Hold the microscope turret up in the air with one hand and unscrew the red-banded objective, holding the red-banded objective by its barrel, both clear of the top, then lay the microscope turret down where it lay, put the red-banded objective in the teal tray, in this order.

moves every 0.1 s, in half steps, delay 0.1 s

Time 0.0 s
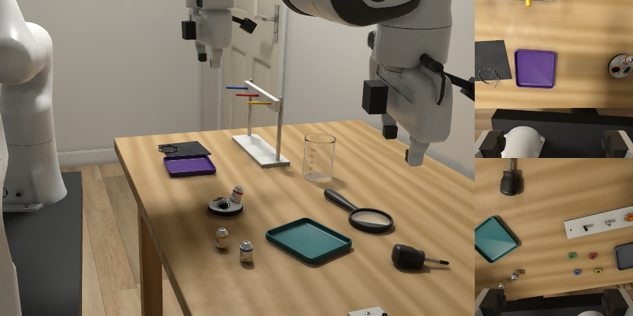C520 R552562425504600505507504400080e443474382 L483559552504600498533497406080e366474547

hold
R495504507500500498500
R486510518501498494500
R471520535502496488500
R455530552502496482500
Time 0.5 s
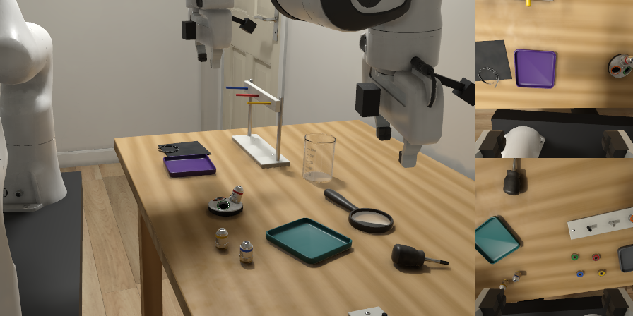C520 R549564429509599506509505401080e440474382 L483559552504600498533497406080e366474547

R442538566502496478500
R439540574503496476500
R439542572505494476500
R439542572505494476500
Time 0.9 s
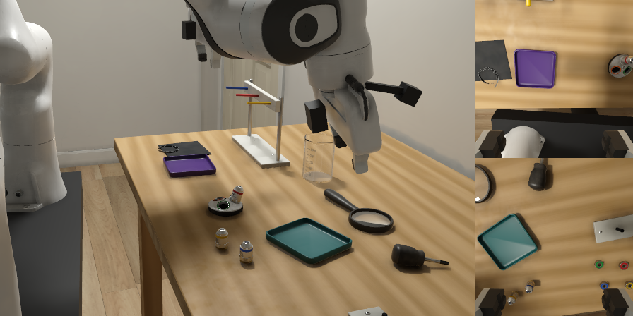C520 R536573444525596508513505401080e434473383 L483559552504600498533497406080e366474547

R441542572503494476500
R441542574503494476500
R441540570504494478500
R445538563506494481500
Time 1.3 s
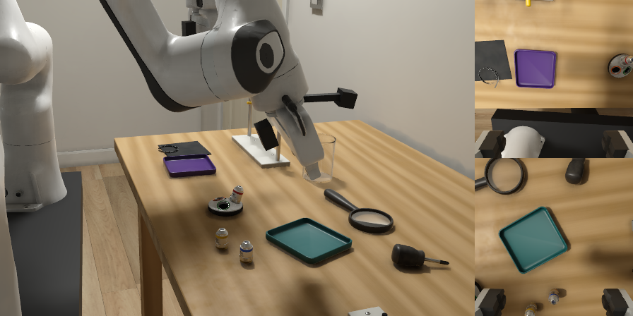C520 R522581460542590511517504402080e436474386 L483559552504600498533497406080e366474547

R447538561503494482500
R449538561503494482500
R446536565504494480500
R444538568502494478500
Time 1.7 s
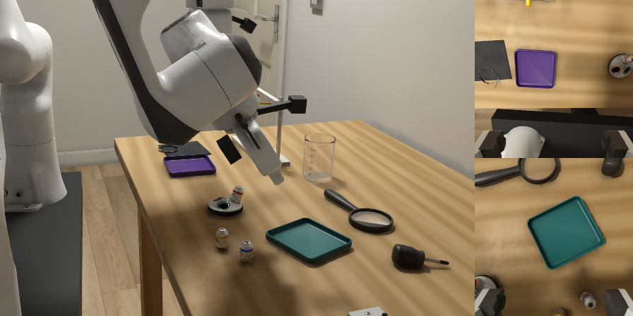C520 R510590475555582515521504402080e443476392 L483559552504600498533497406080e366474547

R441540572503494476500
R439540574505494476500
R439538572504494478500e535526548
R439538570502494478500
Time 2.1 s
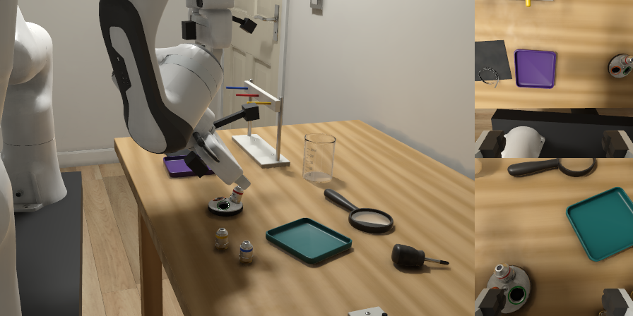C520 R499598489567572519526502403080e448479399 L483559552504600498533497406080e366474547

R447534563502496478500
R458526549503496484500
R474516529502496490500
R490506510501498494500
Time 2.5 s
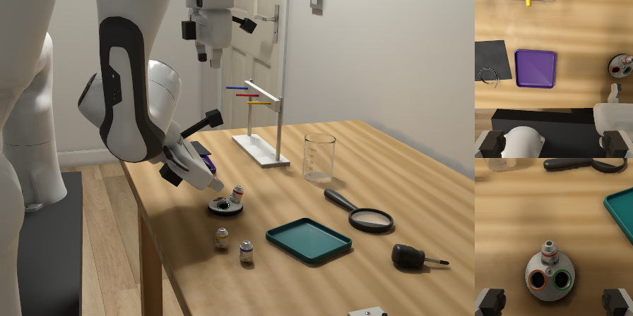C520 R488605502575562523529500404080e454486410 L483559552504600498533497406080e366474547

hold
R500500498
hold
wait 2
R506508501
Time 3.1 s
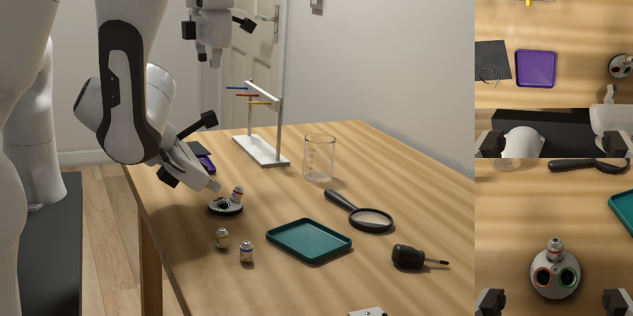C520 R487605502576561523529500404080e455487412 L483559552504600498533497406080e366474547

R512516502
R518532503
R521540506
R523542507
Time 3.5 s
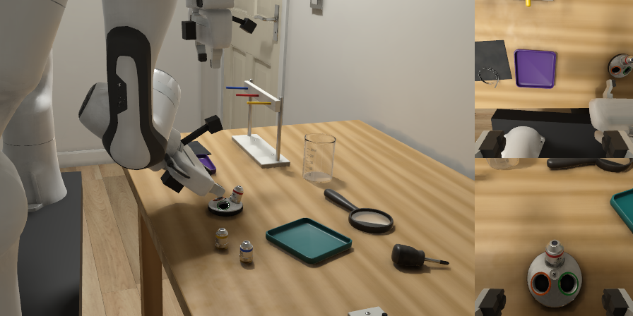C520 R490610503576561523529500404080e459491415 L483559552504600498533497406080e366474547

R523536507500500500500
R517532505
R514526503
R508516502
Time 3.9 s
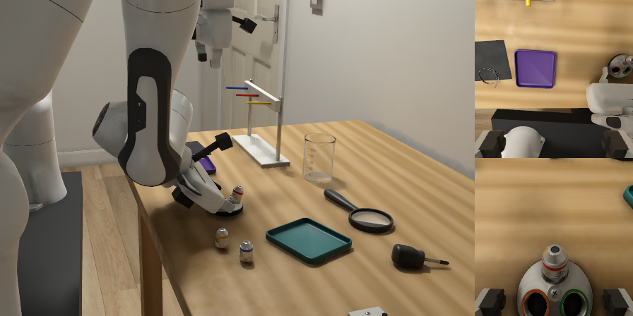C520 R495617504576561523529500404080e463496418 L483559552504600498533497406080e366474547

R506508501
R502504500
hold
R500500500500500500460
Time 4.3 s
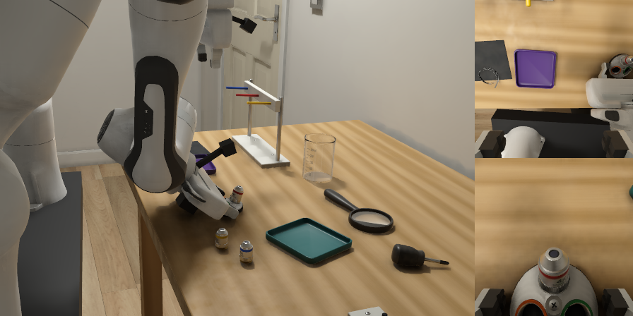C520 R496620505576561523529500404080e465498419 L483559552504600498533497406080e366474547

R500500500500500500460
R500500500500500500460
hold
hold
R500500500500500500460
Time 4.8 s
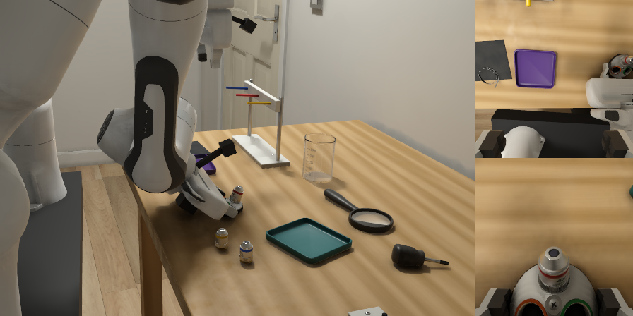C520 R496620505576561523529500404069e465498419 L483559552504600498533497406080e366474547

R500500500500500500490
R500500500500500500490
R500500500500500500490
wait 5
R500498500 L503500494502496500460
R500496500 L509500485506490501460
R500490500 L517502475510480502460
R500484500 L523502468514474503500
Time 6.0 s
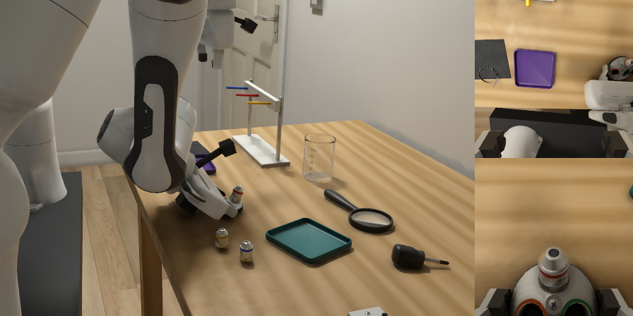C520 R496619505576561523529500404069e464497419 L485559550504600501539500408080e368474545

R500482500 L524502462516472503500
R500482500 L527500458516470503466
R500484500 L527502458516468503500
R500484500 L527502458516470503500
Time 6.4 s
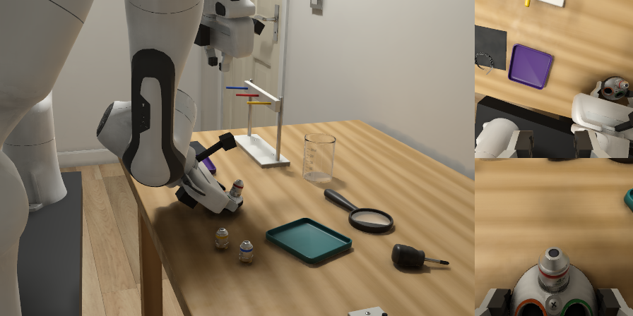C520 R496616505576561523529500404069e463495417 L490559542499599514560512421031e378473543

R500482500 L527502458516470501500
R500482500 L526502460516470501500
R500484500 L526502460516470503500
R500482500 L527502458516468503500
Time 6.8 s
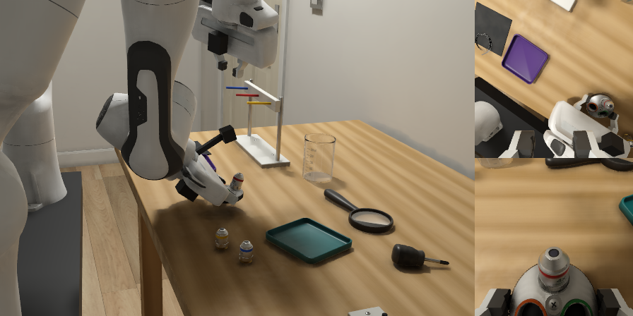C520 R496612504576561523529500404069e461492415 L496559532492596525577522440031e390473543

R500482500 L527502458516468503500
R500482500 L527502458516470503500
R500482498 L527502458518470503500
R500482498498500498500 L527502458518470503500
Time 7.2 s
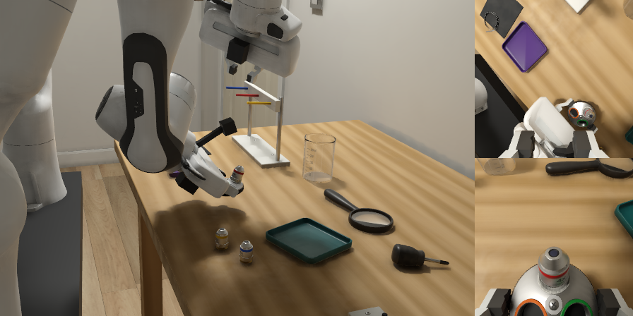C520 R496609505576561523529500404069e460491414 L501560524484593533588529461031e401475543

R502482498 L527502458515470505500
R502482498 L524502460515468505500
R503482494498502500500 L525502458516468503500
R501480494496500497500 L525502456516470503500
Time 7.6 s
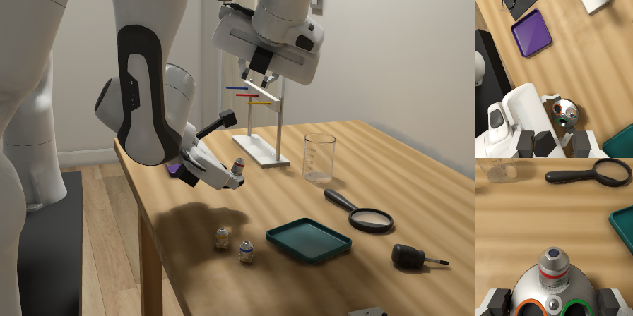C520 R496604504576560522529499404069e457488412 L508560514471587540593535492031e422482542

R501480494496500497500 L527502458515470505500
R504482493496502497500 L527502458517470505500
R506482491497502495500 L527502458518470503500
R504480491497500495500 L525504456516468503500
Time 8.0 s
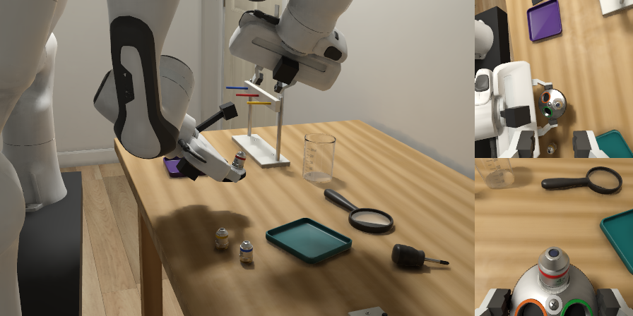C520 R497601502578559520528496404069e455486410 L513560505460582542592536516031e433491539

R504480491495500495500 L525502456515468505500
R504480491495500495500 L525504458517470505500
R504484489495500495500 L518510461517470505500
R505482487495502495500 L509518465515470505500
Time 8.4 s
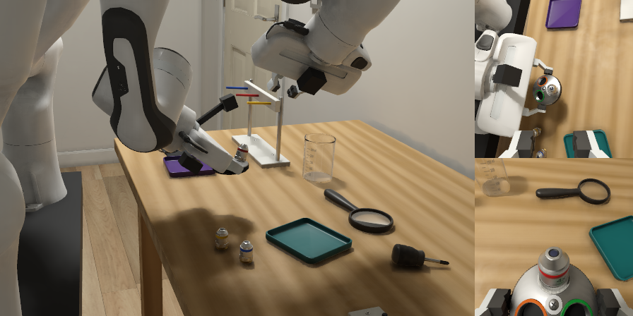C520 R498596500580557518528491404069e451484407 L519560495447575540582534546031e449511527

R504482489495502495500 L489540482513474505500
R504482489495500495500 L466558497511480504500
R504484491495500495500 L452564517506488503500
R506486489495502495500 L446562526
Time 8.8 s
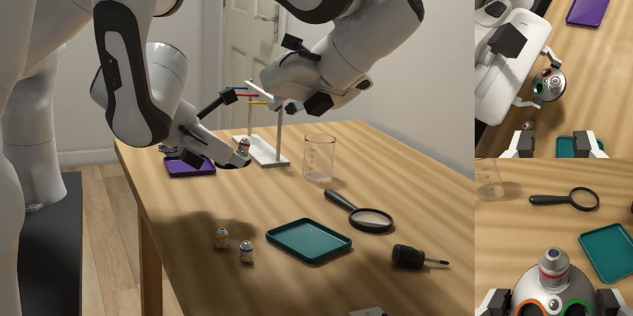C520 R499592497583554516527486405069e449482405 L515570492438569536571530564031e449511529

R504488493 L454546526
R501492494498500498500 L472528517498500498500
L488512508
hold
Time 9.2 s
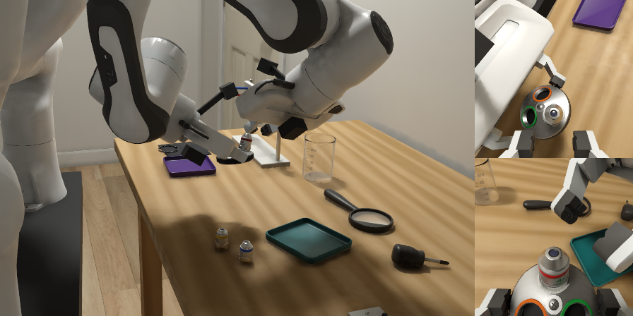C520 R500590495584553514526483405069e447481404 L507579496437569536570530564031e445503533

R500498500
hold
hold
L498504502
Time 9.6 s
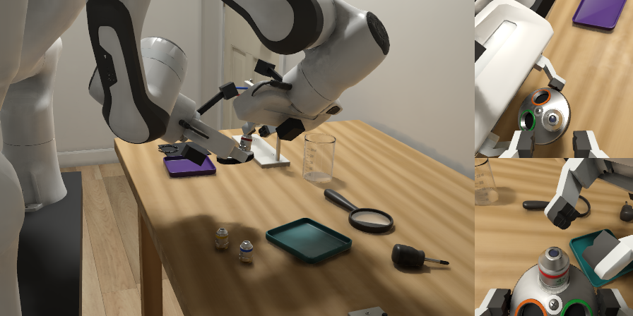C520 R500590496584553514526483405069e447481404 L506579496438569536570530564031e445503533

L495506503
R500500502 L491510506
L486514507
L484518509
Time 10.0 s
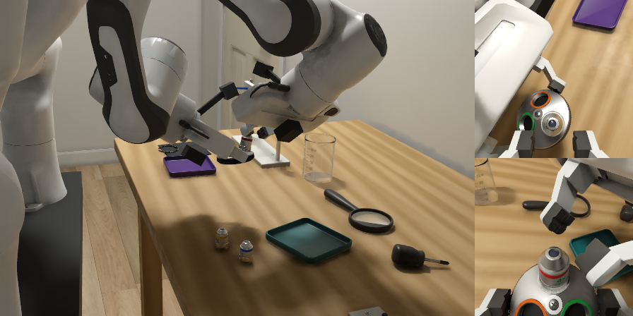C520 R500590496584553514526483405069e447481405 L505581498438569536570530564031e444502534

L484516507
L489512506
L493508503500500498500
hold
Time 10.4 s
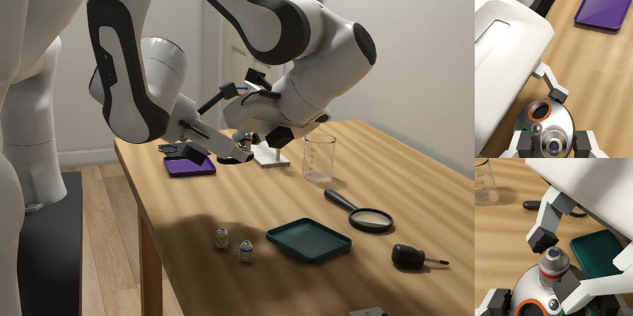C520 R500590496584553514526483405069e447481405 L502585499438569536570530564031e443500535

hold
hold
L500500500498500500469
hold
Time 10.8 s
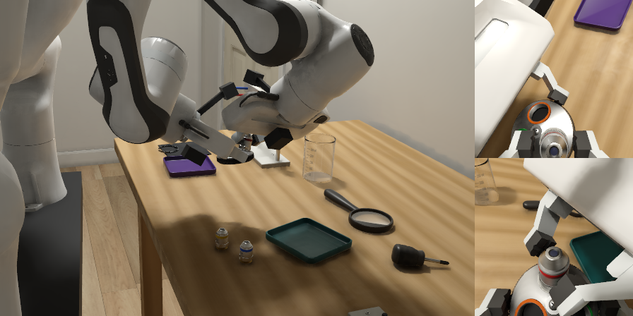C520 R500590496584553514526483405069e447481405 L502585499438570536571530564031e442500535

hold
hold
hold
hold
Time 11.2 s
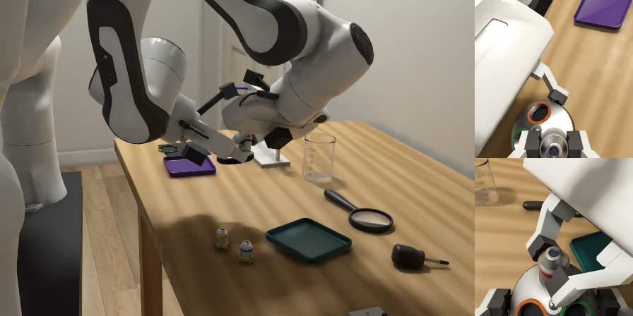C520 R500590496584553514526483405069e447481405 L502585499438570535571530564020e442499535

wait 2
L500500500504488503500
L498500500507474505500
R500500500498500500500 L498500498510456510500
L497498495511442514500
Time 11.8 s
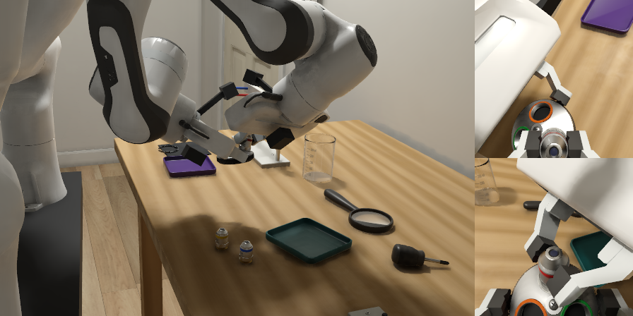C520 R500590496584553514527483405069e447481404 L502585499431567528560530575020e445502536

L499498496513434517500
L497498495513432517500
L499498496513434517500
L499498494513434517500
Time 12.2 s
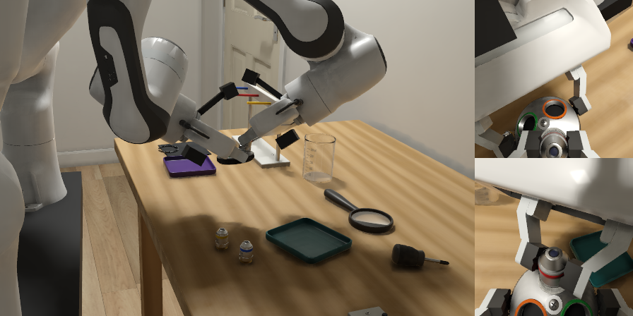C520 R500590496584553514527483405069e447481404 L501584498418556495511525596020e447504542

L501498494513434517500
L501496496513432517500
L501496494513432517500
L501498494513434515500
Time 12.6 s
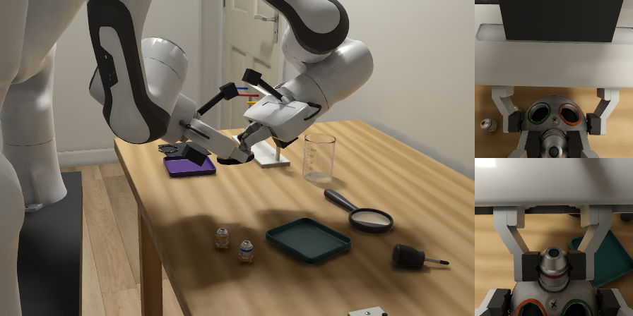C520 R500590496584553514527483405069e447481404 L501584497424548457457512590020e443498548

L503498494513434515500
L503498496513434515500
L503498496513434515500
L505498497511438514500
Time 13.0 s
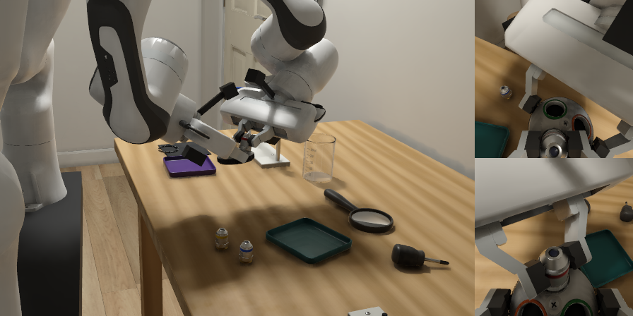C520 R500590495584552514526483405069e447481404 L502584496449547428417496556020e432488550

L504498499508454512500
L502500500507470507511
L502500500504486503500
hold
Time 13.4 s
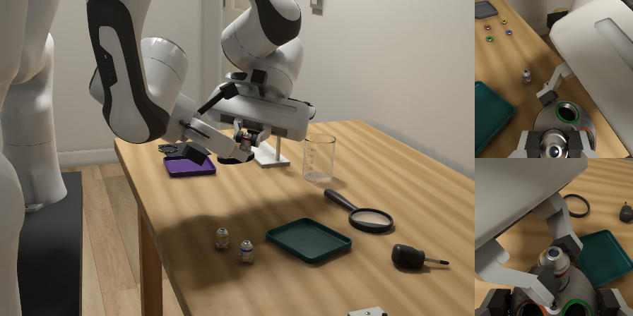C520 R500590496584552514526483405069e447481405 L503584496471549418404486526020e425484549

hold
R498500500
hold
hold
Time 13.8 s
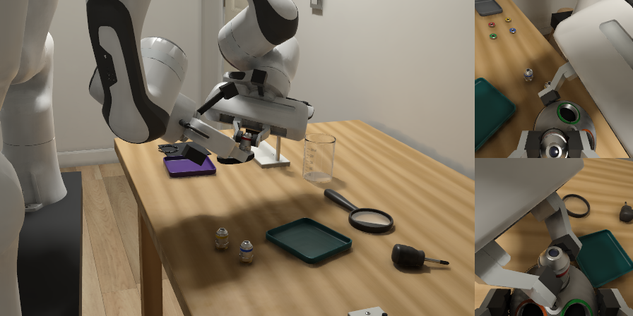C520 R500590496584552514526483405069e447481405 L503584496471549418404486526020e425484549

hold
hold
hold
L498500500497516495500
L496500499493534493500
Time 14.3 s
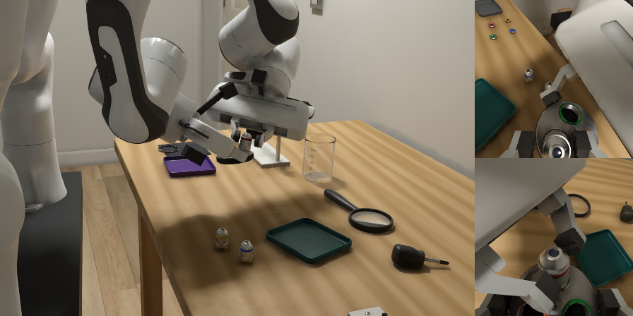C520 R500590496584553514526483405069e447481405 L503584496470548418405487528031e426484549

L496500501488558487500
L495500503483580480500
L497502506482590478500
L495502505482592480500
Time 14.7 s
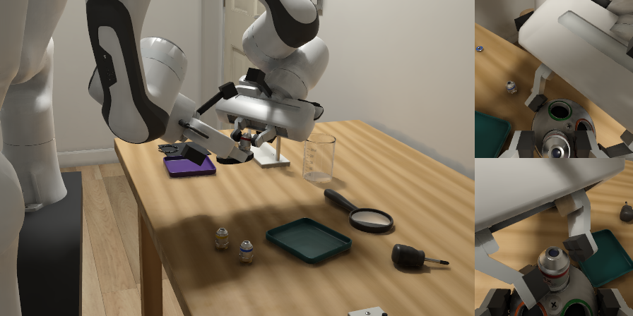C520 R500590496584553514526483405069e447481405 L502584496439547437430503571031e439494549

L495502505482592480500
L497504506482594480500
L497502506484594478500
L499502504484592478500
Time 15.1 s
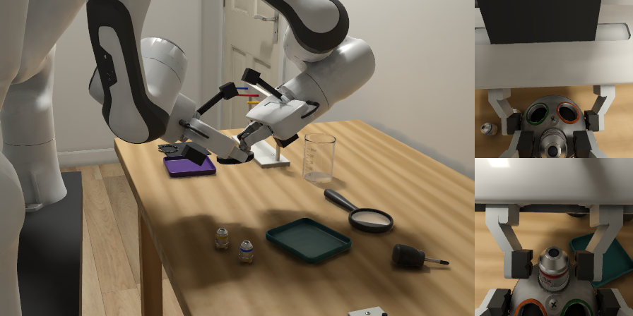C520 R500590496584553514526483405069e447481405 L501584498418552477486521597031e446502545

L499502504484592478500
L501502504483588480500
L502498502489568484500
L504500501494544489469
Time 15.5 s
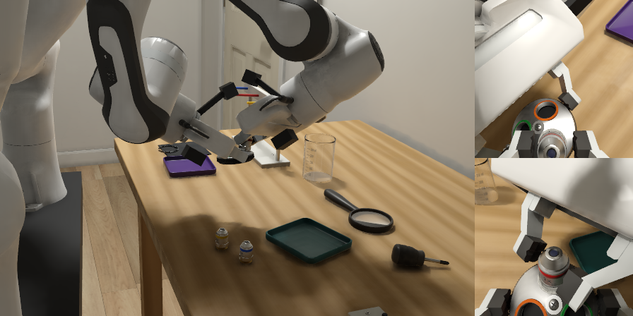C520 R500590496584553514526483405069e447481405 L501584499431567527559531574031e444501536

L502500500497522493500
hold
hold
hold
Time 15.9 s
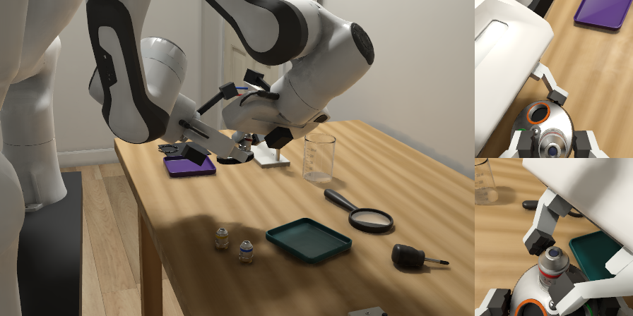C520 R500590496584553514526483405069e447481405 L502584499438570535570530565023e442500535

hold
L500500500500498502500
L500500500502488502500
L498500500505476505500
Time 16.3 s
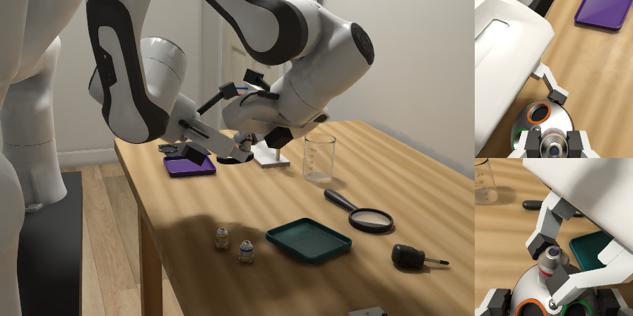C520 R500590496584553514526482405069e447481405 L502584499437570534569530566020e443500536

L496500497508458510500
L497500495511442514500
L499498496513434517500
L499498496511434516500
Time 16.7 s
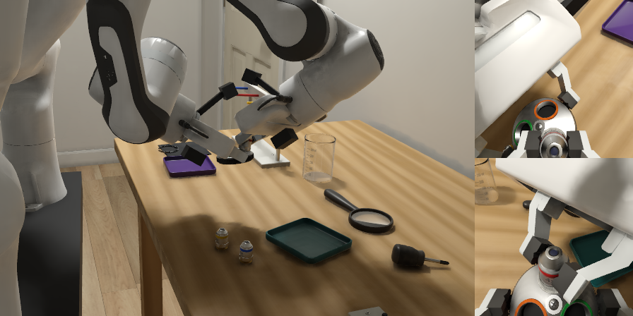C520 R500590496584553514527482405069e447481405 L501584499424563517544529585020e446504537

L499498496511434516500
L499498494511432516500
L499498494511432514500
L499498494511432514500
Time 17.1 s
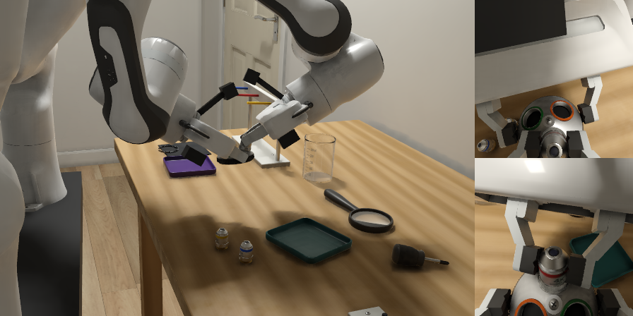C520 R500590496584553514527482405069e447481404 L501584497418551476484519597020e446502545

L501498494511432514500
L503498494511434514500
L503498494513434515500
L503498496513432515500
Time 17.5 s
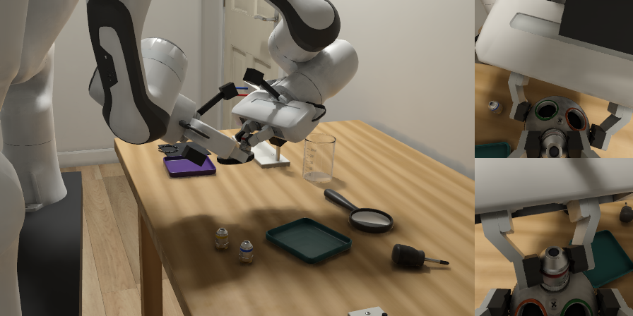C520 R500590495584552514527482405069e447481404 L502584496434546441435504576020e438493549

L503500496511434514500
L503500496512438513500
L502500498508452510500
L500500500505470505511
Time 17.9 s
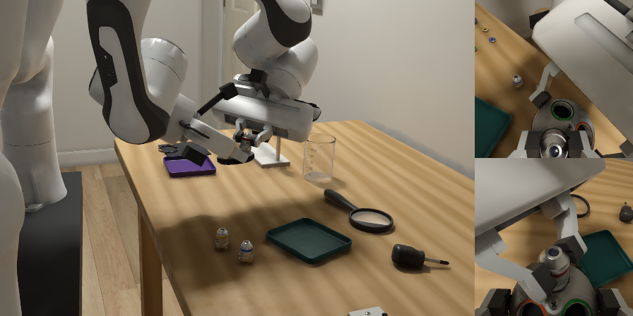C520 R500590495584552514527482405069e447481404 L503584496464548420407489535020e427485550

L502500500502486502500
hold
hold
hold
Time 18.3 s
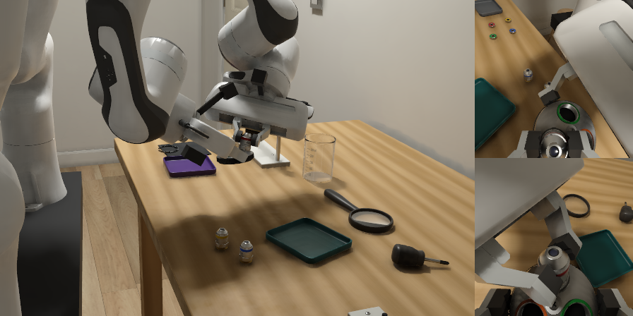C520 R500590496584552514526482405069e447481405 L503584496471548417404486526021e425484549

hold
hold
hold
L500500500499516496500
L498500500494534491500
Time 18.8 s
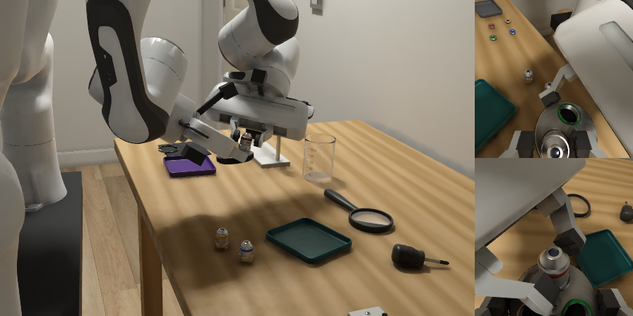C520 R500590496584553514526483405069e447481405 L503584496471548417404487526031e425484549

L496500499489558486500
L495500503483580482500
L495502503482590480500
L495504505482592478500
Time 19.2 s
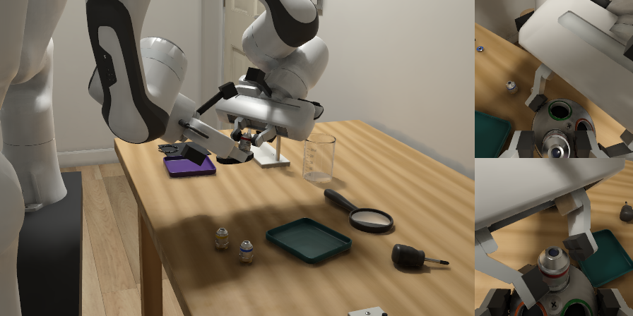C520 R500590496584553514526483405069e447481405 L502584496438547437429503571031e439494549

L495502505482592478500
L497502506483594480500
L499502506483594480500
L499502504482592478500
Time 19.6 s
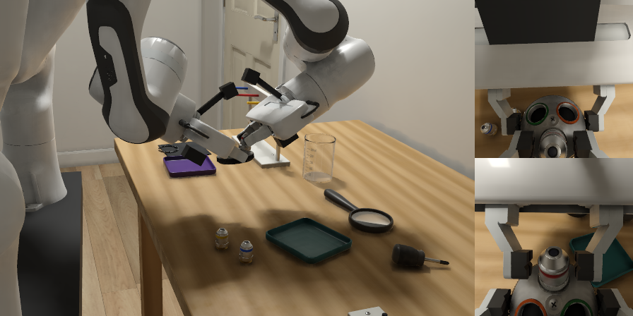C520 R500590496584553514526483405069e447481405 L501584498417554483495523597031e447504543

L499502504484592478500
L501500504486588479500
L504500501489568484500
L502500502494544489469
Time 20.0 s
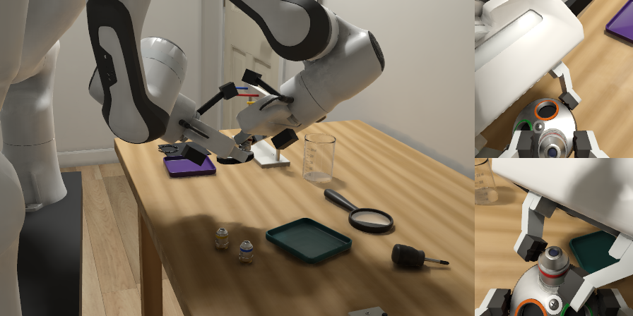C520 R500590496584553514526483405069e447481405 L502584499431567527559531575031e444501536

L500500500497522493500
hold
hold
hold
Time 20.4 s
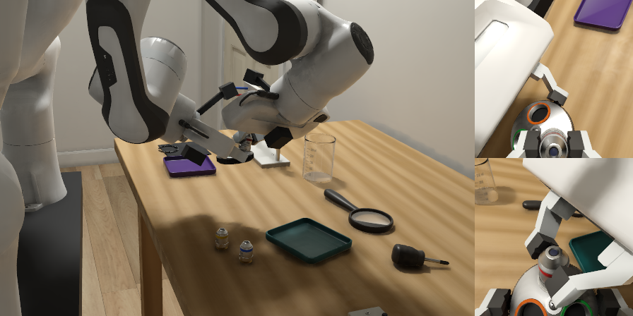C520 R500590496584553514526483405069e447481405 L502584499438570536571530564021e443500536

L500500500
L500500500500498500500
L500500500502488502500
L498500498505476507500
L498500498508458512500
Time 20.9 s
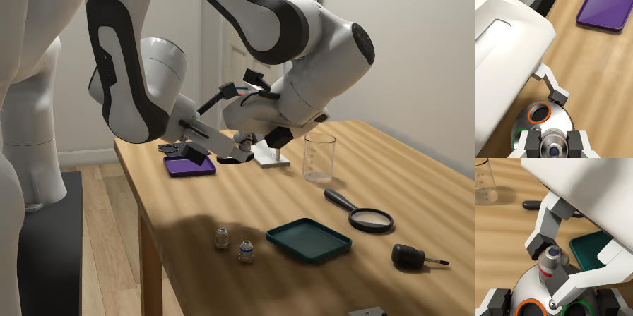C520 R500590496584552514527482405069e447481405 L502584499435569532566530569020e444501536

L499498496511442514500
L499498496513434515500
L497498495513434515500
L497498495511434516500
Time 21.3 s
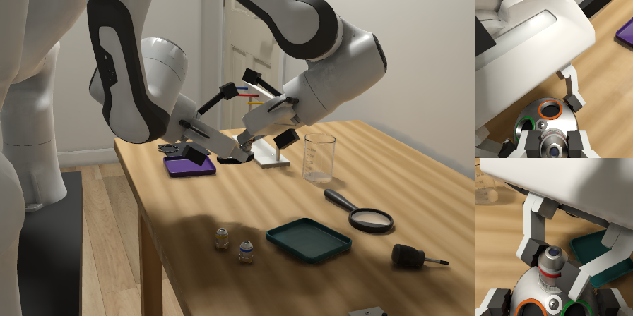C520 R500590496584552514527483405069e447481405 L501584498419559504524526593020e448505540

L499498494511432516500
L501498494511432514500
L501498494511434514500
L501498494511432514500
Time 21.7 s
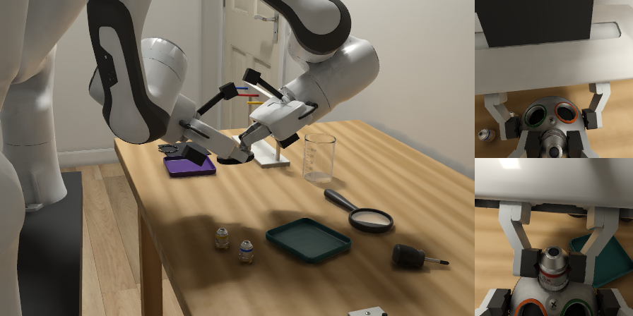C520 R500590495584552514527482405069e447481404 L501584497420550467471516594020e445500547

L503498494513432515500
L503498496513434515500
L503500496511434514500
L503500496511434514500
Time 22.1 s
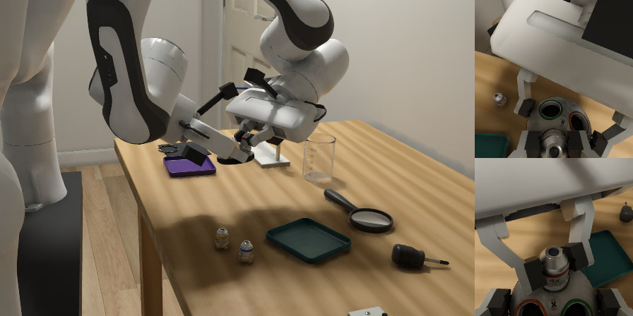C520 R500590495584552514527482405069e447481404 L502584496441546434426500567020e435491550

L505500497512438513500
L504500499510452510500
L502500500507470505511
L502500500502486500500
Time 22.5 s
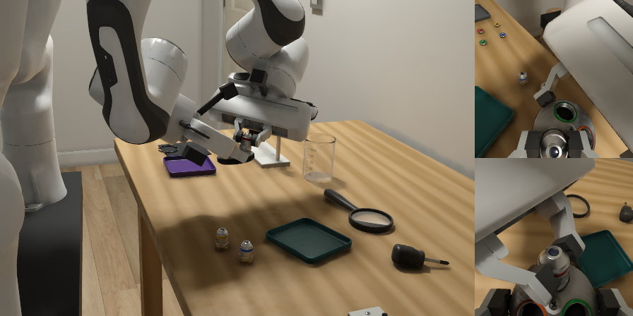C520 R500590496584552514527482405069e447481405 L503584496468548418405487529020e425484550

hold
hold
hold
hold
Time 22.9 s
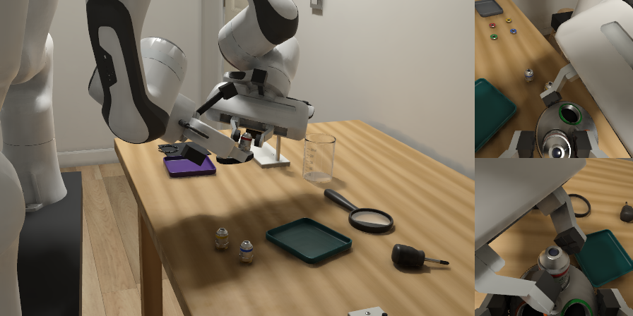C520 R500590496584553514527483405069e447481405 L503584496471548417404487526031e425484549

hold
hold
L498500500496516497500
L496500499493534493500
L498500502489558486500
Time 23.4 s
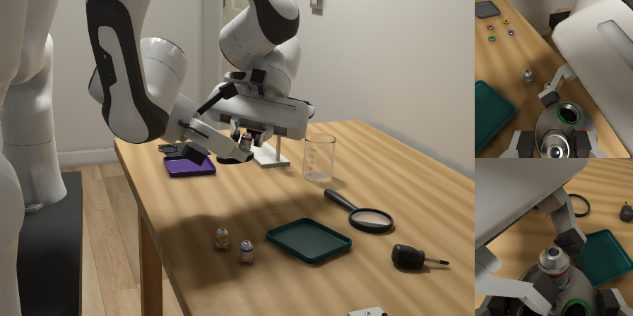C520 R500590496584553514526483405069e447481405 L503584496465548419407490535031e428486550

L495500503483580480500
L495502503483590480500
L493502505483592480500
L495500505482592480500
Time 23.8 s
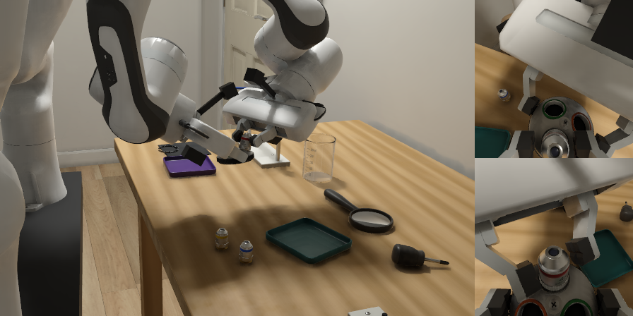C520 R500590496584553514526483405069e447481405 L502584496434547441436506577031e439494549

L499504506482594480500
L499504506482594478500
L499502504482592478500
L501500506484592478500
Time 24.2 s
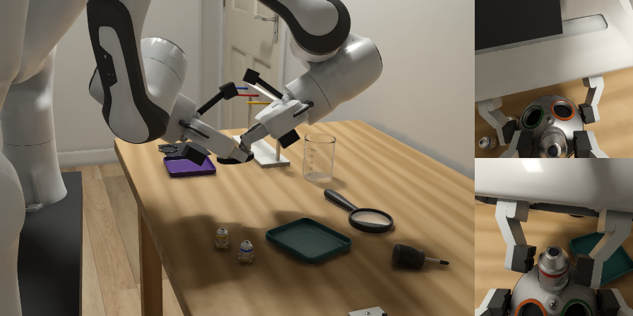C520 R500590496584553514526483405069e447481405 L501584498417555489504525597031e447504543

L501502504486588479500
L502500502489568484500
L502498500494544489469
L502500500497522493500
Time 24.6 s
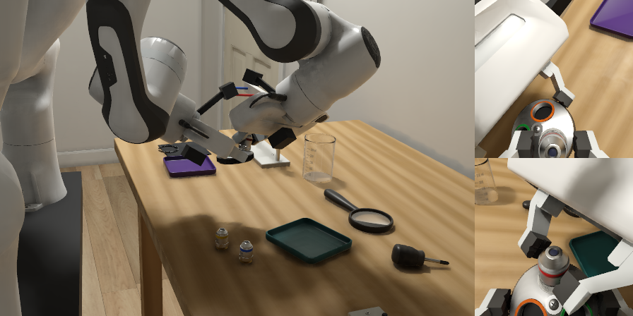C520 R500590496584553514526483405069e447481405 L502584499435569532566531569031e443500536

hold
hold
L500500500502496500500
L498500500504488503500
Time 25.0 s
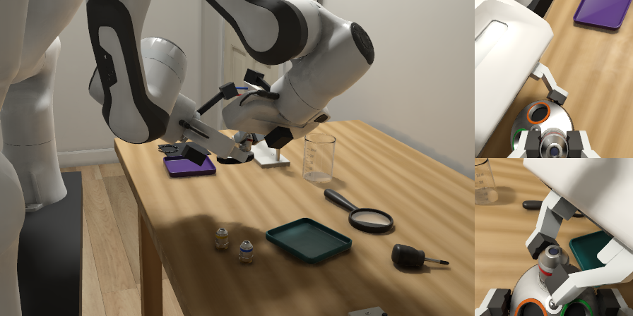C520 R500590496584553514526483405069e447481405 L502584499438570536571530564021e443500536

L498500500505476507500
L496500497508458510500
L499498496511442514500
L497498495513434517500
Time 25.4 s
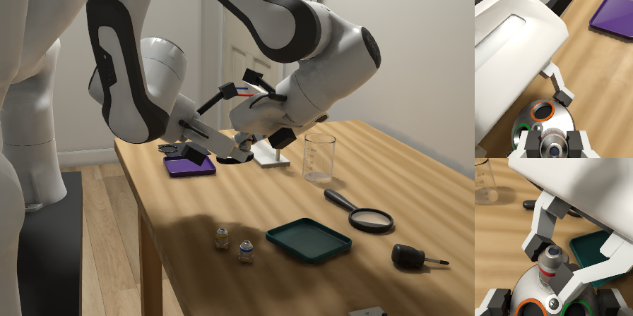C520 R500590496584552514527483405069e447481405 L502584499427564522550529582020e447504538

L499498496513432517500
L497498493511434514500
L499498494511434514500
L499498494511432516500
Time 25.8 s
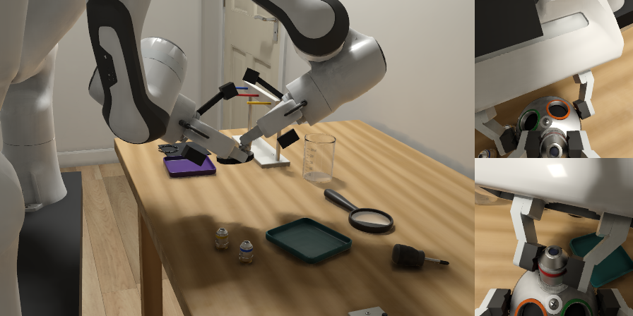C520 R500590495584552514527482405069e447481404 L501584498417554486498522598020e447503544

L501498494511432514500
L501498494511434514500
L501498494511434514500
L503498496513432515500
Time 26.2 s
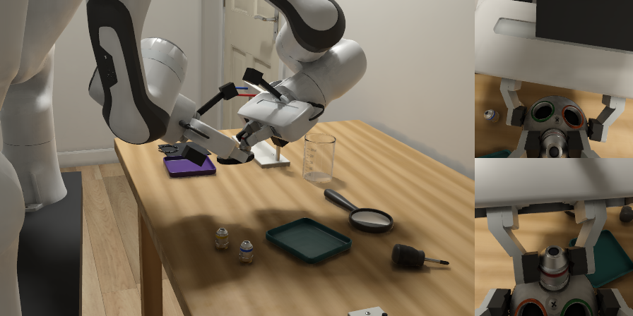C520 R500590495584552514527482405069e447481404 L502584497428547449446508584020e440496549

L503498496513432515500
L503500496511434514500
L503500496512438513500
L502500498508454510500
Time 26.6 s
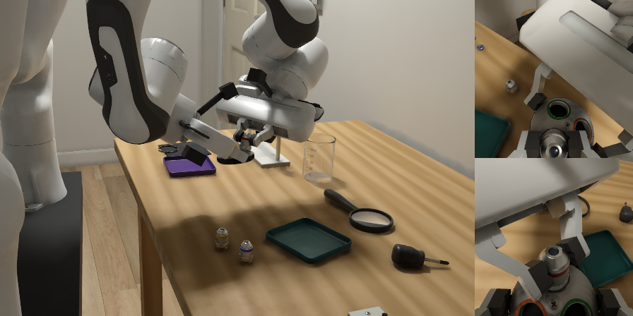C520 R500590495584552514527482405069e447481404 L502584496453546425414494550020e432488550

L502500498505470505511
L502500498504486503500
hold
L500500498498500498500
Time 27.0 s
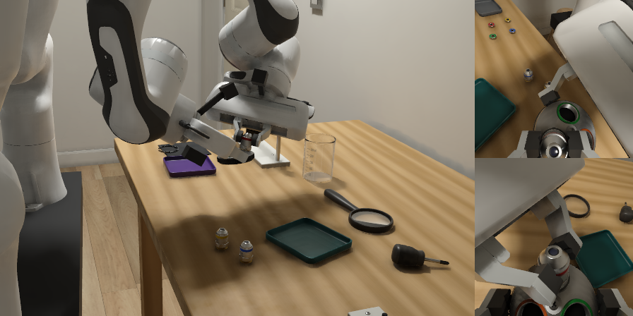C520 R500590496584552514526483405069e447481405 L503584496471549418404486526020e425484550

hold
L500500500
hold
hold
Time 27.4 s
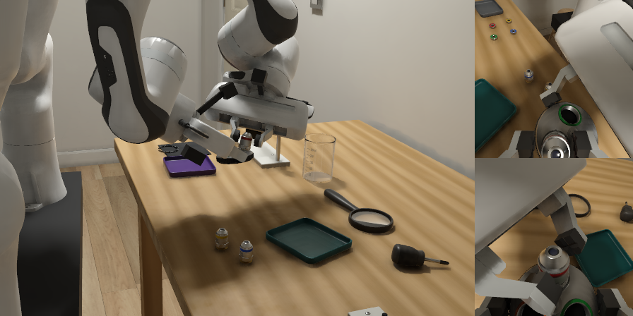C520 R500590496584553514527483405069e447481405 L503584496471548417404487526031e425484550

hold
L498500500497516495500
L498500500493536493500
L498500502488560487500
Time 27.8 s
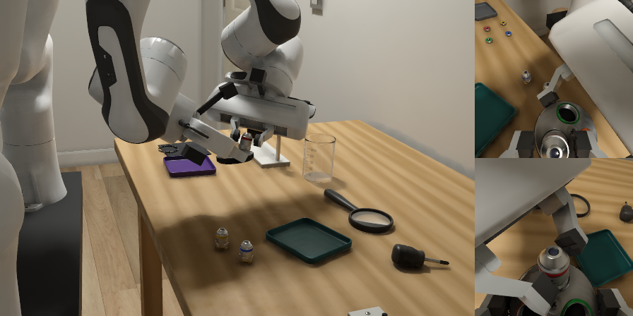C520 R500590496584553514526483405069e447481405 L503583496462547421408491539031e428486550

L495500503483580480500
L495502505482588478500
L495502505482592480500
L495502505482594480500
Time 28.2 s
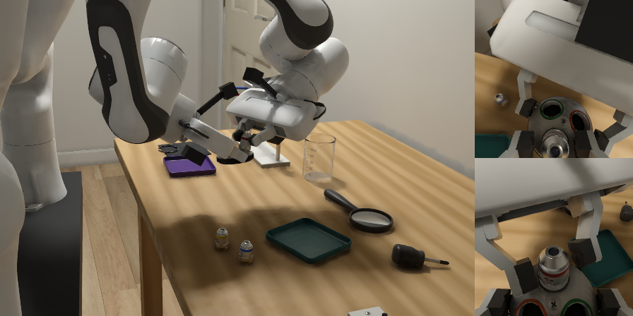C520 R500590496584553514526483405069e447481405 L502583497427548452451512586031e442497549

L497504506484592478500
L497502506484592478500
L499502506484594478500
L501502504484592478500
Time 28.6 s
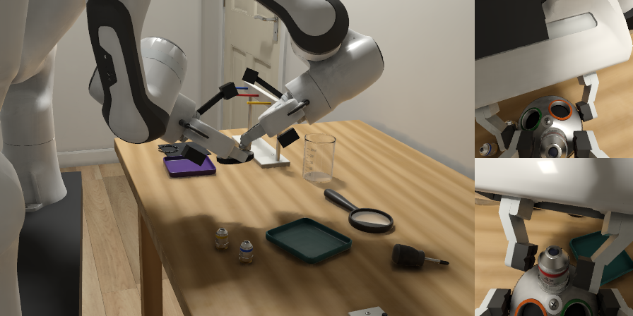C520 R500590496584553514526483405069e447481405 L501584498419559502522527594031e447504541

L501500504483588480500
L504500503489568484500
L502500500494544489469
L502500502497522495500
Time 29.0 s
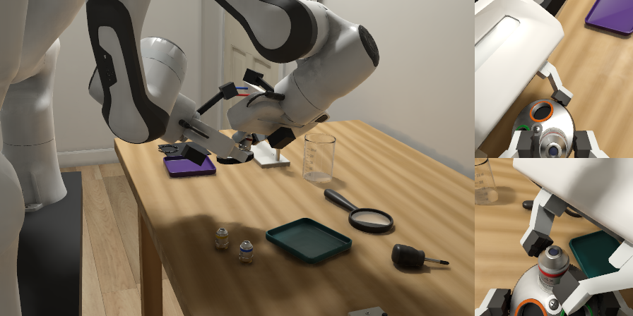C520 R500590496584553514526483405069e447481405 L502584499435569532566530569031e444501536

hold
hold
hold
hold
L500500500502498498500
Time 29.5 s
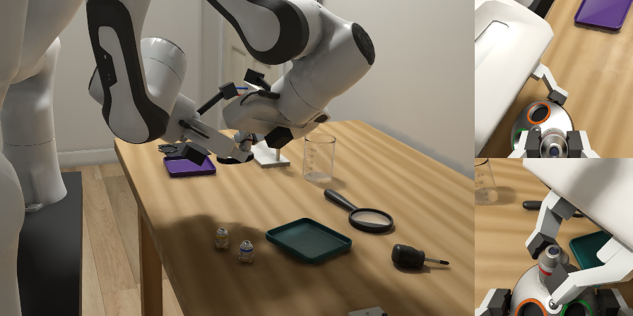C520 R500590496584552514526483405069e447481405 L502584499438570535570530564020e443500536

L498500500504488501500
L498500500505476505500
L498500498508458510500
L499498496511442514500
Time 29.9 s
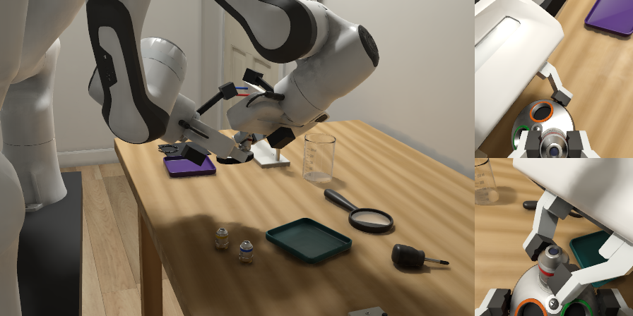C520 R500590496584552514527483405069e447481405 L502584499431567528560530574020e444501536

R500498500500500502500 L499498496513434517500
L497498495513434517500
L497498493513434515500
L499500494513432515500
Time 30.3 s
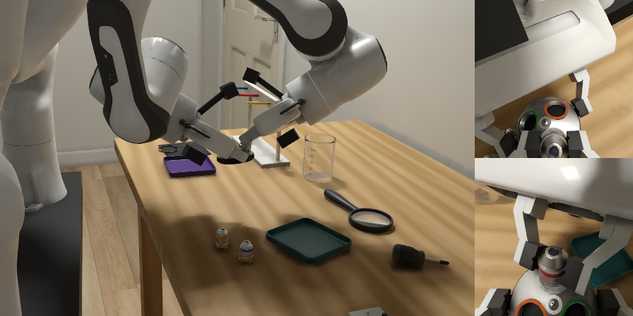C520 R500590496584553514527483405069e447481404 L501584498417555490505524597020e448504542

L501500494513432517500
L501498496513432515500
L501498496513434515500
L501498494513434515500
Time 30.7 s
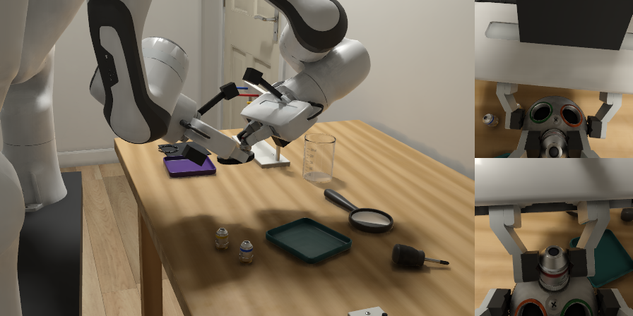C520 R500590496584553514527483405069e447481404 L502583497424548457458512590020e445500547

L503500494513432515500
L503500496513432515500
L503500496513434515500
L503500496512438513500
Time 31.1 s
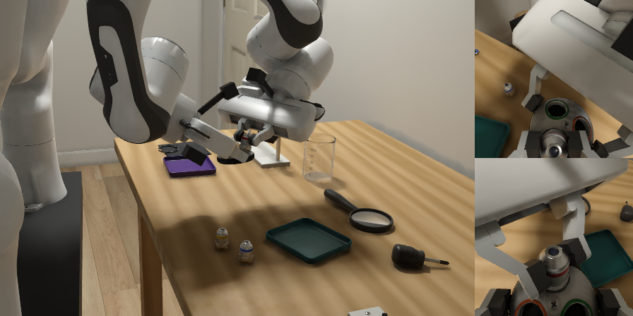C520 R500590495584553514527483405069e447481404 L502584496453546425414494550020e432488550

L502500498508454510500
L502500500505470505511
L502502498504486503500
hold
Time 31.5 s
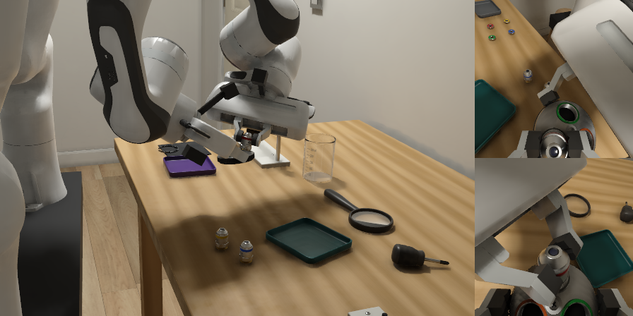C520 R500590496584553514527482405069e447481404 L503583496471548417404486526020e425484550

R500500500 L502500498
hold
hold
hold
hold
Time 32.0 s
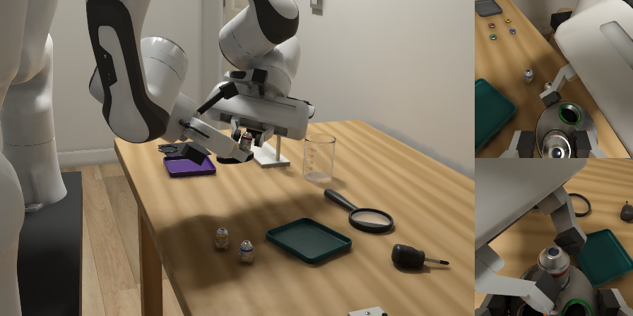C520 R500590496584553514527483405069e447481404 L503583496471549418404486526031e425484550

L498500500497514495500
L496500501492534490500
L496500501488560487500
L495500503485580483500
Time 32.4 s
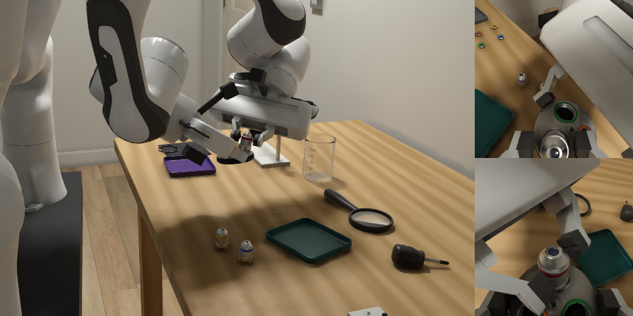C520 R500590496584553514527483405069e447481404 L502583496453547425414495551031e431488550

L495502503482590480500
L495502505482592478500
L497502506482592478500
L497502506482592480500
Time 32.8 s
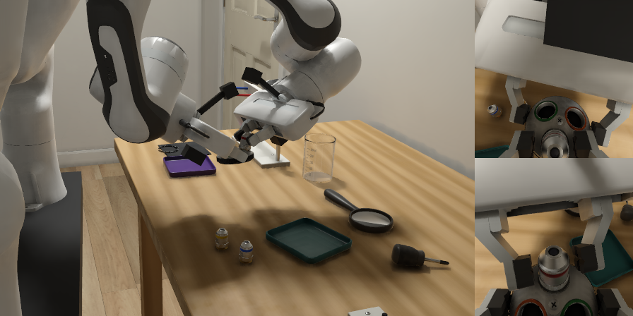C520 R500590496584553514527483405069e447481404 L501583497424549458459514590031e442497549

L499504506483594480500
L499504506484594478500
L499502504484592478500
L501500504483586480500
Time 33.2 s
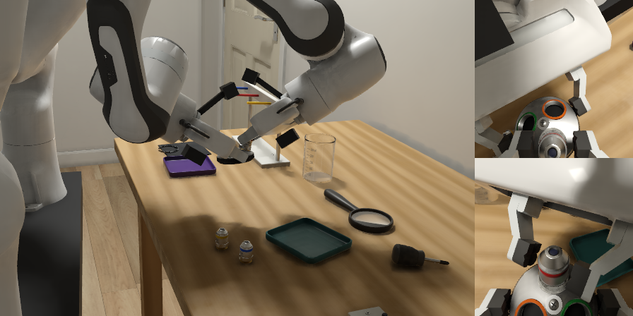C520 R500590496584553514527483405069e447481404 L501584499423562514539530587031e447504539

L504500503489568484500
L502500502494544489469
L502500500497522493500
hold
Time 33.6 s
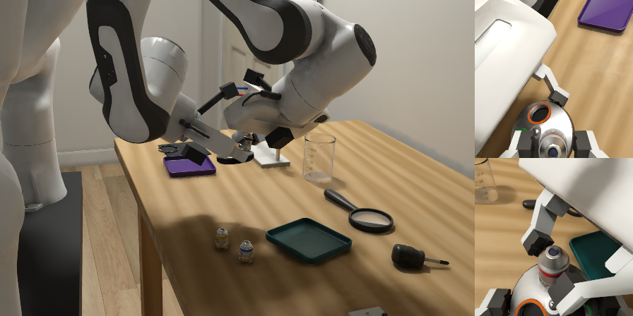C520 R500590496584553514527483405069e447481404 L502584499438570535570530564029e443500536

hold
hold
hold
L500500502502498500500
L498500500504488503500
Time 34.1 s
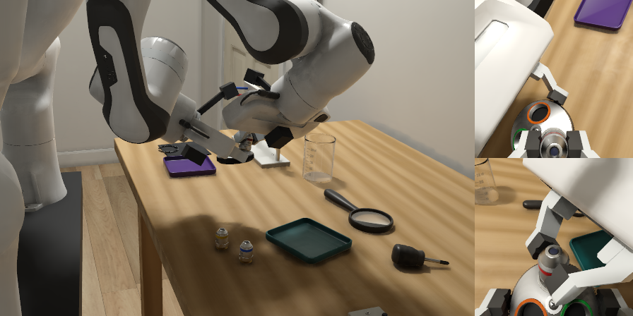C520 R500590496584553514527483405069e447481404 L502584499438570535570530565020e443500536

L498500500505476505500
L498500498508458510500
L496498497511442514500
L499500496513434517500
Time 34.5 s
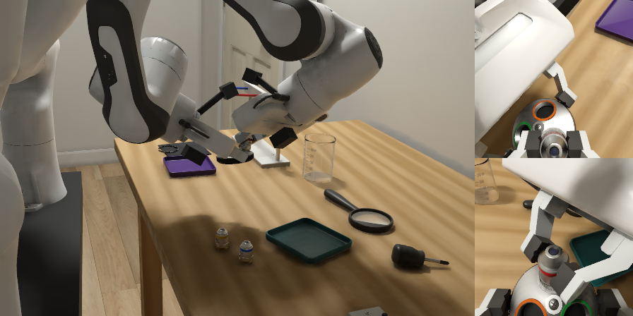C520 R500590496584553514527483405069e447481404 L502584499424563517544529585020e447504538

L497498495513434517500
L499498494513434517500
L499498494513432515500
L501498494513432515500
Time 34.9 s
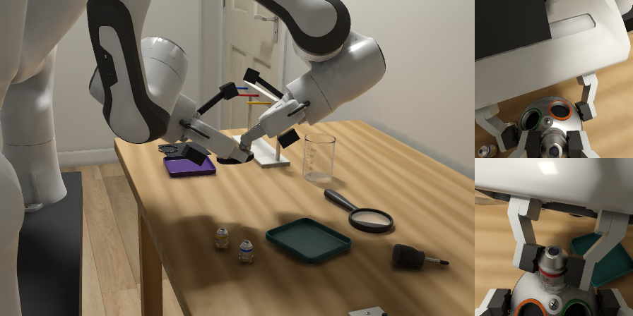C520 R500590496584553514527483405069e447481404 L501584498417553481491521597020e447503544

L499498496513432515500
L501498496513432515500
L501498494513432515500
L503498494513432515500
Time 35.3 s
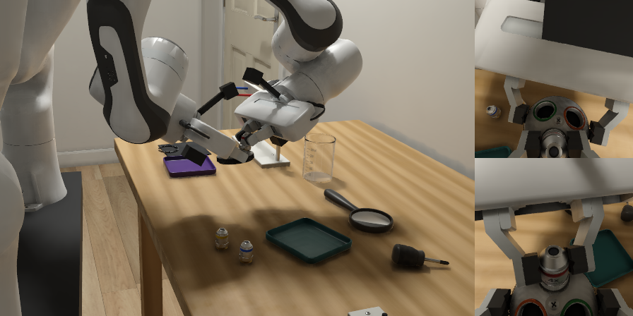C520 R500590495584553514527483405069e447481404 L502584497431547445440507580020e440495549

L503498496513434515500
L503500496513434515500
R500500502500502500500 L503500496511438514500
L502500498508452510500
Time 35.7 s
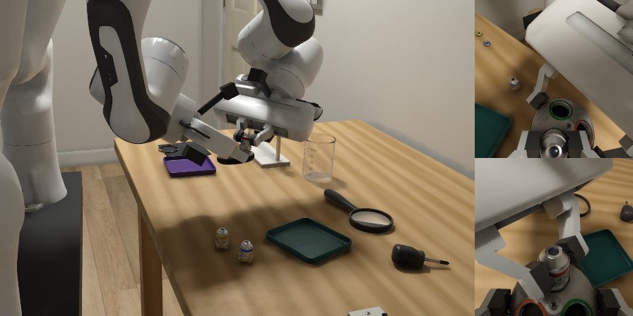C520 R500590495584553514527483405069e447481404 L502584496457547423411492545020e432488550

L502500498507470505511
L500500498504486503500
hold
hold
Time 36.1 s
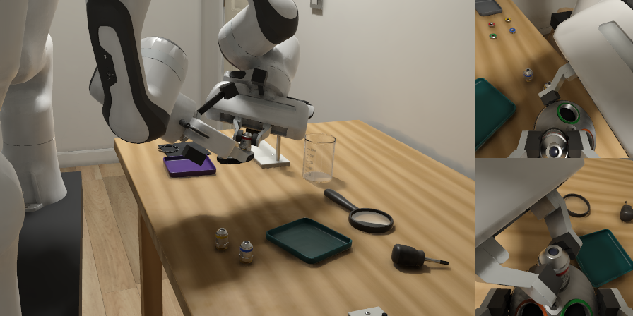C520 R500590496584553514526483405069e447481405 L503583496471549418404486525020e425484550

L500500498
hold
R500500498
hold
hold
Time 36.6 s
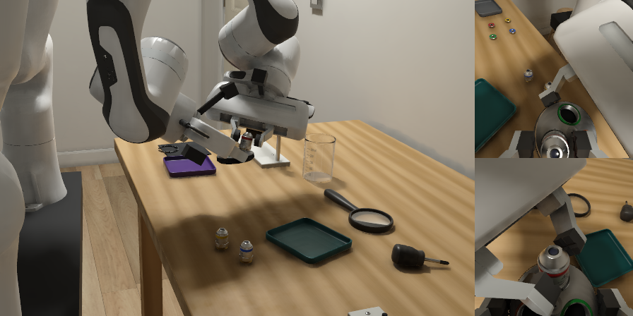C520 R500590496584553514526483405069e447481404 L503583496471549418404487526031e425484550

L498500500497514495500
L498500500492534490500
L498500502488560487500
L495500503485580483500
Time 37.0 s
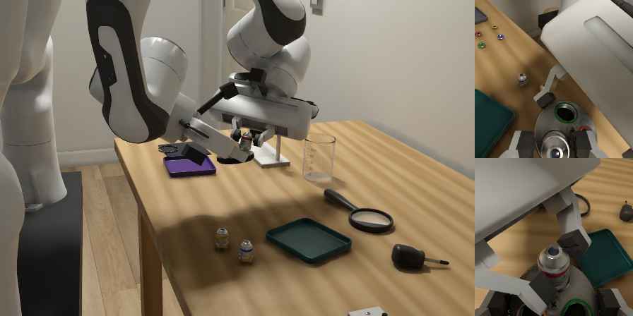C520 R500590496584553514526483405069e447481404 L502583496453547425414495551031e431488550

L495502503482588480500
L495502505482592478500
L495502505482594478500
L495502505482594480500
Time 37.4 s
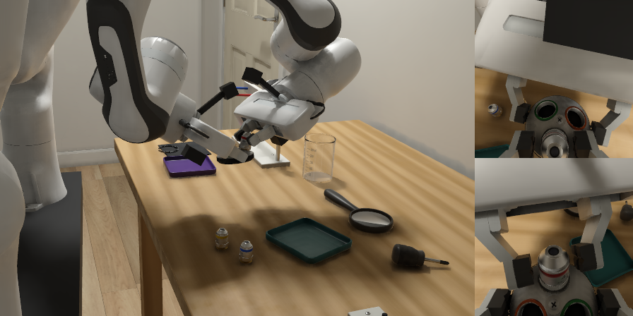C520 R500590496584553513526483405069e447481405 L501583497421550464468517593031e444500547

L499504506483592480500
L501502506484592478500
L499500504484592478500
L501500504486588479500
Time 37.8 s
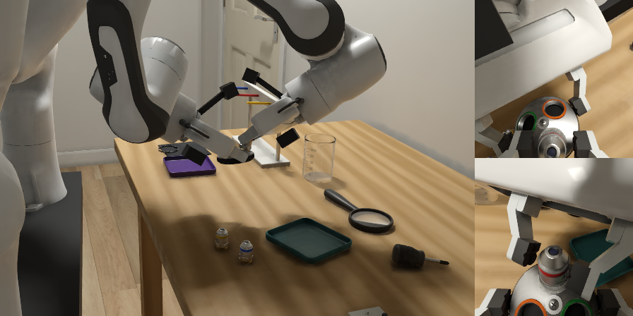C520 R500590496584553513526483405069e447481405 L501584499423562513539530587031e447504539

L504500503489568484500
L502500500492544488469
L500502500497522493500
hold
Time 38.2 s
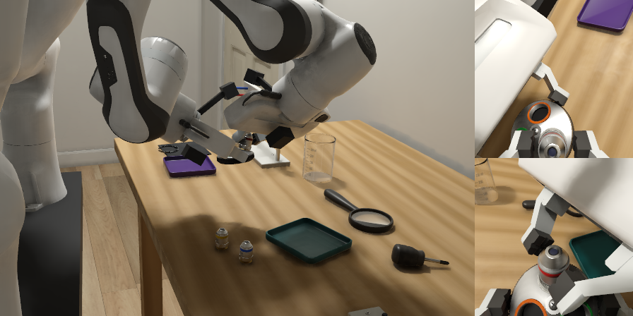C520 R500590496584553513526483405069e447481404 L502584499437570534570530565031e443500536

hold
hold
hold
L500500500500498502500
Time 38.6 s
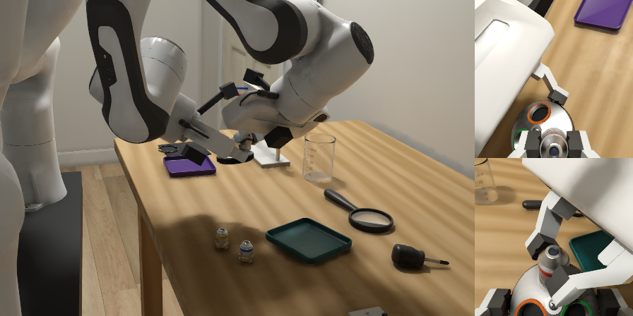C520 R500590496584553514526483405069e447481404 L502584499438570535570530565020e443500536

L500500500502488502500
L500498500505476505500
L498498498508458512500
L497498495511442514500
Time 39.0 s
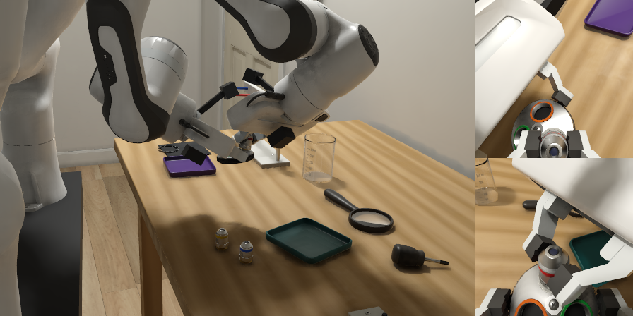C520 R500590496584553514526483405069e447481404 L502584499429566525555530578020e445503537

L497498495513434517500
L497498495513434517500
R500500500500500500500 L499498496513434517500
L499498494513432517500
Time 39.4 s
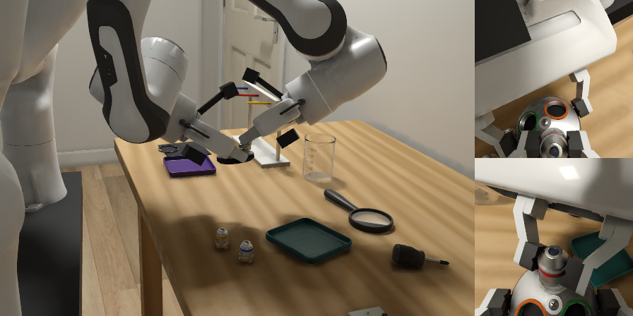C520 R500590496584553514527483405069e447481404 L501584498417555491504523597020e448504543

L501498494511432514500
L501496494511434514500
L501496494513432515500
L501498494513432515500
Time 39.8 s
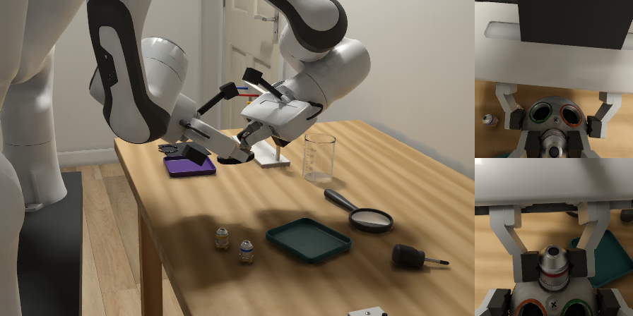C520 R500590496584553514527483405069e447481404 L502584497426548453452510587020e443498548

L503498494511432514500
L503498496511434514500
L503498496511434514500
L505498497511438514500
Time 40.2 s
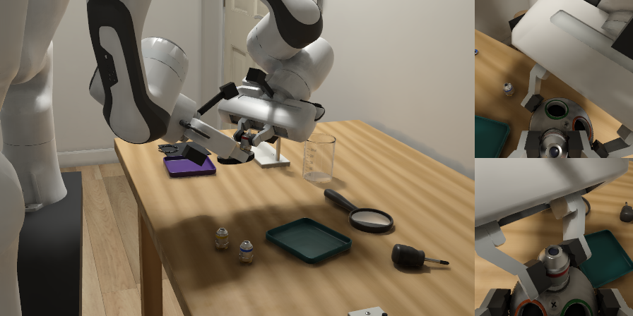C520 R500590495584553514527482405069e447481404 L502584496453546425414494551020e432488550

L504498499510452510500
L502500500507470505511
L500500500502486502500
hold
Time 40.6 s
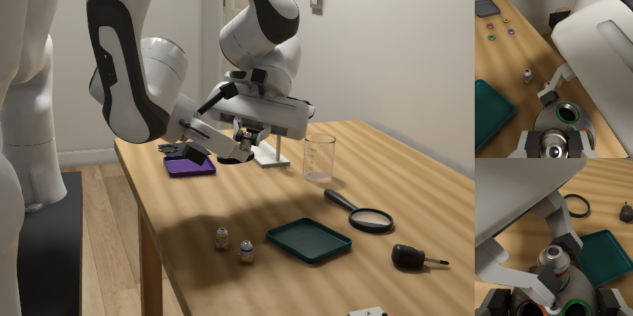C520 R500590496584553514526483405069e447481404 L503583496471548417404486526020e425484550

hold
hold
hold
hold
hold
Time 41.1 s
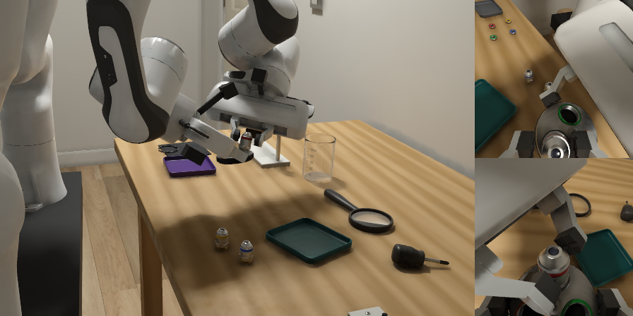C520 R500590496584553514527483405069e447481405 L503583496471548417404487526031e425484550

L500500500497516495500
L498500500494534491500
L496500501488558487500
L493500503485580483500
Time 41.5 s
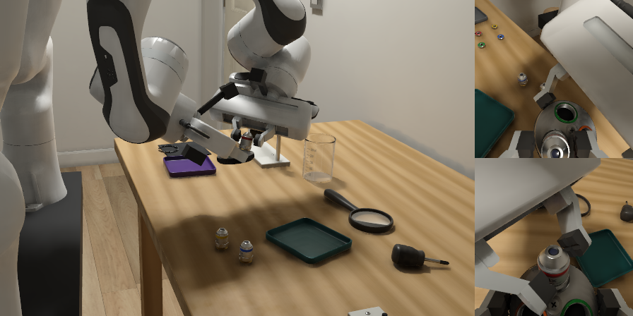C520 R500590496584553514526483405069e447481404 L502583496458547422410493544031e428486550

L497502506482590480500
L495502505482592478500
L495502505482592478500
L497502504482594480500
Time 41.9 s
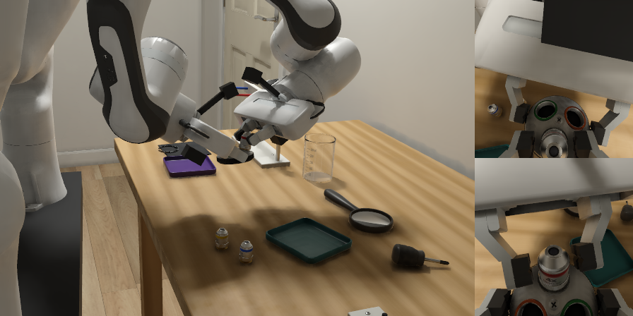C520 R500590496584553514526483405069e447481405 L501583497421550464468517593031e444500547

L499504506483594480500
L499502504484592478500
L499500504484592478500
L501502504486588479500
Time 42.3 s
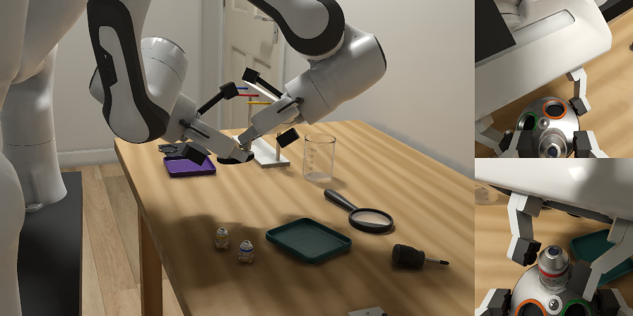C520 R500590496584553514526483405069e447481405 L501584499423562514539530587031e447504539

L502502502489568484500
L502498500492544488469
L502500500497522493500
hold
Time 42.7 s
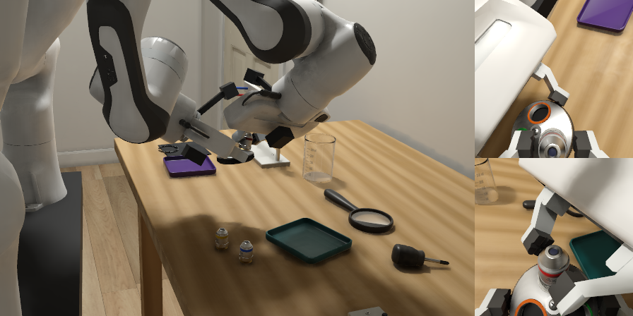C520 R500590496584553514526483405069e447481405 L502584499437570535570530565031e443500536

hold
hold
hold
L500500500500498502500
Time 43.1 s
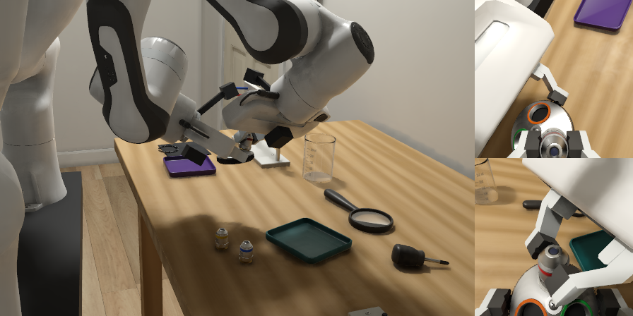C520 R500590496584553514526483405069e447481404 L502584499438570536570529565021e443500536

L498500500502488502500
L498500500505476505500
L498500498508458512500
L499498496511442514500
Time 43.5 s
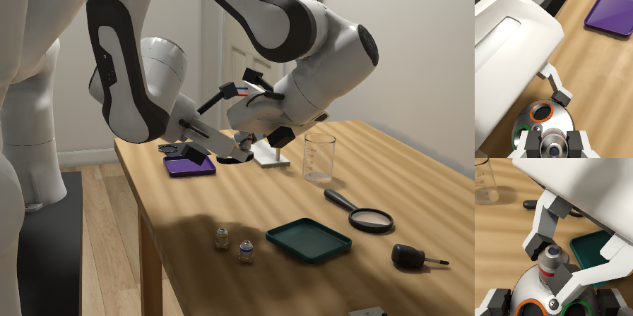C520 R500590496584553514527483405069e447481405 L502584499429565525555530578020e446503537

L497498495513434515500
L497498493513432517500
L499498494511432516500
L499498494511434516500
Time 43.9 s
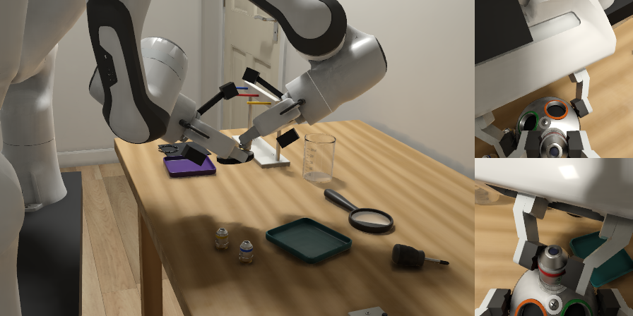C520 R500590496584553514527483405069e447481404 L501584498417555490504523597020e448504543

L499496494511432514500
L501498494511432514500
L501498494511432514500
L503498494513432515500
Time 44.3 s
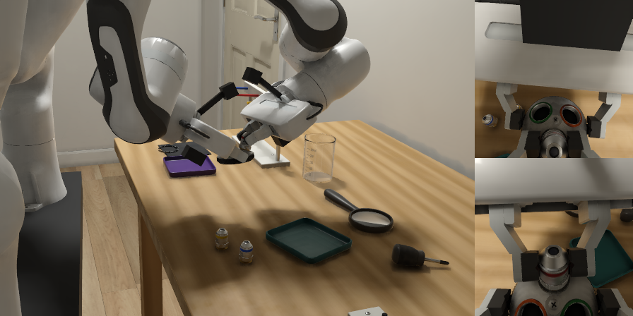C520 R500590496584553514527482405069e447481404 L502584497426548453452510587020e443498549

L503498494513432515500
L503498494511432514500
L503498496511434514500
L503498496512438513500
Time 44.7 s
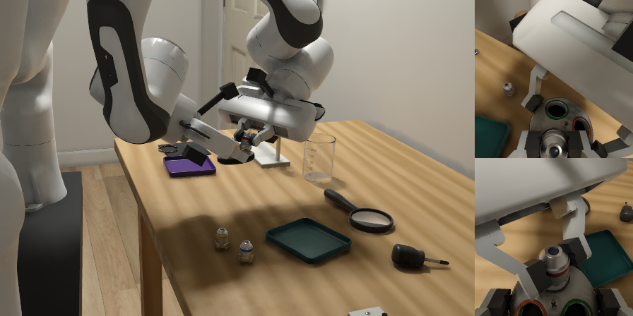C520 R500590495584553514527482405069e447481404 L502583496453546425414494550020e432488551

L502500498508454510500
L502500498505470507511
L502500500504486503500
hold
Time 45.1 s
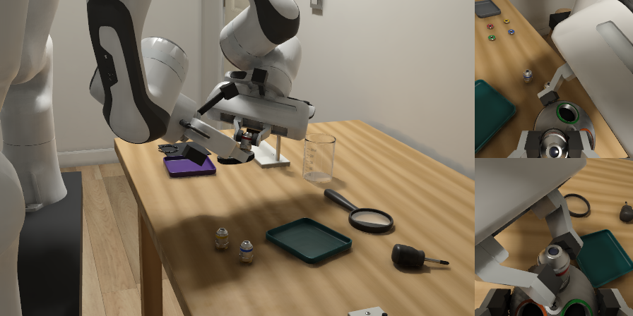C520 R500590496584553514527483405069e447481404 L503583496471549418404486526029e425484550

hold
hold
hold
L500500500497514495500
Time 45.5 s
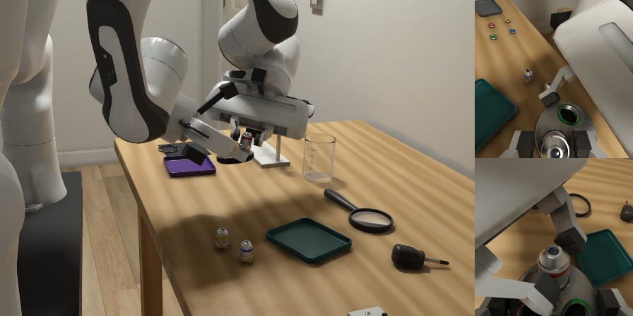C520 R500590496584553514527483405069e447481405 L503583496471549418404487526031e425484550

L498500500491534492500
L496500501488560487500
L495500503485580481500
L495502503482590478500
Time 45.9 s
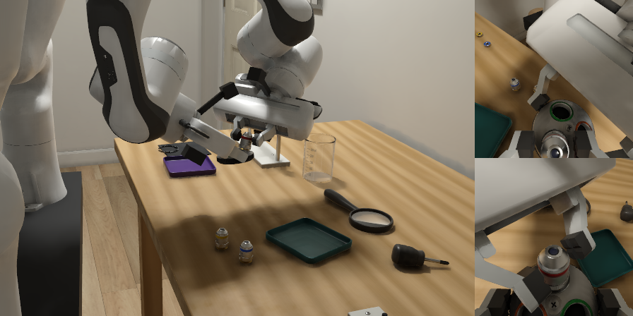C520 R500590496584553514527483405069e447481404 L502583496448547429418497558031e431488550

L495504505482592480500
L495502505482592480500
L497502506482594480500
L497502506484594478500
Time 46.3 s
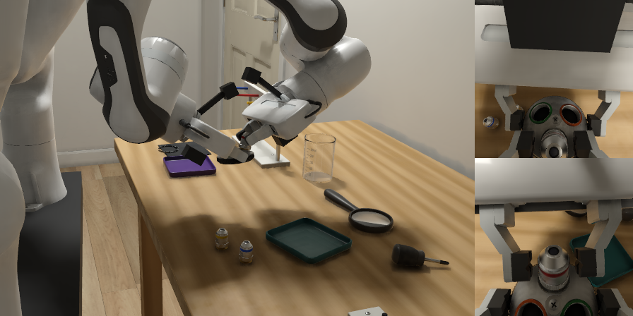C520 R500590496584553514526483405069e447481405 L501583498418552477486521597031e447502546

L499502504484592478500
L499500504484592478500
L501502504483588480500
L502500502489568484500
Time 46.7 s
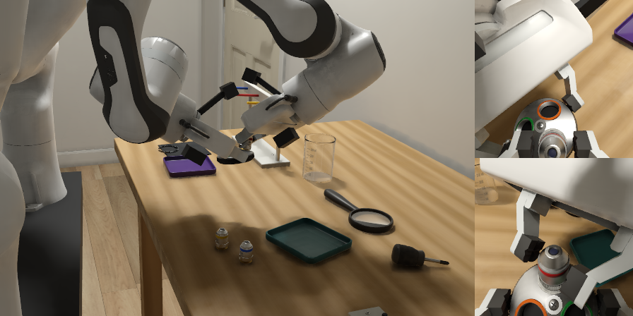C520 R500590496584553514526483405069e447481405 L501584499428565523554531578031e446503538

L504500501494544489469
L502500500497522493500
hold
hold
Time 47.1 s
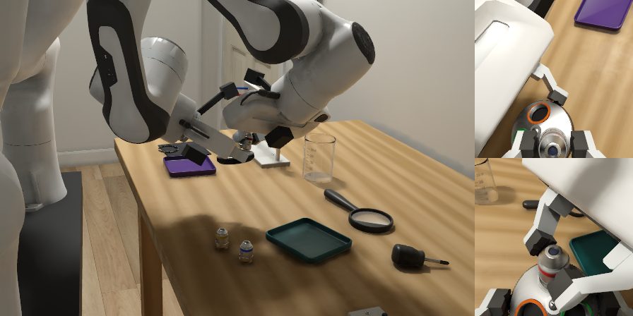C520 R500590496584553514526483405069e447481404 L502584499438570535570530564021e443500536

L500500500
hold
L500500500500498500500
L500500500504490503500
L498500498505476505500
L498500498508456510500
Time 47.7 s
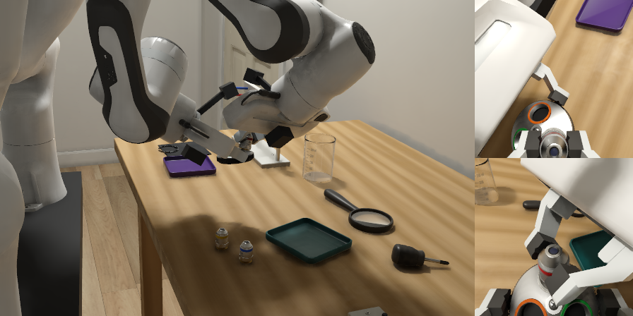C520 R500590496584553514526483405069e447481405 L502584499435569532566530569020e444501537

L497498495511442514500
L499498496513436517500
L497498493513434517500
L499498496511432516500
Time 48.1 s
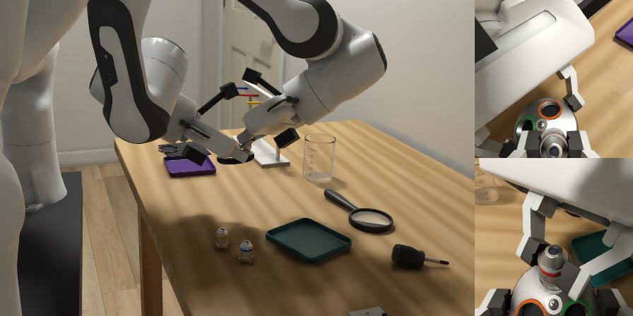C520 R500590496584553514527483405069e447481404 L501584498419559505525527593020e448505541

L499498494511432516500
L499498494513432515500
L501498494513434515500
L501496494511434514500
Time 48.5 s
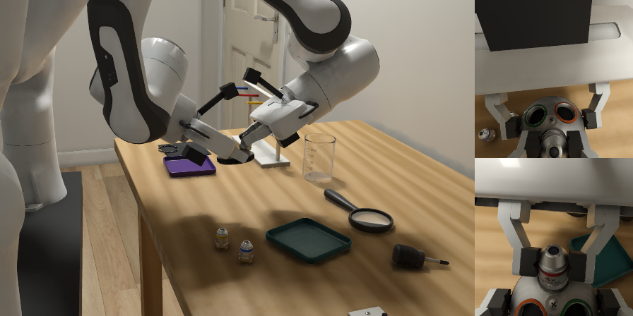C520 R500590496584553514527483405069e447481404 L501584497420550467470515594020e445500547

L503498494511432514500
L501498494511432514500
L503498496511434514500
L503498496513434515500
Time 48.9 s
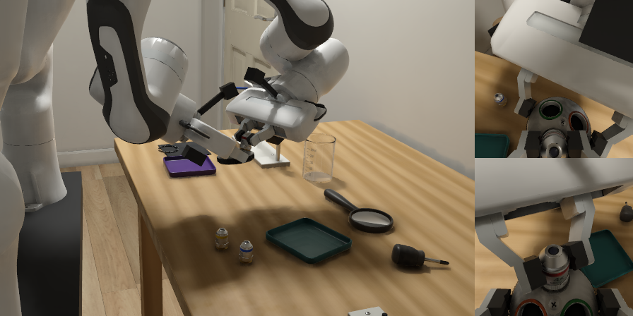C520 R500590495584553514527482405069e447481404 L502583496441546434425500566020e435491551

L505498497512438513500
L502500498508454510500
L502500500505470505511
L502500500504486503500
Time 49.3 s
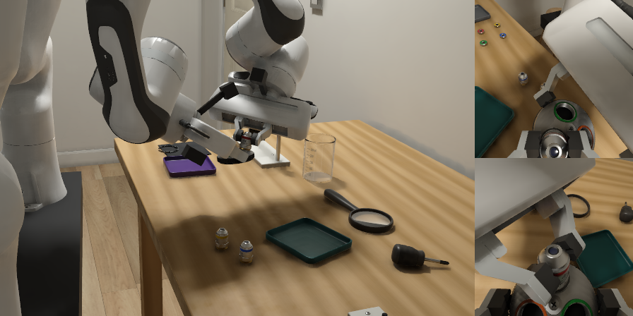C520 R500590496584553514527483405069e447481404 L503583496468548418405487530020e425484550

hold
hold
hold
L500500500
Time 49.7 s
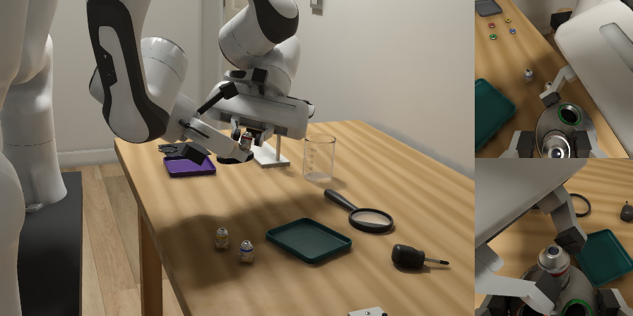C520 R500590496584553514527483405069e447481405 L503583496470549418404486526031e425484550

hold
hold
L498500500497514495500
L498500500492534490500
L498500502488558487500
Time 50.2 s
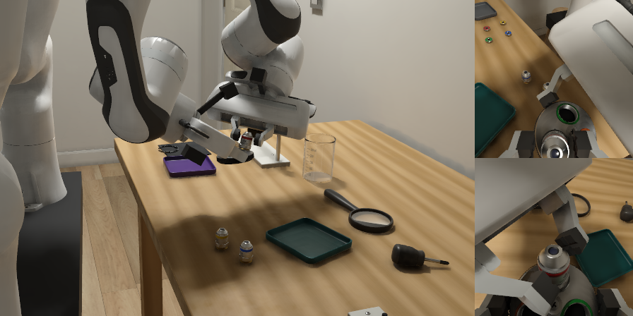C520 R500590496584553514526483405069e447481404 L503583496462548421408491539031e428486550

L495500503485580483500
L493502503482590480500
L493502505482592478500
L497502506482592478500
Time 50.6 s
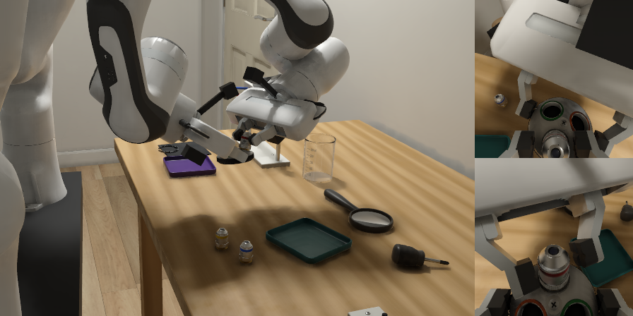C520 R500590496584553514527483405069e447481404 L501583497427548452451511586031e442497549

L497502504482594480500
L497504506483594480500
L499502506484594478500
L501500504484592478500
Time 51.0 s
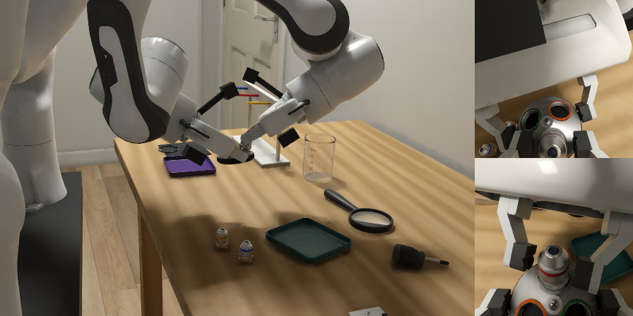C520 R500590496584553514526483405069e447481405 L501584499419559502522528593031e448504541

L502502502483586480500
L502500502489568484500
L502498502494544489469
L500500500497522493500
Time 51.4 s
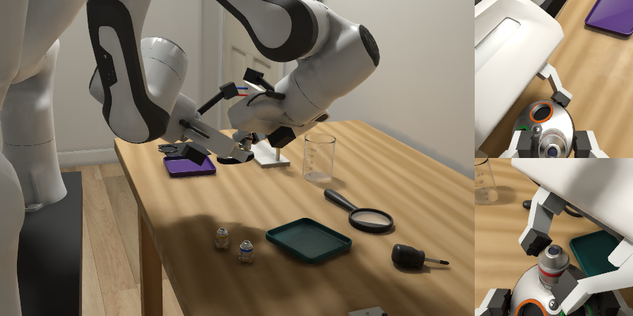C520 R500590496584553514526483405069e447481405 L502584499436569534568531567031e444500537

hold
hold
hold
hold
L500500500500498500500
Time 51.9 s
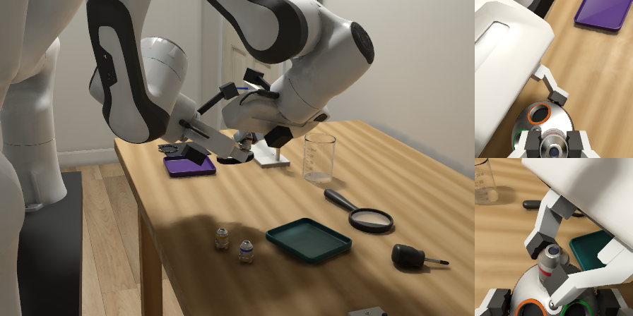C520 R500590496584553514526483405069e447481404 L502584499438570535570530565020e443500536

L500500500502488502500
L500500498505476507500
L498500498508458510500
L497498495512442513500
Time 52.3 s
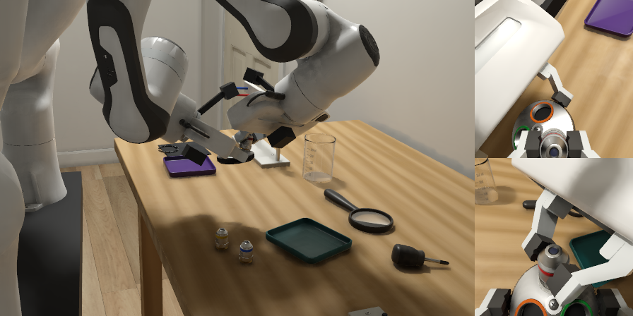C520 R500590496584553514527483405069e447481405 L502584499429566525555530578020e445502537

L497498495513434517500
L499498494513434517500
L499498494511434516500
L499498494511432516500
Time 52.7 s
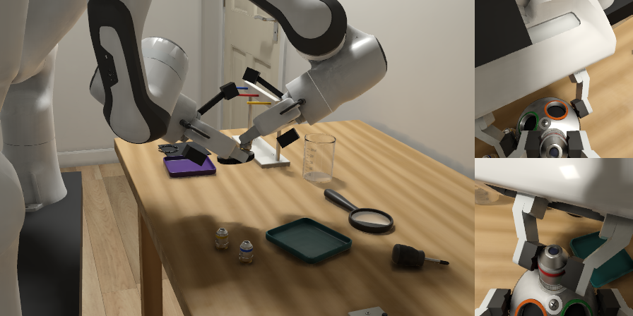C520 R500590496584553514527483405069e447481404 L501584498417555490504524597020e448504543

L501498494513432515500
L501498494513434515500
L501498494511434514500
L503498496511432514500
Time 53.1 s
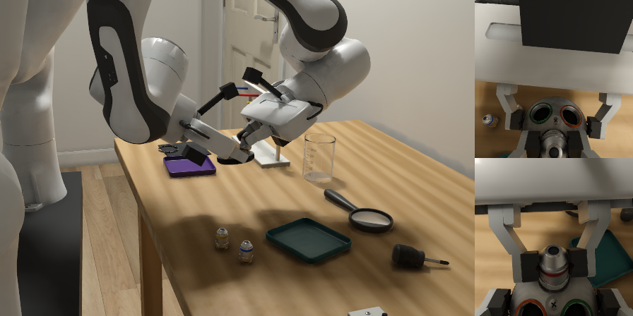C520 R500590496584553514527483405069e447481404 L502583497426548453452510587020e443498549

L503498496513432515500
L503498496513434515500
L505498497511434514500
L505498497512438513500
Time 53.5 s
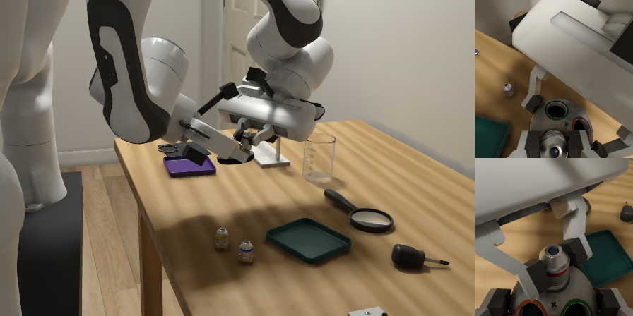C520 R500590496584553514527483405069e447481404 L502583496449546428417496556020e435491551

L504500499510454510500
L502500498507470505511
L502500500502486502500
hold
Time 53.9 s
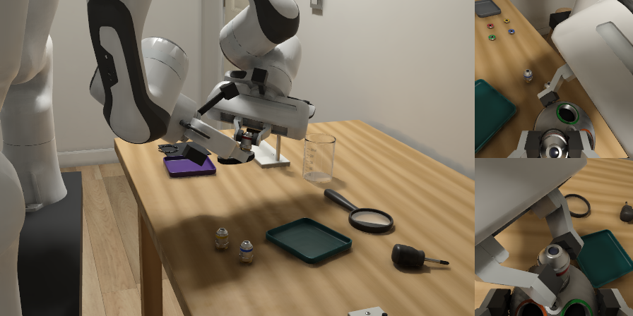C520 R500590496584553514527483405069e447481404 L503583496471548417404486526027e425484550

hold
hold
hold
L500500500497516495500
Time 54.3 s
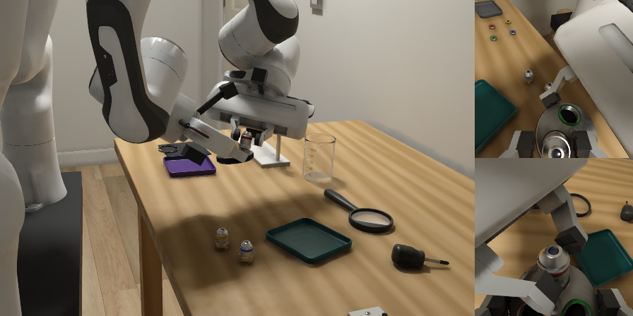C520 R500590496584553514527483405069e447481405 L503583496471548417404487526031e425484550

L498500502494534491500
L496502501489558486500
L493500503485580483500
L495502503483590480500
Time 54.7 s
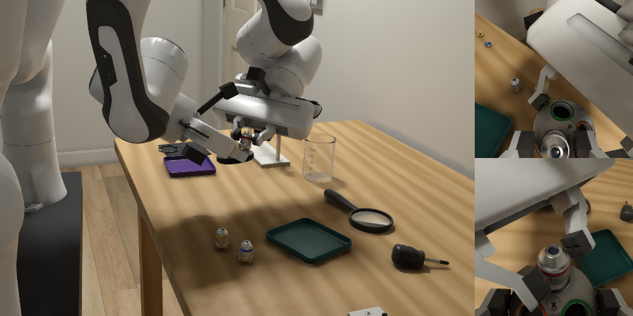C520 R500590496584553514527483405069e447481404 L502583496443547432424500564031e435491551

L495502505482592478500
L495502505482592480500
L497502504482594480500
L499502504482594478500
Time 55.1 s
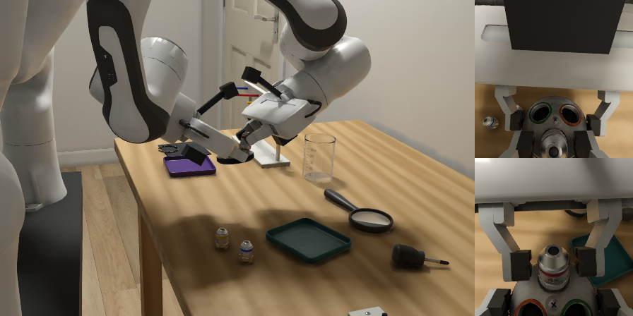C520 R500590496584553514526483405069e447481405 L501583498419551470476519595031e444500548

L499502504484592478500
L499502504484592478500
L501502504485588481500
L502498502489568484500
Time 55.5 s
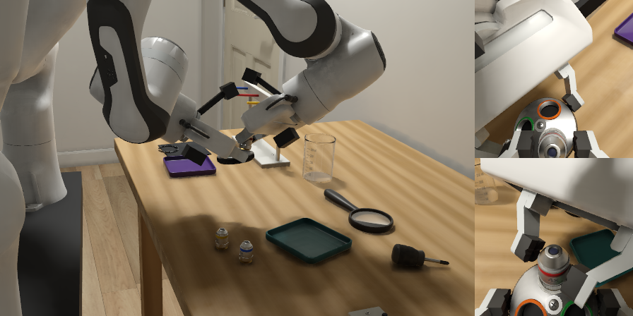C520 R500590496584553514526483405069e447481405 L502584499428565524554531579031e446503538

L502500500494544489469
L500500500497522493500
hold
hold
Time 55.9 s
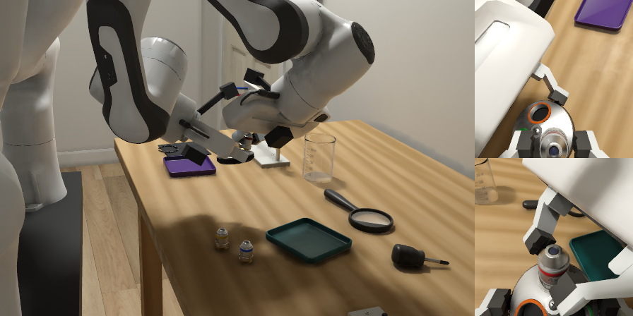C520 R500590496584553514526483405069e447481404 L502584499438570535570530564025e443500536

hold
hold
L500500500500498500500
L500500500502488502500
L498500500505476507500
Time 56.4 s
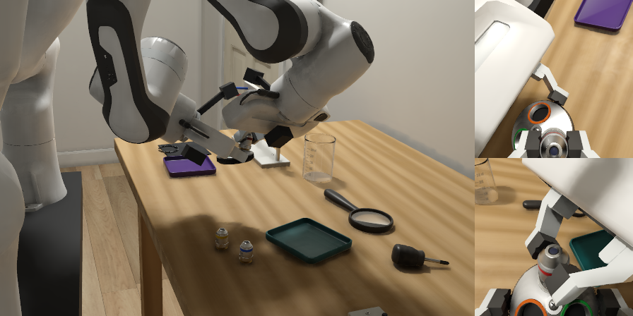C520 R500590496584553514526483405069e447481404 L502584499437570535569530566020e443500537

L498500498508458512500
L499498496511442514500
L499498496513434515500
L497498495513434517500
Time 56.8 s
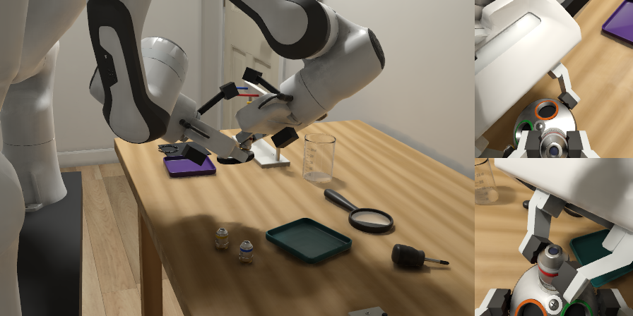C520 R500590496584553514527483405069e447481404 L502584499422561513537528588020e447504540

L497498495513434517500
L499498494513432517500
L501498494513432515500
L501498494511434514500
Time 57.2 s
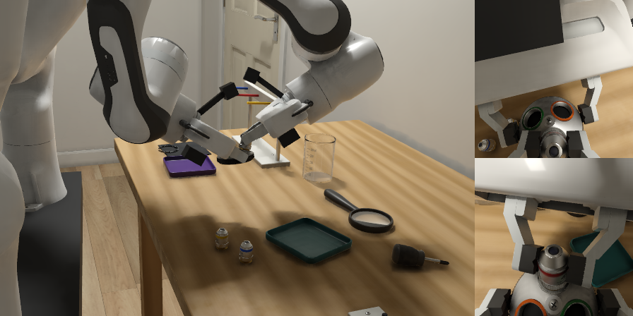C520 R500590496584553514527483405069e447481404 L501583498418551476483519597020e446502546

L501498494513434515500
L501498494513432515500
L503498496513432515500
L503498496513434515500
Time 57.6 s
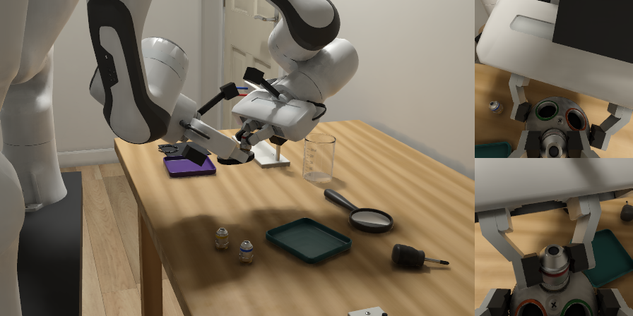C520 R500590495584553514527483405069e447481404 L502583496434547441435505576020e438493550

L503498496513434515500
L503498496511438514500
L502498498510454512500
L502500498507472507511
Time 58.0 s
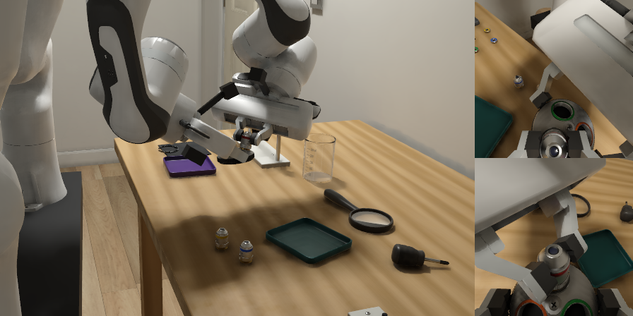C520 R500590495584553514527483405069e447481404 L503583496464547420407489535020e426485550

L502500498504486503500
hold
L500500500
hold
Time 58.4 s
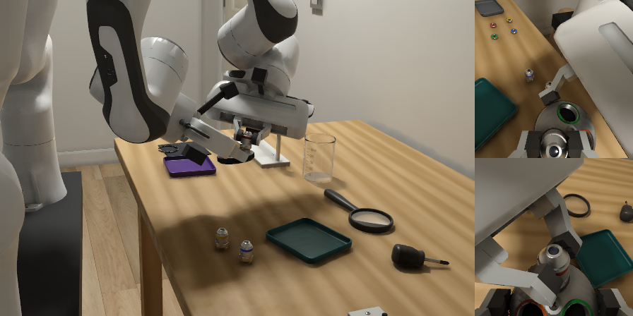C520 R500590496584553514527483405069e447481405 L503583496471549417404486525031e424483550

hold
hold
hold
L500500500497516495500
L498500500491534492500
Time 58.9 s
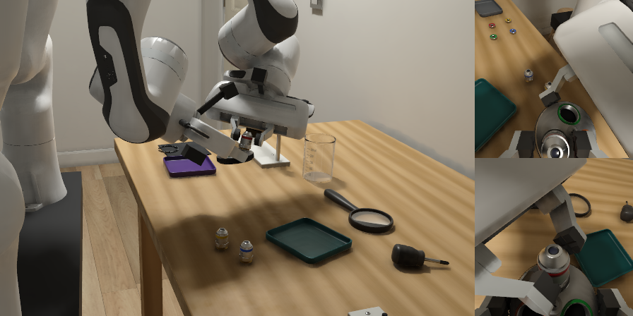C520 R500590496584553514526483405069e447481404 L503583496470549418405487528031e426484550

L496500501488558487500
L493500503483580480500
L495500503482590478500
L495502505482592480500
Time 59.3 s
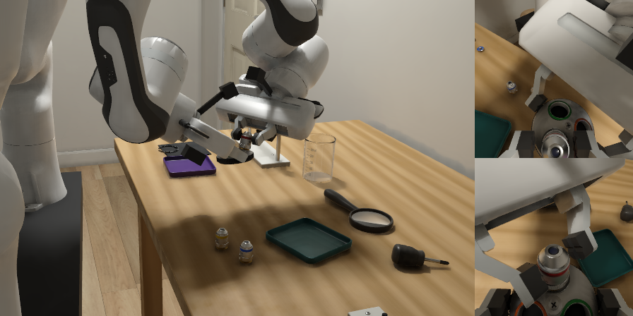C520 R500590496584553514527483405069e447481404 L502583496443547432423501564031e435491551

L497502506482594480500
L497504504482594478500
L497502504484592478500
L499500504484594478500
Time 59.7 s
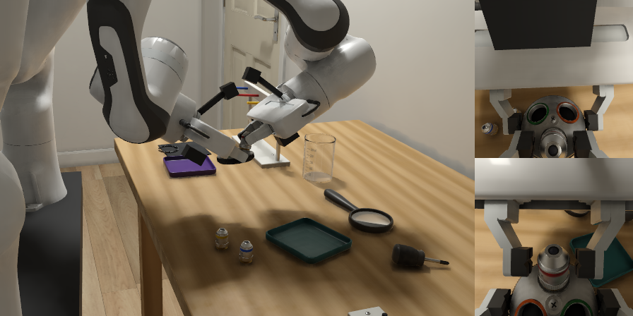C520 R500590496584553514526483405069e447481405 L501583498418554483495523597031e447504544

L501502504484592478500
L501502504485586481500
L502500502489568484500
L502500500492546488469
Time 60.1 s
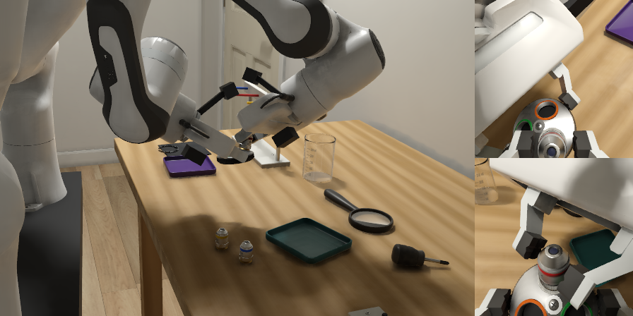C520 R500590496584553514526483405069e447481405 L502584499430566527559531575031e444501537

L500500500497522493500
L500500500500506498500
hold
L500500500500498500500
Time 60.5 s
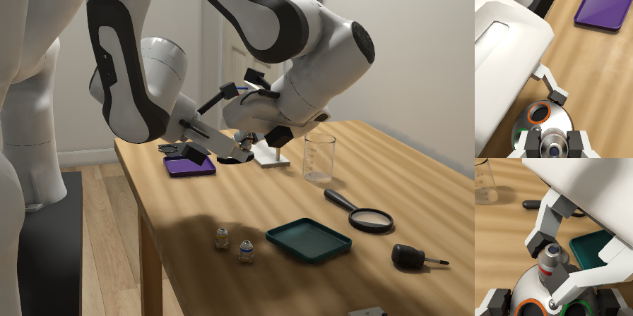C520 R500590496584553514526483405069e447481404 L502584499438570535570530564021e443500536

L498500500504488503500
L498500498505476505500
L498498498508458510500
L497498495511442514500
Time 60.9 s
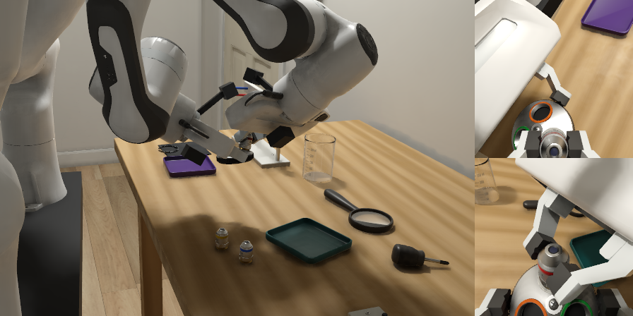C520 R500590496584553514527483405069e447481405 L502584499431567528560530575020e445502537

L499498496513434517500
L497498493513434517500
L497498493511434516500
L499498494511432514500
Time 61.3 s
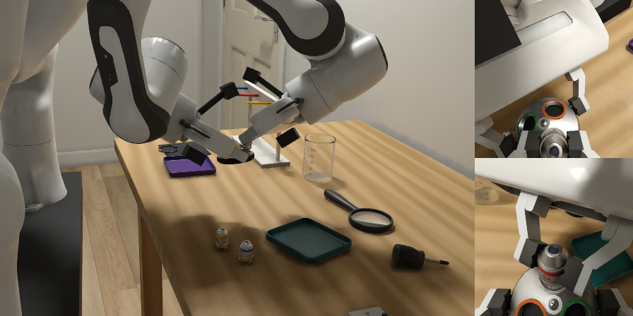C520 R500590496584553514527483405069e447481404 L501584498418557500518526595020e448505541

L501498494513432515500
L501498494511434514500
L501498494511434514500
L501496494511432514500
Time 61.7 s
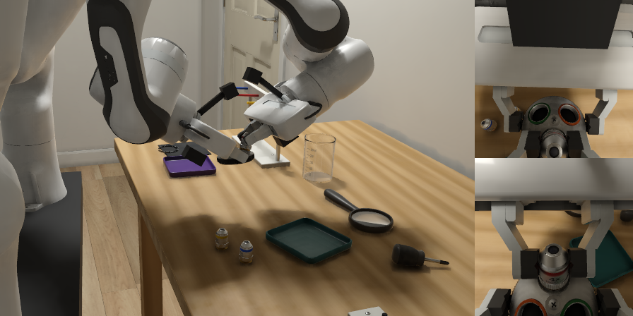C520 R500590496584553514527483405069e447481404 L502583497423548458458512590020e443498549

L503498494513432515500
L503498496513434515500
L503498496511434514500
L503498496512438513500
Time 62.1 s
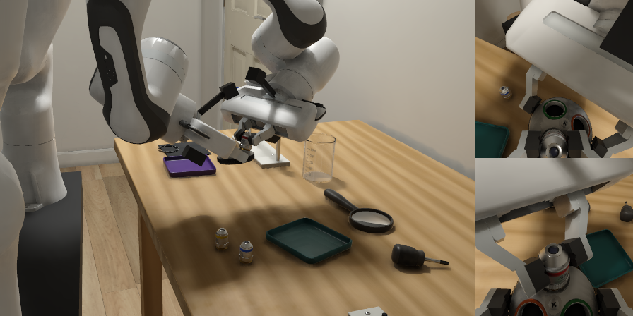C520 R500590495584553514527483405069e447481404 L502583496449546428417496556020e432488551

L502498498508454510500
L502500498505470505511
L502500500504486503500
hold
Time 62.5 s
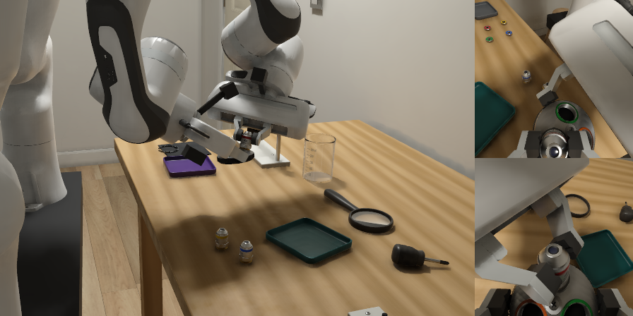C520 R500590496584553514526483405069e447481404 L503583496471549418404486526020e424483550

hold
hold
hold
L500500500497514495500
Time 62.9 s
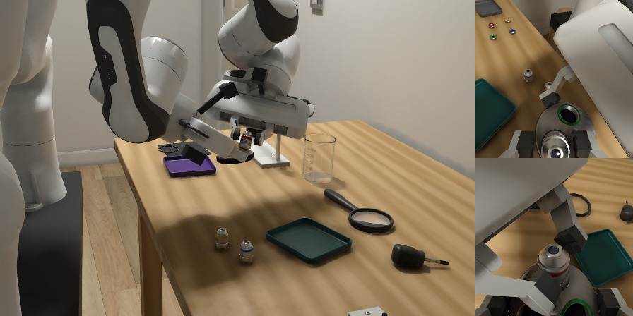C520 R500590496584553514527483405069e447481405 L503583496471549418404486526031e425483550

L498500500492534490500
L496502501488560487500
L495500503485580483500
L495500503482590480500
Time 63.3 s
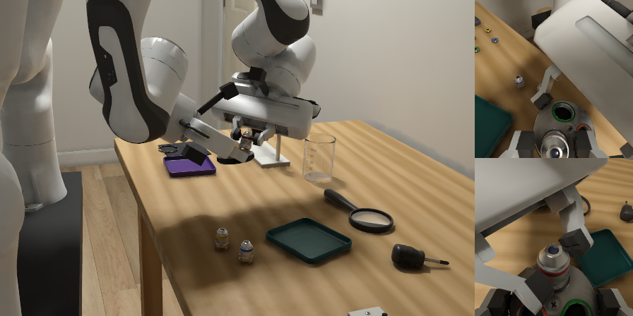C520 R500590496584553514526483405069e447481404 L502583496453547425414495551031e431488551

L493502505480592478500
L495504505482592478500
L497502506483594480500
L499502506483594480500
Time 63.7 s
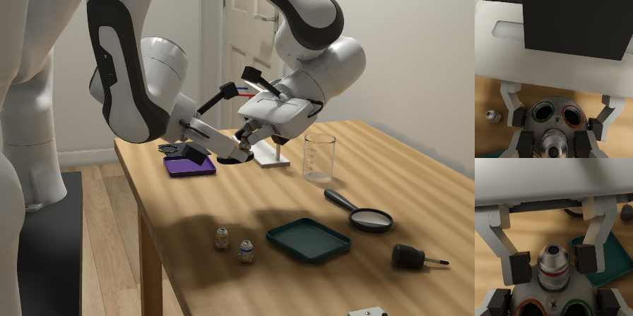C520 R500590496584553514526483405069e447481405 L501583498420551470477519595031e446502546

L499502506482592478500
L501502504484592478500
L502500502486588479500
L502500500489568484500
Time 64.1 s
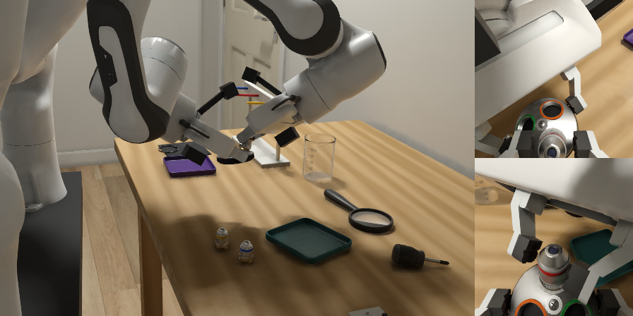C520 R500590496584553514526483405069e447481405 L502584499425564519547530583031e446503538

L502498502494544489469
L502502502497522493500
L500500500
hold
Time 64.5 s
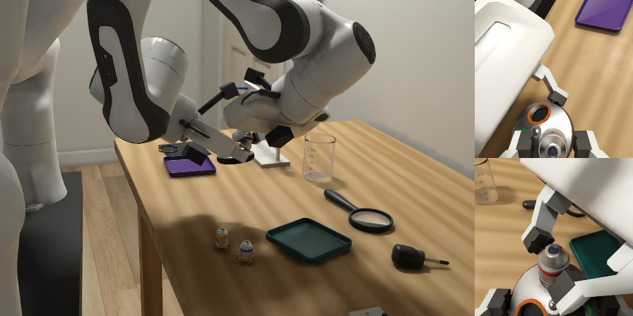C520 R500590496584553514526483405069e447481404 L502584499438570535570530564031e443500536

hold
hold
L500500500500498502500
L500500500502490502500
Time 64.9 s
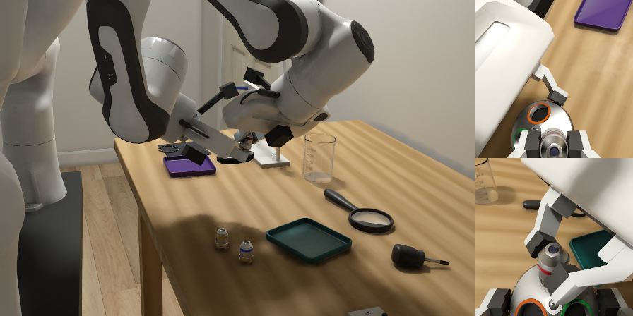C520 R500590496584553514526483405069e447481404 L502584499438570535570530565021e443500536

L498498498505476505500
L496498497508456510500
L497500495511442514500
L499498496513436517500
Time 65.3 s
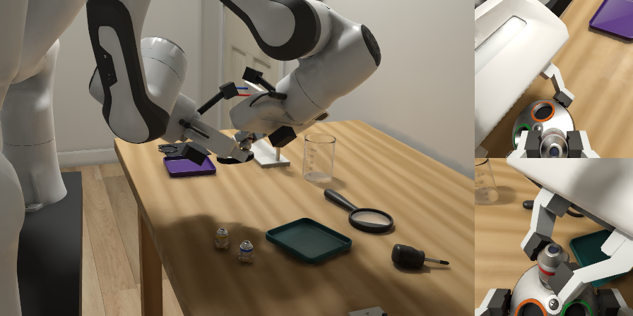C520 R500590496584553514527483405069e447481404 L502584499427565521549529582020e447504538

L499498494513434517500
L499498494511432516500
L499498494511432516500
L499498494511434514500
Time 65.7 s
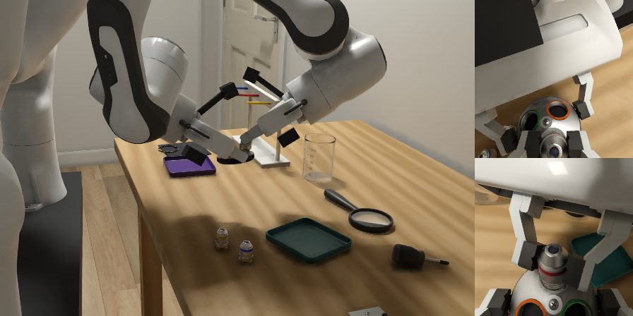C520 R500590496584553514527483405069e447481404 L501583498417553485497522597020e447503545

L501498494511434514500
L501498494511432514500
L503498496513432515500
L503498496513434515500
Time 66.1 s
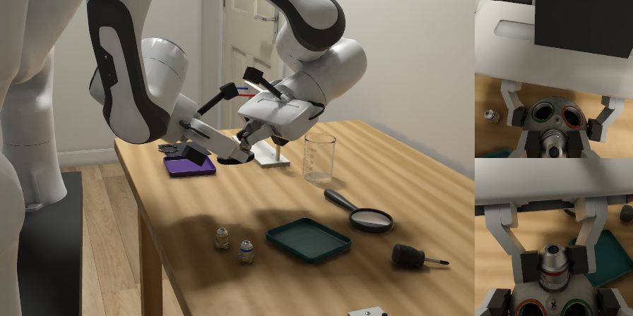C520 R500590495584553514527483405069e447481404 L502583497426548453452510587020e443498549

L503498496511434514500
L503498496511434514500
L505498497512438513500
L505500497510452510500
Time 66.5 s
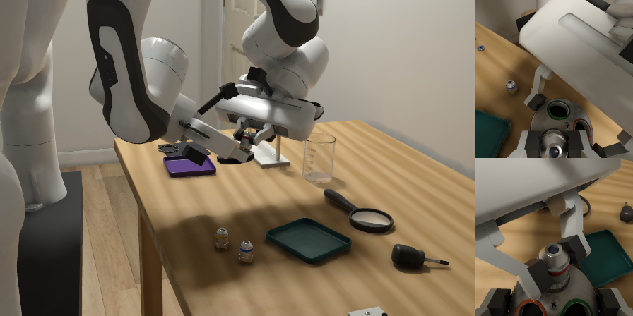C520 R500590495584553514527482405069e447481404 L503583496457547423411492545020e429486551

L502500498507470505511
L500500500502486502500
hold
hold
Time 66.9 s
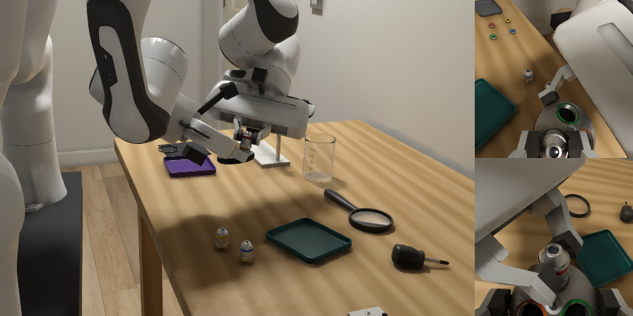C520 R500590496584553514526483405069e447481404 L503583496471548417404486525020e424483550

L500500500500502498500
hold
hold
hold
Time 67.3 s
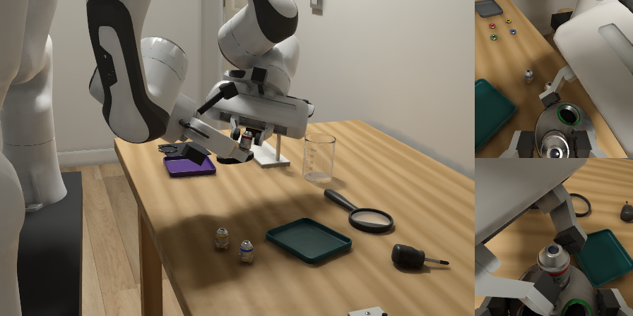C520 R500590496584553514527483405069e447481405 L503583496471549418404487526031e424483550

L500500500497516495500
L498500500493534493500
L498500502488558487500
L495500503483580480500
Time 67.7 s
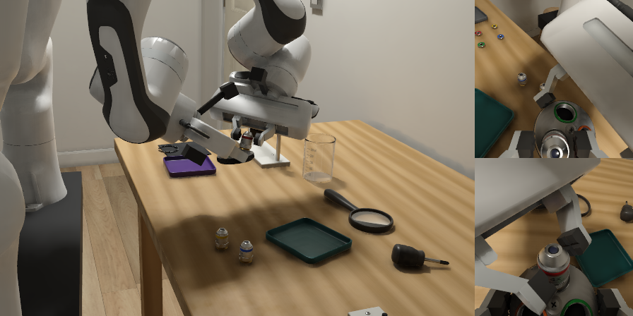C520 R500590496584553514526483405069e447481404 L502583496453547425414495550031e431488551

L495502503482590478500
L493502503482594480500
L495502505482594480500
L497502506482592480500
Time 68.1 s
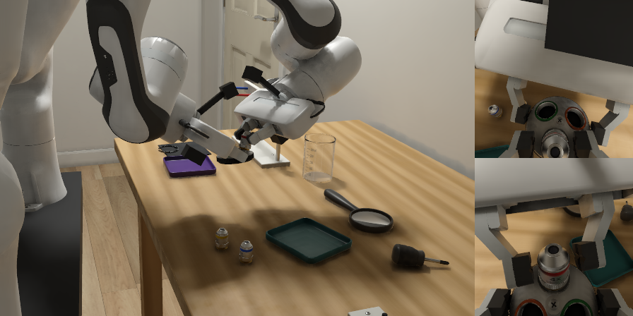C520 R500590496584553514526483405069e447481405 L501583497421550464468517593031e445500548

L499502506484592478500
L499502504484594478500
L499502504484592478500
L501502504484586478500
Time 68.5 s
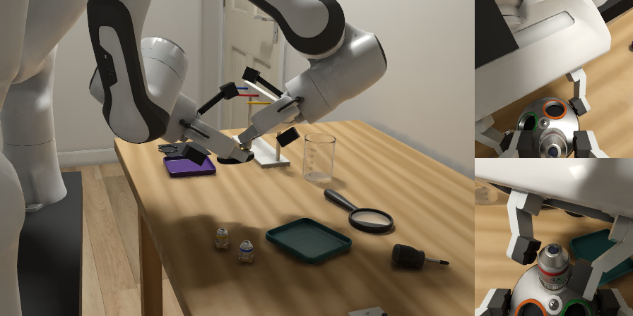C520 R500590496584553514526483405069e447481405 L501584499423562514539530587031e447504539

L504500503489568484500
L502498500494546489469
L500500500497522495500
hold
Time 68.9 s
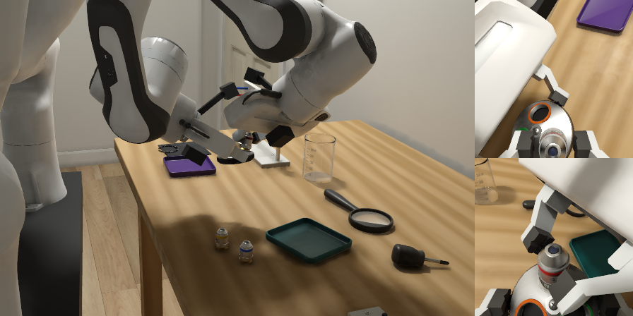C520 R500590496584553514526483405069e447481405 L502584499438570535570530565031e443500536

hold
hold
hold
hold
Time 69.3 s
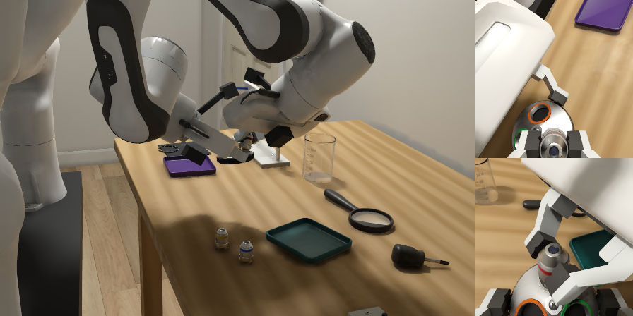C520 R500590496584553514526483405069e447481404 L502584499437570535570530565020e443500536

L500500500502490502500
L498498500505476505500
L498500498508456510500
L497498495511442514500
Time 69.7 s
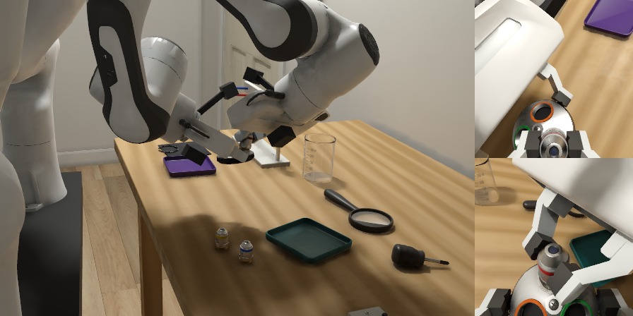C520 R500590496584553514527483405069e447481405 L502584499429566525555530578020e445502538

L499498496513436517500
L499498496513434517500
L499498494513432515500
L499498494513432515500
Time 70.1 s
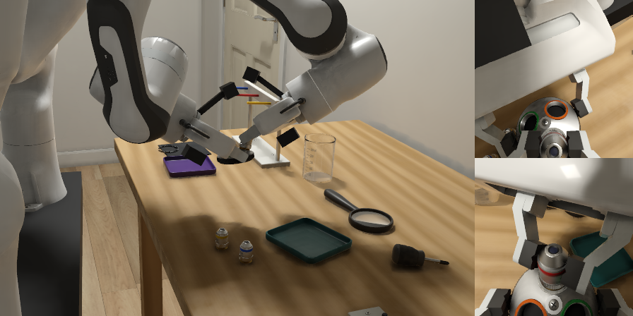C520 R500590496584553514527483405069e447481404 L501583498417555490504523597020e448504543

L499498494511434516500
L501498494511434514500
L501498494513432515500
L501498494513432515500
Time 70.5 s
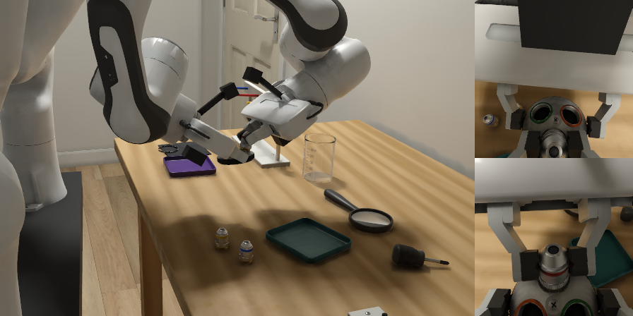C520 R500590495584553514527483405069e447481404 L502583497426548453452510587020e442498549

L503498496513434515500
L505498497513434515500
L505498497511434514500
L504498499511438514500
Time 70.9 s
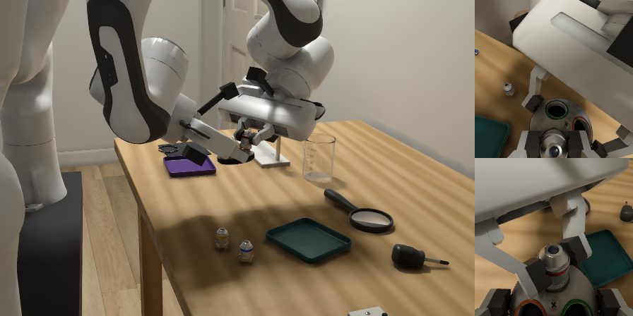C520 R500590495584553514527483405069e447481404 L503583496453546425414494550020e432488551

L502498498510454510500
L502500498507470505511
L502500500502486502500
hold
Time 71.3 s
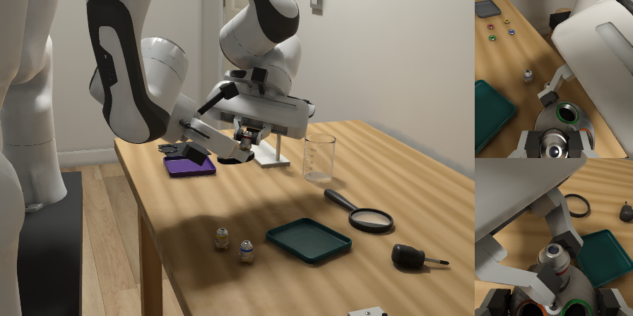C520 R500590496584553514526483405069e447481404 L503583496471548417404486526020e424483550

hold
hold
hold
hold
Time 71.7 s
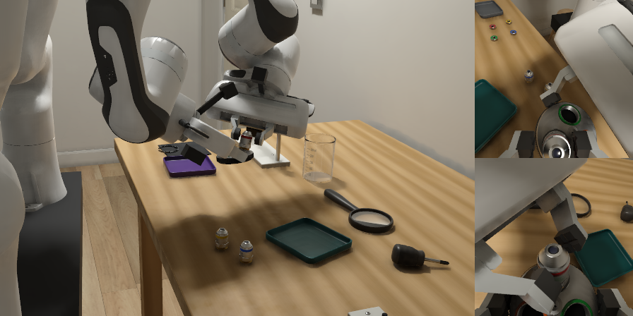C520 R500590496584553514527483405069e447481405 L503583496471548417404487526031e425483550

hold
L498500500499516496500
L498500500493534493500
L496500499488558487500
L495500503483580480500
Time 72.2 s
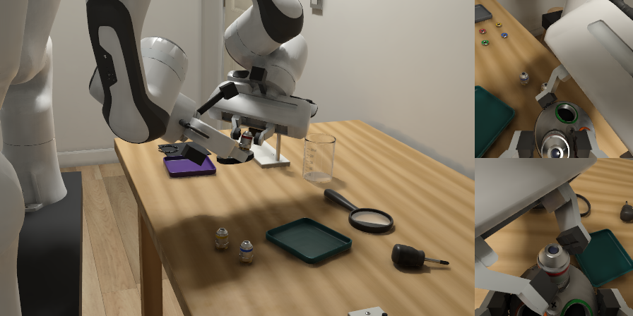C520 R500590496584553514526483405069e447481404 L503583496462547421408491538031e428486550

L495502503482590478500
L495504505482592480500
L495502505482594480500
L497502506482594478500
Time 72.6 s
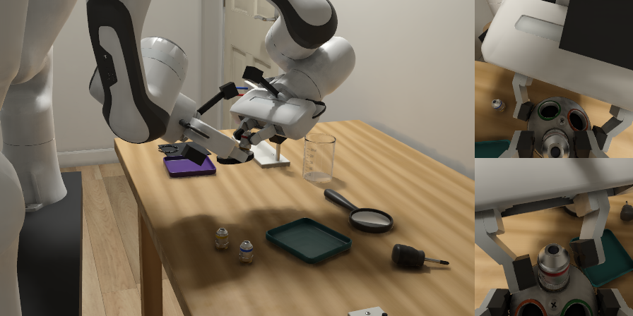C520 R500590496584553514527483405069e447481405 L502583497424549458459514590031e445500548

L497502506484592478500
L499502506484592478500
L501502504484592478500
L501500504485588481500
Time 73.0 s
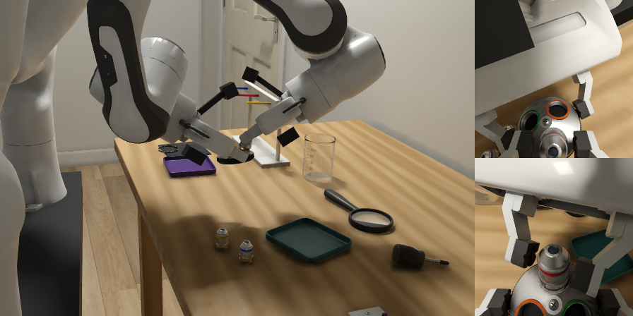C520 R500590496584553514526483405069e447481405 L501584499421561507531529591031e447504540

L504500503489568484500
L502500502494544489469
L500500502497522493500
hold
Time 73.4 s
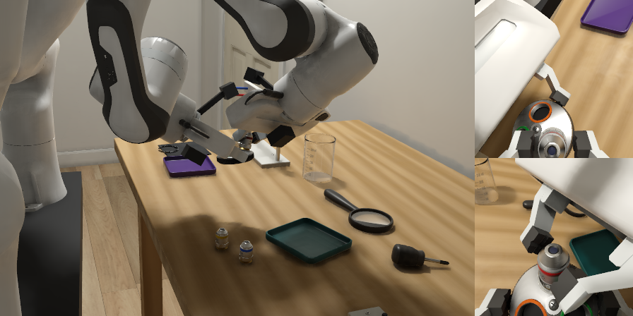C520 R500590496584553514526483405069e447481404 L502584499437570535569530565031e443500537

hold
hold
hold
hold
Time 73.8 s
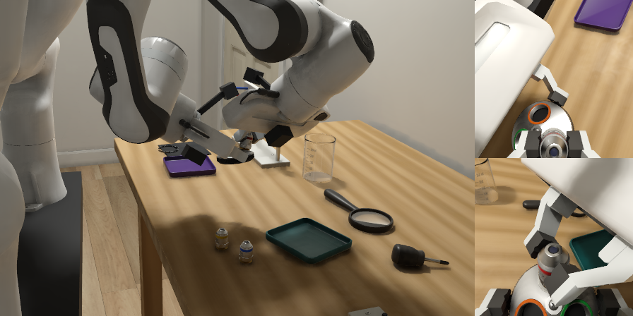C520 R500590496584553514527483405069e447481404 L502584499438570535570530565020e443500537

hold
L500498500502494502500
L500498500503484505500
L500498498505472507500
L498498498508462510500
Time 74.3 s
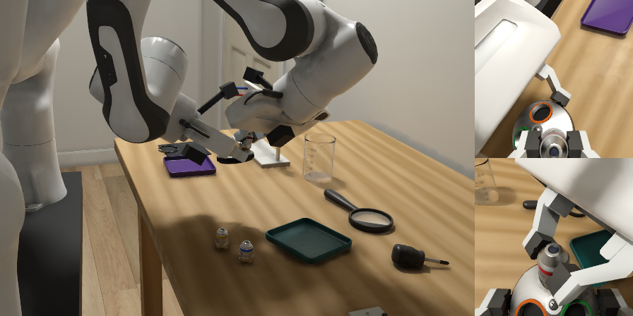C520 R500590496584553514526483405069e447481404 L502583499432567529561530574020e445501537

L498498498508456512500
L498496498508456512500
L500496498508456510500
L501496496508456510500
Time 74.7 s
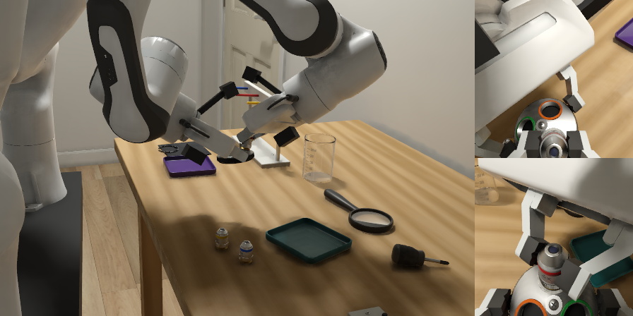C520 R500590496584553514527483405069e447481404 L501583499420560507529527592020e447504540

L501498496508456512500
L501498496508456512500
L501496496508456510500
L501496496508456510500
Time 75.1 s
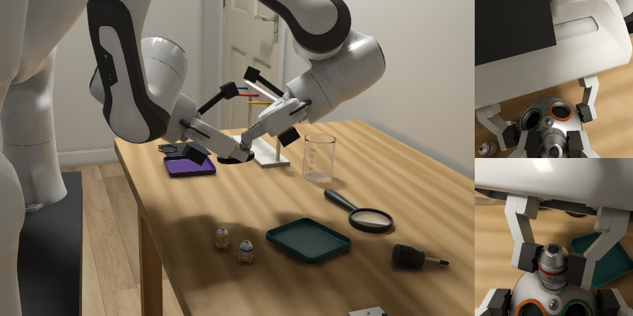C520 R500590496584553514527483405069e447481404 L501583498417553483493521597020e447503544

L501496496506456509500
L502496498506456509500
L502496498508456510500
L503498496508456510500
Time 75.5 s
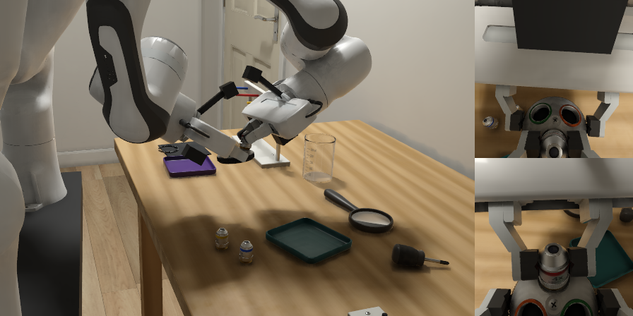C520 R500590496584553514527483405069e447481404 L502583497423549458459513590020e443499548

L503498496508456510500
L502496498508456510500
L502498498508456510500
L502500498508456510500
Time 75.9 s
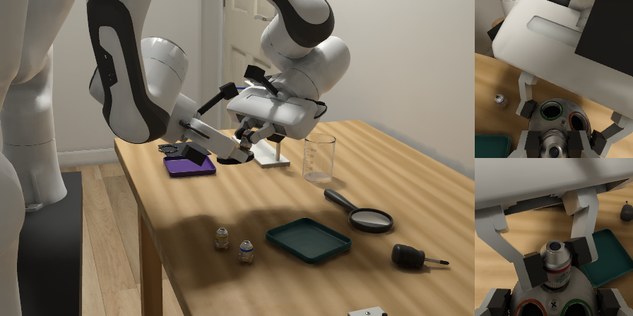C520 R500590496584553514527483405069e447481405 L502582496438546437429502571020e437493550

L502500500508456510500
L502500500508456510500
L502500500508458510500
L502498500508460510500
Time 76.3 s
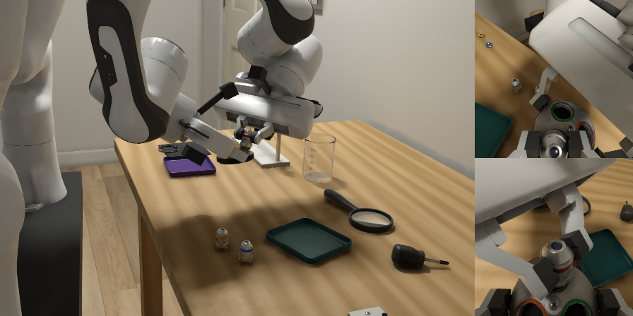C520 R500590496584553514526483405069e447481405 L503582496459546422410492543020e429486551

L502498500507468505500
L502498500506480503500
L502500500504492503500
L500500500
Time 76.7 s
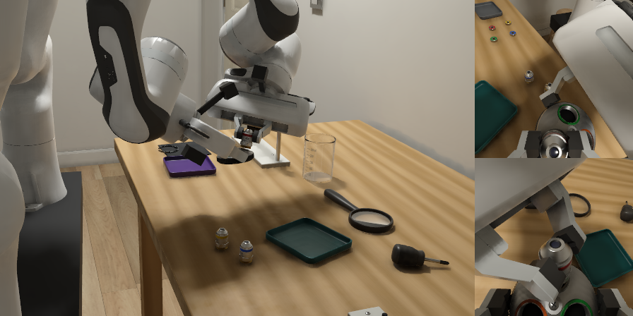C520 R500590496584553514526483405069e447481404 L503582496471549418404487526020e424483550

L500500500500500500500
L500500500
hold
L502498500
R498500498 L505494505
R491506494 L519492516
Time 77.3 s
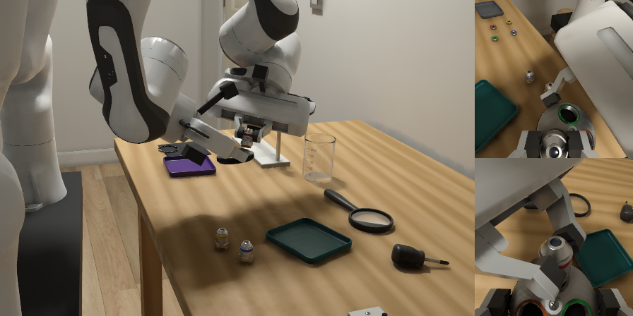C520 R500590495584553514526483405069e447481404 L504581496471549418404487526020e424483550

R483514491 L535490527
R475532493504500503500 L552490537
R471548500509498508500 L562492539
R486556530513498515500 L571508524505494497500
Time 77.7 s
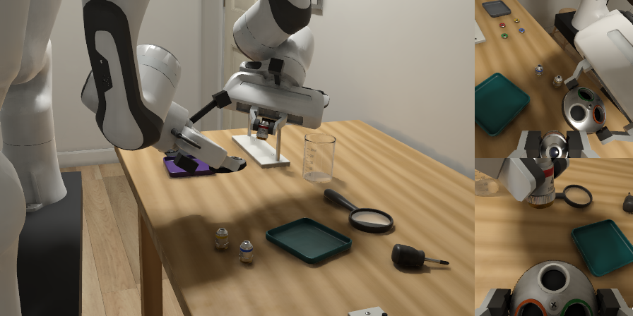C520 R495597494582555516527487405069e449482406 L515579504471549418404487526020e430487553

R504556554517498518500e562542535 L570526497509488494500
R509562549513498515500 L551544459512486490500
R506562530508498510500 L528556430516482489500
R501556515 L513560415519480487500
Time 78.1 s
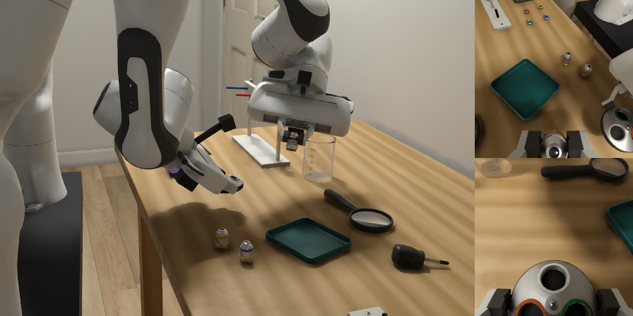C520 R496610504576562522528499404069e461492414 L526588497482557420402490515020e436492550

R501546504502498500500 L513560415519480487500
R500534500 L510560416516482489500
R500524498 L509554422516482489500
R498516500 L505540442512486490500
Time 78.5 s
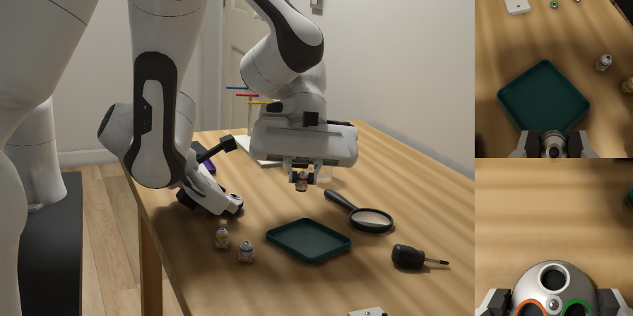C520 R496619505575561523529500404069e465497418 L529601479497568427400497501020e439495541

R498508500 L503524464507492493500
L501512486505496497500
L499502494
hold
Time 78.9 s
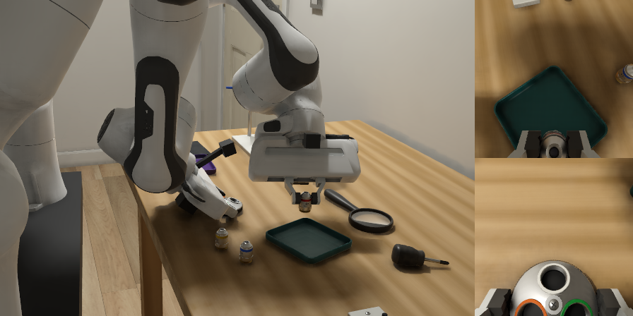C520 R496620505575561523529500404069e465498419 L530604474502571429400500497020e440497538

L500500500
R502502500500500500511
hold
hold
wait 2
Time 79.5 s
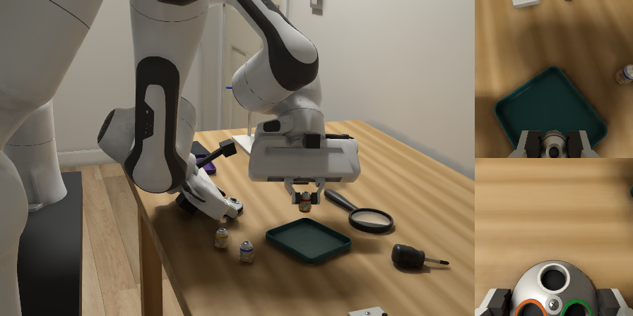C520 R496620505576561523529500404071e465498419 L530604474502571429400500497020e440497538

R500500500
hold
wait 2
R496494499 L501506496
R492484498 L504516491
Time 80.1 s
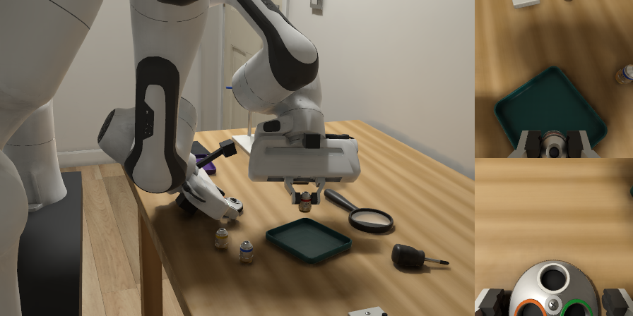C520 R496619504575561523529500404080e465497419 L530605474502571429400500497020e441497538

R483468495 L505528483
R475454491 L508536479
R460436488 L506536479
R446426483 L505534483
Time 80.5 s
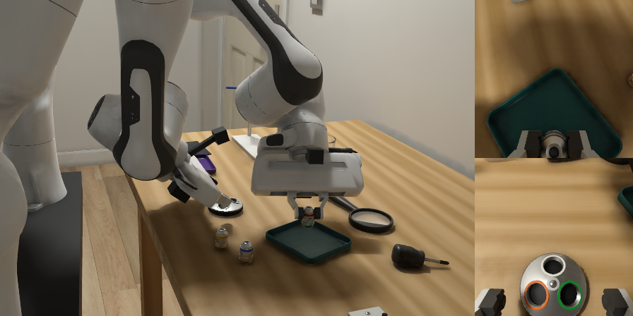C520 R491612503575561523529500404080e461493416 L531611470502571429400500497020e444501536

R440424482 L504524491
R446430485 L502518498
R460446488 L500510502
R475466493 L498506500
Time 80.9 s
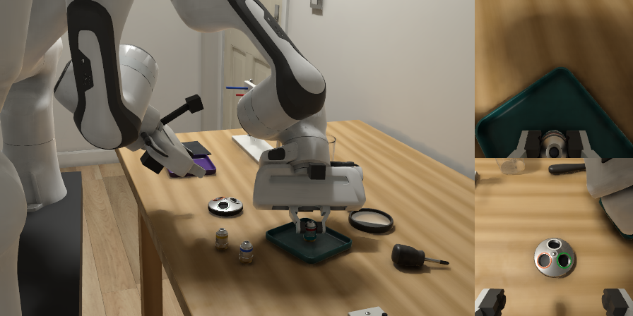C520 R478594499575561524530500405080e443480404 L532616469502571429400500497020e447505535

R491486496
hold
hold
L500500500500500500522
hold
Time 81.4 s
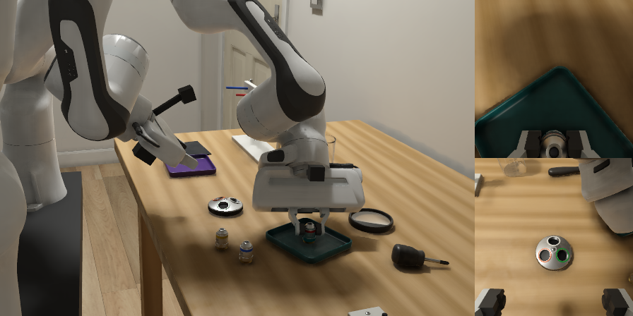C520 R477593499575561523529500404080e441479403 L532617469502571429400500497020e447505535

hold
hold
hold
hold
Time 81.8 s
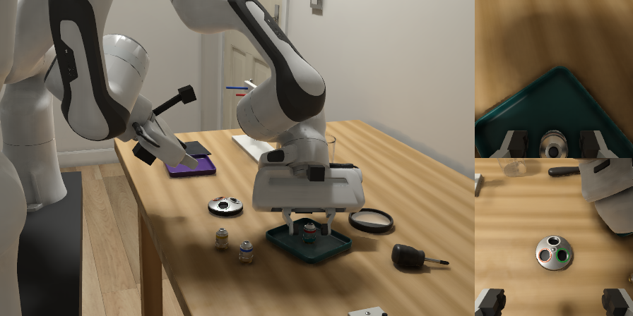C520 R477593499575561523529500404080e441479403 L532617469502571429400500497042e447505535

hold
L501494506
L500486512
L500472522
L500458533
L499442547
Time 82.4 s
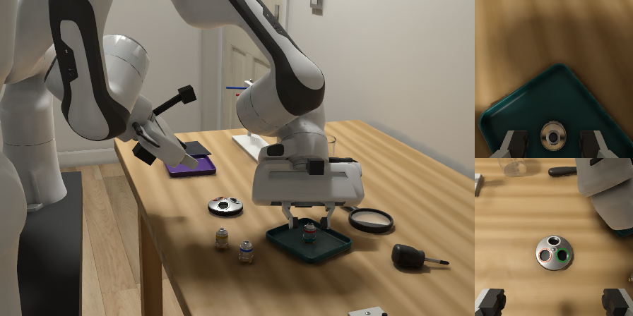C520 R477593499575561523529500404080e441479403 L531612472502571429400500497042e444501537

L498434553
L499430557
L498434553
L498452540
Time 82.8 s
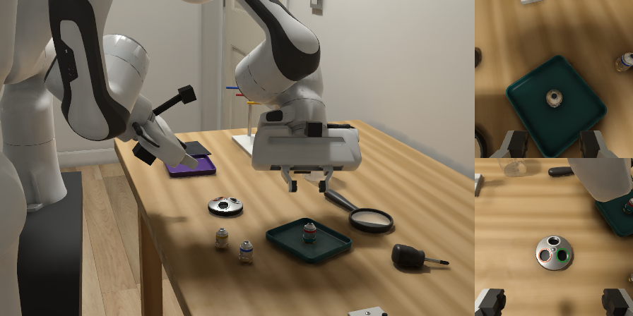C520 R477593499575561523529500404080e441479403 L531597484503571429400501496042e436492542

L500470522
R500500500 L500488510
L499496504
L500500500
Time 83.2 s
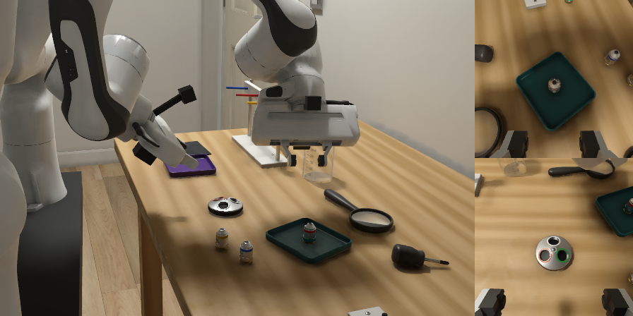C520 R477592499575561523529500404080e441479403 L531592489502571429400500497042e433490543

hold
hold
hold
hold
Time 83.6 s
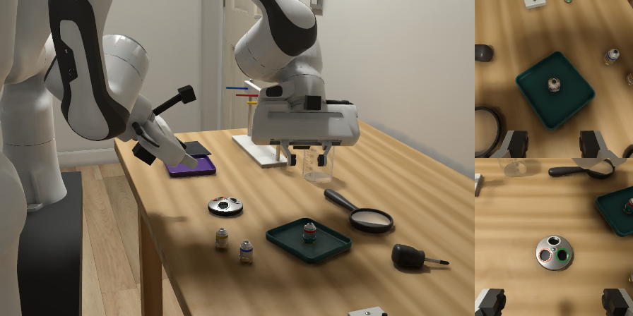C520 R477592499575561523529500404080e441479403 L531592489502571429400500497042e433490543

hold
hold
hold
hold
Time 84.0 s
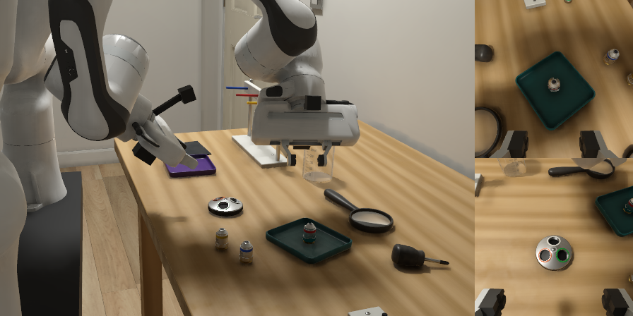C520 R477592499575561523529500404080e441479403 L531592489502571429400500497042e433490543

done
